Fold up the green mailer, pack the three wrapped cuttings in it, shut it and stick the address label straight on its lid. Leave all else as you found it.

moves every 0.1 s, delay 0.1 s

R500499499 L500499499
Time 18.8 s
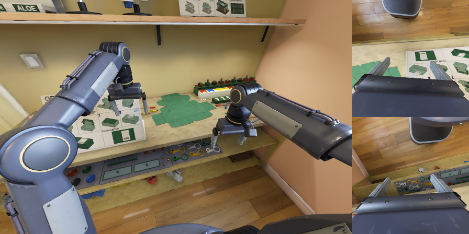C538 R555602332500600500401500487110e580543258 L453577352500600500401500487110e439547281 E494537

R500498499 L500498499
R500495499e500495501 L500495499e500495500
R499490499e500490501 L500490499e500490500
R499484499e500484501 L500484499e499484500
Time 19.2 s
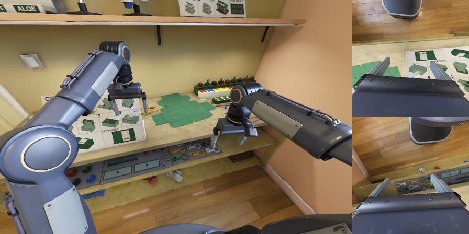C538 R555602332500600500401500487110e580543258 L454577352500600500401500487110e439548281 E494537

R500480499e500480500 L499480499e500480500
R500476499e500478500 L499476499e500478501
R500472499e500477500 L500472499e502478502
R500471499e500477501 L500472499e502479503
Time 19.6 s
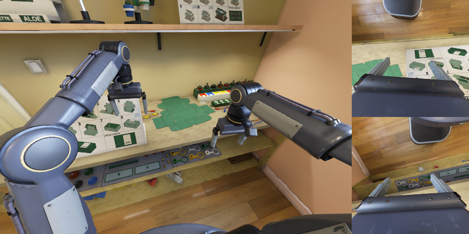C538 R555601332500600500401500487110e580544258 L453577352500600500401500487110e439549281 E494537

R500474499e499478501 L500475499e501478502
R499477499e499478501 L500477499e500478501
R499479499e500478501 L500478499e500478500
R500478499e500478501 L499477499e500478500
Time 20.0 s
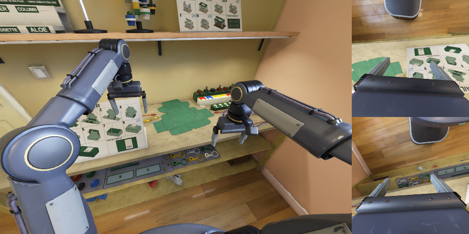C538 R555600332500600500401500487110e580544258 L454576352500600500401500487110e440549282 E494537

R500478499e500478500 L499478498e500478500
R500478499e500479500 L500478498e500479500
R499478499e500479501 L500478499e500479500
R499477499e500478501 L500477499e500479501
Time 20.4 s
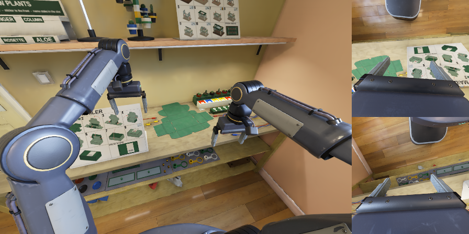C538 R555600332500600500401500487110e580544258 L453575352500600500401500487110e439549281 E494537

R500479499e499478500 L500479499e500478500
R500478499e499478500 L500478499e500478500
R500477499e500478500 L500477499e500478501
R499478499e500478501 L499478499e500478500
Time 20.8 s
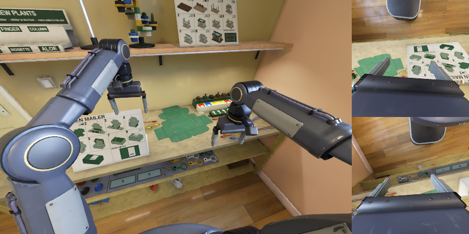C538 R555600332500600500401500487110e580544258 L454576352500600500401500487110e440549281 E494537

R500478499e500479501 L499478499e500479500
R500478499e500478500 L500477499e500479500
R500477499e500478500 L500477499e500478501
R500478499e500478500 L500478499e500478500
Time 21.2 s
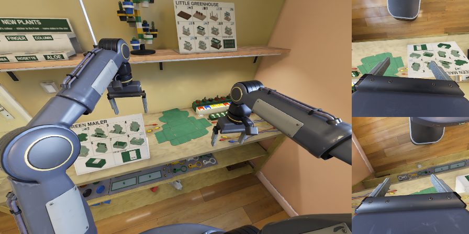C538 R555600332500600500401500487110e580544258 L454576352500600500401500487110e440549282 E494537

R500477499e500478500 L499478498e500478500
R499478499e500478500 L500478498e500478500
R499479498e500478500 L500479499e500478500
R500482499e500478500 L500482499e499478499
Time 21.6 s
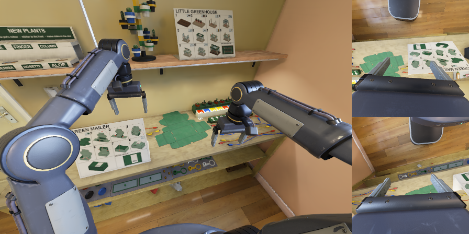C538 R555600332500600500401500487110e580544258 L454576352500600500401500487110e439549281 E494537

R500486499e500481501 L499486499e498480498
R500490499e500487501 L499490499e498487499
hold
hold
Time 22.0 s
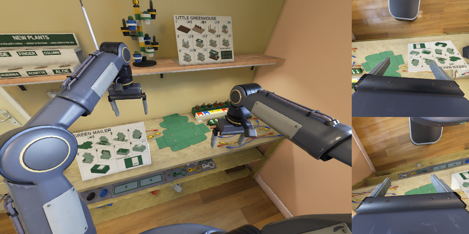C538 R555602332500600500401500487110e580543258 L453578352500600500401500487110e439548281 E494537

L500499498
B501498501
B504492505
B508483510
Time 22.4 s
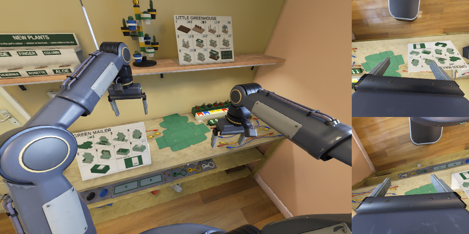C538 R555602332500600500401500487110e580543258 L454578352500600500401500487110e439547281 E494537

R501500500 B512474516
B515466520
B519459525
B523453529
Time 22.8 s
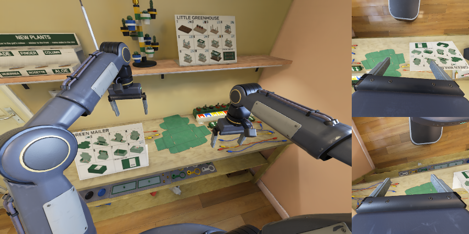C538 R555602332500600500401500487110e578543256 L454578352500600500401500487110e438548280 E494537

B526447533
B528442535
B530438538
B531437538
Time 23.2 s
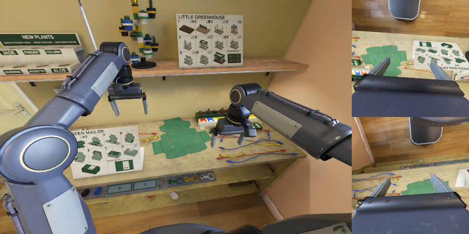C538 R555602332500600500401500487110e577543255 L453578352500600500401500487110e437548280 E494537

B532434540
B532435540
B532434541
B531437539
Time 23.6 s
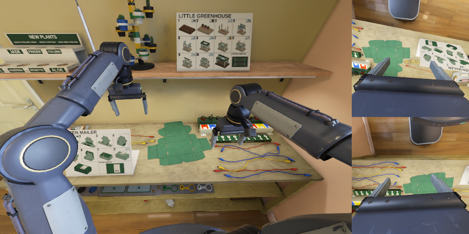C538 R555602332500600500401500487110e577543255 L453578352500600500401500487110e436548280 E494537

B530439538
B528444534
B524449531
B521455527
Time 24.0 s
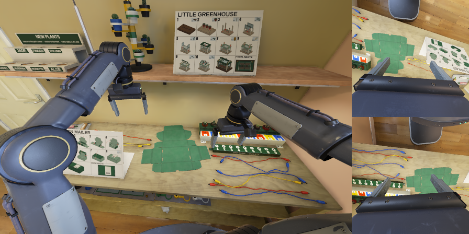C538 R555602332500600500401500487110e577543255 L453578352500600500401500487110e436547279 E494537

B518461524
B515470519
B511477515
B507485509
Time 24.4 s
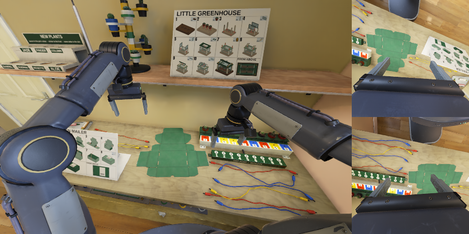C538 R555602332500600500401500487110e578543256 L453577352500600500401500487110e437547280 E494537

hold
hold
hold
hold
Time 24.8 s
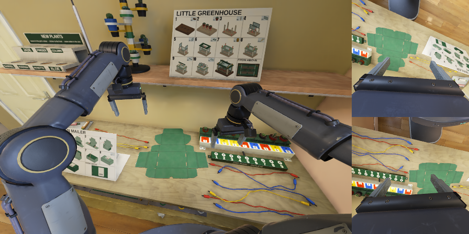C538 R555602332500600500401500487110e580543257 L453577352500600500401500487110e439547280 E494537

hold
E501502
E507517
E517542
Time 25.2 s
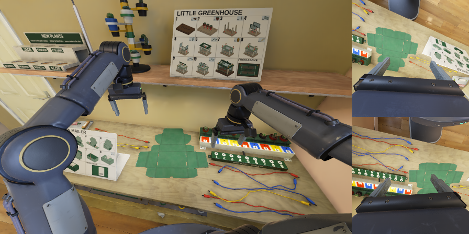C538 R555602332500600500401500487110e580542257 L454577352500600500401500487110e439547281 E494537

E524561
E525562
E517543
hold
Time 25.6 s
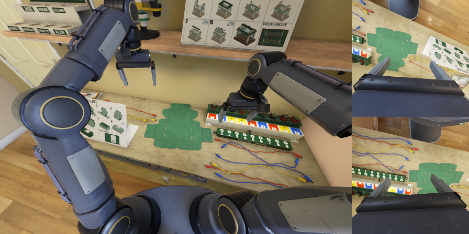C551 R564597329500600500400500496110e582538253 L465573358500600500400500496110e444543288 E499550

hold
hold
hold
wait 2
R496517503500501500460 L498522498500501500460
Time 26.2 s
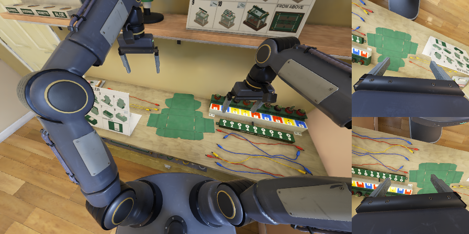C554 R566596328500600500400500498110e582537252 L467572359500600500400500498110e445541290 E500553

R493534508500502500460 L496545497500502500460
R492544510500502500460 L494557496500502500460
R492543511500502500500 L495557496
R493543510501502500500 L496557496500502500500
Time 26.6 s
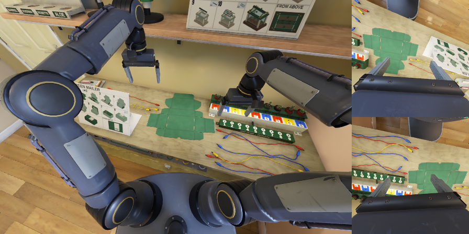C554 R564607331500600499400500500110e582536256 L466586359500600500400500500110e441540286 E500553

R492542510501502500460 L496556497500502500460
R492543510501502500460 L495557497501502500460
R492543511500502500460 L496556497501502499460
R493543510500502500460 L496556496500502499460
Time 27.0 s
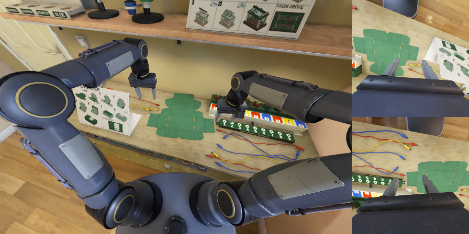C554 R561626336500600500400500503057e580537266 L465610358500600500400500503055e438540285 E500553

R493543510501502500460 L496557497500502500460
R493541510501502500472 L495555497500502500500
R492543510501502500500 L496556496500502500500
R492543510500503500500 L496556497501502500500
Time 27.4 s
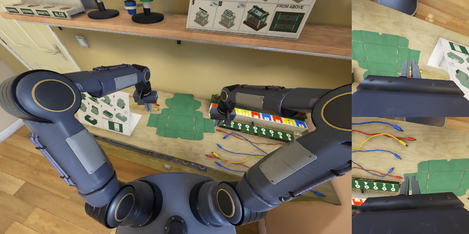C554 R558643340500600500400500506000e578539279 L463634357500600500400500505000e437543290 E500553

R493543510 L496556497501502500500
R494543510501502500500 L496557497500502500500
R494544507 L496557497500502500500
R496544504 L498557498
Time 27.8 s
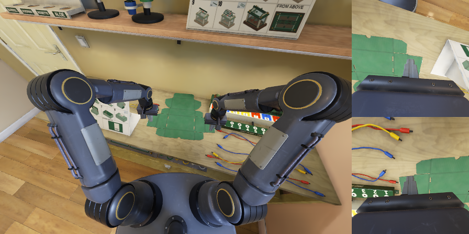C554 R555662345500600500400500509000e574546295 L462657356500600500400500508000e439549300 E500553

R498542501 L499553498
R500527499 L499534498
hold
L500499499
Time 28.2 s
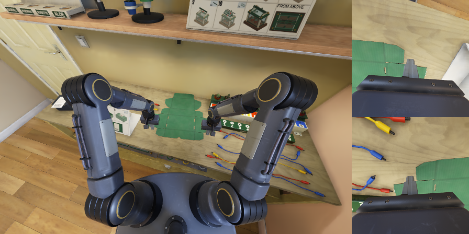C554 R554678345500600500400500509000e571553306 L461678355500600499400500509000e441558310 E500553

R500498499
hold
hold
hold
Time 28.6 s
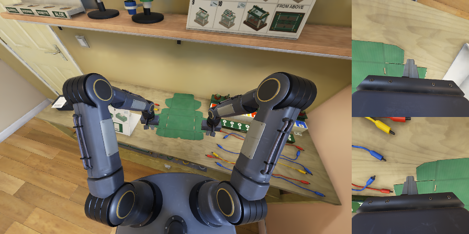C554 R554678346500600500400500509000e571553306 L461678355500600500400500509000e441558311 E500553

L500498499
hold
hold
hold
R500512500500501500500 L500513499
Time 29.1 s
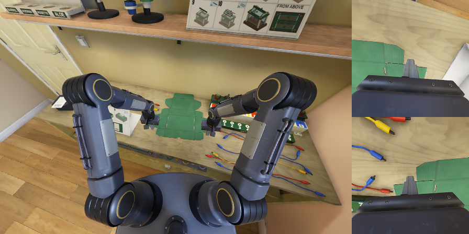C554 R554678346500600500400500509000e571553306 L461678355500600500400500509000e441558310 E500553

R500524500 L500525499500501500500
R500522499 L500523499
R500511499 L500511499
hold
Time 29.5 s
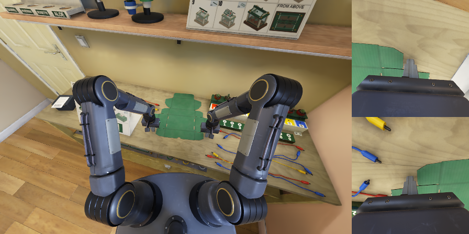C554 R554685346500600500401500510000e569557311 L461686355500600500401500510000e443562314 E500553

hold
R494501499 L505501498
R489500500 L510501497
R487500500 L512501497
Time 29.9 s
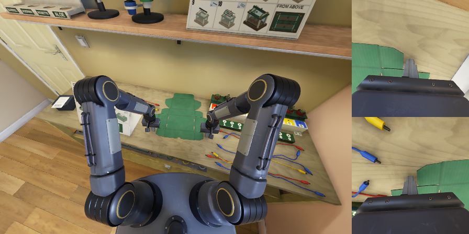C554 R553686346500600500401500510000e569558312 L462686355500600500401500510000e443562315 E500553

R491499499 L508500496500500499500
R492498492 L502499493
R490496485500501501500 L498497487500501499500
R485496478500502501500 L493497481500502499500
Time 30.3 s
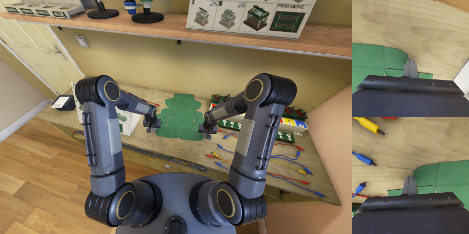C554 R550685344501600500401501511000e566557311 L463685353500600500400500510000e444562314 E500553

R483497473 L491497478500503499500
R484498470500501501500 L492498474
R487498468500501501500 L494498471
R489498469 L496498470500501499500
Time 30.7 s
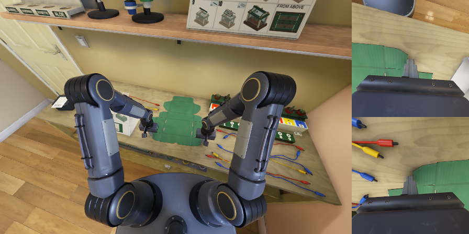C554 R546685333501600500401501513000e561554309 L459685345500600500401500513000e442558311 E500553

R490499470 L497498470
R491499475501500501500 L498499474500501499500
R492498480 L499498480
R493492489 L502493488
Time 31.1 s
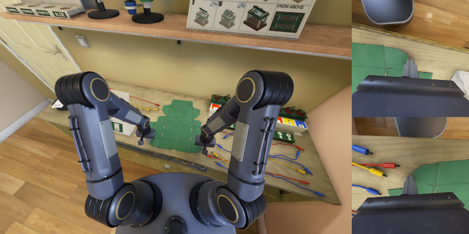C554 R544684322501600500401501514000e555550306 L456685334500600500401500514000e442554307 E500553

R494486496 L505486495
R492482500 L509482497
R489481501 L511480497
R486481502 L514481497
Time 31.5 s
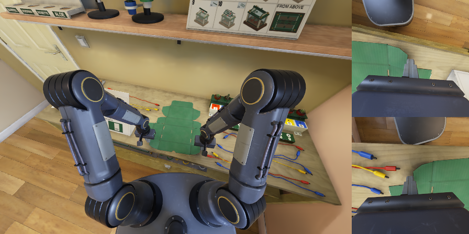C554 R542679320501600500401501514000e555547301 L457679332499600500401499514000e441551303 E500553

R487485502 L513485497
R503498500 L498498499
R519512497 L482513502
R519524496 L481524503
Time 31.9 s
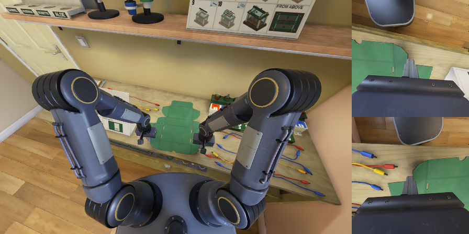C554 R541676321501600500401501514000e557544297 L458676332500600500401500514000e441548299 E500553

R507526498 L492526501
R497517500500500501500 L503517498500500499500
R492503501501500504500 L509503497500500497500
R488489500502500510500 L512489497499500491500
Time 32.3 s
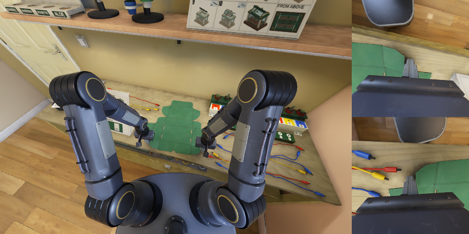C554 R543684320499600500401499514000e556549304 L456684332501600500401501514000e440553305 E500553

R487482500502500515500 L513482497498500485500
R486483502503500515500 L514482498498500484500
R487487502502500514500 L514486498498500486500
R487490502502500512500 L513489498498500488500
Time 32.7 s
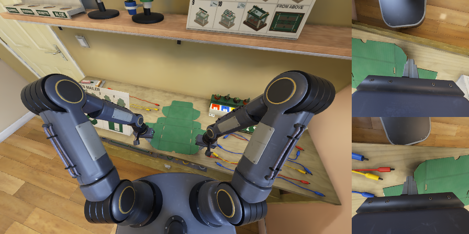C554 R539678321481598503403481514000e571548300 L460678332519598498403520514000e427553301 E500553

R487491502502500512500 L513491497498500488500
R482493502502500512500 L518493496498500488500
R478495502502500512500 L522496495498500488500
R477499503502500508500 L524499495499500491500
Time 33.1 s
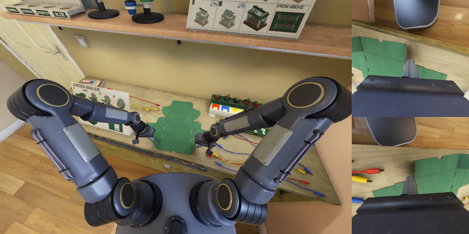C554 R532675322465593505407464513000e584551298 L467675331535593495408536513000e418556299 E500553

R479503503 L521503496
R481506502500500500500 L519506496500500501500
R482508502499500498500 L518508496500500503500
R485510502499500495500 L516510496501500505500
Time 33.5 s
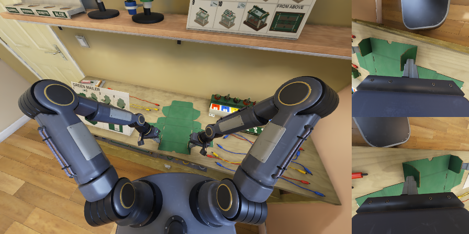C554 R524677323461592506409460513000e582554302 L476677330539592494409540513000e419558302 E500553

R487512501499500493500 L513512497502500507500
R490513500499500492500 L510513498502500508500
R494511500499500492500 L506510499501500508500
R508490498499500492500 L492490501501500508500
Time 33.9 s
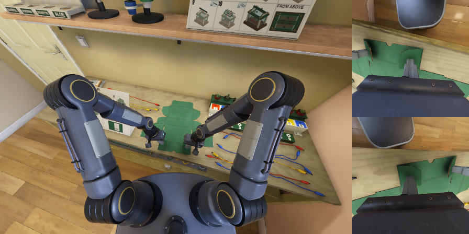C554 R519682324470595504406470514000e566554308 L481682329530595496406530513000e431558307 E500553

R523470496499500492500 L477470504502500508500
R540470496499500492500 L461470509502500508500
R550487502499500493500 L454486517501500507500
R549500517499500495500e527504497 L459501531500500505500
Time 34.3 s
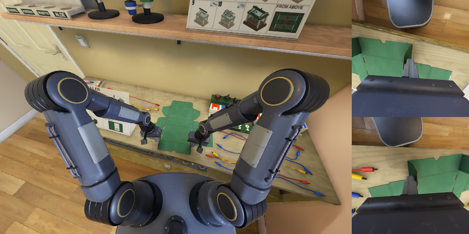C554 R530673324481598503403481514000e565546299 L469673332519598498403520514000e434550300 E500553

R540506532499500495500e520511509 L472506542500500505500e493516517
R529508544499500494500 L487508551501500506500
R520509551499500493500 L497509555501500506500
R517508555499500493500 L502509557502500507500
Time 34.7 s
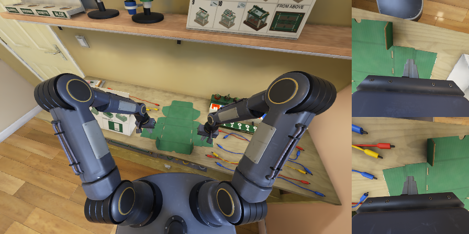C554 R545675338488599501402488514000e573549300 L459676350512599498402512514000e431555305 E500553

R516509554499500494500 L502509555502500507500
R516509553500500494500 L502508555502500507500
R515508551500500494500 L502507553501500506500
R509504531500500496500 L501504533501500504500
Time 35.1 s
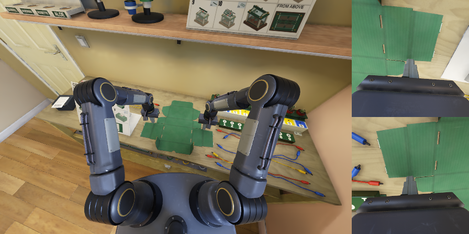C554 R551679360497600500401497514000e569558312 L459680373503600499401503514000e439566317 E500553

R503501511 L501501513
R500499499501500499500 L500499500
hold
hold
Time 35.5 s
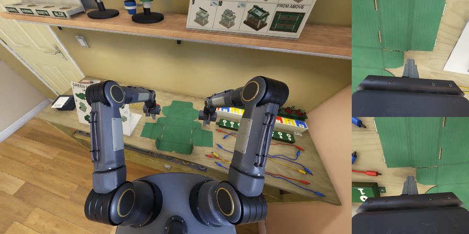C554 R552680366500600500401500514000e568562316 L460680379500600500401500514000e442571321 E500553

R499509500 L502509500
R498517500 L504517500
R495516500 L506516500
R493506501 L508507499
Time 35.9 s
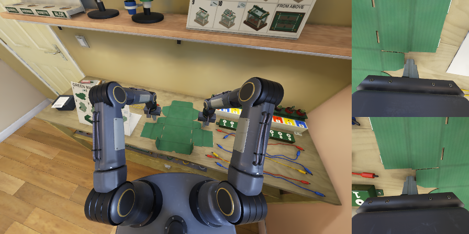C554 R552685366500600500401500514000e567565318 L461685379500600500401500514000e443573322 E500553

R493500500 L508501498
R495499500 L507500497
R497498496 L504499492
R497496493500499500500 L503497486500499499500
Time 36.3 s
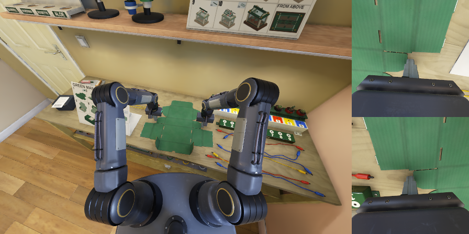C554 R550685366501600500401501514000e565566319 L462685379499600500401499514000e445574323 E500553

R497496489500497501500 L502497480500498499500
R496497487500496501500 L501497477500497499500
R495498487500495501500 L499498474500496499500
R493498490500495501500 L497498473500494499500
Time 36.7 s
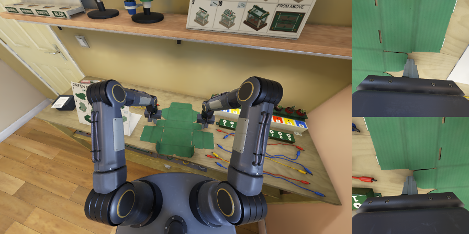C554 R550685362501600500401501511000e565564317 L462685371500600500401500510000e444570320 E500553

R489498496501493501500 L493498474500493499500
R485499500501492501500 L490499477500493499500
R482499501500493501500 L487499480500494499500
R481499499500495501500 L487499481500495499500
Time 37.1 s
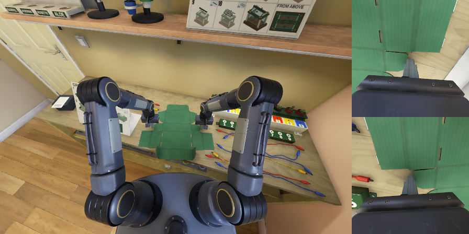C554 R546685361501600500400501501000e564563317 L458685362500600501400500501000e443564316 E500553

R482498497500496501500 L489498484500496500500
R484497496500497501500 L491497487499497500500
R489493497500498501500 L497492492
R491487498 L502487496
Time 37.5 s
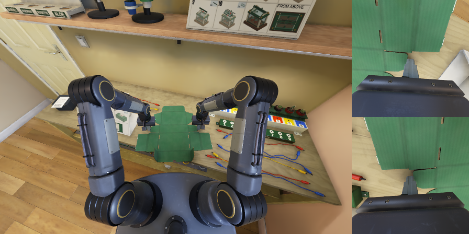C554 R541684360501600500400501496000e561563317 L453684356499600500400499496000e441561313 E500553

R491481498 L508482499500500499500
R489479498 L511480499
R486481498 L515480499
R487485499 L514484499
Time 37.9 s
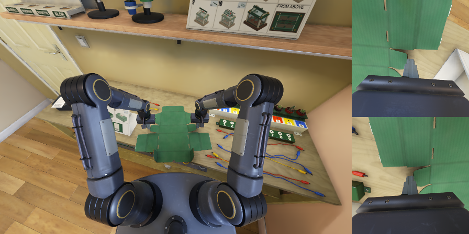C554 R538677360501600500400501496000e561559314 L455677356499600500400499495000e441557310 E500553

R503498499 L498498499
R520513500 L481513498
R520524500 L480524498
R508526499 L492525499
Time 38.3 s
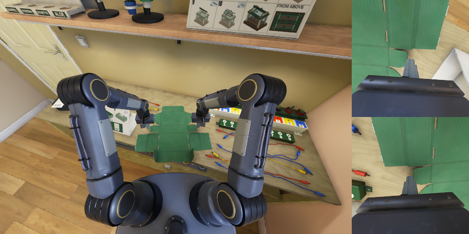C554 R541678360500600500400500496000e562559314 L452678356500600500400500495000e439557309 E500553

R497516499501500501500 L504516499501500498500
R491503499500500503500 L509503499501500496500
R487489498500500510500 L512489499500500491500
R487482499500500515500 L513482499500500485500
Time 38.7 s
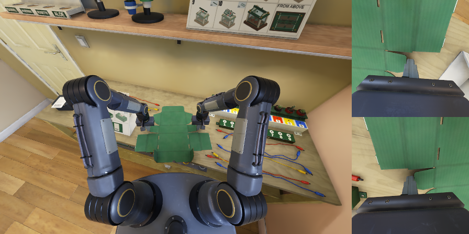C554 R540683360497600499400497495000e563563317 L453684356504600500400504496000e438561312 E500553

R486482499500500516500 L514482500501500484500
R487486499500500514500 L514487500501500486500
R487490499500500512500 L513490500500500488500
R487491499500500511500 L513491499500500489500
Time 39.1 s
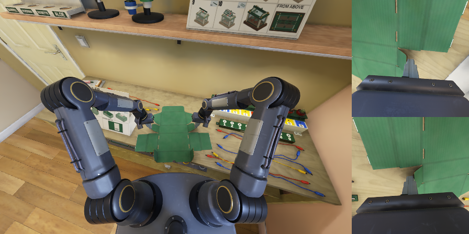C554 R535677360476597499403476496000e574562314 L458677356524597501403524496000e426560308 E500553

R482492498499500512500 L518492499501500488500
R478495498499500513500 L523495499501500487500
R477500499500500509500 L524500500500500491500
R478504499 L522504500
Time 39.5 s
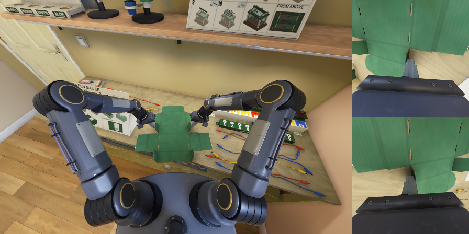C554 R527675359461592498408461496000e581565314 L466675356540592502408540496000e419563307 E500553

R480506498500500499500 L520506500500500501500
R482508498500500497500 L518507499500500503500
R485510499500500495500 L516510499500500505500
R487512499501500493500 L513512499500500507500
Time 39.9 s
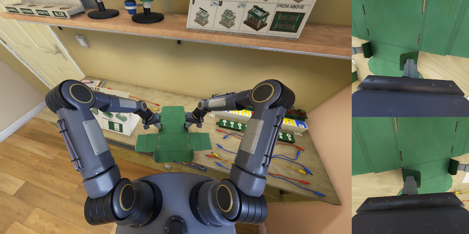C554 R519678359462592498408462496000e577567317 L474678357539592502408539496000e424565311 E500553

R490513499501500492500 L510513500500500508500
R494511499500500492500 L506510500500500508500
R505492499500500493500 L495492499500500507500
R518472499501500494500 L482473498500500507500
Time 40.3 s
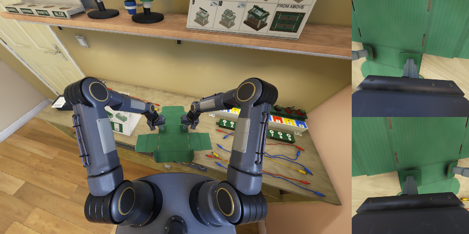C554 R516682359472596498404472496000e566567320 L477682357528596501404528495000e434565315 E500553

R532470497501500493500 L467470495500500507500
R542483493500500492500 L459482491500500508500
R547496490500500494500e519491487 L453496488500500506500
R547502486500500496500e524495488 L455502484500500504500
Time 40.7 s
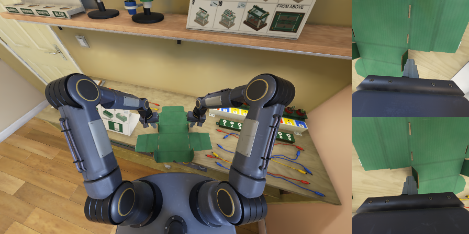C554 R530673358482598499402482495000e567558313 L464673355518598501402518495000e434556307 E500553

R545506479500500496500e519494488 L456507476500500504500
R541509473500500494500e510492488 L460509471500500506500
R541510470500500492500 L461510469500500508500
R541510470500500492500 L461510468499500508500
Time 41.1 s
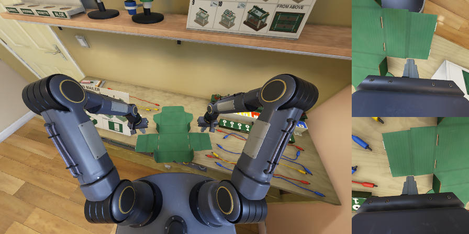C554 R548676349489599500401489496000e575555307 L446676345512599501401512495000e427554302 E500553

R541510470500500492500 L461510468499500508500
R537510472500500493500 L464510470500500507500
R524506482500500495500 L477506480500500505500
R510502492
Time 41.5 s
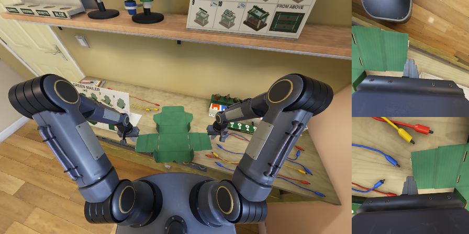C554 R564680338499600500400499495000e577553303 L431681332501600500400501495000e426551298 E500553

hold
R500499500
R500501500 L500501499
R499509500 L502509498
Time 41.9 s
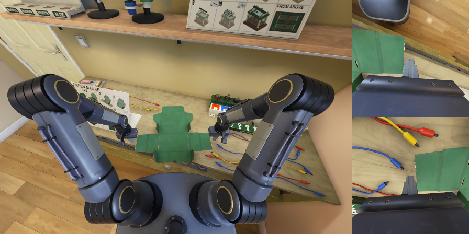C554 R565680338500600500400500495000e576552303 L430681332500600500400500495000e426551298 E500553

R498517500 L504517498
R495515499 L508515498
R492506499 L508506499
R492500498 L509501499
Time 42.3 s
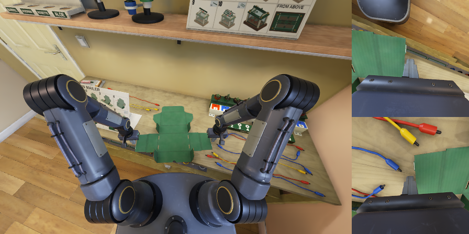C554 R564686338500600500400500496000e575555307 L432686331500600500400500495000e428554302 E500553

R494500499 L507501499
R497497499 L505498500
R498494500 L504495500
R496488500 L505489499
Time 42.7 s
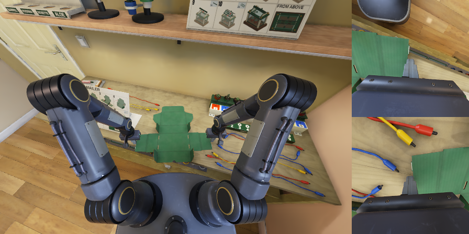C554 R562685338500600500400500496000e573555308 L433685331499600500400499495000e429554303 E500553

R494483499 L506483499
R491479499 L509479499
R488479499 L512478500500500499500
R484479499 L516479500
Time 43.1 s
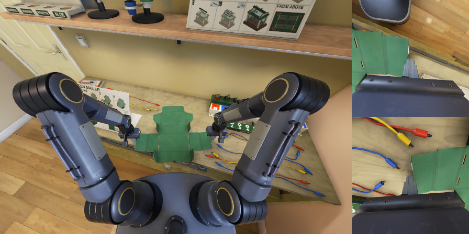C554 R561678338501600500400501496000e573551303 L435679331499600500400499495000e430550298 E500553

R481481498 L519481500e502491487
R480485499 L521485500
R482489499 L518490500
R501497499 L500498499
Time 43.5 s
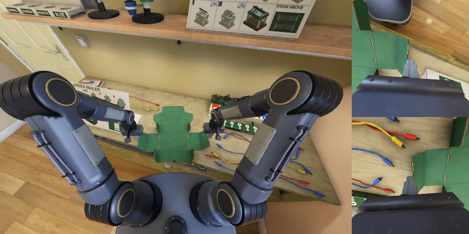C554 R555671338501600500400501496000e572547298 L441671332499600500400499495000e432546293 E500553

R521506500 L480507498
R529517500 L471517498
R523525500 L476524498
R512528499 L487528499
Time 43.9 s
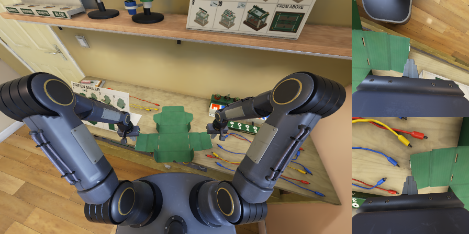C554 R562675338500600500400500496000e575548299 L434675331500600500400500495000e428547293 E500553

R504525499 L497525499
R496514499 L505514500
R491501499 L509500500
R486480499 L513480499
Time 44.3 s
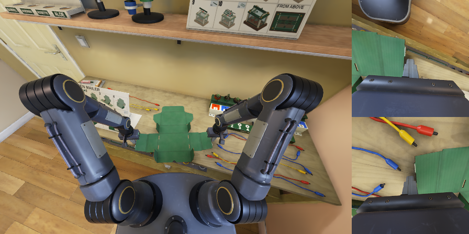C554 R562684338500600500400500496000e574554306 L433684331500600500400500495000e428553301 E500553

R483464498 L518464499
R473455498500500503500 L528455500500500496500
R464456497500500507500 L536456500500500492500
R455462498500500510500 L543462501500500490500
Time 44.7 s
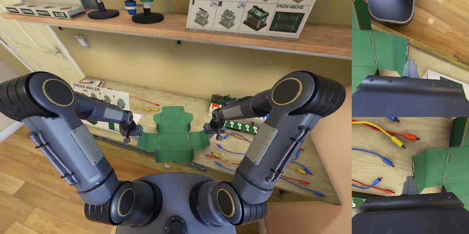C554 R554670337497600500400497496000e573547298 L442670332503600500400503495000e430546292 E500553

R452470498500500512500 L548470501500500489500
R452482499499500512500 L549482501500500488500
R453492498499500512500 L547492501501500488500
R455502498500500511500 L545502500501500488500
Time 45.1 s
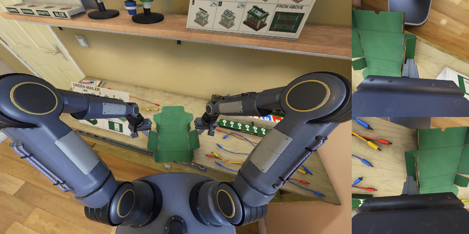C554 R535659337482598499402482496000e573543291 L461659333519598501402519495000e430542285 E500553

R456509498500500512500 L544509500500500488500
R461514498500500512500 L539514500500500489500
R465517498500500512500 L535517500500500489500
R471518498500500511500 L530517500501500488500
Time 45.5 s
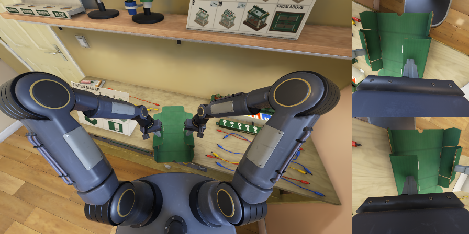C554 R517663336466594499406466496000e572547298 L478663333534594502406534495000e430546292 E500553

R474519498499500511500 L527519500501500488500
R478521498499500510500 L522521500500500490500
R485518499500500507500 L515518500500500493500
R503499499500499498500 L497499499500500502500
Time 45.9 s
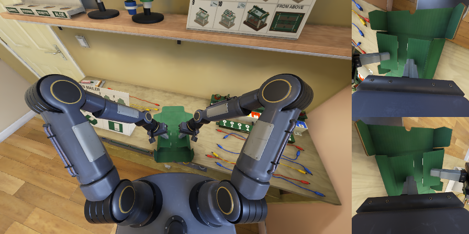C554 R507671335453588498412453496000e574556308 L489671334548588502412548496000e427554302 E500553

R522477499500499488500 L478477498500500512500
R536466499501500484500 L464465497500500517500
R542469500501501484500 L458469497499500516500
R548476501500500484500 L453476498499500515500
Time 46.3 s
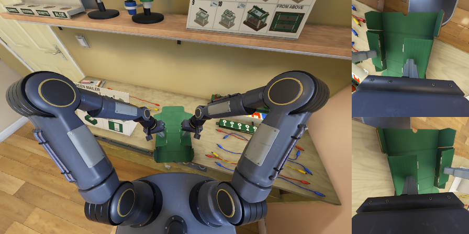C554 R516662336466594499406466495000e571549301 L480662334534594502406534495000e431547295 E500553

R551480502500500484500 L449480499500500515500
R551482501500500485500 L449482498500500516500
R548480501501500485500 L452481497500501516500
R534475503500500487500 L468480489501508512500
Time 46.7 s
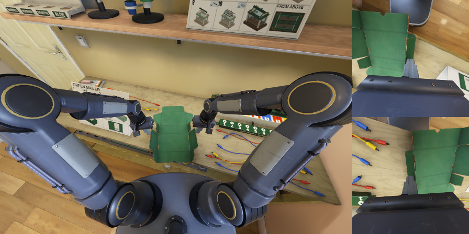C554 R536654337487599499401487495000e572542289 L460654332514599501401514495000e432540282 E500553

R515472507499500490540 L486481481502515506540
R496477508497500493540e495500502 L499483476502519504540
R481487507495500496540 L505487477502520503540
R472495506493500498540 L514492480502520503540
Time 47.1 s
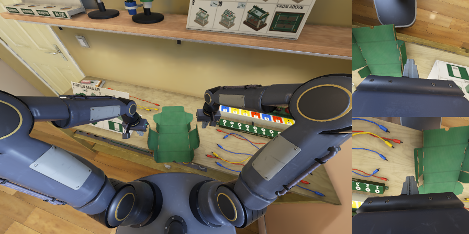C554 R540644340499600497400499496008e571539284 L455647325505600502401504516000e429537271 E500553

R468499505493499499540 L522497481502520503540
R468502504492500500537 L528501483503520503540
R468502504492500500500 L531503484503520502540
R468502504493500500500 L533505485502520502534
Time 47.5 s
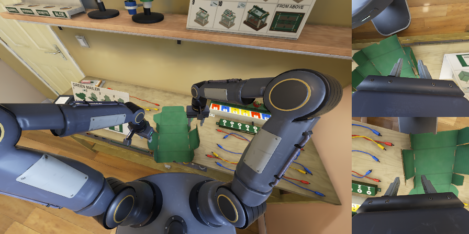C554 R528644342501599486400500496065e564543293 L464646318501600505410499543048e430536266 E500553

R468502503493500500500 L533505485502520503500
R469504503493500500500 L533505486502519503500
R469506503492500500500 L532506485502519502500
R475514501492500500500 L527511487502520502500
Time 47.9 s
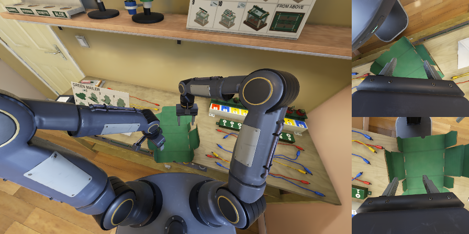C554 R514645343501597476400500495066e555548302 L478648313499600508426494567075e435536270 E500553

R482522499492500500500 L522516490503520502500
R490529497493500500500 L515523493503520502500
R496531496495500500500 L509527494502519502500
R499532496495500500500 L506531496502519502500
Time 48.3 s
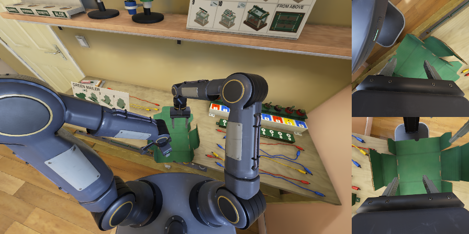C554 R507655343502594465400500495066e548556312 L486656309498599512448489585075e443536277 E500553

R500531495495500500500 L504532497503519502500
R500532495495500500500 L504534497503520503500
R500532495495500500500 L504533497503520503500
R500532496495500500500 L505533497503520502500
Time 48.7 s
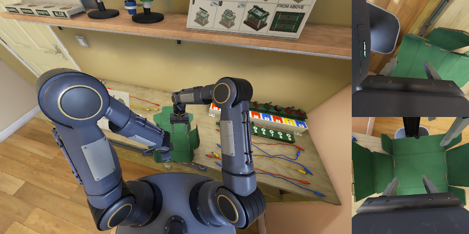C554 R507668341502591458400500495066e545564318 L488670308498599515474485595075e456540287 E500553

R499530496495500500500 L504531497503519502500e559515504
R499519497 L502519497501512502500e542511499
R500507498 L500507498e517504499
Le502500500
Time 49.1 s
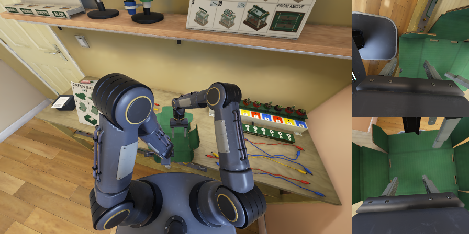C554 R507679340502588453400500495066e542573324 L489680307499598518495482598075e476545290 E500553

R500499499500500500500
hold
R500501499
R500508498 L500504499e506504504
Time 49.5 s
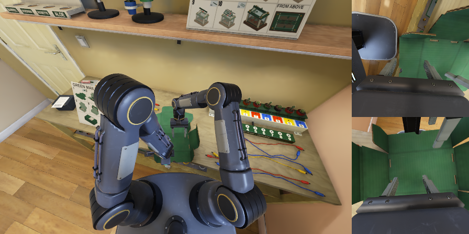C554 R507678340502588453400500495066e543573324 L489680308499598518495482598075e477545290 E500553

R500516497 L500510499e511509508
R501515498500501500500 L499513499500501500500e508512514
R500509499 L500512499e501512518
R500505499 L500508504e499508514
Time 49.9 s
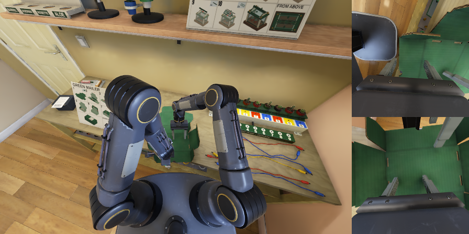C554 R507684340502588453400500496066e542576326 L488684308499598518496482598075e480548293 E500553

R500507499 L500502509e500503505
L499496508e502497493
L500490504e501492486
R500507499 L500484506e490488485
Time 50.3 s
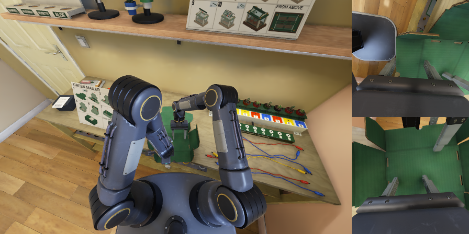C554 R507684340502588453400500496066e542576327 L488685310499598517496483598075e480550296 E500553

L500480508
L501478512
L501477516
L501478521
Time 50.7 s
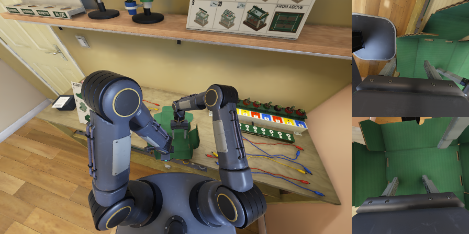C554 R507684341502588453400500496066e542576327 L488677313499599517496483598076e470545294 E500553

L501481527
L500486531
L500492531
L500498512
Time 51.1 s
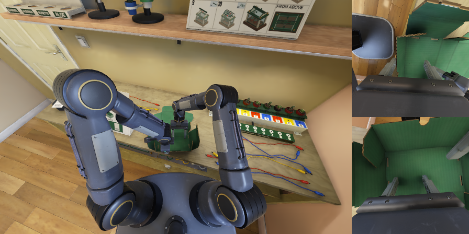C554 R507684341502588453400500496066e542576327 L488671322499599516496484599075e455544296 E500553

L501503487
R500499503 L501508472
R500488512 L501511473501500500470
R499483526 L503513477499500500500
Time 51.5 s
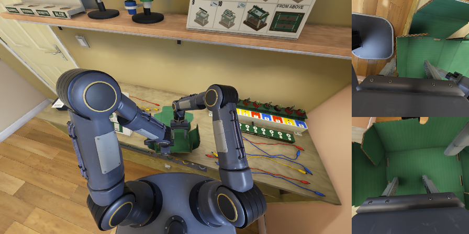C554 R507683341502588453400500496066e542576326 L488673317499598518496482598075e458544294 E500553

R499486537 L506514479496500500500
R499495543 L510516482492500500500
R499501542 L513516486489500500500
R499506532 L511512490490500499500
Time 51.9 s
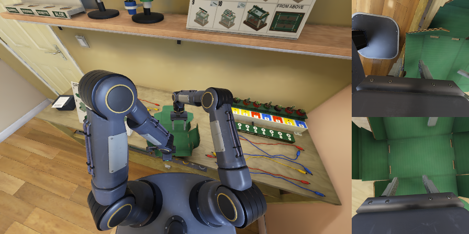C554 R506679356502588453400500496066e540582328 L491679310499599510496489599045e466546296 E500553

R499513517 L507505494
R500514504
R500511499 L500499499500500500500
R500505500
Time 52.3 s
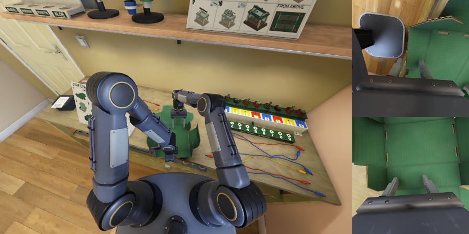C554 R506684363502588453400500496066e538591331 L494681308500600504496496600045e464550302 E500553

L500500500
hold
hold
L500500500
R500505499 L499503505
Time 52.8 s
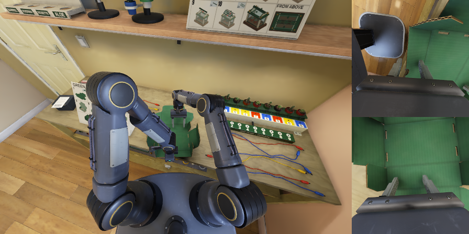C554 R506684363502588453400500496066e537592332 L494681308500600503496497600045e463550303 E500553

R500507499 L498503511500501500500
L498494514
L499482514
L499476518503500500500
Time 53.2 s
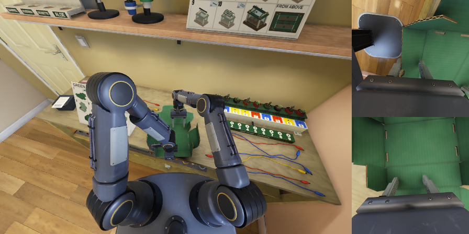C554 R506684364502588453400500496066e537593332 L493681312500600503496497600045e461551305 E500553

L500476521504500500500
L500477523505500500500
L500476524506500500500
L500469527507500499500
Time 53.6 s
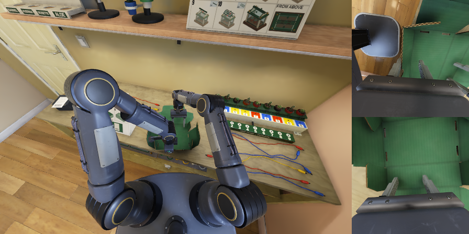C554 R506684364502588453400500496066e537593332 L493672320500600507496493600045e452548301 E500553

L500462531506500498500
L500462535505500497500
L499465540504500496500
L499472544503500495500
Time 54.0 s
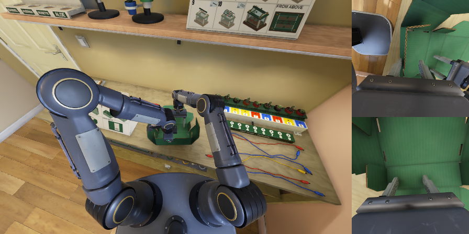C554 R506684364502588453400500496066e537593333 L492658332502599515496485599045e444544295 E500553

L499477548501500494500
L499487549499500494500
L499496547496500495500
L500504540492501497500
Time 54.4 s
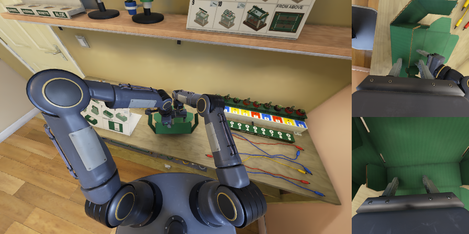C554 R506684364502588453400500496066e537593333 L492648350509598516495485599045e438547298 E500553

R501504502501500500514 L500508534488502499500
R503492517503500500500 L500509524489502500500
R506478535507500500500 L500508516492501500500
R510468544510500500500 L500507511495500500500
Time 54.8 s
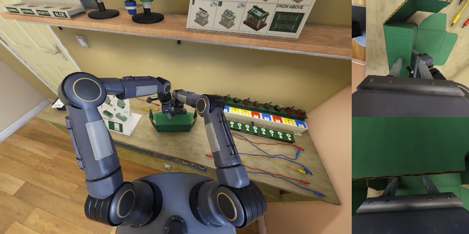C554 R506683366502588453400500496066e537594332 L491649364512599501497499600045e438557310 E500553

R515466544513500500500 L500506508496500501500
R521468544514501500500 L500507505498500507500
R526470541514501501500 L500506502500500512500
R537479529511500501500 L500505499501500510500
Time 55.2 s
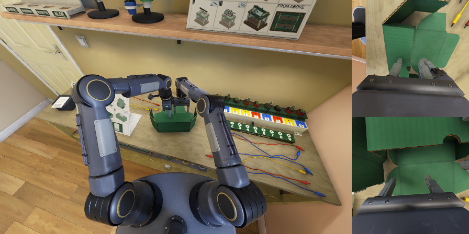C554 R512670384502595468400501496080e538593332 L491651368509599495497506600045e442562314 E500553

R548489514507500500500
R556496504504500500500
R557499499503500500500
R557501496503500500500
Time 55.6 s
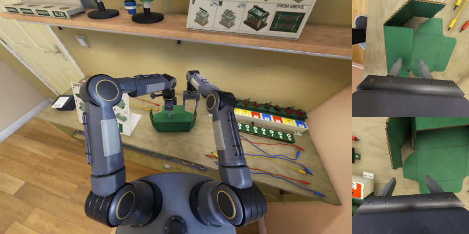C554 R530664393500598479400500497080e548587331 L491651368501600495496505600045e446562315 E500553

R554503491
R539510476
R519515463501500500500
R505511470
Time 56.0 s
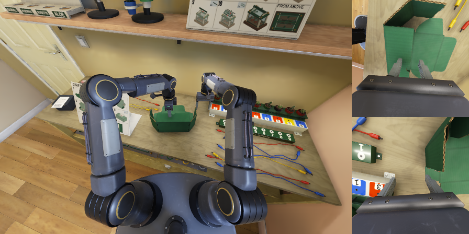C554 R551666389500598482400500497080e561579327 L491651368500600495496505600045e445562314 E500553

R501504486
hold
hold
hold
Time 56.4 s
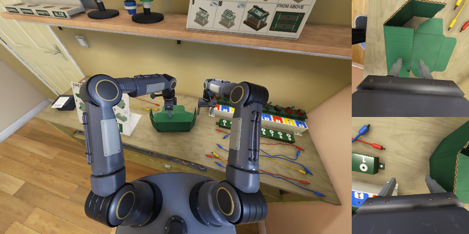C554 R553669382500599483400500497080e564573324 L491651368501600495496505600045e445562315 E500553

hold
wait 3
R490500488
R480500480501500499500
R468499489499500499500
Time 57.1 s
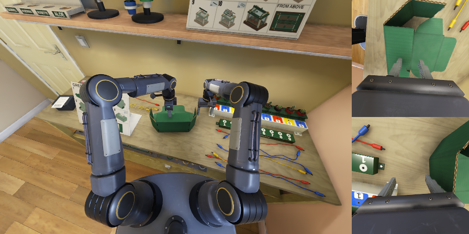C554 R551670380500598483400500497080e564572324 L491651368500600495496505600045e445562314 E500553

R462500504495500500500 L501503499
R460502507491500500500 L501504501
R463502501490500500500 L501505502
R469500500493500500500 L501506500500500500500
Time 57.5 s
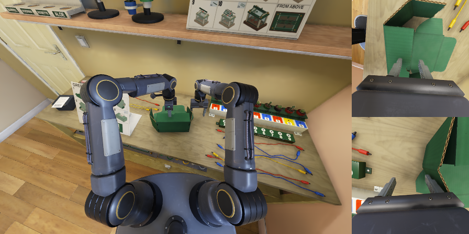C554 R537670379501597477400500497080e556575326 L491652369500600495496505600045e446562315 E500553

R473500502495500500500 L501507499
R475500498492500500500 L501509498
R476501490487500500500 L501511498
R481502483484500500500
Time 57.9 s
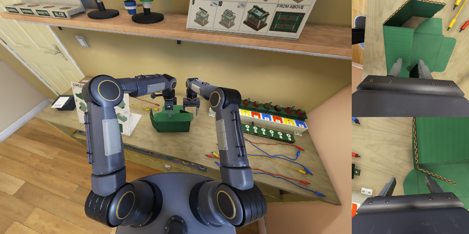C554 R526670379502594466400501497080e548584330 L491652370500600495496505600045e446563316 E500553

R488503479484500500500 L501511497
R496503481487500500500
R500503485489500500500
R502502488490500500500
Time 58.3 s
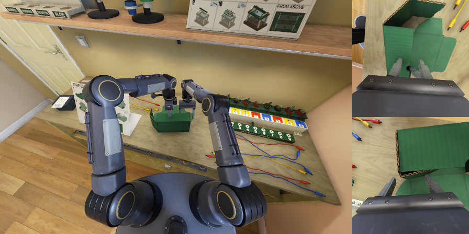C554 R520671372502585448400500497080e543594333 L491652370501600494496506600045e446563316 E500553

R503502488491500500500
R504502487491499500500
R505501488492499500500
R504501492
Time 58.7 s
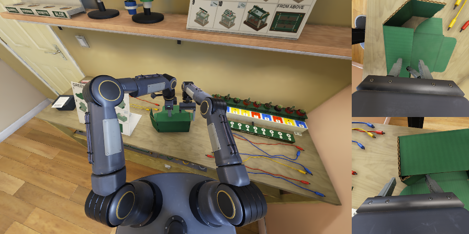C554 R521672368502578437400500497080e543600335 L491652370501600494496506600045e446563316 E500553

hold
hold
R501500498
hold
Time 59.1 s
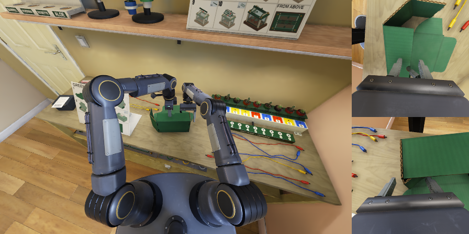C554 R522672366502575434400500497080e543602335 L491652370501600494496506600045e446563316 E500553

hold
R503505494497500500500
R505509489494500500495
R504508491495500500500
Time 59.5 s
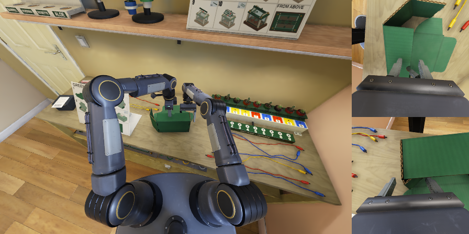C554 R522673366502574433400500497080e543602335 L491652370501600494496506600045e446563316 E500553

R502503496
hold
hold
R501499499500499499495
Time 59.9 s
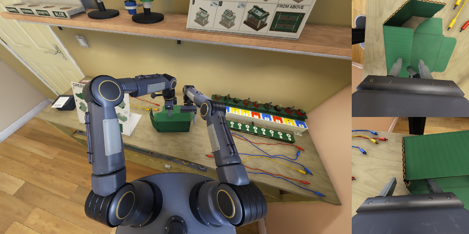C554 R523675364501571430400499497075e544604335 L491652370501600494496506600045e446563316 E500553

hold
R501500499500500500495
hold
R501500499500500500495
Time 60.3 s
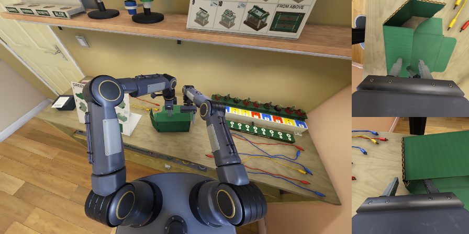C554 R523675364502571429400500497066e543605335 L491652370501600494496506600045e446563316 E500553

hold
R501499499500500500495
hold
R501499499500500500495
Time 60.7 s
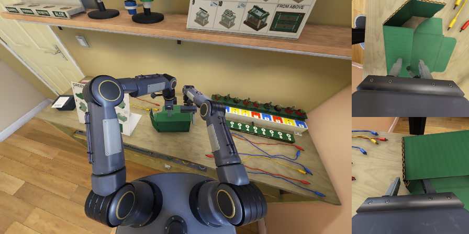C554 R523675364502571429400500497056e543605335 L491652370501600494496506600045e446563316 E500553

hold
R501499499500499500495
hold
R501500499500500500495
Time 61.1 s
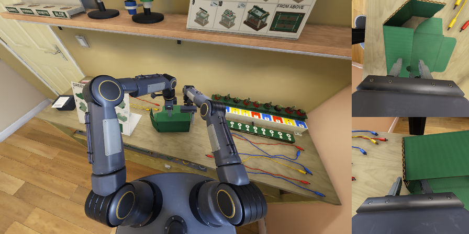C554 R523675364502571429400500497047e543605335 L491652370501600494496506600045e446563316 E500553

hold
R501500499500500500495
hold
R502500500500500499495
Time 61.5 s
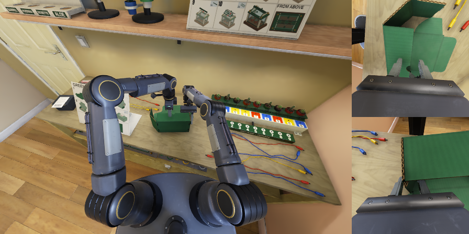C554 R523675364502571429400499497037e543605335 L491652370501600494496506600045e446563316 E500553

hold
R503500500501499499495
hold
R504500499500500500495
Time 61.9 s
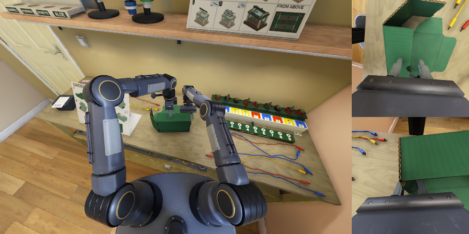C554 R522675364502571429400500497029e543605335 L492652370501600494496506600045e446563316 E500553

R504500499500500500500
R505500500500499499495
hold
R504500500500499499495
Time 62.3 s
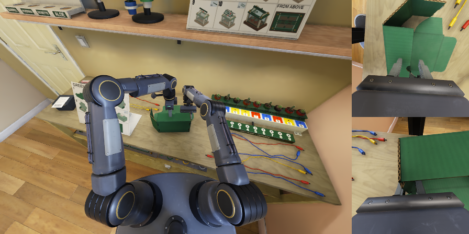C554 R522675364501571429400499497022e543605335 L492652370501600494496506600045e446563316 E500553

hold
R504499500501500499495
hold
R504499500500499499505
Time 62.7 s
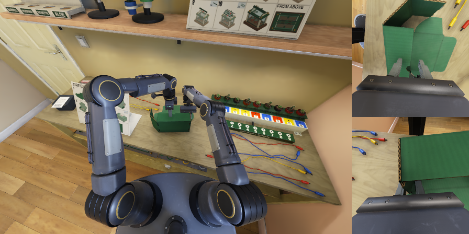C554 R522675364501571429400499497020e543605335 L492652370501600494496506600045e446563316 E500553

R503499500500499499500
R503499500500500499505
hold
R503499500500499500505
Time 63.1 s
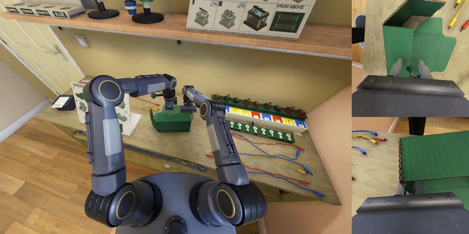C554 R523675364502571429400500497018e543605335 L492652370501600494496506600045e446563316 E500553

hold
R502499500500500500505
hold
R502499500500500499505
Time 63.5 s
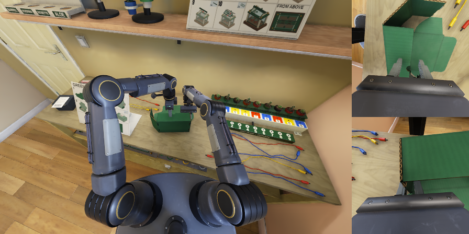C554 R523675364502571429400500497017e543605335 L492652370501600494496506600045e446563316 E500553

hold
R502499500500499499505
hold
R501499500500500500505
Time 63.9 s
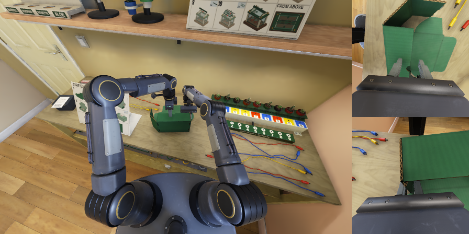C554 R523675364502571429400500497015e543605335 L492652370501600494496506600045e446563316 E500553

hold
hold
R501499500500500500505
hold
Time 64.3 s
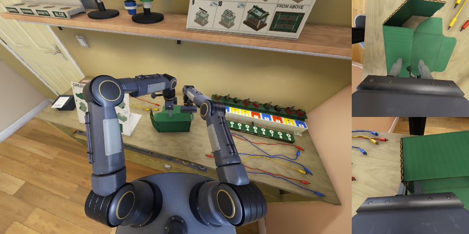C554 R523675364502571429400500497014e543605335 L492652370501600494496506600045e446563316 E500553

hold
R500499500500500500505
hold
hold
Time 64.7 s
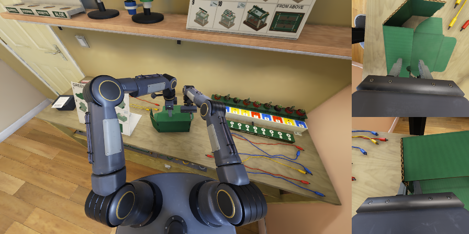C554 R523675364502571429400500497013e543605336 L492652370501600494496506600045e446563316 E500553

R500499500500500500505
hold
R499499500500500500505
hold
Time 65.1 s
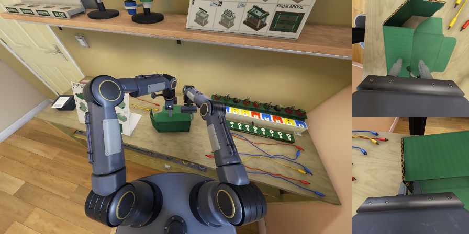C554 R523675364502571429400500497011e543605336 L492652370501600494496506600045e446563316 E500553

R499499500500500500505
hold
hold
R499499500500500500505
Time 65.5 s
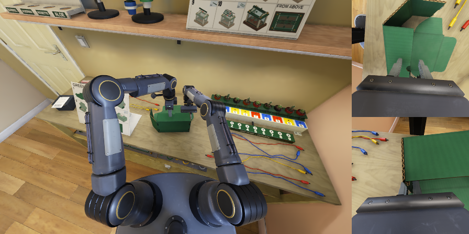C554 R523675364502571429400500497010e543605336 L492652370501600494496506600045e446563316 E500553

hold
hold
hold
hold
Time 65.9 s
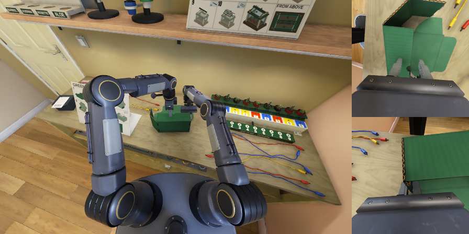C554 R523675364502571429400500497009e543605336 L492652370501600494496506600045e446563316 E500553

R498499500500500500505
hold
hold
hold
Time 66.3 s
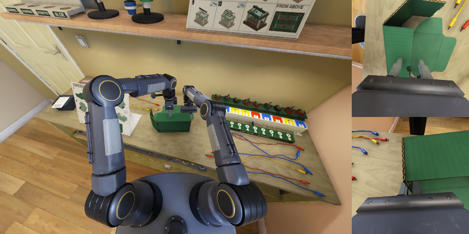C554 R523675364502571429400500497009e543605336 L491652370501600494496506600045e446563316 E500553

hold
hold
L497509496501500500535
L494494492503495498500
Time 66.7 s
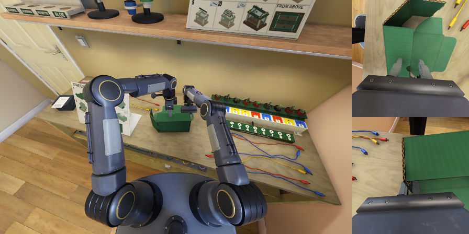C554 R523675364502571429400500497009e543605336 L491652370501600494496506600045e446563316 E500553

L487479487505489495500
L474475484507485493500
R500499498502500500500 L463482483508484493500
R501497497509500500505 L456490484507483493500
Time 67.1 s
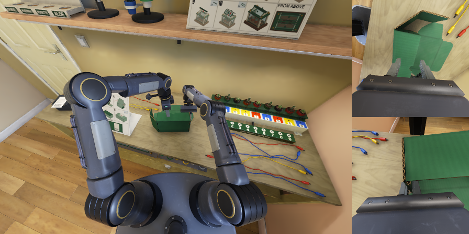C554 R523675363502570429400500497009e543605335 L486646366507600501484501599059e439555307 E500553

R503494495516501500500 L455491484507483492500
R507492495520502500500e521442485 L455491485507484492500
R510492497520502500500 L457492486507484492500
R512492499520503500500 L466494493506484493500
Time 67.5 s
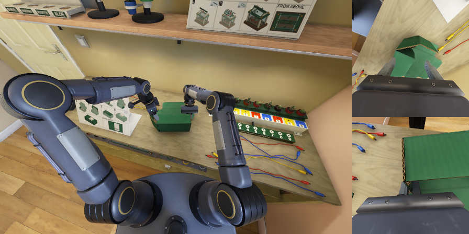C554 R525673362502582443400501498009e549587331 L468642359516598514460493592080e426547290 E500553

R513493500520503500500 L475496501506484493500
R515495502520504500500 L485498511507484493500
R516496502520504500500 L493500516507484493500
R518496503520505499500 L498501521507484492500
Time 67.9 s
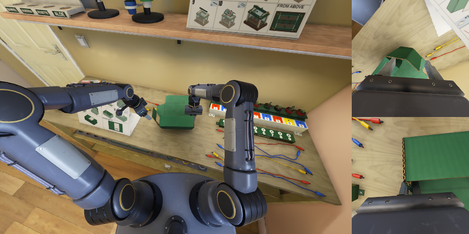C554 R530671363500595468400501503008e556569323 L457640359521594528440490579080e421544281 E500553

R518496503520505499500 L501501523507484492500
R518498504520505498500 L501502524507484493500
R518499504520505498500 L502502523507484493500
R518500504520505497500 L503504523507484492500
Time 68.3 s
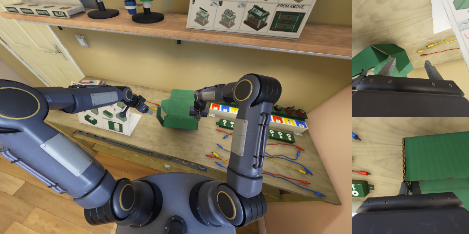C554 R537670365500600496401500510008e560558313 L456641369523588542422491562080e422545283 E500553

R517501504520505497500 L505507522507484492500
R515502504519504496500 L510515519507484493500
R514503503520504496500 L517524516507484493500
R512505502520504496500 L524534512506485493500
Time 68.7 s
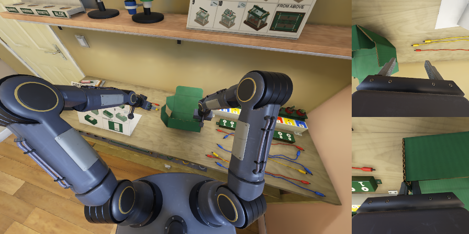C554 R544670367505597524402501517008e556551307 L458645378521581555409495542080e427546290 E500553

R510506500519504496500 L525536508506487494500
R507506499519503496500 L517524504504491496500
R506505499520502495500
R504505497520501494500
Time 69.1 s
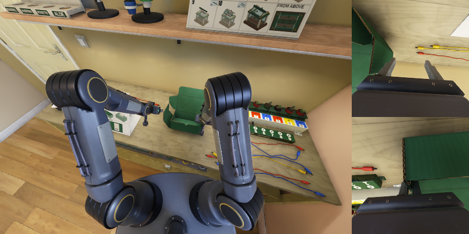C554 R548673367511586549403500523008e528553303 L467658382517575564403500524080e447549301 E500553

R503505497519501494500
R502503498512501497500
hold
hold
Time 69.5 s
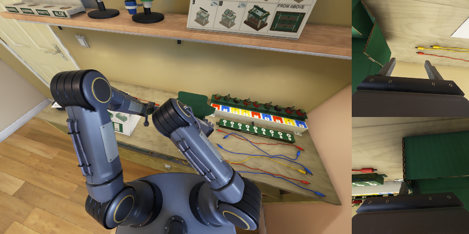C554 R550675366517571568403500524008e499572299 L467658383516574565403501524080e448549302 E500553

hold
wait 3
L501499498
R501499499
hold
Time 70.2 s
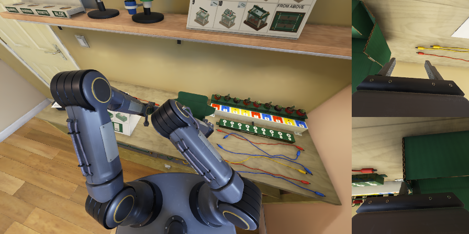C554 R550675366517571568403500525008e499572299 L467658383516574565403501524080e448549302 E500553

hold
hold
Re504497503
Re515489507
Re526483510
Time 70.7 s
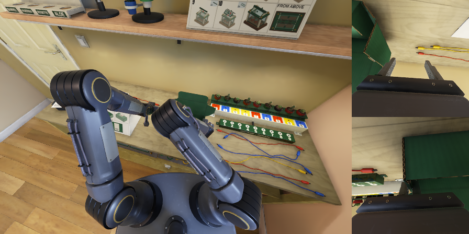C554 R550675366517571568403500524008e499572300 L467658382516574565403501524080e448549302 E500553

Re532481511
Re532482510
R500499499e533484510
Re534486510
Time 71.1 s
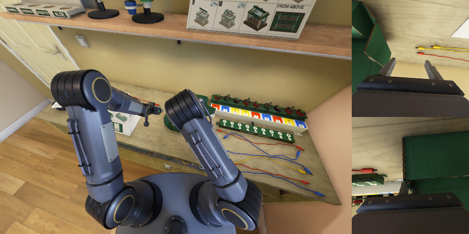C554 R550675366517571568403500525008e510565303 L467658382516574565403501524080e448549302 E500553

Re535487510
Re537489510
Re538491510
Re532494508
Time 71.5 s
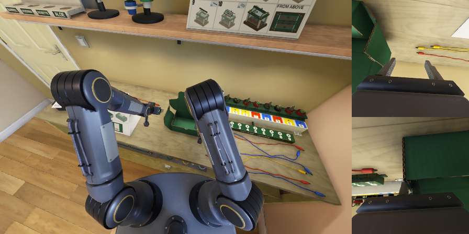C554 R550675366518571568403500525008e523559307 L467658382516574565403501524080e448549302 E500553

hold
L500500499
hold
hold
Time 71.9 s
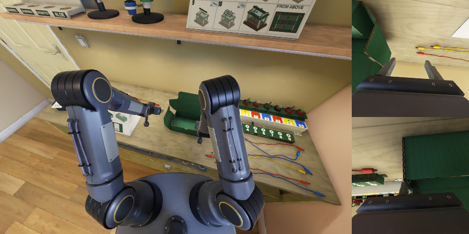C554 R550676366517571568403500525008e531558309 L467658382516574565403501524080e448549302 E500553

L512498496501500501500
L523498493
L529496492
L526493492
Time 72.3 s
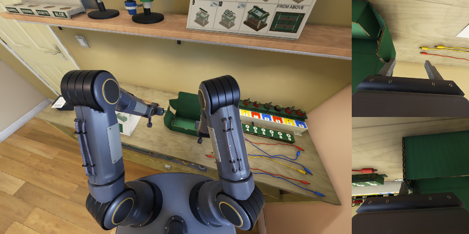C554 R550675366517571568403500525008e531558309 L473658381516574565403500524080e453548301 E500553

L530493491
L536496490
L540504489
L540511489
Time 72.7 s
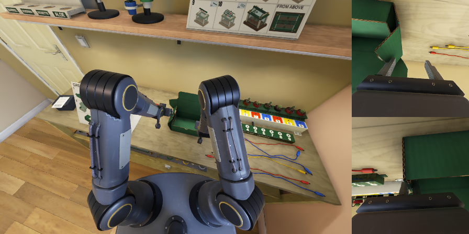C554 R550676366518571568403500525008e531558309 L486656378516574565403500524080e466547297 E500553

L530516491
L519518494
L511521497
L507522500
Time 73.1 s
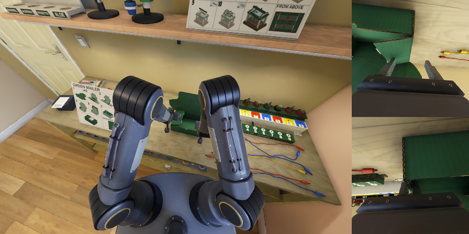C554 R550676366517571568403500525008e531558309 L497663375515574565403499523080e481551297 E500553

L502521502
L499520504
L499522505
L499522506
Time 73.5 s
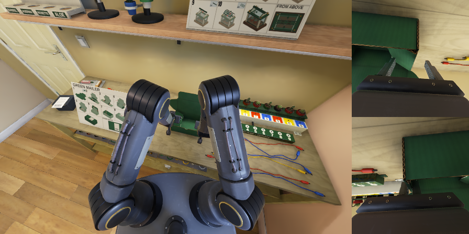C554 R550676366517571568403500525008e531558309 L498672377516574565403500524080e485557302 E500553

L499514504
hold
hold
L500499499500500500495
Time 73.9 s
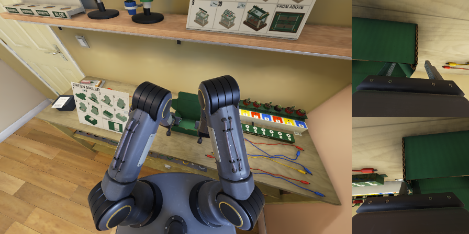C554 R550676366517571568403500525008e531558309 L498677378516574565403500524080e486562307 E500553

hold
hold
hold
hold
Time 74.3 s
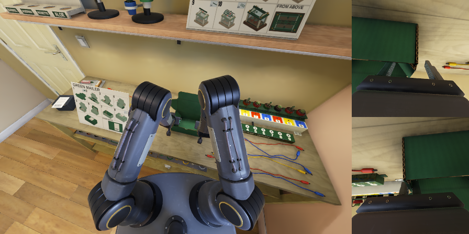C554 R550676366517571568403500525008e531558309 L498677378516574565403500524076e485562307 E500553

L499500499500500501495
hold
L499499500500500500495
hold
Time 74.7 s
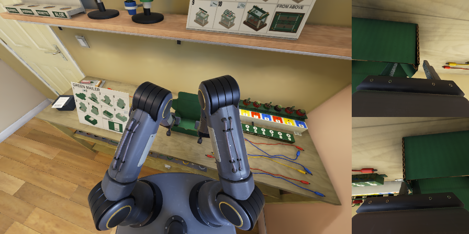C554 R549676366517571568403500524008e531558309 L498677378516574565403499524065e486562306 E500553

L499499500500500500495
hold
L499499499500500500495
hold
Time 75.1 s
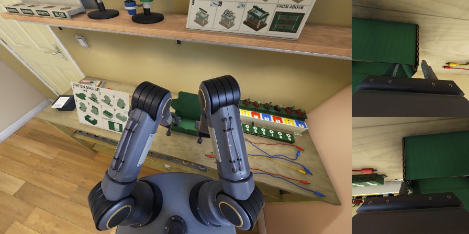C554 R549676366517571568403500524008e531558309 L498677378516574565403500524056e485562307 E500553

L499499499501500500495
hold
L499499500500500501495
hold
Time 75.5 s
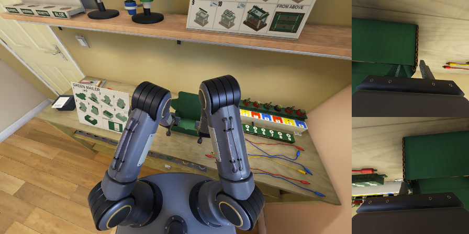C554 R549675366517571568403500524008e531558309 L499677378516574565403500524046e485562307 E500553

L499499500500500500495
hold
L498499499500499500495
hold
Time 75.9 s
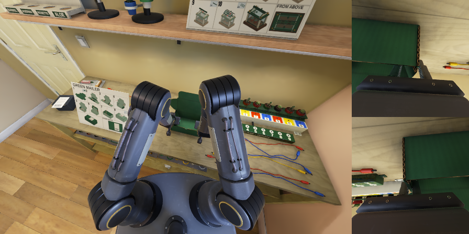C554 R549675366517571569403499524008e531558309 L499677378517574565403500525037e485562307 E500553

L497499500501499501495
R502500498500500499500
L497500500500500501495
hold
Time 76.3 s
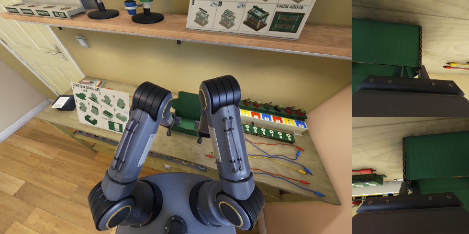C554 R549675367516571569403499524008e531558309 L499677378516574565403500525028e486562306 E500553

L496499500500499500495
hold
L496499501501499501495
hold
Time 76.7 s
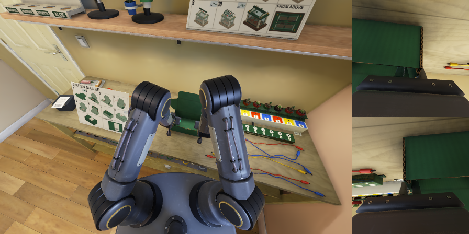C554 R549675366516571569403499524008e532558310 L499677378517574565403500525022e485562307 E500553

L496499500500499501495
hold
L497499500500499500495
hold
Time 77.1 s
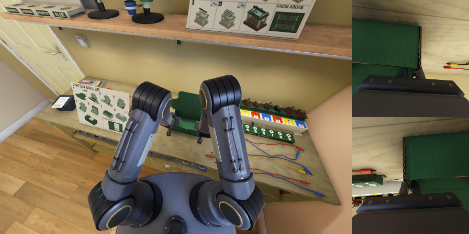C554 R549675366516571569403499524008e532558310 L499677378516574565403500524018e486562306 E500553

hold
L497498500501500500495
hold
hold
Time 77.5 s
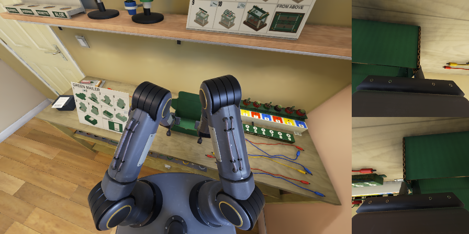C554 R549675366516571569403499524008e532558310 L499677378516574565403500525016e485562307 E500553

L498499500
L498499500500499501495
hold
L499498500500500500500
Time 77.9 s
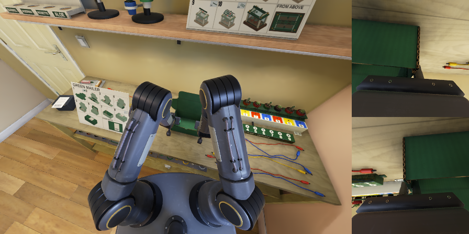C554 R549675366516571569403499524008e532558310 L499677378516574565403499524014e486562307 E500553

hold
L499498500500500500496
hold
hold
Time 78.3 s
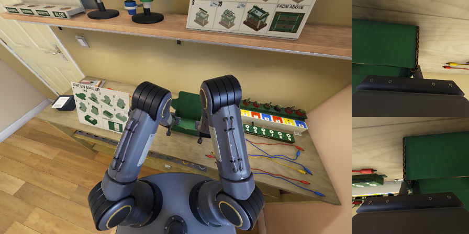C554 R549675366516571569403499524008e532558310 L498677378516574565403499525011e485562307 E500553

L499499499500499500497
hold
L499498499500500500497
hold
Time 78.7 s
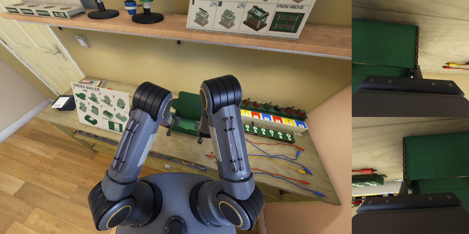C554 R549676366516571569403499524008e532558310 L498677378515574565403499524009e486562306 E500553

L500498500
hold
hold
L500498499501500499497
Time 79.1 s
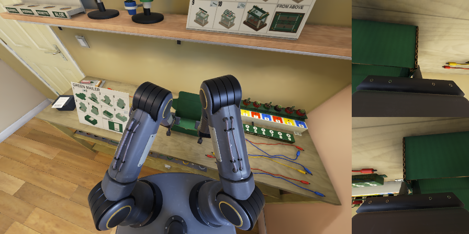C554 R549675366516571569403499524008e532558310 L498677378515575565403499524009e486562306 E500553

hold
hold
hold
hold
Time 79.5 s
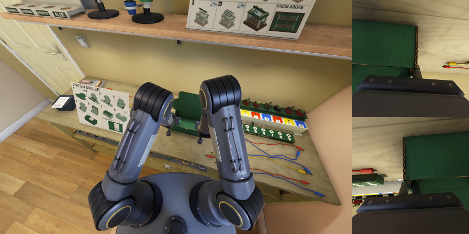C554 R549675366517570569403499524008e532558310 L498677378515574565403498524008e487562306 E500553

R500502499499500499509
R499504499
R499506499 L500498499
R499508499 L500498499500500498500
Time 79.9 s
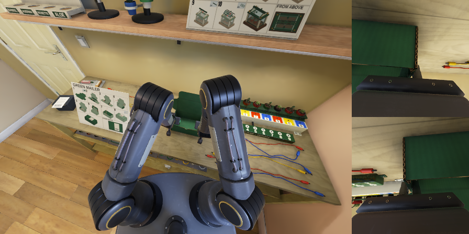C554 R549676366516571569403499524008e532558310 L498677378515574565403498524008e487562306 E500553

R499511499
R499512499499500499509
R499513499
R499511499
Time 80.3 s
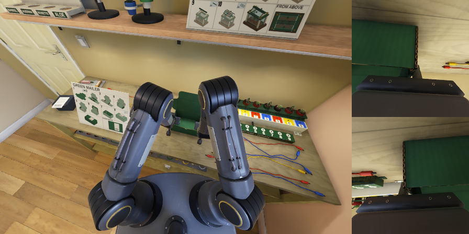C554 R549678366517570569403499524010e531560312 L498677378515574565403498524008e487562307 E500553

R500511499
R500512500
R500513500
R500515500
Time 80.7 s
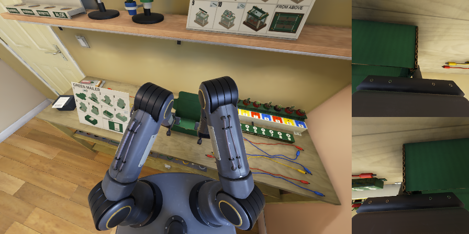C554 R549679367516572568403499524010e532561313 L498677379515574565403498524008e487563307 E500553

R500514500502500498500
hold
hold
R500511501
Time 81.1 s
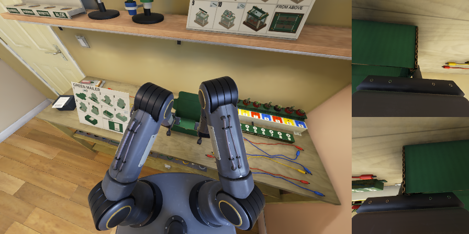C554 R549680366516573566403499525010e532561313 L498677379515574565403498524008e487563307 E500553

R500510501 L501498500
R500506501 L501502500
R500501501 L502506499
R500500501 L502507499
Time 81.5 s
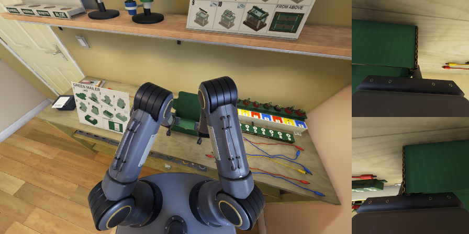C554 R549680366517573566403500525010e532561313 L498678379515574565403499524008e487563307 E500553

L502507498
L501509498
L501512498
L501514498
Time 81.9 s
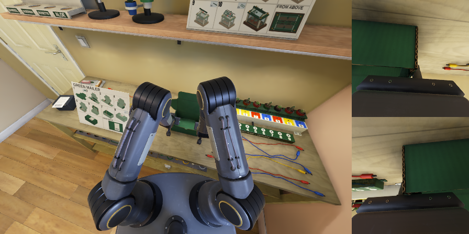C554 R550680366517573566403500525010e531561313 L498678379516574565403500525008e485563309 E500553

L501517498
L501519498
L501521498e513517506
L501522498e513517506
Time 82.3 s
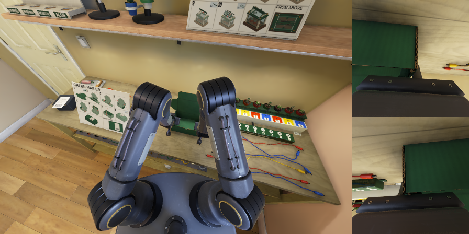C554 R550680367517573567403500525010e531561313 L498678379516574565403500524008e485564309 E500553

Le511517507
hold
hold
hold
L502523498
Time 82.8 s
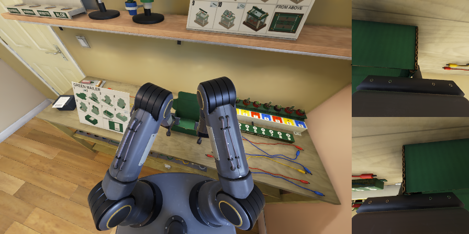C554 R550680367517573567403500525010e531561314 L498678380517573566403500524008e487564309 E500553

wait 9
L502524498
hold
hold
hold
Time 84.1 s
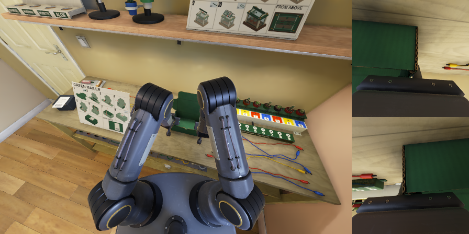C554 R550680367517572567403500525010e531561314 L499678380517573566403500524008e487564309 E500553

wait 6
L501513498
L501503498498500501504
L501501498
hold
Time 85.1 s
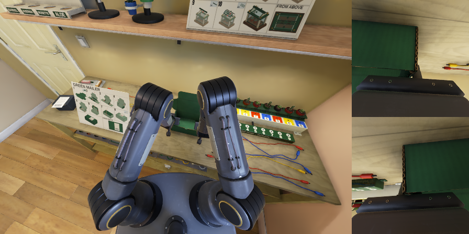C554 R549679366517572567403500525010e531560312 L498678379517573566403500525008e487564308 E500553

hold
L499501498499499501497
hold
hold
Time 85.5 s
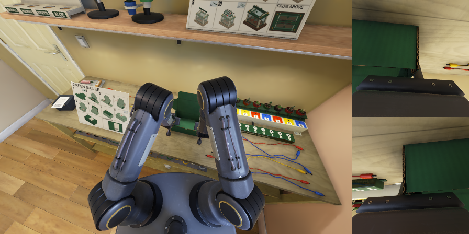C554 R549679366517572567403500525010e531560312 L499678379516574566403499524012e487564307 E500553

hold
hold
L501501499500500500500
hold
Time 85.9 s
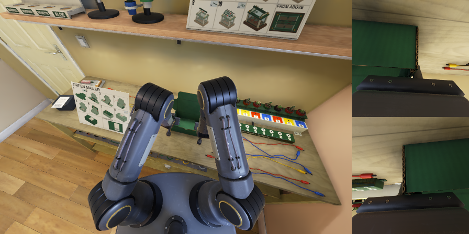C554 R549679366517572567403500525010e531561312 L498678378516574565403499524010e487564307 E500553

hold
L500503499
L500506499
L500508499
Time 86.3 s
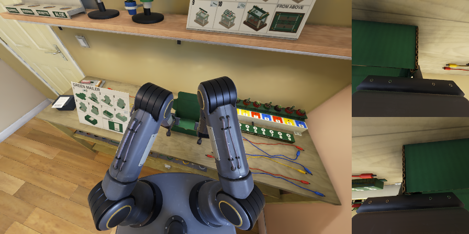C554 R549680366517572567403500525010e531561312 L498678379516574565403500524010e487564308 E500553

L501510499
L501511499
L501513499
L501515499
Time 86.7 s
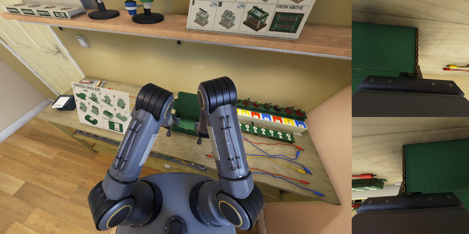C554 R549680367517572567403500525010e531561313 L498680379516574565403499524010e487565309 E500553

L501516499
L501515499
hold
hold
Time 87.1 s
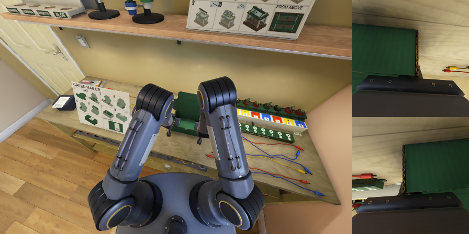C554 R549680367517572567403500525010e531561313 L498681379515575564403499524010e487565309 E500553

R500501500503500499526 L501506500502501499525
R500499500 L501501500
L501499500
R500496499 L501496499
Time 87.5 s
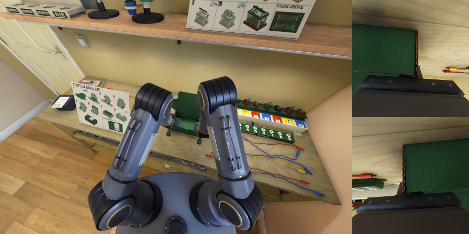C554 R549679366517572567403500525022e531560312 L498680378515576563403500524010e486565309 E500553

R498480492 L499480493
R495461484501499500511 L497461485502501500516
R491449477499496500500 L492450477502505500500
R489451473496492500500 L489454473501510501500
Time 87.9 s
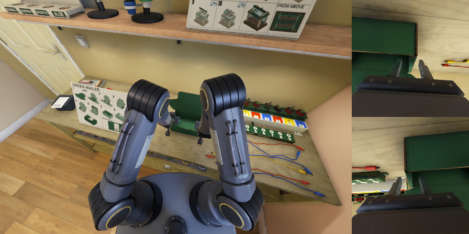C554 R548669362516572568403500524047e531554305 L498670374517575564403500526046e484558303 E500553

R488458471492489499500 L486466474499515501500
R487463469490486499500 L486475476498518501500
R485465466489484500500 L484480476499519501500
R485466466489484500500 L485481475499519501500
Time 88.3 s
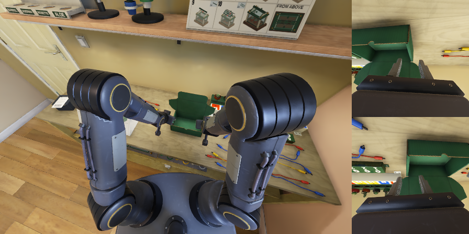C554 R544652350506579561400503506047e537538280 L492657364529576558411499546046e463545295 E500553

R487471470490486500500 L488484478499517501500
R489474474491488500500 L488486481499515501500
R491476477492490500500 L489489483499513501500
R491476478493490499500 L490488483499513501500
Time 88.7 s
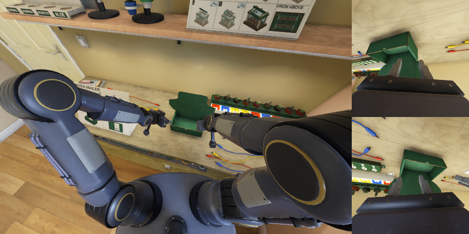C554 R539640338495587550401502487047e542532257 L487650355540577549424498565046e437543290 E500553

R492478478493490499500 L491488484499512501500
R493479479493490500500 L490488483499513501500
R496486486495494500500 L488486480499515501500e455516481
L487484478499517500500e461514477
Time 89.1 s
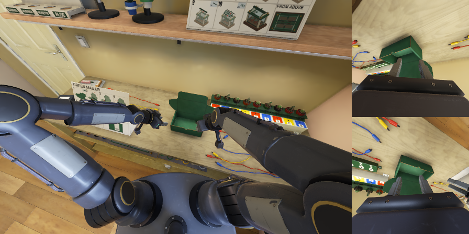C554 R536631330489591540404500473047e547532244 L483646349547579541437497578046e415548284 E500553

L486482476499518500500e465514474
R500500499 L485481474499519501500
L485481474499519501500
L485481474499520501500
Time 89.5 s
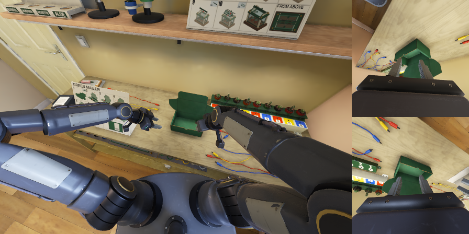C554 R535631329489591539404500473047e548532242 L477638339554580526459498591046e401553273 E500553

L484482474498520501500
L485483475498519501500
L490488483499512501500
hold
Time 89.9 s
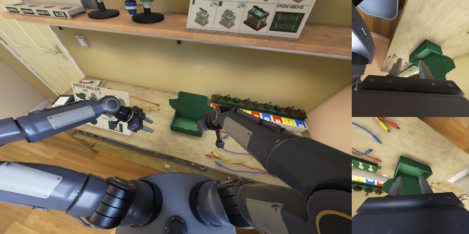C554 R535631329489591539404500473047e548532242 L471631329558581510484500599046e395556264 E500553

L500499499500501500500
hold
hold
hold
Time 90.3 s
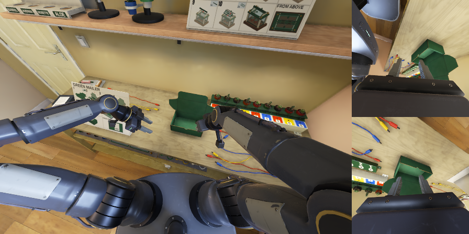C554 R535631329489591539404500473047e548532242 L470631328558581508486500599046e394557263 E500553

hold
L501500499
L502500500
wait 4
B500502500
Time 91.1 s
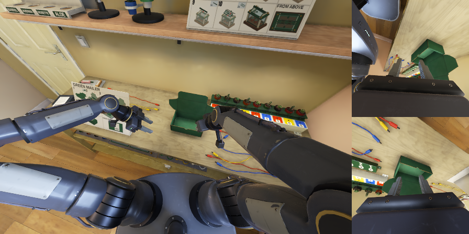C554 R535631329489591539404500473047e548532242 L471631328558581508486500599046e394557263 E500553

B501506499
B502512498
L499500499 B503517497
B503521497
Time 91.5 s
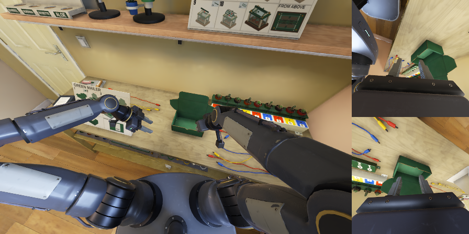C554 R535631329489591539404500473047e548532242 L470631328558581508486500599046e394557263 E500553

B504526496
B505531495
B506535494
B506539494
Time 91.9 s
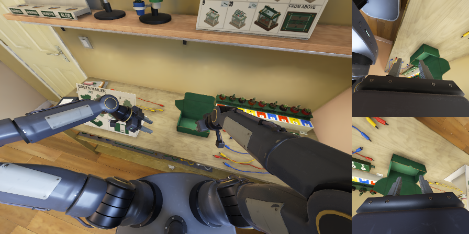C554 R535631329489591539404500473047e549532242 L470631328558581508486500599046e395557263 E500553

B507544494
B507549493
B508552492
B509555491
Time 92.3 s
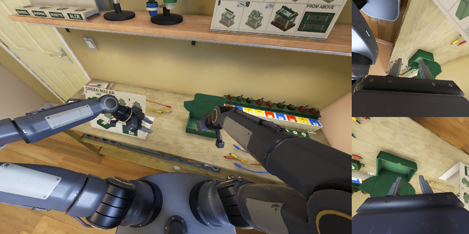C554 R535631329489591539404500473047e550532242 L471631328558581508486500599046e396557263 E500553

B510559490
B510563490
B511566490
B511567490
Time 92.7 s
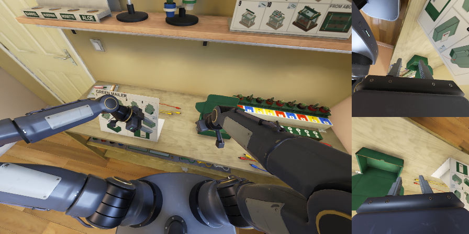C554 R535631329489591539404500473047e551532242 L471631328558581508486500599046e397557262 E500553

B512571489
B512573488
B512576488
B512577488
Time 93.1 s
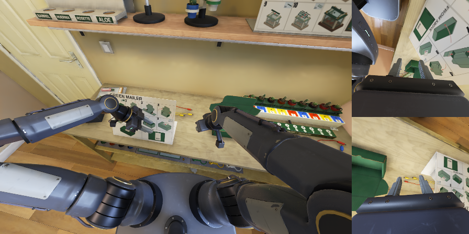C554 R535631329489591539404500473047e551532242 L470631328558581508486500599046e398557262 E500553

B513577488
B513578488
B513577488
B513579488
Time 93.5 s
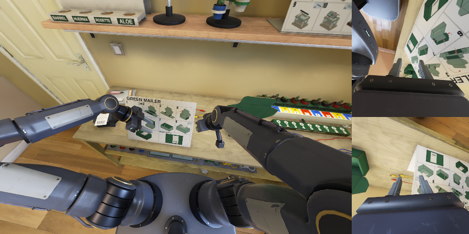C554 R535631329489591539404500473047e552532242 L471631328558581508486500599046e398557262 E500553

B513578488
B512577488
B512577488
B512575488
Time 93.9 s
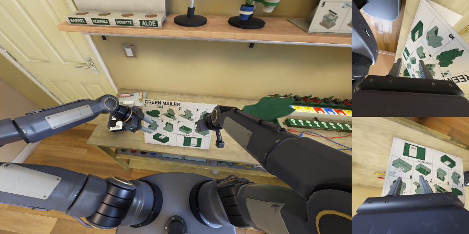C554 R535631329489591539404500473047e552532242 L471631328558581508486500599046e398557262 E500553

B512573488
B512572488
B512572489
B512570489
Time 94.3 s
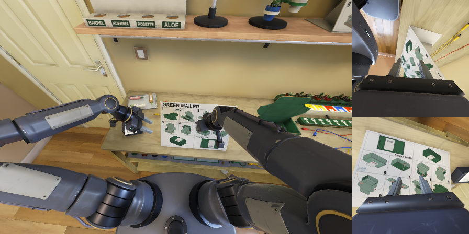C554 R535631329489591539404500473047e551532242 L470631328558581508486500599046e397557262 E500553

B511565490
B510563490
B509560491
B509556491
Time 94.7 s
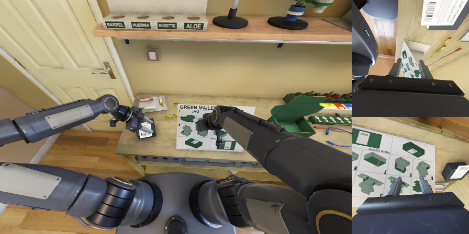C554 R535631329489591539404500473047e551532242 L471631328558581508486500599046e397557262 E500553

B508551492
B508549492
B507544493
B507541494
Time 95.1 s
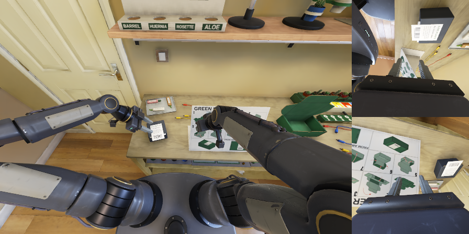C554 R536631329489591539404500473047e550532242 L471631328558581508486500599046e397557263 E500553

B506536495
B505531495
B504526496
B503522496
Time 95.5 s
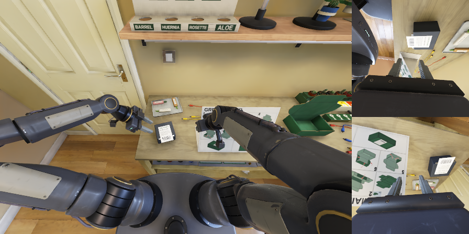C554 R536631329489591539404500473047e549532242 L471631328558581508486500599046e396557263 E500553

B502517497
B502513498
B501507499
hold
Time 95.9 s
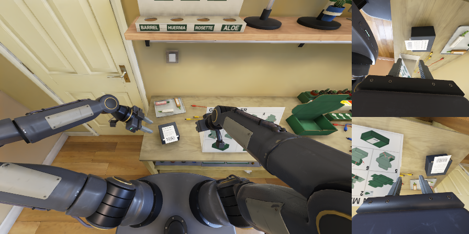C554 R536631329489591539404500473047e548532242 L471631328558581508486500599046e395557263 E500553

hold
R488505513e484500519 L504506513500500501500
R473511529 L506514527500500502500
R466517541 L507519537499500502500
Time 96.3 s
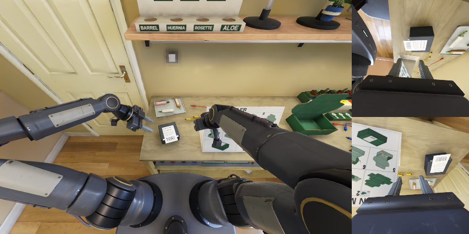C554 R532632333489591539404500473047e545532245 L471632332557581508486499599046e393557266 E500553

R468518544 L508520538500500503500
R475519546 L509519537500500503500
R482520549 L509519536500500503500
R487520552 L509519536500499503500
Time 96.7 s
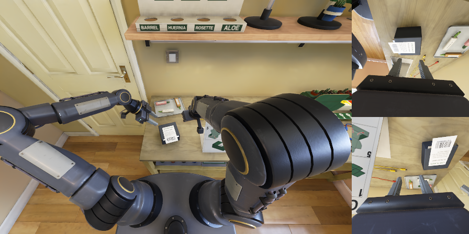C554 R520640351490592539404500473047e532535265 L474641347555583507487500599046e395564284 E500553

R490520553e482523552 L509519537500499503500
R491520553e483527549 L509519537500500503500
R490520554 L508519537500500503500
R490520554 L508519537501500503500
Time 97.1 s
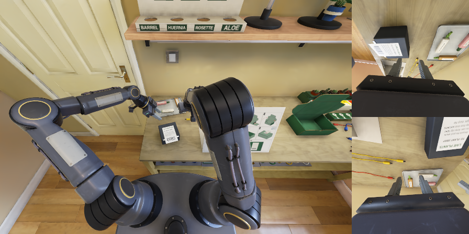C554 R515648372489592539404500473047e524544286 L477649363551586506487501599046e400572299 E500553

R490519553 L509519537501500503500
R491520553 L509519537500500503500
R491520552 L509519537500499503500
R490520553 L509519537500499503500
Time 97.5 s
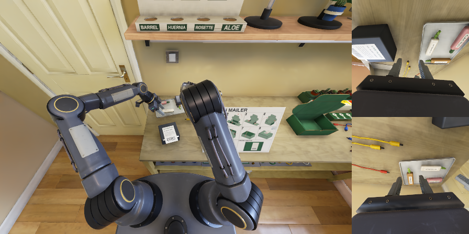C554 R510657394489592539404500473047e519558303 L480657379548588506487500599046e407581312 E500553

R490519553e495552537 L508519536500500503500
R491518552 L508518535500500503500
R491518549 L508517534
R494513536 L507512525501500502500
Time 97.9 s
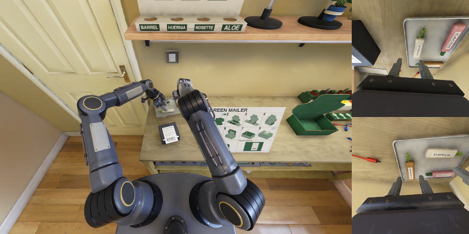C554 R506666416489592538404500473047e517579318 L483666394544589505486501599046e418591323 E500553

R497506517 L503506512
hold
hold
hold
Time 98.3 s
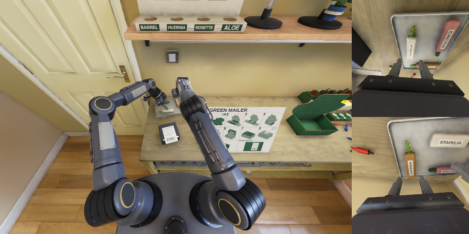C554 R504668423489591539404500473047e519591325 L484668399543590506487500599046e424596327 E500553

hold
R499519499 L501519499500499500500e499516503
R498536499 L500536499
R499539499 L500538499
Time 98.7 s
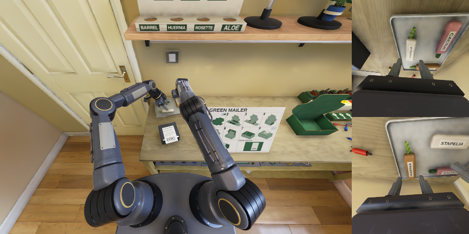C554 R504673423489591539404500473047e519592326 L484673399543590506486500599046e424598328 E500553

R500522500 L500522500
R500510498 L501510498
hold
hold
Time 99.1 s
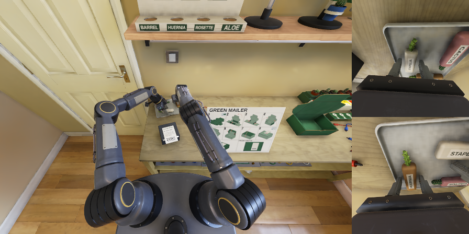C554 R503682423489591539404500473047e519599327 L484682399543590506486500599046e424605328 E500553

hold
hold
hold
R501498499 L500498499
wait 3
R501499498500500501497 L500499499500500500497
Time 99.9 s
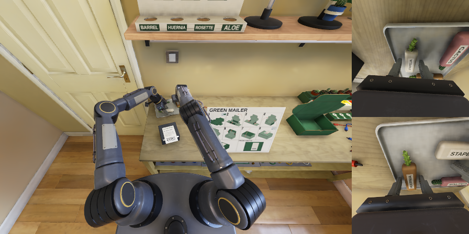C554 R503682423489591539404500473047e519599327 L484682399543590506486500599046e424605328 E500553

R501499498500500501496 L500499499500500500496
hold
hold
R501499499 L501499499500500500497
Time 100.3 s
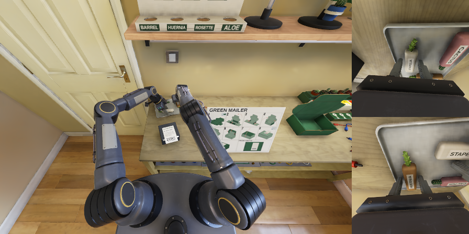C554 R503682423488591539404499473043e519599327 L484682399543590506486500599042e424605328 E500553

R501499499500500500497
L501499499500500500497
R501499499500500500497
L500499499500500500497
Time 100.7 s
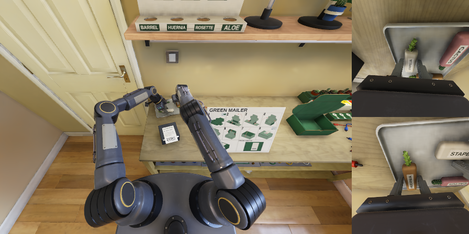C554 R504682423488591539404499473037e519599327 L484682399543590506486500599036e424605328 E500553

R501499499500500500497
L500499499500500500497
R501499499500500500497
L501499499500500500497
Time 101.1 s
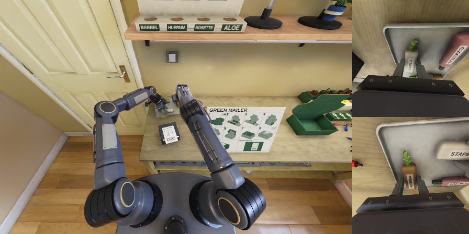C554 R504682423488591539404499473032e519599327 L484682399543590506486500599030e424605328 E500553

hold
R500499498
L501499498500500500496
L501499498500500500509
L500499499
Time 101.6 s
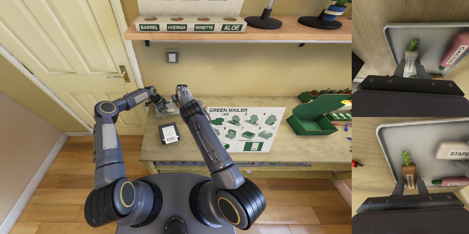C554 R503682423488591539404499473032e519599327 L484682399543590506486500599029e424605328 E500553

hold
hold
hold
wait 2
R501477497 L500477497
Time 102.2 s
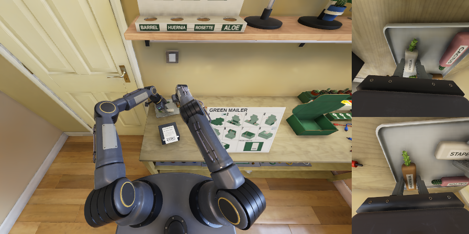C554 R503682423488591539404499473032e519599327 L484682399543590506486500599029e424605328 E500553

R501455494501499500500 L499456492
R502445482502496499500 L494447479501501500500
R503456468501493499500e495449476 L489457466
R503461458501490499500 L485463458500502500500
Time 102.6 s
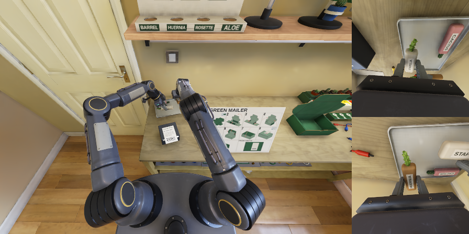C554 R504666418488591540405501469032e519587323 L482666393543590506486500599029e420595325 E500553

R503465454502489498500 L485466455
R504468453502489498500 L485467455499502500500e474470469
R504467452501489499500 L485466454499502500500e475471466
R504468453501489499500 L487467454499503500500
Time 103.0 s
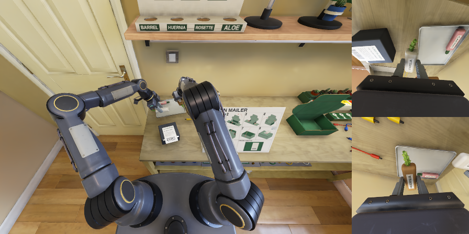C554 R506652400483590540411503455032e520564309 L476652376543590505488500599029e409579312 E500553

R504467453501488498500 L490467453500503500500
R505469453501488498500 L496467453500503500500
R506469452502488498500 L502467452
R507472451502487498500e525472459 L506468453499503500500
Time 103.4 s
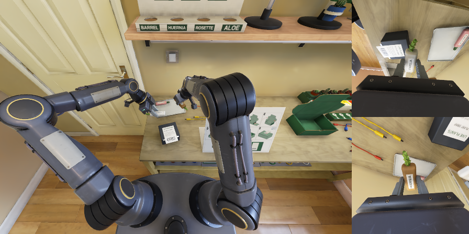C554 R507639381479590539419506441032e529547294 L473639357543590504492499600029e402566296 E500553

R508473449502485498500e530475458 L508467452499503500500
R509475449502484498500e535479458 L509467452500503500500
R510477449502483498500e539483459 L509469455500503500500
R512478449502482498500e544487459 L506480471
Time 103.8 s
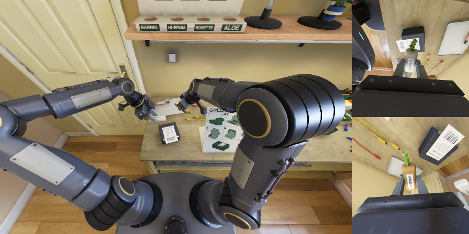C554 R511629361473589537434511425032e542536277 L476626338543590503495499600029e403554279 E500553

R515479452503482498500e548492462 L503492489
R520482460503481498500
R525487470503481497500
R533491478503481497500
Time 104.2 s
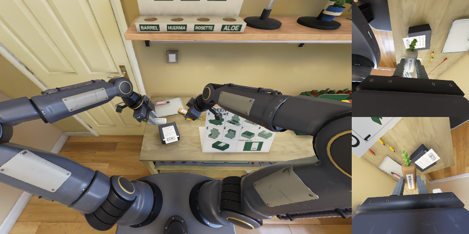C554 R517621343466588533456516411032e562532261 L477623333543590501497500600029e405550273 E500553

R537493483503481497500
R539495488502481497500
R539496491502481497500
R540497492503481498500
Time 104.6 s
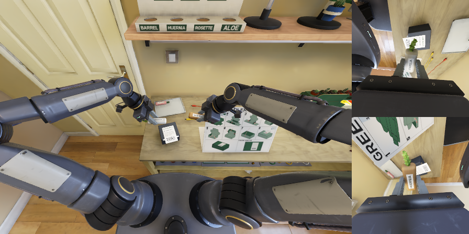C554 R532619337461588526483521404032e579535255 L477623333543590502497500600029e404550273 E500553

R538497491503482498500
R525497494502488498500
R510499497501495499500
R500500499
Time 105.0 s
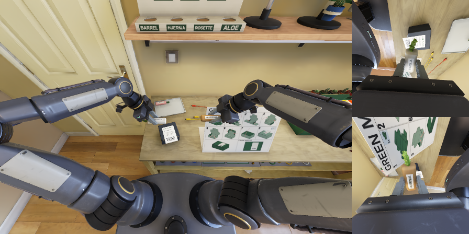C554 R545618335458588521503524403032e585538251 L477623333543590502497500600029e404550273 E500553

hold
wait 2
R499500499 L500500498
hold
R499499499
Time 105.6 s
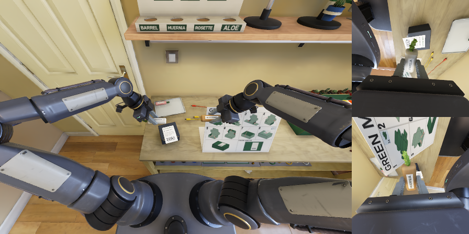C554 R545618335458588521503524403032e585537251 L477623333543590502497500600029e405550273 E500553

hold
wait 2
R500500499 B500499500
B500495500
B500489500
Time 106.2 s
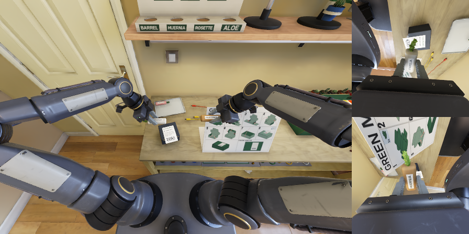C554 R544618335458588521503524403032e585537251 L477623333543590502497500600029e405550273 E500553

L501499499 B499483500
B499476500
B499470500
B499465500
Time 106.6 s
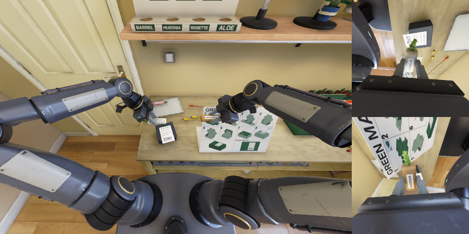C554 R545618335459589521503524403032e585537251 L477623333544590502497500600029e405550273 E500553

B498459500
R501499499 B498454500
B498450499
B498444499
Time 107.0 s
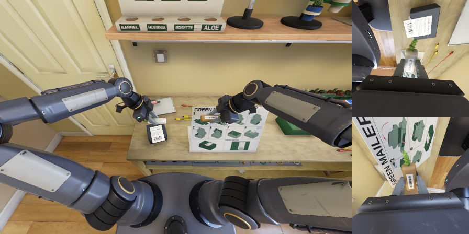C554 R544618335458589521503524403032e585537251 L477623333543590502497500600029e405550273 E500553

B498440500
B498436500
B497433500
B497430499
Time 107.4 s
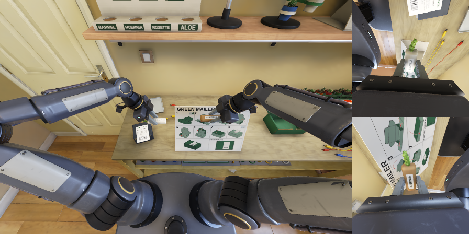C554 R544618335458589521503524403032e585537252 L477623333543590502497500600029e405550273 E500553

B497427500
B497427500
B497424500
B497423499
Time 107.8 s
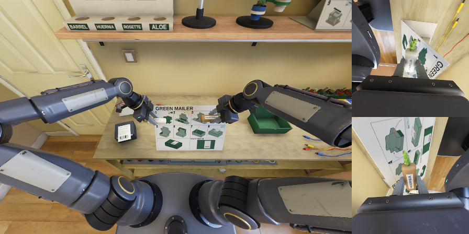C554 R544618335458589521503524403032e585537251 L477623333543590502497500600029e405550273 E500553

B497421499
B497420500
B497423500
B497422500
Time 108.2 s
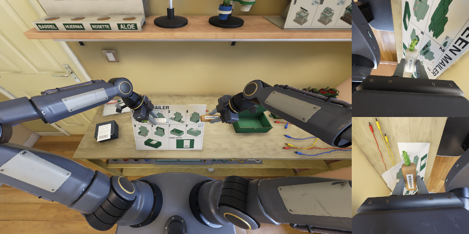C554 R544618335458588521503524403032e584537252 L477623333543590502497500600029e404550273 E500553

B497426499
B497427499
B497428500
B498431500
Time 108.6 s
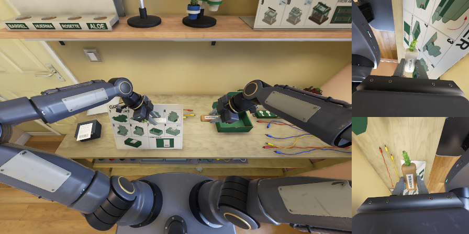C554 R544618335458589521503524403032e585537251 L477623333543590502497500600029e405550273 E500553

B498434500
B498438499
B497442500
B498447500
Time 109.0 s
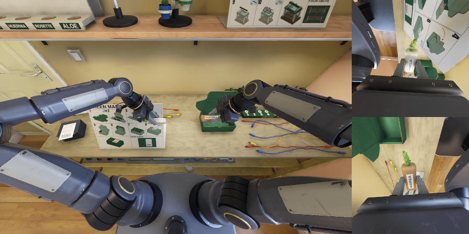C554 R544618335458588521503524403032e585537251 L477623333543590501497500600029e404550273 E500553

B498451500
B498456499
B498462500
B499468500
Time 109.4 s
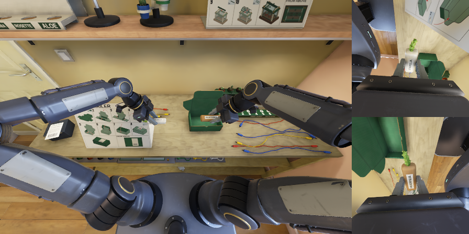C554 R544618335458588521503524403032e584537251 L477623333543590502497500600029e404550273 E500553

B499473500
B499478500
B500485500
B500491500
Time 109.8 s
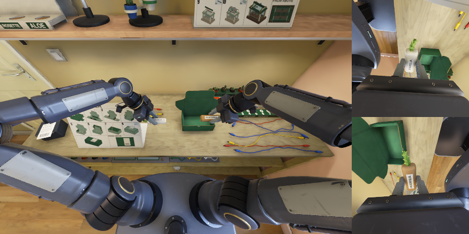C554 R544618335458588521503524403032e584537252 L477623333543590502497500600029e404550273 E500553

hold
hold
hold
hold
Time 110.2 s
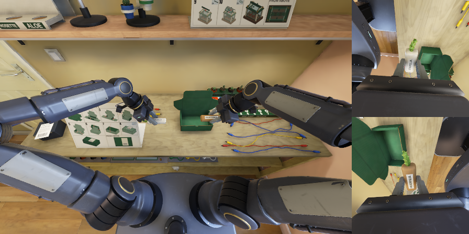C554 R544618335458588521503524403032e585537252 L477623333543590502497500600029e404550273 E500553

hold
R496513513
R492528529
R491536538
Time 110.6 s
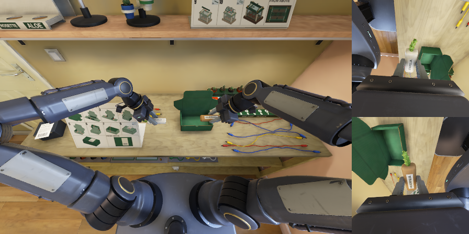C554 R543620337458588521503524403032e580536255 L477623333543590502497500600029e404550273 E500553

R492536538
R492536536
R492536536
R491535536
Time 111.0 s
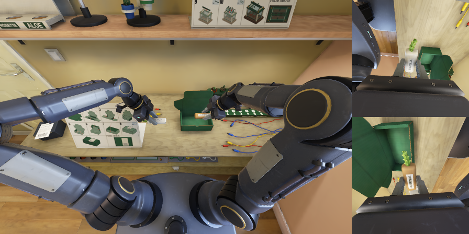C554 R540635352459589520503524403032e559536278 L477623333543590502497500600029e405550272 E500553

R491536537
R491535536
R492536535e487529544
R494539528
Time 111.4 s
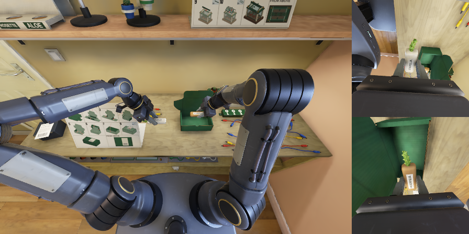C554 R536650367458589520503524403032e553545298 L477623333543590502497500600029e405550272 E500553

R496542519
R498528509
hold
R500498500
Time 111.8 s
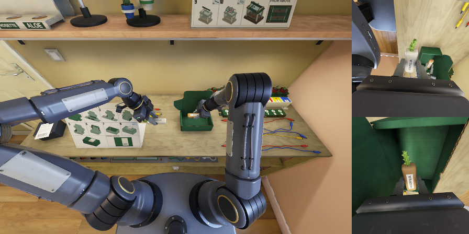C554 R534666376458589520503524403032e550556311 L477623333543590502497500600029e405550272 E500553

hold
R501502500
R501516500
R500530501
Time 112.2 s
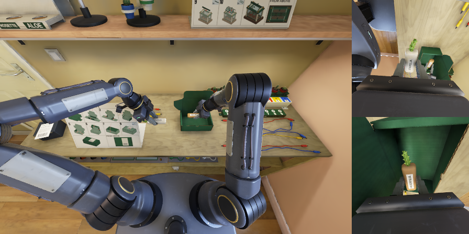C554 R534666376458589521503524403032e551556312 L477623333543590502497500600029e405550272 E500553

R500532501e501520518
R501525500
R501518499
R500514499
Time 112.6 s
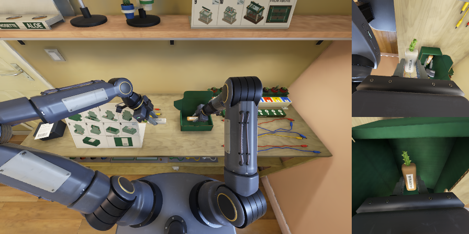C554 R534678377458589521503524403032e552563318 L477623333543590502497500600029e405550272 E500553

R500508499
R500502499
hold
hold
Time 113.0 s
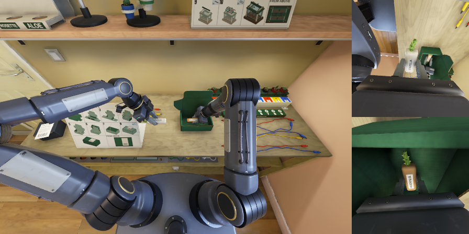C554 R534682377458588521503524403032e553565320 L477623333543590502497500600029e405550272 E500553

R500499499
hold
hold
hold
R500499499500500500509
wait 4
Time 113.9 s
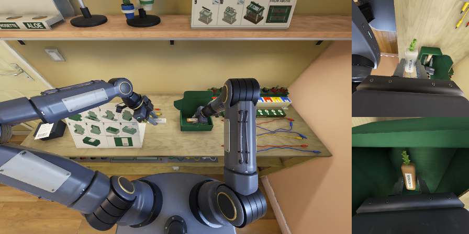C554 R534682377458589521503524403041e552565320 L477623333543590502497500600029e405550272 E500553

hold
R501492499
R501472497
R502454493500500500497 L507503502
R506448487499500501500e498468471 L522511508
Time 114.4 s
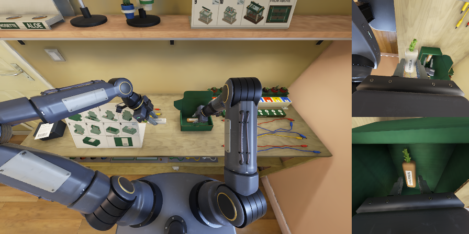C554 R534677377458588521503524403041e552562317 L477623333543590501497500600029e405550272 E500553

R512450480497500503500e504470470 L537519516
R519457473495499505500e513475470 L544522520
R524462466494499507497e520479471 L544523520
R526466464494499507500 L543522518
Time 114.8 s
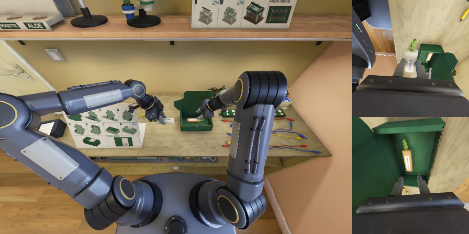C554 R539657369455588518502521402038e555550305 L489630339543590501497501600029e408555288 E500553

R526466463493499507500 L543522518
R527467462493498507500 L543522519
R527467462493498507500 L542522520
R527467462493499508500 L542522519
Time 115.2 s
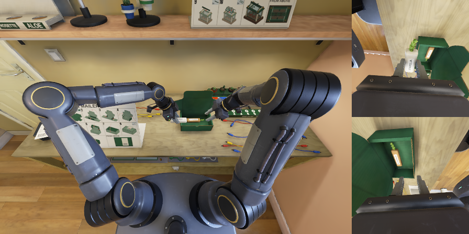C554 R549643355447584509502512401035e564542293 L507640347543590501497500600029e419562306 E500553

R527466462493499508500 L542522519
R527466462493499507500e514493475 L543521519
R522471468494499506500 L542521520
R512482481 L542523520
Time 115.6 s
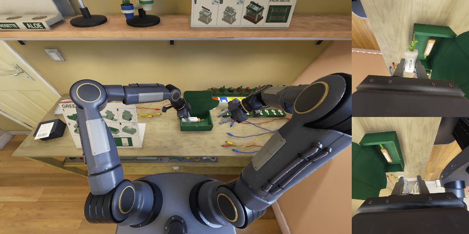C554 R560630340438579501502503400035e571538280 L524649355543590501497500600029e434570319 E500553

L536526518
L525534516
L513534512
L505522506e505519508
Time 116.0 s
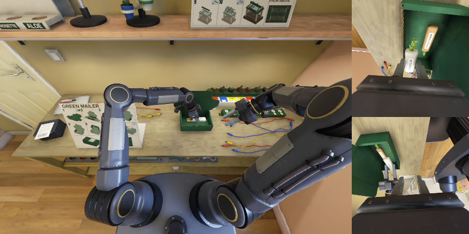C554 R564626336436577498503500400035e573538277 L539661363543590501497500600029e449581327 E500553

hold
L498499499500500499500
hold
hold
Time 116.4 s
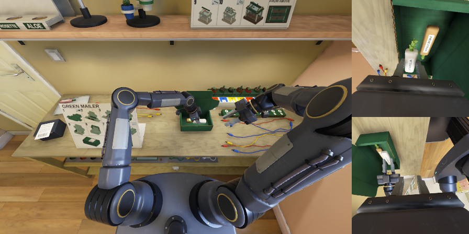C554 R564626336436577498503500400035e573538277 L540667365544590501497500600029e450586329 E500553

hold
R500499499 L498515501
L498531501
L498534501
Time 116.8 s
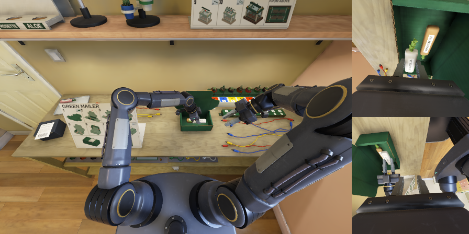C554 R564626336436577498503500400035e573538277 L540669365544590501497500600029e450587330 E500553

L498525500
L499518500
L499514499
L499508499
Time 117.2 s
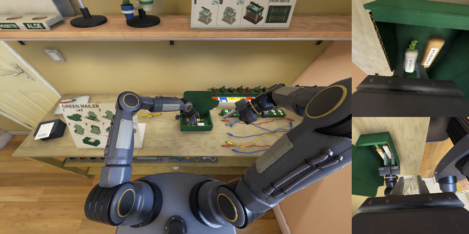C554 R564626336436577498503500400035e573538277 L540680365544590501497500600029e451593332 E500553

hold
hold
L499500499500500500510
L499500499500500500509
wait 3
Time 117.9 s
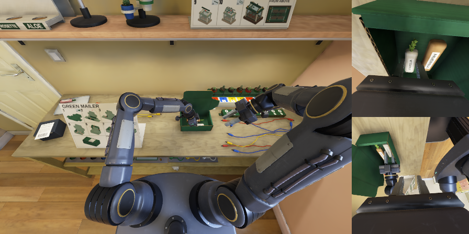C554 R564626336436577498503500400035e573538277 L540683366544590501497500600029e452595332 E500553

hold
L500495499
L500476499
L498456498500499500500
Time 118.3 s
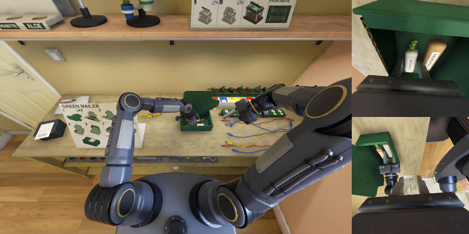C554 R564626336436577498503500400035e573538277 L540682365544590501497500600038e452594332 E500553

L491446494500497501500
L482449489500496502500
L470457485499493503500
L460468481498490504500e470465478
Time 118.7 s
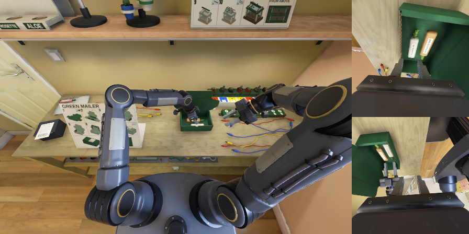C554 R564626336436577498503500400035e573538277 L535661363542591503492500600038e447581327 E500553

L454474479498488505500
L452475478498488505500
L452476477498488505500
L452477477498488505500
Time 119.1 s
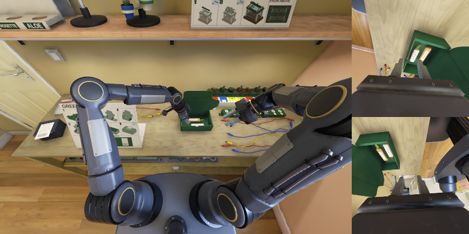C554 R564626336436577498503500400035e573538277 L517650354535593507476502597038e435565316 E500553

L452476477498488505500
L453476478497488506500
L453476478497488506500
L452475477498488505500
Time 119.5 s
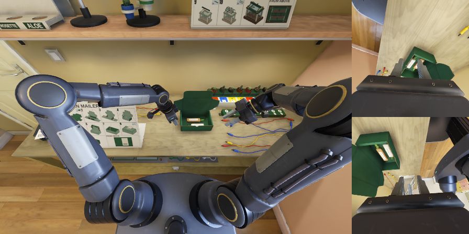C554 R564626336436577498503500400035e573538277 L498640345527596510459502591038e426552299 E500553

L452476477498488505500
L453476477498489505500
L453476478498489505500
L456477479498489505500
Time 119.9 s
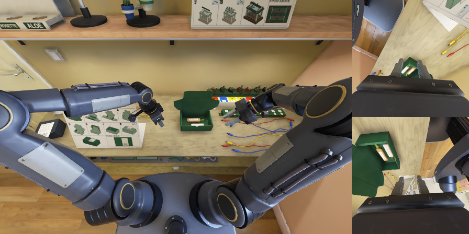C554 R564626336436577498503500400035e573538278 L479631335519598512444501583038e420543278 E500553

L471484486498492504500
L489494494
L499499499
hold
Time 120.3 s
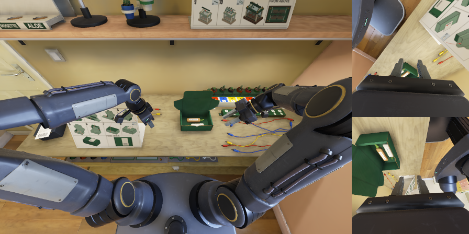C554 R564626336436577498503500400035e573538278 L469626331513598511437500578038e420539264 E500553

L500499499
B499503499
B498508497
B497514495
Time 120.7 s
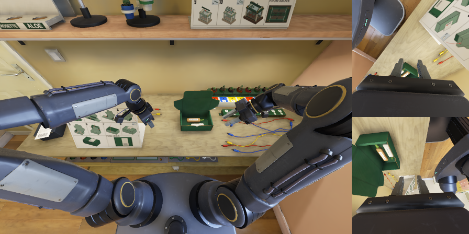C554 R564626336436577498503500400035e573538278 L469626331513599511437500578038e420539264 E500553

B496520494
B495526492
B494532490
B493538488
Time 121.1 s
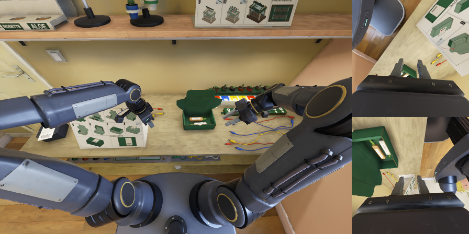C554 R564626336436577498503500400035e574538278 L469626331513599511437500578038e421539264 E500553

B491543487
B490548485
B490552483
B489557481
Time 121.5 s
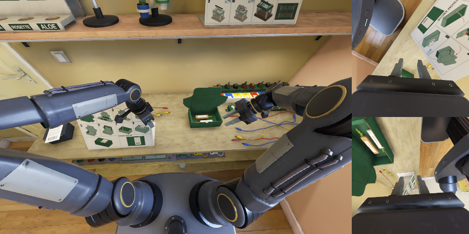C554 R564626336436577498503500400035e575538279 L469626331513599511437500578038e422539264 E500553

B488560480
B488564480
B487568478
B487570478
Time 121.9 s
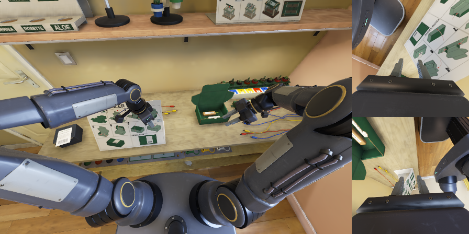C554 R564626336436577498503500400035e576538279 L469626331513599511437500578038e423539264 E500553

B486574476
B486573477
B486576475
B486577476
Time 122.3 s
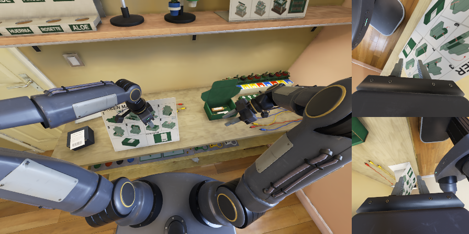C554 R564626336436577498503500400035e577538279 L469626331513599511437500578038e424539264 E500553

B486578475
B485575476
B485577475
B486574476
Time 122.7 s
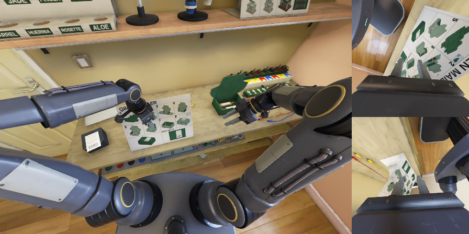C554 R564626336436577498503500400035e577538279 L469626331513599511437500578038e424539264 E500553

B486574477
B486572477
B487568478
B488565479
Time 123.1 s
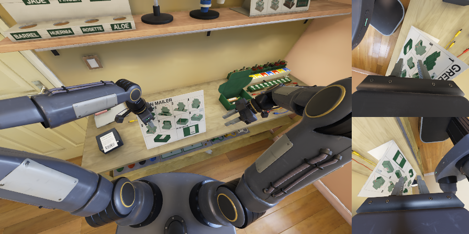C554 R564625336436577498503500400035e577538279 L469626331513598511437500578038e424539265 E500553

B488563480
B489558482
B489556482
B490551484
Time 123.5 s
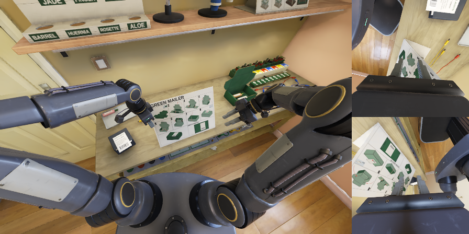C554 R564626336436577498503500400035e576538279 L469626331513599511437500578038e423539265 E500553

B491546485
B492539487
B493535489
B494529491
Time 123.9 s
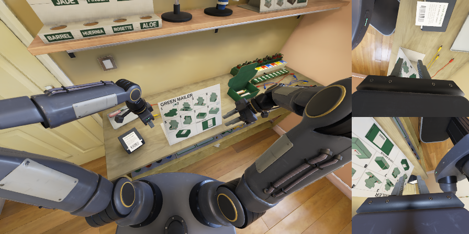C554 R564626336436577498503500400035e575538278 L469626331513599511437500578038e422539264 E500553

B496524493
B497518494
R501500499 B498512496
hold
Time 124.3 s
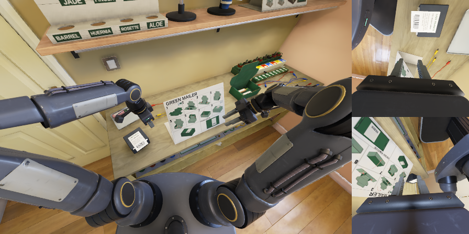C554 R564626336436577498503500400035e574538278 L469626331513599511437500578038e421539264 E500553

hold
hold
hold
hold
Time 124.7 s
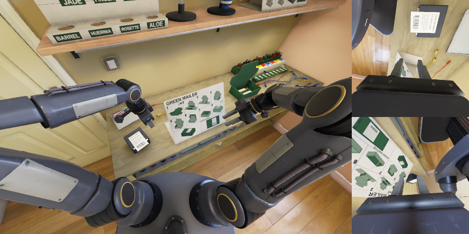C554 R564626336436577498503500400035e573538278 L469626331513599511437500578038e420539264 E500553

L484508511
L469517523
L461523529
L461522529
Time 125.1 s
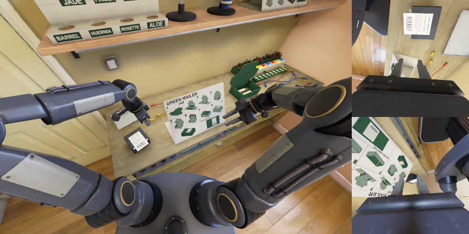C554 R564626336436577498503500400035e573538278 L461630337513599511437500578038e419540267 E500553

L461521528
L461521528
L462522528
L462522529
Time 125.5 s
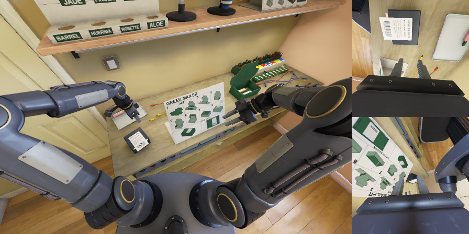C554 R564626336436577498503500400035e573538278 L445639349514599510437501578038e414545276 E500553

L462522529
L461522529
L462521528
L462521529
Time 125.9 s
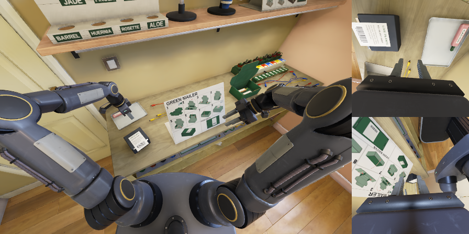C554 R564626336436577498503500400035e573538277 L429649361514599510437501578038e408553285 E500553

L462521529
L462522529
L462521528e486534521
L462521528
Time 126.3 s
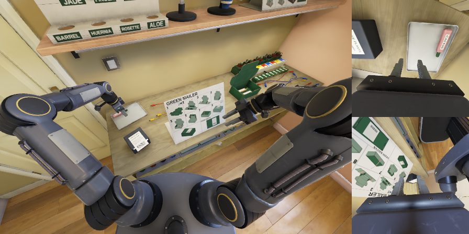C554 R564626336436577498503500400035e573538277 L413658372514599510437501578038e402565295 E500553

L461522529
L463522529501500500500
L462522529
L465519527
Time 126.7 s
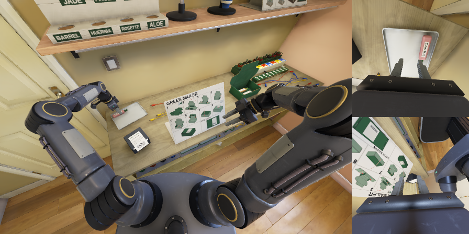C554 R564625336436577498503500400035e574538277 L397667384514598511437501578038e398580304 E500553

L478512517
L492503506
hold
hold
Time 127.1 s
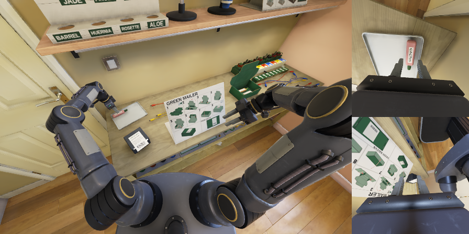C554 R564625336436577498503500400035e574538277 L389672390514598511437500578038e398592310 E500553

L501499500
hold
L501507500
L501522499
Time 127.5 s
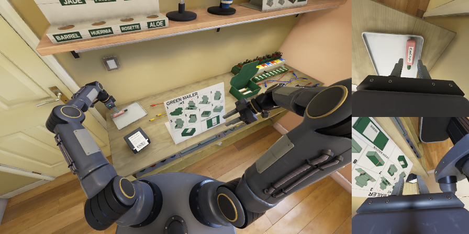C554 R564625336436577498503500400035e574538277 L389672390514598511437500578038e399592310 E500553

L501530499
L501525499
L501513500
L501505499
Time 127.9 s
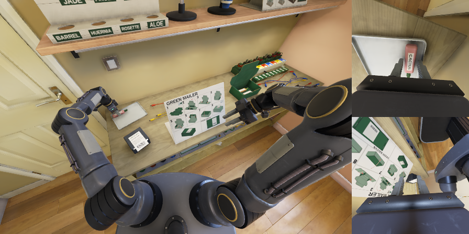C554 R564625336436577498503500400035e574538277 L389682390514598511437500578038e398597312 E500553

hold
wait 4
L501498499
hold
hold
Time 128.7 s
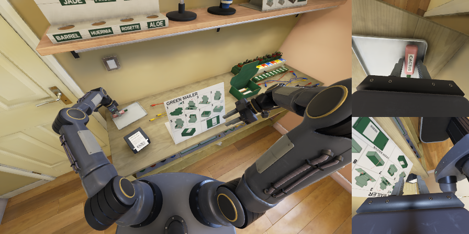C554 R564625336436577498503500400035e574538277 L389683390514598511437500578038e398598312 E500553

hold
L501499500500500500497
L501499500500500500496
L501499499
hold
L500499499500500500497
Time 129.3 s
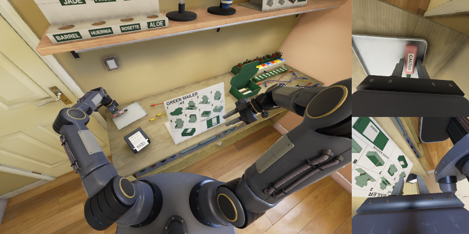C554 R564625336436577498503500400035e574538277 L390683391514598511437500578034e398598312 E500553

L500499499
L501499499500500500497
hold
L500499499
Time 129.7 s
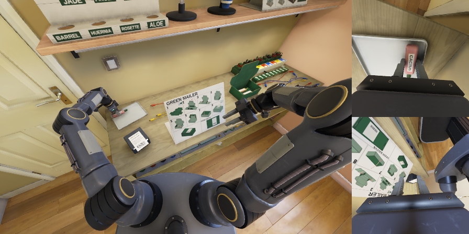C554 R564625336436577498503500400035e574538277 L390683391514598511437500578029e398598312 E500553

hold
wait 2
L503477497
L507456495
L519451487501502501500
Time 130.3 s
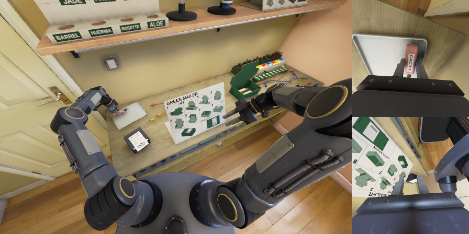C554 R564625336436577498503500400035e574538277 L390677390514598511437500578029e399596311 E500553

L533463478502504501500
L540472472502505501500
L543475471502505500500e503461475
L544476470501504500500e505465477
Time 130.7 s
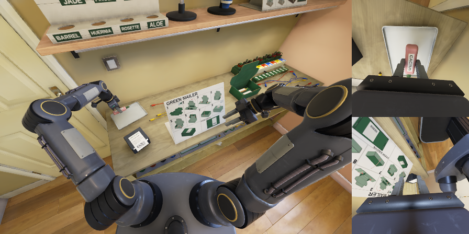C554 R564625336436577498503500400035e573538277 L403663382513598513441497581029e399577303 E500553

L544476470501504501500
L543477471501505501500
L543477471501505501500
L543476471502505500500
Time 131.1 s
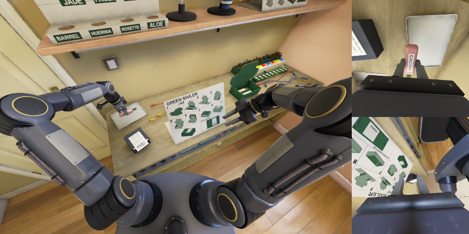C554 R564626336436577498503500400035e573538277 L421654371512598514447495584029e403563294 E500553

L543476471502505500500
L543477470501505500500
L543477471501505501500
L543477471501505501500
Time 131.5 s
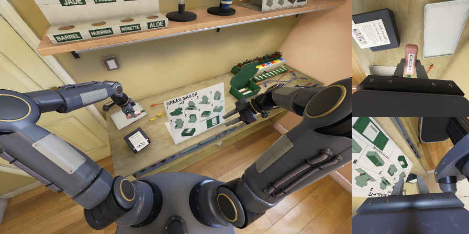C554 R564626336436577498503500400035e573538278 L439644359512598516452492588029e409552285 E500553

L543476471502505501500
L543476470502504501500
L543476470501504500500
L542477471501505500500
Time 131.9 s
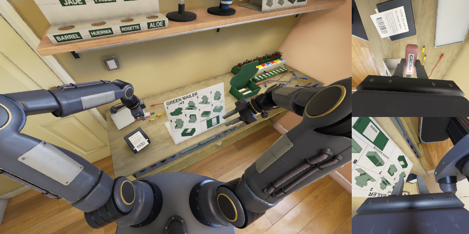C554 R564626336436577498503500400035e573538278 L457635348511598518458488590029e416544276 E500553

L543477472501505501500
L544477471502505501500
L540478472501504500500
L525486481501503500500
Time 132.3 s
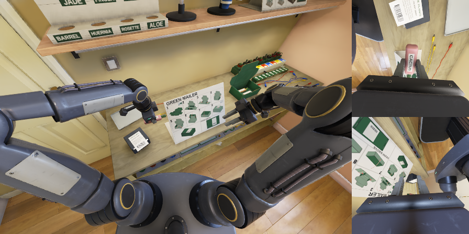C554 R564626336436577498503500400035e573538278 L475626337511597519465486593029e420540270 E500553

L510494492
hold
hold
hold
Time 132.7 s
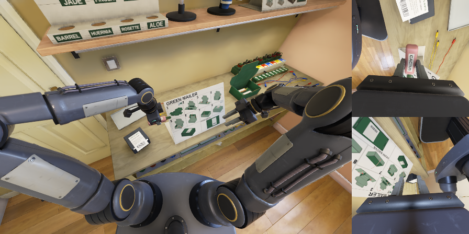C554 R564626336436577498503500400035e573538278 L479623334512597519466486593029e422539269 E500553

hold
L499500500
L498500500
hold
hold
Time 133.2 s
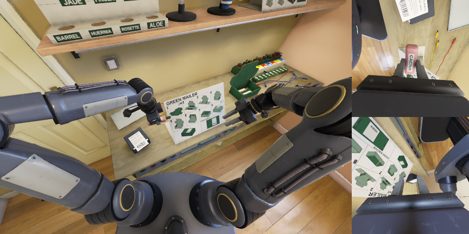C554 R564626336436577498503500400035e573538278 L479623334512597519466486593029e422539269 E500553

hold
B500499500
B501496501
B502491503
B504485504
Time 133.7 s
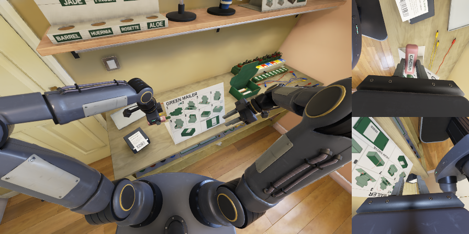C554 R564626336436577498503500400035e573538278 L479623334512597519466486593029e422539269 E500553

B505480505
B506475506
B507470508
B508466509
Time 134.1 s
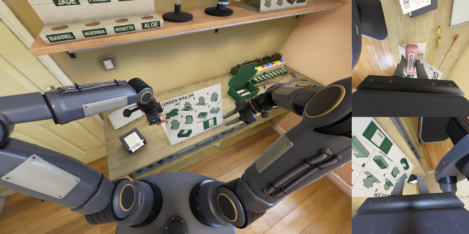C554 R564626336436577498503500400035e572538277 L479623334512597519466486593029e421539269 E500553

B509461511
B510457512
B511452513
B512449513
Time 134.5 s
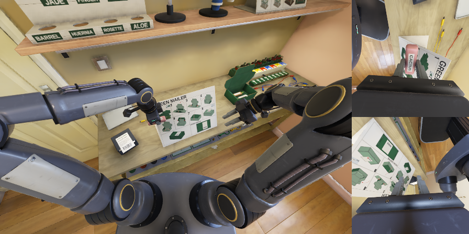C554 R564626336436577498503500400035e571538277 L479623334512597519466486593029e420539269 E500553

B514445515
B515440516
B515437517
B515435517
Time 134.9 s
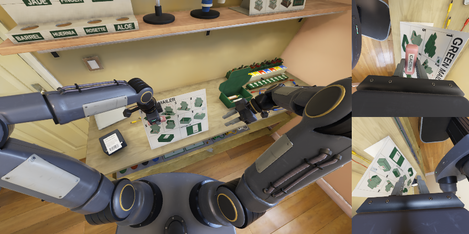C554 R564626336436577498503500400035e570538277 L479623334512597519466486593029e419539268 E500553

B517432518
B518430519
B518428520
B518428520
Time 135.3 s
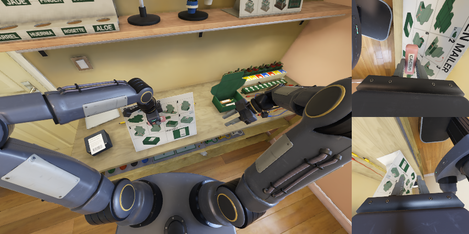C554 R564626336436577498503500400035e570538276 L479623334512597519466486593029e418539268 E500553

B518425520
B519423520
B519423520
B520422521
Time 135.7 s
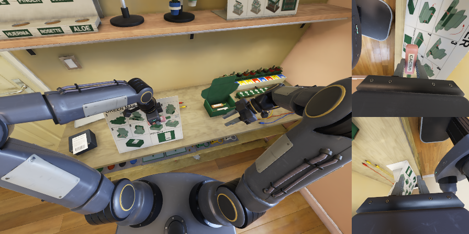C554 R564626336436577498503500400035e570538276 L479623334512597519466486593029e418539269 E500553

B519423521
B519423521
B518426520
B519425520
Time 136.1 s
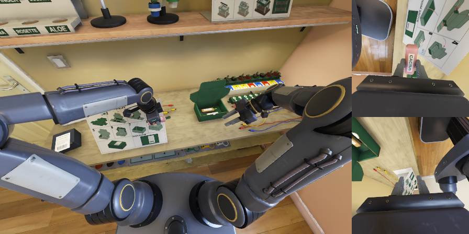C554 R564626336436577498503500400035e569538276 L479623334512597519466486593029e418539269 E500553

B518428519
B518427519
B517430519
B516433518
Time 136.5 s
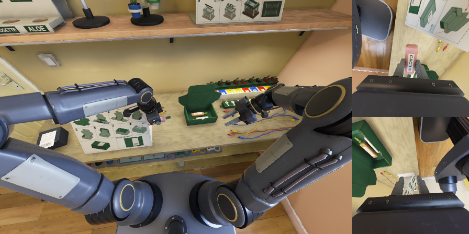C554 R564626336436577498503500400035e570538276 L479623334512597519466486593029e418539268 E500553

B516436518
B515439516
B514443515
B513446514
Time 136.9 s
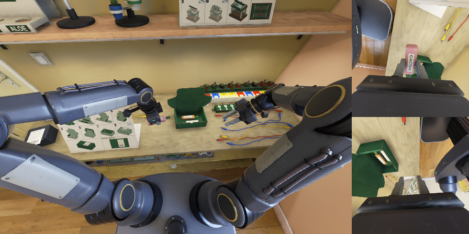C554 R564626336436577498503500400035e570538277 L479623334512597519466486593029e419539268 E500553

B513449514
B511454513
B510458512
B509463510
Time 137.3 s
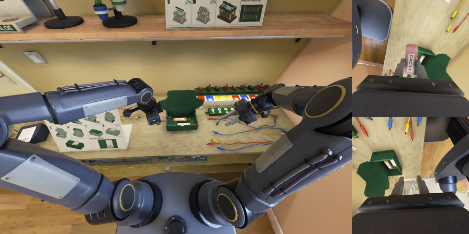C554 R564626336436577498503500400035e571538277 L479623334512597519466486593029e419539268 E500553

B508467508
B507471507
B505476507
B504481505
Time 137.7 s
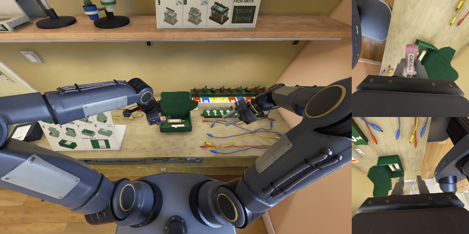C554 R564626336436577498503500400035e572538277 L479623334512597519466486593029e420539268 E500553

B503486504
B502492502
hold
hold
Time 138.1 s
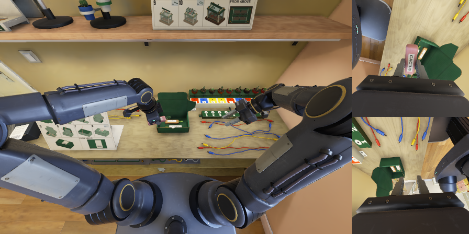C554 R564626336436577498503500400035e573538277 L479623334512597519466486593029e421539268 E500553

L500502501
L506515513
L513530526
L517539533
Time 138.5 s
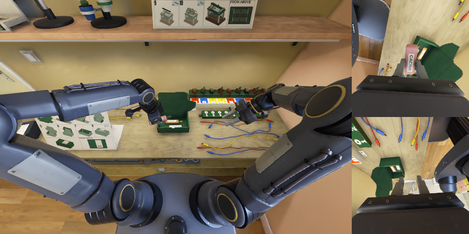C554 R564626336436577498503500400035e573538278 L480627338512597519466486593029e422540272 E500553

L518540533
L517540532
L517540533
L517540534
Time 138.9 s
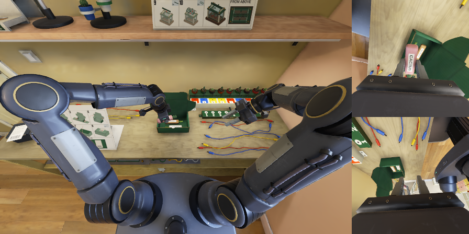C554 R564626336436577498503500400035e573538278 L487644351512598519466486593029e426548294 E500553

L516539532
L512543526
L507544519
L502530510
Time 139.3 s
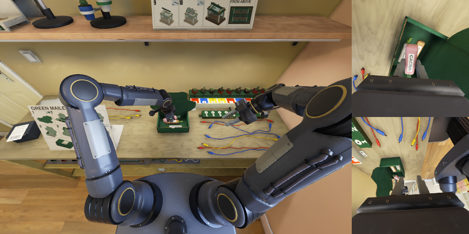C554 R564626336436577498503500400035e573538277 L493662363511598519467486593029e434560311 E500553

hold
hold
L500499499
L500502500
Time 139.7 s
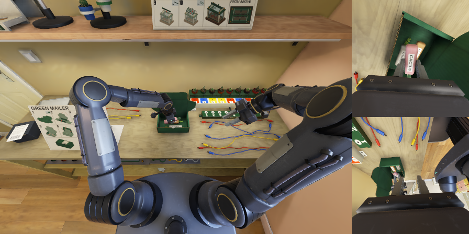C554 R564626336436577498503500400035e573538277 L493667365512597519466486593029e436564315 E500553

L500514500
L500525500
L500527500e503517513
L499520500e501513510
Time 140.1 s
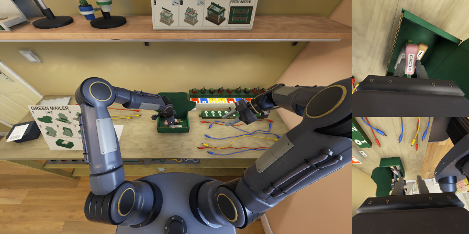C554 R564626336436577498503500400035e573538277 L493674366512597519466486593029e437566317 E500553

L499509499e501507505
Le501502501
hold
hold
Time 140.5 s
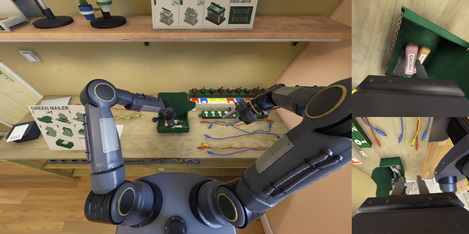C554 R564626336436577498503500400035e573538277 L493678366512597519466486593029e438570320 E500553

hold
Re491500507
Re482500512
Re476500516
Re474502518
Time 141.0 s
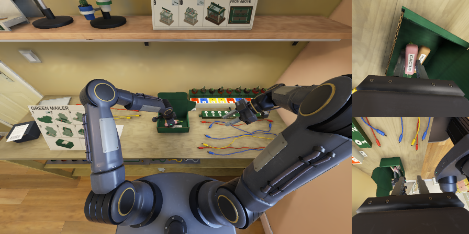C554 R564626336436577498503500400035e570537279 L493678366512597519466486593029e438570320 E500553

Re471504521
Re469506522
Re468509524
Re467513527
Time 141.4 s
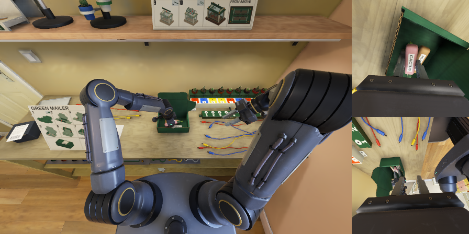C554 R564626336436577498503500400035e558539286 L493678366512597519466486593029e438570320 E500553

Re466516529
Re468519529
Re468524530
Re470528531
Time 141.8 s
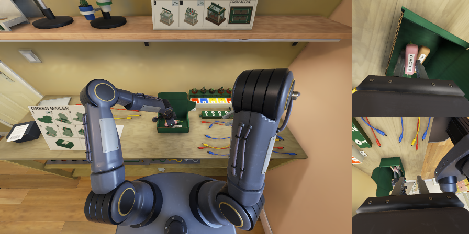C554 R564626336436577498503500400035e544544297 L493678366512597519466486593029e438570319 E500553

Re473530530
Re479528526
hold
hold
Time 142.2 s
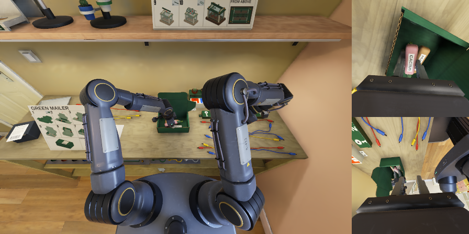C554 R564626336436577498503500400035e533556308 L493678366512597519466486593029e438570319 E500553

hold
hold
R500501499
R500502499499501501500
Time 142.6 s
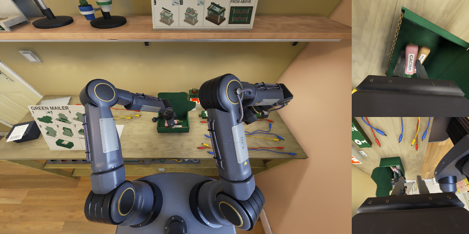C554 R564626336436577498503500400035e532557309 L493678366512597519466486593029e438570319 E500553

R499504499497501503500
R498506499496501504500e511500503
R498507499495501505500e515497501
R497508499495502506500e519496501
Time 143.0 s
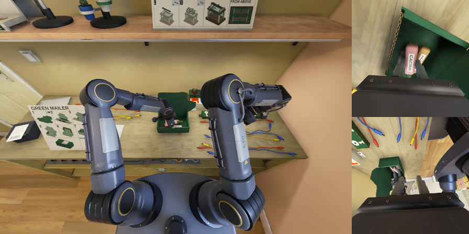C554 R564628336433574496502497400035e535557310 L493678366512597519466486593029e438570319 E500553

R496509499494502507500e521496501
R495509500494502507500e523496500
R494508500493502508500e526496499
R493506500493502509500e528496498
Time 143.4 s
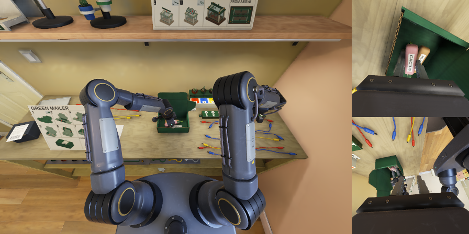C554 R562631336426567492500488401035e543555310 L493678366512597519466486593029e438570319 E500553

R492505501493502509500e530495497
R491503502494501508500e531495495
R489500504495501508500e531495493
R489498504496500508500e532495491
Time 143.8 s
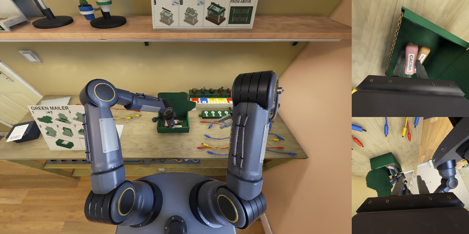C554 R559634336418556487500478402035e555553309 L493678366512597519466486593029e438570319 E500553

R489496504496499507500e531496490
R490496504497498504500e530497489
R491497504498498502500e528498488
R492498504498497500500e527499488
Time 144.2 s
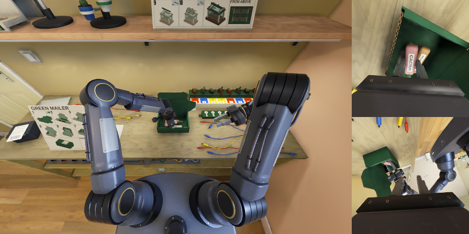C554 R554633339414548483503472404035e568551305 L493678366512597519466486593029e438570319 E500553

R493501504499496497500e525500489
R494503505501495494500e523501490
R495504507503495493500e521501491
R497503509504496493500e520502491
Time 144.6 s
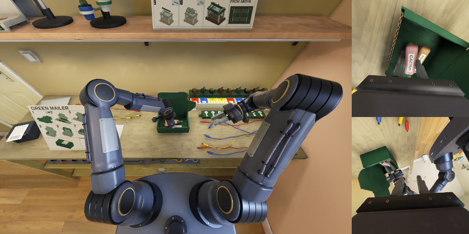C554 R551634341417550478508471405035e578551300 L493678366512597519466486593029e438570319 E500553

R498501511506497492500e518502491
R499499513507498492500e517502489
R499496515508499492500e516502490
R500494516509500493500e514501490
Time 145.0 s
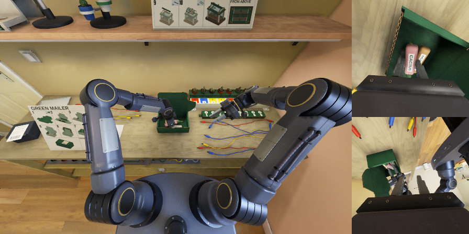C554 R551635346424561478510477403035e586552296 L493678366512597519466486593029e438570319 E500553

R500492516509501493500e512501491
R501491516509501494500e511501491
R501489516509501494500e510501492
R501489515509502495500e509501492
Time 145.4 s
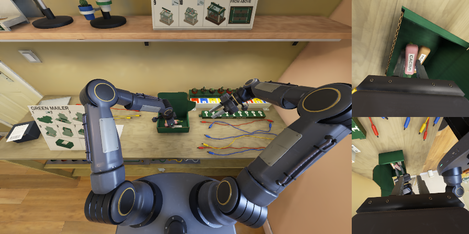C554 R551632353430570487507489401035e591552292 L493678366512597519466486593029e438570319 E500553

R501489513508502496500e507501493
R501490511507502497500e506501495
R501490510506502497500e505501496
R500492507504501498500e504501498
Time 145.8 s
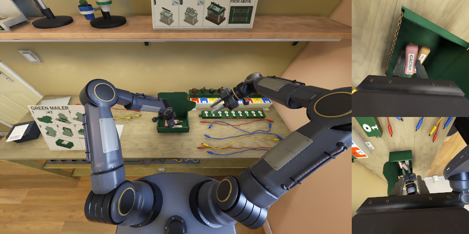C554 R552628359434575497505500400035e595552289 L493678366512597519466486593029e438570319 E500553

R500495504503501499500
hold
hold
R499499499
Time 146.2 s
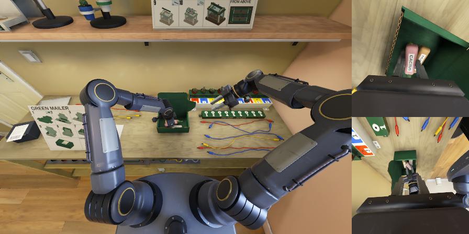C554 R552626361436576501503504400035e596552288 L493678366512597519466486593029e438570319 E500553

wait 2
R492510515 L499500499500500500509
R485520531 L499496499
R481526540 L499477498
R481526540500499499500 L496456496500500498506
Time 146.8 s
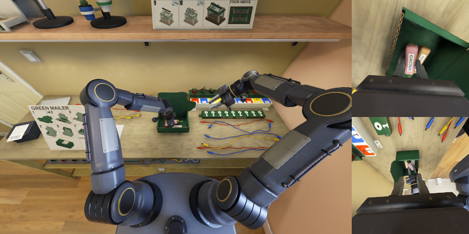C554 R549630368435576501503504400035e595556294 L493678366512597519466486593029e438570320 E500553

R481525539 L485449493500502495500
R482523536 L472456492500505493500
R488515524 L461463492500507490500
L455468492500508488500
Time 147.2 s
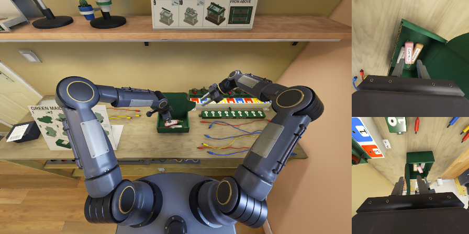C554 R541640384436577500505503400035e591568311 L488660363518597519469487594035e427561309 E500553

L454471492499508488500
L454471493499508488500
L455473501500509487500
L457478510500510486500e460525484
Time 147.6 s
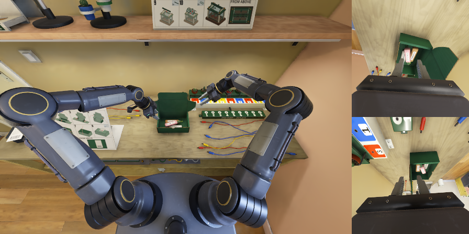C554 R540642386436577500504504400035e590570313 L470647360535592516477492597035e406560294 E500553

L465487526500510485500
L475497541500509486500
R500500500 L482503551500509487500
L486504547500508489500
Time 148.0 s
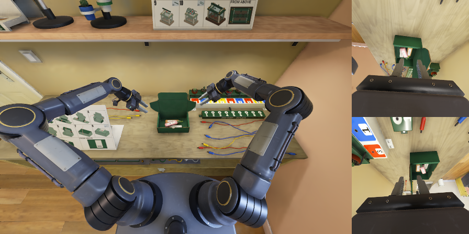C554 R540642386436577500504504400035e590570313 L455641370555583510490495599035e394574293 E500553

L492503530500505493500
hold
hold
L500499498
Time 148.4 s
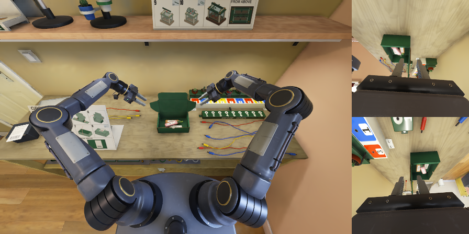C554 R540642386436577500504504400035e590570313 L451642383565576505497496600035e395587304 E500553

hold
hold
hold
R501499499
hold
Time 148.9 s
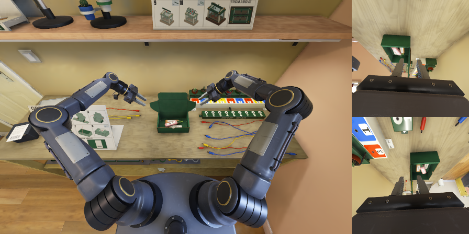C554 R540642386436577500504504400035e590570313 L450642383564576505497496600035e395586304 E500553

hold
hold
R491512499499501500500 L511511500499499500500
R481524500498502500500 L522523501498498500500
R476529500498502501500 L527529502498499500500
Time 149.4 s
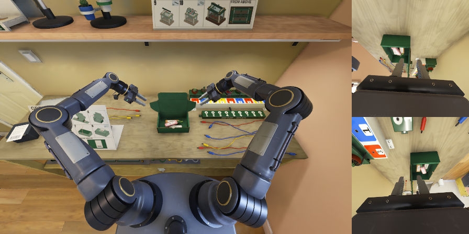C554 R540643386436577501504504400035e590571314 L452644383564576506496496600035e395587305 E500553

R480524500 L522525501
R488515499 L514514499
hold
hold
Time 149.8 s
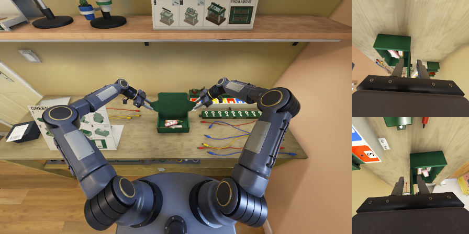C554 R531654386435576500502502400035e588575317 L461654384564576504495498600035e397591309 E500553

R500499499500500499497 L500499499500500500497
R500499499500500500497 L500500499500500500497
R500499499500500500500
L500499499500500500497
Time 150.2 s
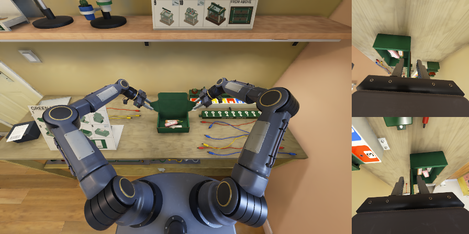C554 R531654387436577500502502400035e588575318 L461654384564577505495498600032e398591309 E500553

hold
R500499499500500500497 L500499499500500500497
R500499499500500500497
R500499499500500500497 L500499499500500500497
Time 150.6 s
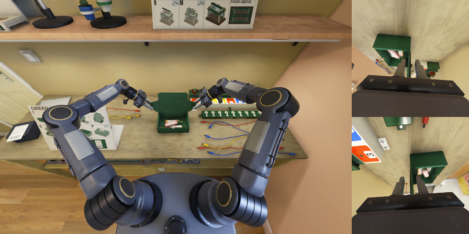C554 R531654386436577500502502400032e588575318 L461654384564577505495498600026e398591309 E500553

hold
R500499499500500500497 L501499499500500500497
hold
R500499499500500500497 L500499499500500500497
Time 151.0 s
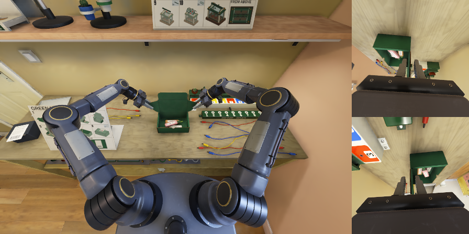C554 R531654387436577500502501400026e588575318 L461654384564577504495498600020e398591309 E500553

hold
R500499499500500500497 L500499499500500500497
hold
R501499499501500500497 L501499499500500500497
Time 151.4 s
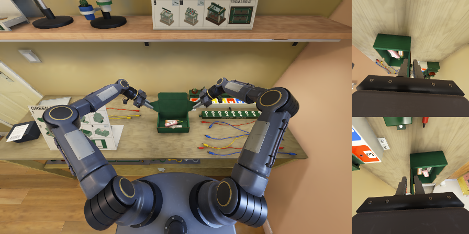C554 R531654387436577500502501400020e587575318 L461654384564577504495499600014e398591309 E500553

hold
R500499499500500500497 L500499499501500500497
hold
R500500498500500500497 L500500499500500500497
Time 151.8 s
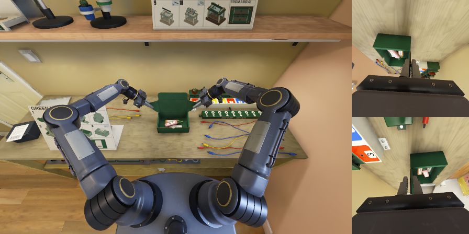C554 R531653387436577500502502400014e588575318 L461654384564576504495498600005e398591309 E500553

hold
R501499499500500500497
hold
R500499499500500500497
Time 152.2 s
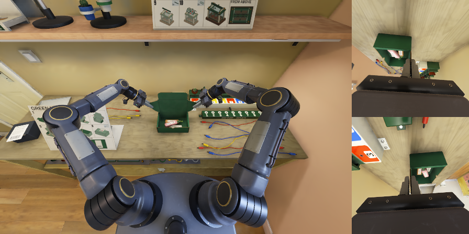C554 R531654386436577500502502400006e588575318 L461654384564576505495498600002e398591309 E500553

L500500498500500500506
hold
hold
hold
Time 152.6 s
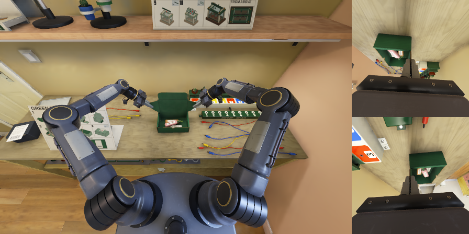C554 R531654386436577500502502400002e588575318 L461654384564576505495498600002e397591309 E500553

R500500499500500500506
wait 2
R500500495502508501500 L501500495502493500500
R499500491504515501500 L501500491504485499500
R499501488506519501500 L502501488506481499500
R498501489506519502500 L502501489506481499500
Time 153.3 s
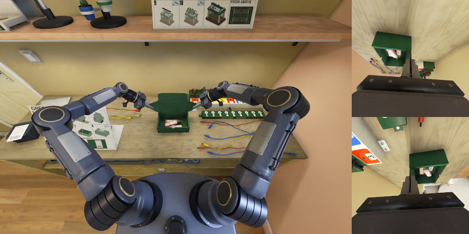C554 R531654385436576512488506401002e590571314 L461654382563576516481494598002e395588305 E500553

R498501490505519502500 L503501490505481498500
R497501490505518502500 L503501490505481498500
R497502490505518503500 L504502490505482498500
R496502490505518503500 L504502490505482498500
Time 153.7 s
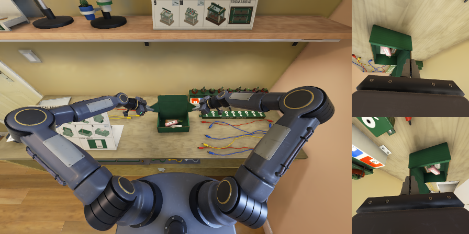C554 R531654381440572535462513408002e594564306 L462654378557572539455487588002e392578295 E500553

R496502490504519503500 L505502491504482497500
R495502491503519504500 L506502491503481497500
R495502492502519504500 L507502492502482496500
R495501494501518504500 L507502493501482496500
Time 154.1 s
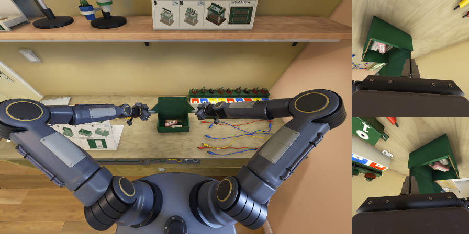C554 R529655377449567554438515423002e598564302 L463655375547566558432485572002e398567293 E500553

R494501495500518504500 L507501495500482496500
R494501495500519504500 L508501495500482496500
R493500496500519504500 L508501496500482496500
R493500496500519504500e493508513 L508501496500481496500
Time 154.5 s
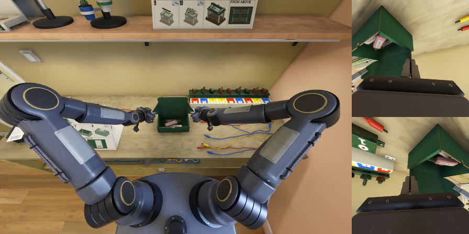C554 R527656375462564567419512443002e598565303 L466656373533563570415488551002e413557296 E500553

R493500496500519504500 L508501497499482496500
R493500496500519504500 L509501497499482495500
R492500497500519504500 L508501497500481495500
R492500498500519504500 L508500498500481496500
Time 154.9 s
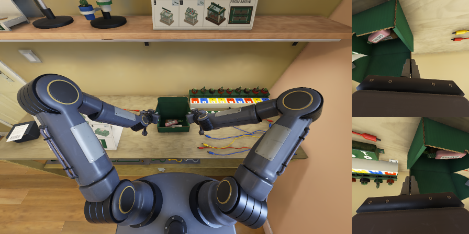C554 R524656373478562575406506467002e594568309 L468656372517562577404494526002e427552300 E500553

R492500498500518504500 L508500498500482496500
R493500499500518504500e480510518 L509500499500482495500
R493500499501518504500e480513519 L509501499501482495500
R494501499504517504500 L508502499503484496500
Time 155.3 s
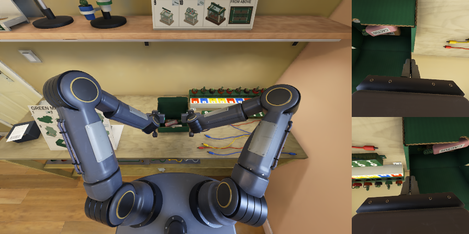C554 R521656373495562579400500494002e585571316 L472656371498561579400499499002e438552303 E500553

R496505496510511502500 L504505496510490497500
R499508494516504501500 L501509494516497499500
R501510492519499500500 L500511492519501500500
R502510493519498499500 L500511493519502501500
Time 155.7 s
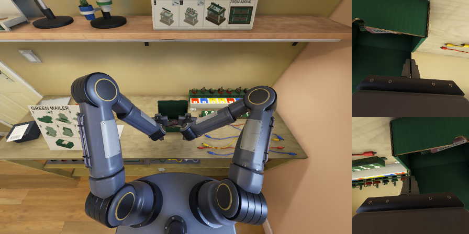C554 R520659371503548588400496506002e578578324 L473658370490548587401503487002e446557311 E500553

R502510494519497498500 L499511494519503502500
R502510495518496497500e488534516 L498511495518505503500
R501506496511497498500 L499507496511504502500
R501502498505499499500 L500503497
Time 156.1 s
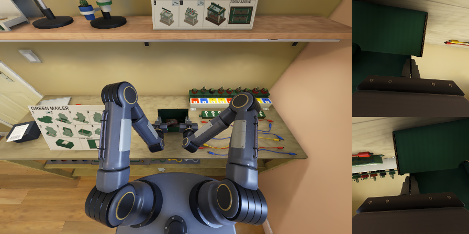C554 R520663369499524597400498499002e572591331 L472663367494524597400502494002e453573323 E500553

R500499499
hold
R500499500500500500490
R501499503501498498500 L500500499500500500500
R502500506502496497520
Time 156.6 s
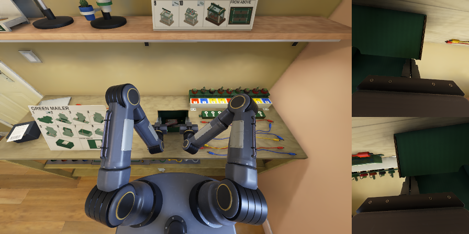C554 R520664369498523597400498499002e572594332 L472663367494523597400502494002e454576325 E500553

hold
R502500502
R501499500501501499500
R501499500
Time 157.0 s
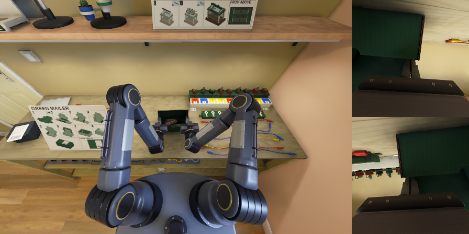C554 R521664370494522597400500494006e573593331 L472663367493522597400501493002e455577325 E500553

hold
R500499497
R500496485
R500491473499499499516
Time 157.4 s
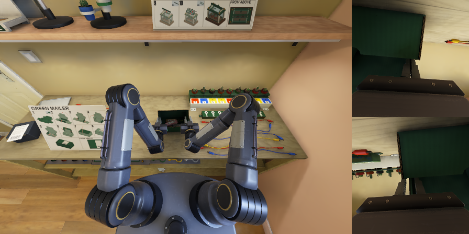C554 R521664371495521598400501495022e573593331 L472663367494523597400501494002e454577325 E500553

R500483472496494497500
R500475479493490495500
R501470487491487493500
R500469492490485492500
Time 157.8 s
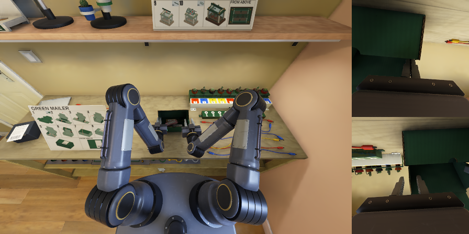C554 R522657361489526596401504487038e575584327 L472663367494523597400501494002e454577325 E500553

R501469495489484492500e527436440
R500470495489485493500
R501470494489485493500
R500468494489484492500
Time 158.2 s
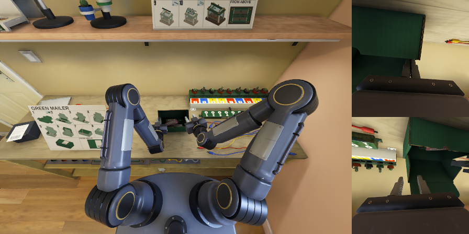C554 R522645359473542587407512466038e584558306 L472663367494522597400501494002e454576325 E500553

R501470493489484492500
R500471493489485493500
R500476494491487494500
R500480495493490495500
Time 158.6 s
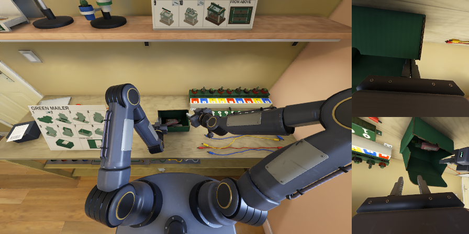C554 R523633357462558572418515445038e585542278 L472663367494523597400501494002e454576325 E500553

R500484496494492496500 L500500499
R499483496494491497500
R499478495492489495500
R502473493490486493500
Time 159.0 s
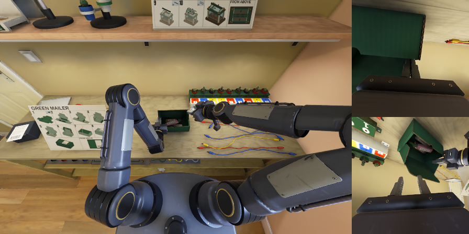C554 R523625355456566561427514433038e580537267 L473663367494522597400501494002e454576325 E500553

R504469492489485492500
R505471493489485491500
R501473495489485491500
R498479497490485490500
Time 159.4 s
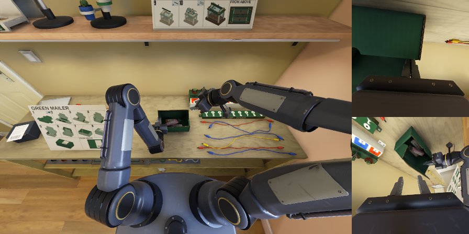C554 R524613353454578541444510418038e578535262 L472663368494522597400501494002e454576325 E500553

R494489502492485489500
R489500507493486487500
R483513514495487486500
R479523520497487485500
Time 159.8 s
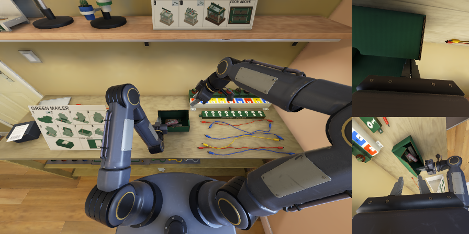C554 R522608354461589522464507407038e572535270 L472663367494522597400501494002e454576325 E500553

R478528523499487485500
R478529523499488484500
R478528523499488484500
R478529522499488484500
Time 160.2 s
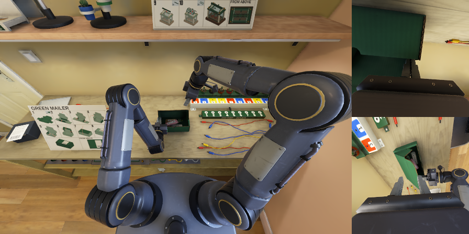C554 R514619363478597514483510402038e559539287 L473663367494522597400501494002e454576325 E500553

R479530518499488485500
R482530511500490487500
R490525499500494492500
R497518489
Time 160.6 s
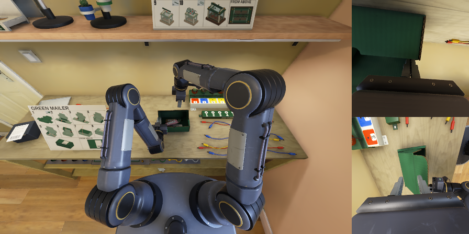C554 R505631370498599510502510401038e543547300 L473663367494522597400501494002e455576325 E500553

R501516485
R501518487
R501522492
R501524497
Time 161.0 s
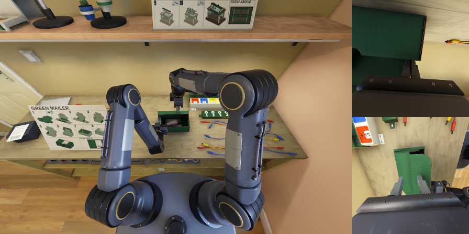C554 R504638367500599510504510401038e542547300 L473663367494521598400502494002e455577326 E500553

R501524504
R501523509
R500522513
R500521512
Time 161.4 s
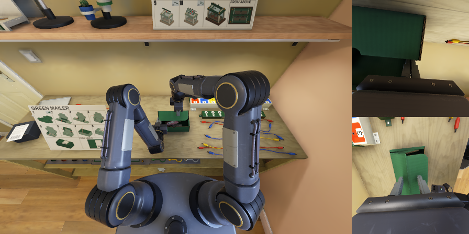C554 R504646367500600510504510401038e540550303 L473663368494522597400501494002e455577325 E500553

R501514508
R501506504
hold
R500501500501500500497
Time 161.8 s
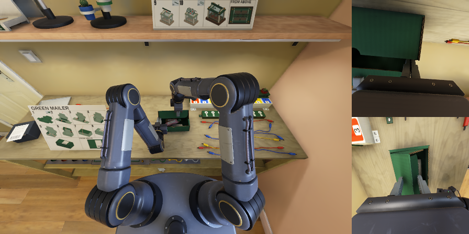C554 R504652370500600509504509401039e539553307 L473663367494522597400501493002e455576325 E500553

R500500500501500500492 L501499498500501499490
L500499501500501500500
L500500504501501502520
L499500504
hold
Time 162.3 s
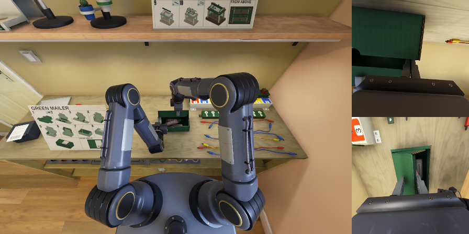C554 R504652371500599511504511401031e539553307 L473663368495522597400500494002e455576325 E500553

hold
hold
hold
L500499497
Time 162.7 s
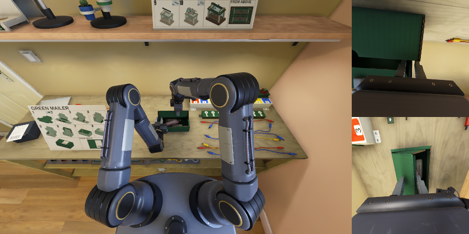C554 R504652371500599511504511401031e539553306 L472663369494522597400499494022e455577325 E500553

L501496487
L500494476
L494493470499501500500
L485493471497502501500
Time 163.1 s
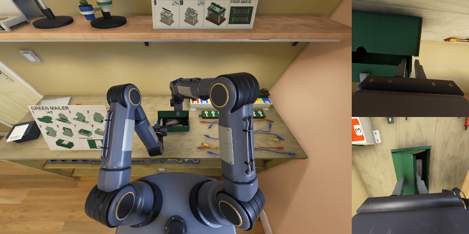C554 R504652371500599511504511401031e538553306 L472662362495522597400499495022e456576325 E500553

L473493476493504501500
R501501498501500500500 L464493483490506501500
R501504496506500500500 L464494490487508501500
R501508493512500501500 L470494495485509501500
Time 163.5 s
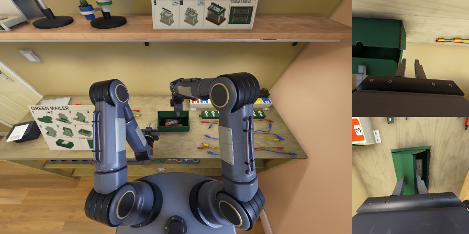C554 R504652370500599512504512401031e539553306 L461659354501532595400498501022e447569320 E500553

R501511491515500501500 L476494497485509501500
R501512491515500501500 L478494498485509501500
R501513492515501500500 L478494498485509501500
R502513493515501500500 L478494498485508502500
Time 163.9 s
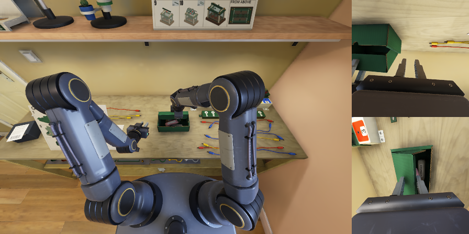C554 R504656368498595532504532405031e536548300 L451657353512551585401499515022e432552302 E500553

R502513494515500501500 L486497497490505502500
R502514494514500501500 L495498498
R502514495514500501500 L501500499
R502513496514500500523
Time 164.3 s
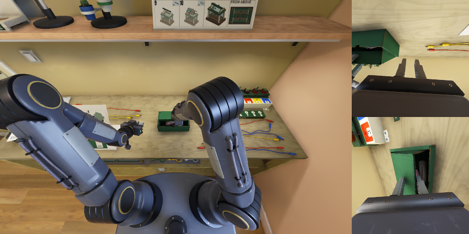C554 R504661366497586551503552414031e522548292 L446656352516561578402499521022e426545288 E500553

R502508497509500500500
R501503498504500500500
hold
hold
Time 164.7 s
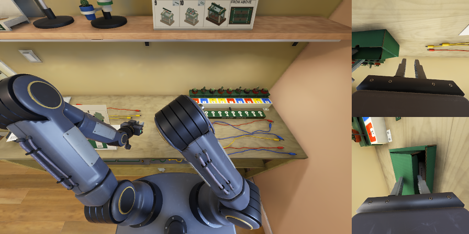C554 R505664365496579561503561421044e506554284 L446656352516561578402499521022e426545288 E500553

hold
hold
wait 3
L502499499
hold
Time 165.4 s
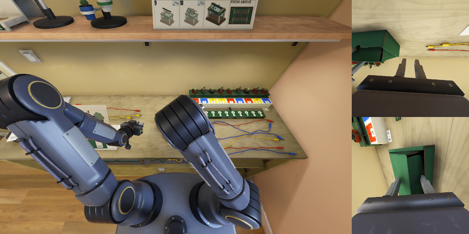C554 R505664365496580560503561420054e506554284 L446656352516561578402499521022e426545288 E500553

hold
hold
R501501499492500499500
R501501498484500498500
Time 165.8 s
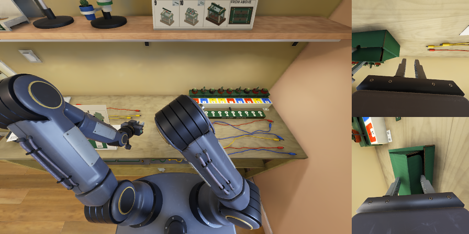C554 R505664365496580560503560420054e506554284 L446656352516561578402499521022e427545288 E500553

R501499499480500499500
R501499497480500500500
R501501496480500500500
R501504495479500500500
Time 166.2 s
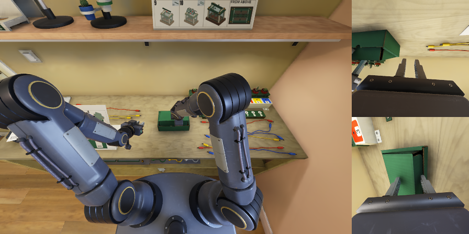C554 R505664364498593537504537407055e529549297 L446656352516561578402499521022e426545288 E500553

R501506496478500500500
R501507496479500500500
R501507497479500500500e507523525
R501507497481500500500
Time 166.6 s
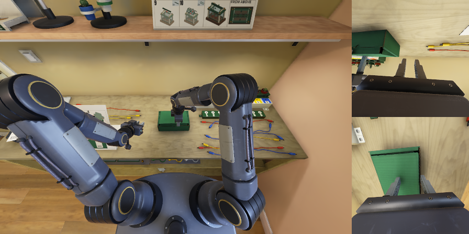C554 R505666363500600508504508400054e540555309 L446656352516561578402499521022e426545288 E500553

R501508498488500500500
R501508498495500500500
hold
R501503499
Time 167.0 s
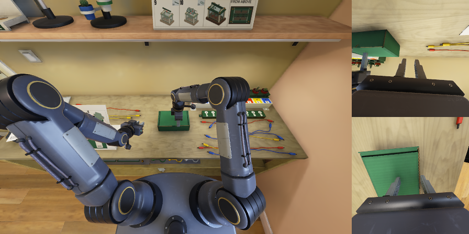C554 R505668362500600493504493400054e540561315 L446656352516561578402499521022e426545288 E500553

hold
hold
R503481500500502500500 L495496487500498492504
R507462501500505500476 L488493475501495485500
R514461503500510499500 L484491468501493482500
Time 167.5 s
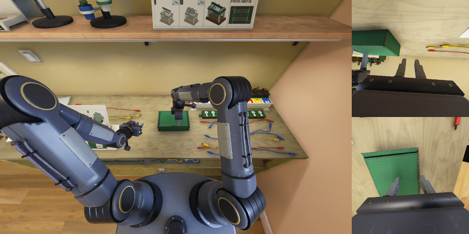C554 R506663362500600493502493400054e541560314 L445655349519560578402506519023e424545286 E500553

R522476506500516499500 L485492468501493481500
R526488509500519499500 L486492470501494481500
R526493508501520500500 L485493472501494482500
R526494508501520499500 L483493472501494482500
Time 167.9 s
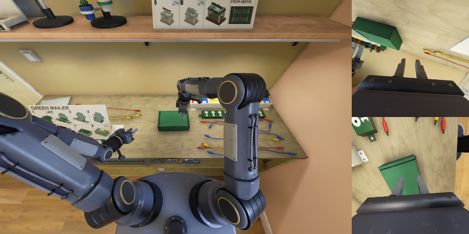C554 R514654366500600494480494402030e545555310 L439652337526552581406532510026e416545276 E500553

R526494507501519499500 L482494475501494482500
R525494508501519499500 L479494478501494481500
R527494508501520499500 L476495481501493481500
R526494508501519499500 L473497484500494482500
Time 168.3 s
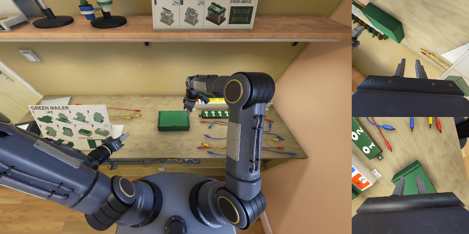C554 R524652369499600495453495412030e549553309 L430649327531543585417555502026e410546271 E500553

R526494508501519500500 L471498487500494482500
R525495508501519500500 L468499491501494482500
R527494508500520499500 L465499494501493481500
R526494507500520499500 L464500497501493481500
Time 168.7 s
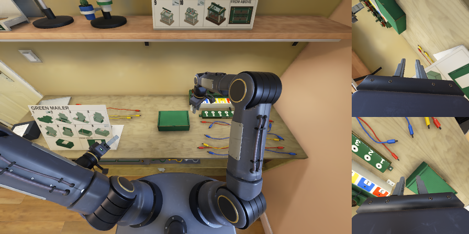C554 R535650373498600497431497428030e552553309 L417649322533533588434575496026e404550271 E500553

R526494507501519499500 L462501498501493482500
R526494508501519499500 L461501499501493482500
R526494508501519500500 L461501499501494482500
R526494508501520500500 L461501499501494482500
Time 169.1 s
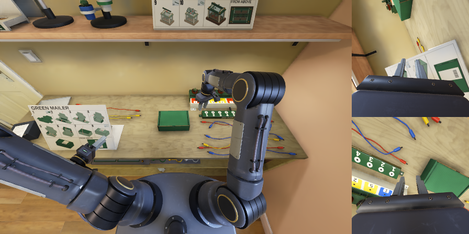C554 R545647377499600498414498450030e555553309 L402649321532524592457590492026e396557273 E500553

R526494507501519499500 L461501499501493482500
R526494507501520499500 L460501499501492481500
R526495508501519499500 L461501499501493482500
R527494508501519499500 L461501499501493482500
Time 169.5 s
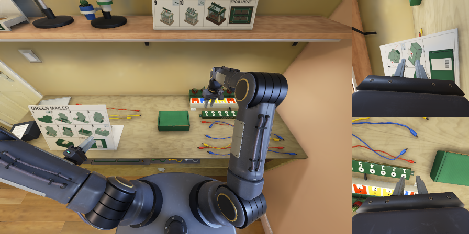C554 R556645381499600499403499476030e557554309 L385650321528514595483598491026e389566273 E500553

R525495507500518500500 L464500499501493483500
R517496504500512500500 L476500498501495489500
L491499499501498496500
hold
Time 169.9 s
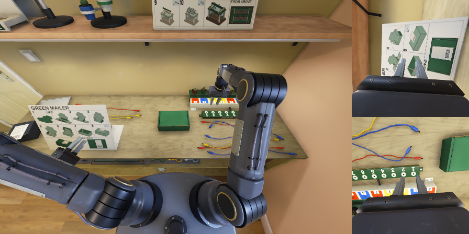C554 R564643383500600500400500496030e559555311 L373651320523508597502600491026e384572272 E500553

hold
hold
hold
B500501500
B500507500
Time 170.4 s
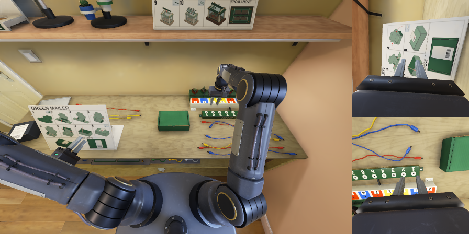C554 R564643383500600500400500496030e559555311 L373651320523507597502600492026e384573272 E500553

B499516500
B498526500
B498535501
B497543501
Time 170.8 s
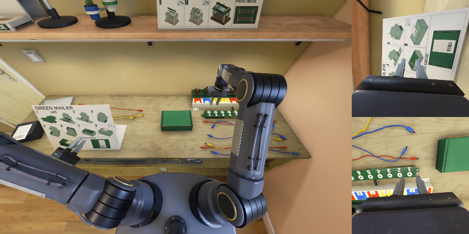C554 R563644383500600500400500496030e560555311 L372650320523508597502600492026e385573272 E500553

B497550501
B496556501
B496561501
B496567501
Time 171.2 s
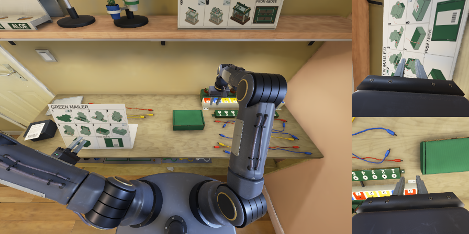C554 R563644383500600500400500496030e562555311 L372651320523508597502600492026e387573272 E500553

B496569501
B495572501
B495575501
B495576501
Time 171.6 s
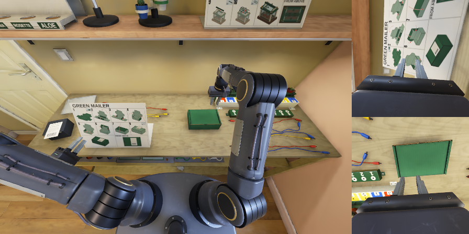C554 R563644383500600500400500496030e562555311 L373651320523508597502600492026e387573272 E500553

B495575501
B495571501
B496567501
B496563501
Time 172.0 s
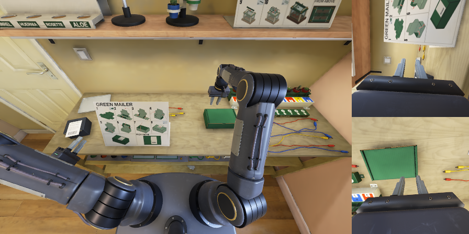C554 R564643384500600500400500496030e563555311 L373651320523507597502600492026e388573273 E500553

B496559501
B497555501
B497547501
B498540501
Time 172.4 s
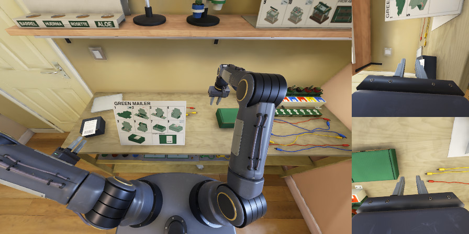C554 R564643384500600500400500496030e562555311 L373651320523507597502600492026e387572273 E500553

B498531500
B499522500
B499513500
hold
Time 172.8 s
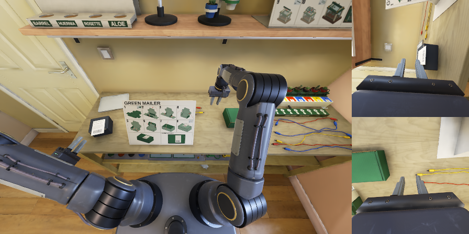C554 R564643384500600500400500496030e560555311 L373651320523508597502600492026e385572272 E500553

hold
hold
hold
hold
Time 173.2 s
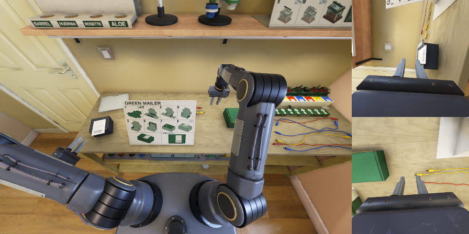C554 R564644384500600500400500496030e559555311 L373651320523508597502600492026e384572272 E500553

hold
hold
L505514509
L508529520
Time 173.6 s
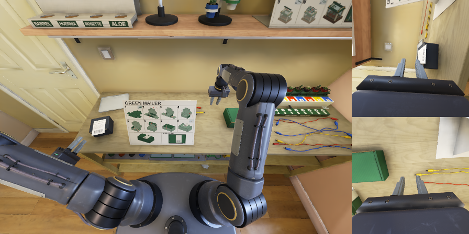C554 R564643383500600500400500496030e559555311 L373651320523508597502600492026e384573272 E500553

L509535526
L508530525
L508519522
L507509520
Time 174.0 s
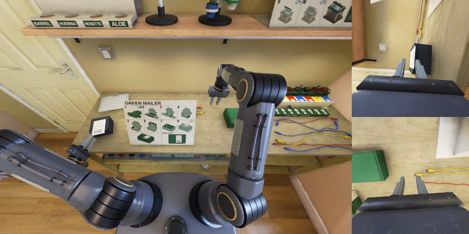C554 R564643383500600500400500496030e559555311 L376664331523507597502600492026e380583278 E500553

L506503518500499500500
L506502517
L504501510
hold
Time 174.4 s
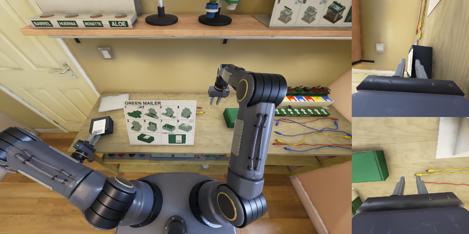C554 R564643383500600500400500496030e559555311 L378666339523507597503600492026e381586282 E500553

hold
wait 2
L500498499500500500474
hold
L501499499
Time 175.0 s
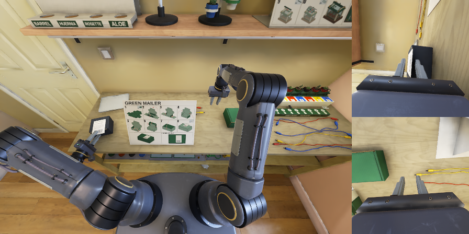C554 R564643383500600500400500496030e559555311 L378666339523507597503600492026e381586282 E500553

hold
hold
hold
hold
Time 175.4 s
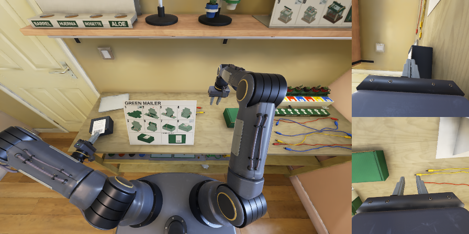C554 R564643383500600500400500496030e559555311 L378666339523507597503600492000e381586282 E500553

hold
hold
hold
L501490498
L501480496
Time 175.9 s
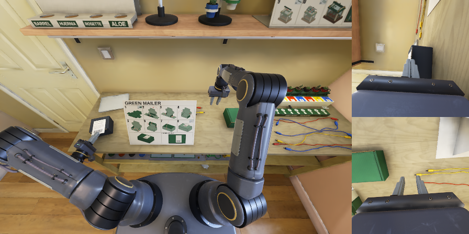C554 R564643383500600500400500496030e559555311 L378666339523507597502600492000e381586282 E500553

L503469493
L505464490
L508456490500501500500
L513450492500503500500
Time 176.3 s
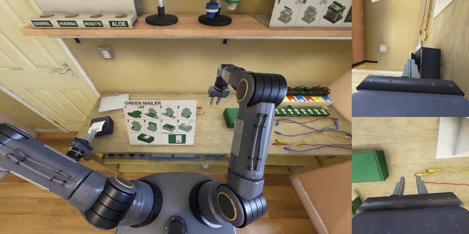C554 R564643383500600500400500496030e559555311 L379656337523508597503600492000e385575279 E500553

L519447498500505500500
L522448503500505500500
L524447505501505500500
L525448505501506500500
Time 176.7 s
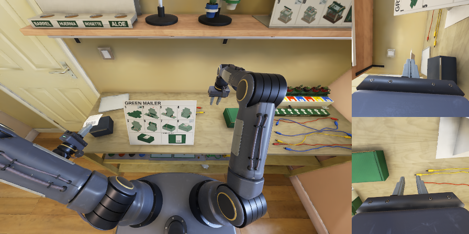C554 R564643383500600500400500496030e559555311 L385635336527508596502600491000e396557272 E500553

L529450506501506500500
L534453507500506500500
L540459507500505500500
L544466508500505500500
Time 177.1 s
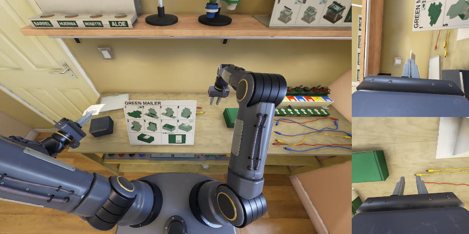C554 R564643383500600500400500496030e559555311 L397615339535508593502600491000e411544263 E500553

L548472509500504500500
L551478509501504500500
L554483509501504500500
L556487509500504500500
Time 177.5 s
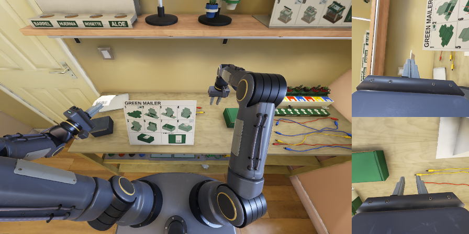C554 R563643384500600500400500496030e559555311 L415603343540508591501600491000e422537252 E500553

L555488509500503500500
L556488509500503500500
L555488509500503500500
L552489508500503500500
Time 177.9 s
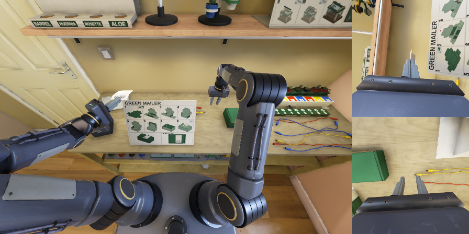C554 R563643384500600500400500496030e558555311 L438598348544507589501600491000e426536245 E500553

L532494504
L512498501
hold
L499499499
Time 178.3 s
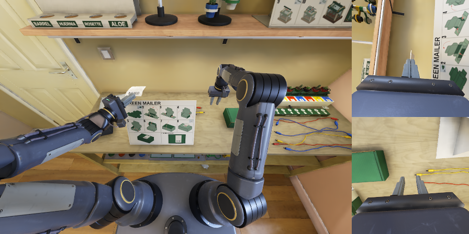C554 R563644384500600500400500496030e558555311 L452596351547508588500600491000e426536244 E500553

hold
hold
L499499499
L498499499
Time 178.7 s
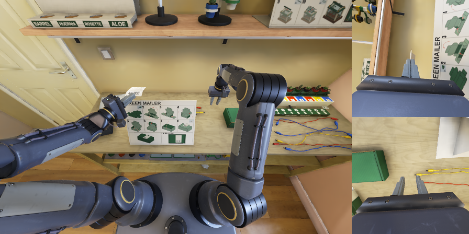C554 R563643383500600500400500496030e558555311 L452596351547508588501600491000e427536244 E500553

hold
L500499499
hold
hold
B500498500
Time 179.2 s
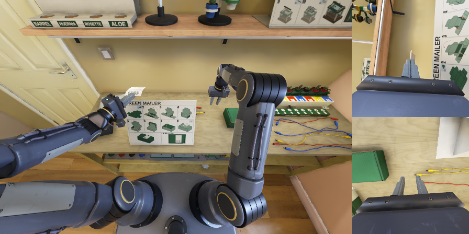C554 R563643383500600500400500496030e558555311 L452596351547507588501600491000e427536244 E500553

B501491500
B501480500
B502469500
B502460500
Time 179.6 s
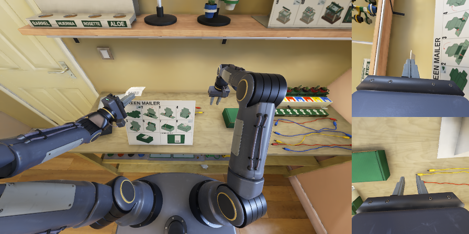C554 R564643384500600500400500496030e560555311 L452596351547507588501600491000e428536244 E500553

B503451499
B503444499
L501499499 B504439499
B504434500
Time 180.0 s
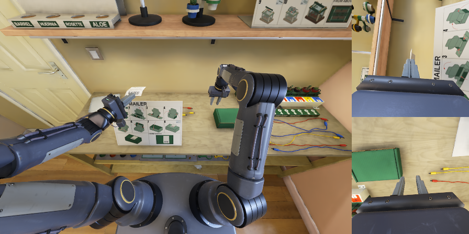C554 R564643384500600500400500496030e559555311 L452596351547507588501600491000e427536244 E500553

B505429500
B505428499
B505427499
B504431499
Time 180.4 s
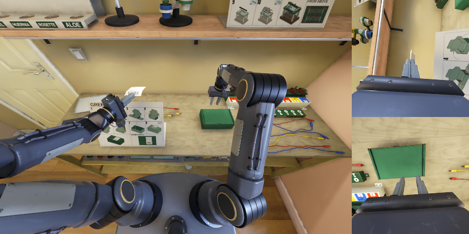C554 R564643384500600500400500496030e559555311 L452596351547507588501600491000e427536244 E500553

B504435500
B503440500
B503446500
B503454499
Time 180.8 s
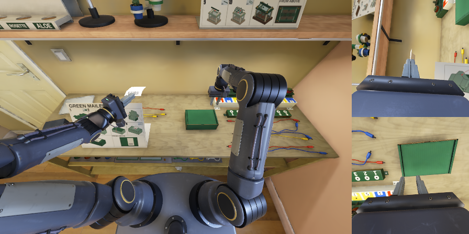C554 R563644383500600500400500496030e558555311 L451596351547508588500600491000e426536244 E500553

B503463499
B502472499
B501483500
hold
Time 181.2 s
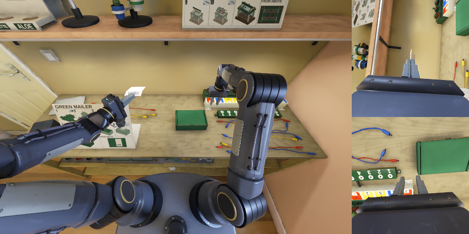C554 R563644383500600500400500496030e558555311 L451596351547508588500600491000e426536244 E500553

hold
hold
hold
hold
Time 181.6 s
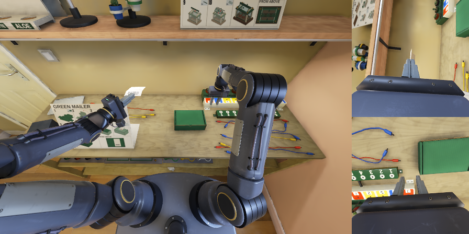C554 R563643383500600500400500496030e559555311 L452596351547507588501600491000e427536244 E500553

R485509494 L518512502
R472517490 L535524504
R476514492 L544531506
R491505497 L545531506
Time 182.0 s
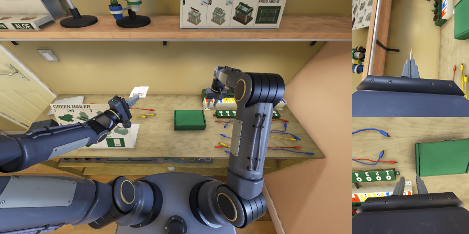C554 R558647382500600500400500496030e556555311 L458600352547507588501600491000e424536250 E500553

L545531505
L545531505
L544530506
L544530506
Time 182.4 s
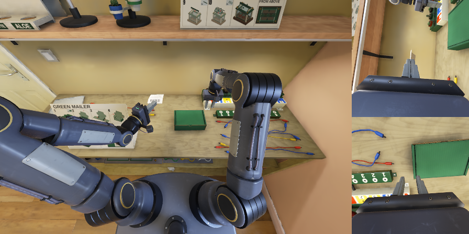C554 R556648381500600500400500496030e555555311 L477613355547507588501600491000e420542275 E500553

L544530506
L544531505
L544531506
L545531506
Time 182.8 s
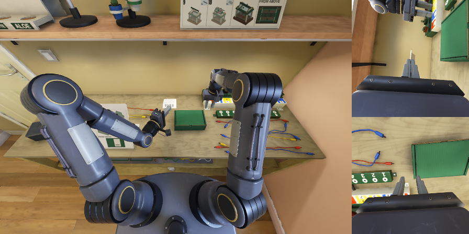C554 R556648381500600500400500496030e555555310 L495626358547507588500600491000e429554303 E500553

L544530505e543534538
L545531505
L543532505
L542533505
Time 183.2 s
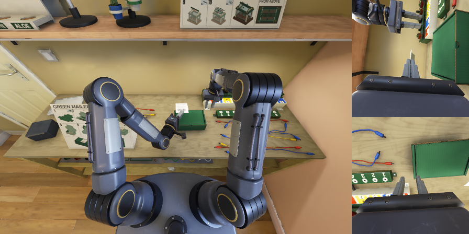C554 R555648381500600500400500496030e555555310 L513639362547507588500600491000e446569320 E500553

L538536503
L533537500
L519525499
L507509499
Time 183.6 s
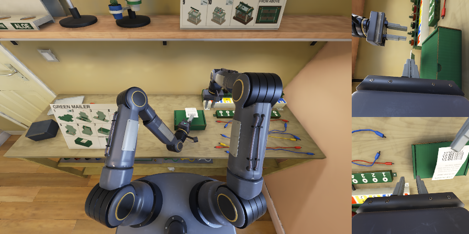C554 R555648381500600500400500496030e555555310 L529654364547507588501600491000e461585328 E500553

hold
hold
hold
hold
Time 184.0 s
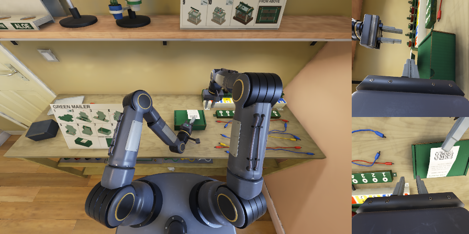C554 R555648381500600500400500496030e555555310 L531657364547507588500600491000e463588329 E500553

hold
R498499498
hold
R499499499
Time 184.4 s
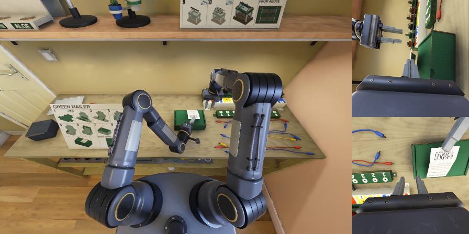C554 R555648381500600500400500496030e555555310 L531657364547508588500600491000e463588329 E500553

hold
hold
R478505502 L499507498
R457511506501501500500 L498515497
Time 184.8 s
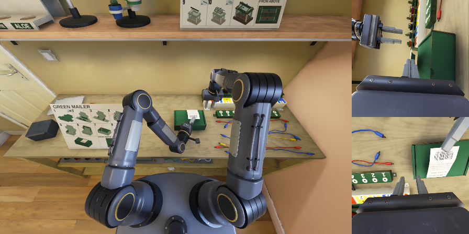C554 R555648381500600500400500496030e555555310 L531657364547507588500600491000e463588329 E500553

R444514508 L497519498
R448515507 L498516499
R460520505 L500509499
R476526503
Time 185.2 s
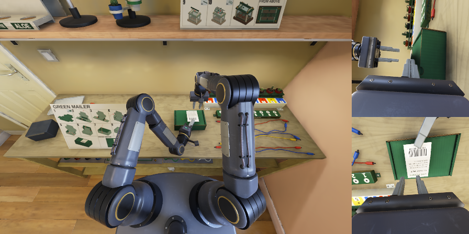C554 R534655384500600500400500497030e545559314 L531664363547508588500600491000e465594331 E500553

R489526501
R497521499500500500500
R500517499
R500513499
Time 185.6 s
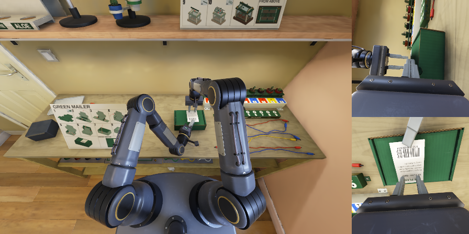C554 R530665384500600500400500497030e541564318 L531664363547508588500600491000e465595331 E500553

R500510499
R500507499
R500505499
hold
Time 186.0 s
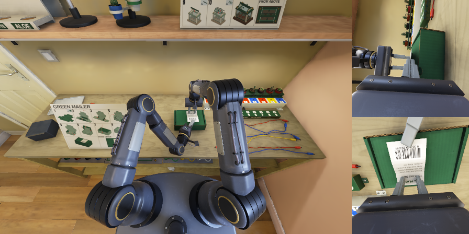C554 R530668385500600500400500497030e540566319 L531664364547508588500600491000e465595331 E500553

hold
R500504499
R500503499 L500499498500500500510
L500499498500500500508
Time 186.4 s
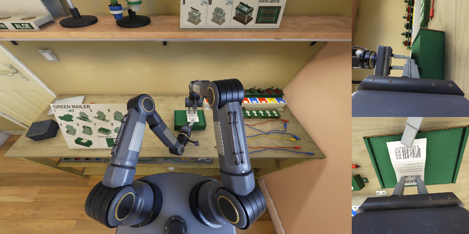C554 R530668385500600500400500497030e540566319 L531664364547508588500600491000e465594331 E500553

hold
hold
L499499498
L496498491
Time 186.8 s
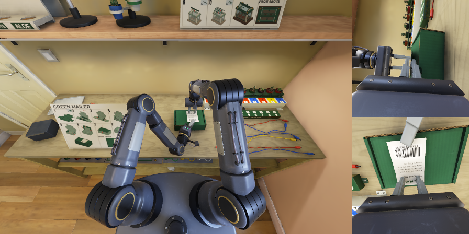C554 R530668385500600500400500497030e540566319 L531664363547508588500600491006e465594331 E500553

L491497483499501500500
L482494478495503500500e487485498
R500502499 L472492477491507501540e472472495
R500497499 L465489479488509501540
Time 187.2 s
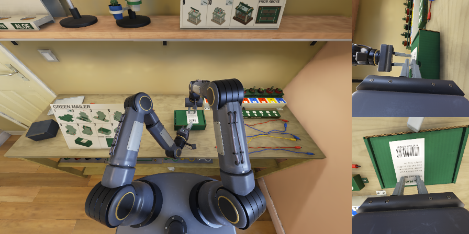C554 R530668385500600500400500497030e540566319 L526663356549512586500599486006e463592331 E500553

R500493496 L460486483487509501540
R500492481 L458480489489508501540
R501496466 L459474494491507501535
R500502472 L459471497492506501500
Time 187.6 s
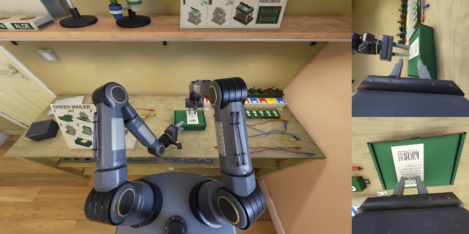C554 R530666379500600500400500497030e541564317 L510656350559526576496595471046e443575324 E500553

R501505488 L460471499493506501500
R500507498 L459472500493506501500
R500506500 L462474499493506501500e465466440
R500504499 L475483498
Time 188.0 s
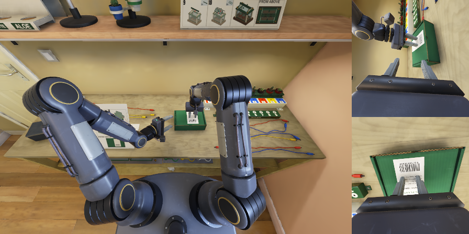C554 R530669375500600500400500497030e541560314 L493645350565534568492592461060e423557302 E500553

L491494499498501501500
hold
hold
hold
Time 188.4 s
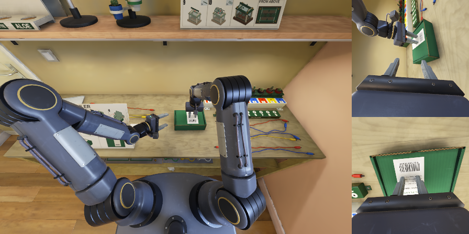C554 R530668375500600501400500497030e541560315 L489642350566537565490590458060e418551292 E500553

R500502499
R500497499
R500492496
R500492481
R501496467
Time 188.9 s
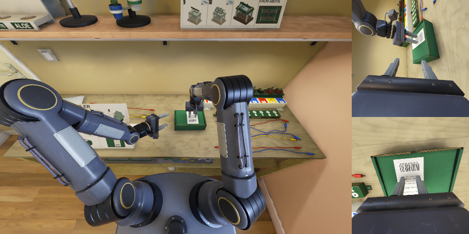C554 R530667374500600500400500497030e541559314 L489642349566537565491590458060e419551292 E500553

R501502473
R501506489
R501508499
R501506500
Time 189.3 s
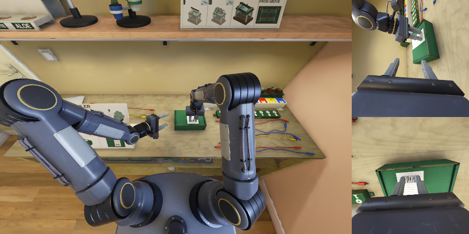C554 R530668366500600500400500497030e542555310 L489642349566537565491590458060e419551292 E500553

R500503499 L500499499
hold
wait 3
R501499499500500500530
R505482499e501492492
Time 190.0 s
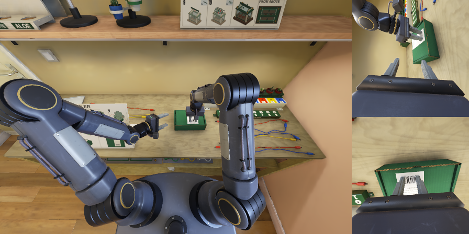C554 R530669366500600501400500497030e542555310 L489642350566537565491590458060e418551292 E500553

R511463499
R525459499
R541468499
R550476500
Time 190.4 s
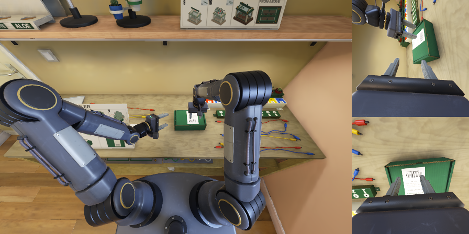C554 R535658366500600501400500497060e546550305 L489642349566537565491591459060e419551292 E500553

R550477500
R549477500
R546478499
R531485499
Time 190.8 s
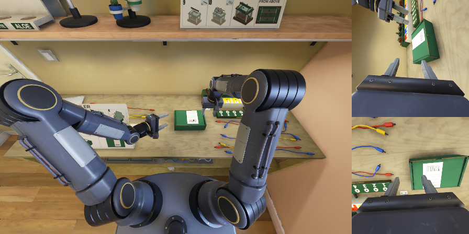C554 R555648367500600501400500497060e557546300 L489642349566537565491590458060e418551292 E500553

hold
hold
R499500499
hold
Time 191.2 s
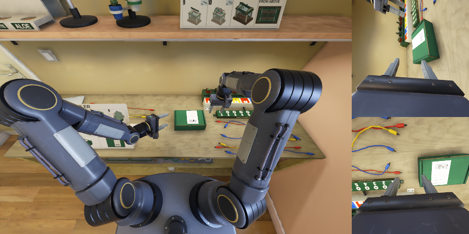C554 R563644367500600500400500497060e560546299 L489642350566537565490590458060e418551292 E500553

hold
hold
hold
hold
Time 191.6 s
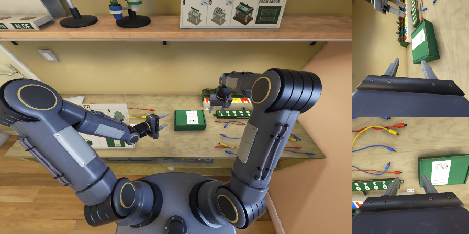C554 R563645367500600500400500497060e560546299 L489642350566537565490590458060e418551292 E500553

hold
hold
hold
hold
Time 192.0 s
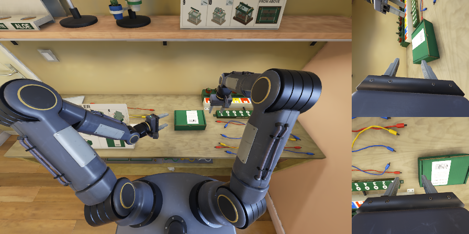C554 R563645367500600500400500497060e560546299 L489642350566537565490590458060e418551292 E500553

done
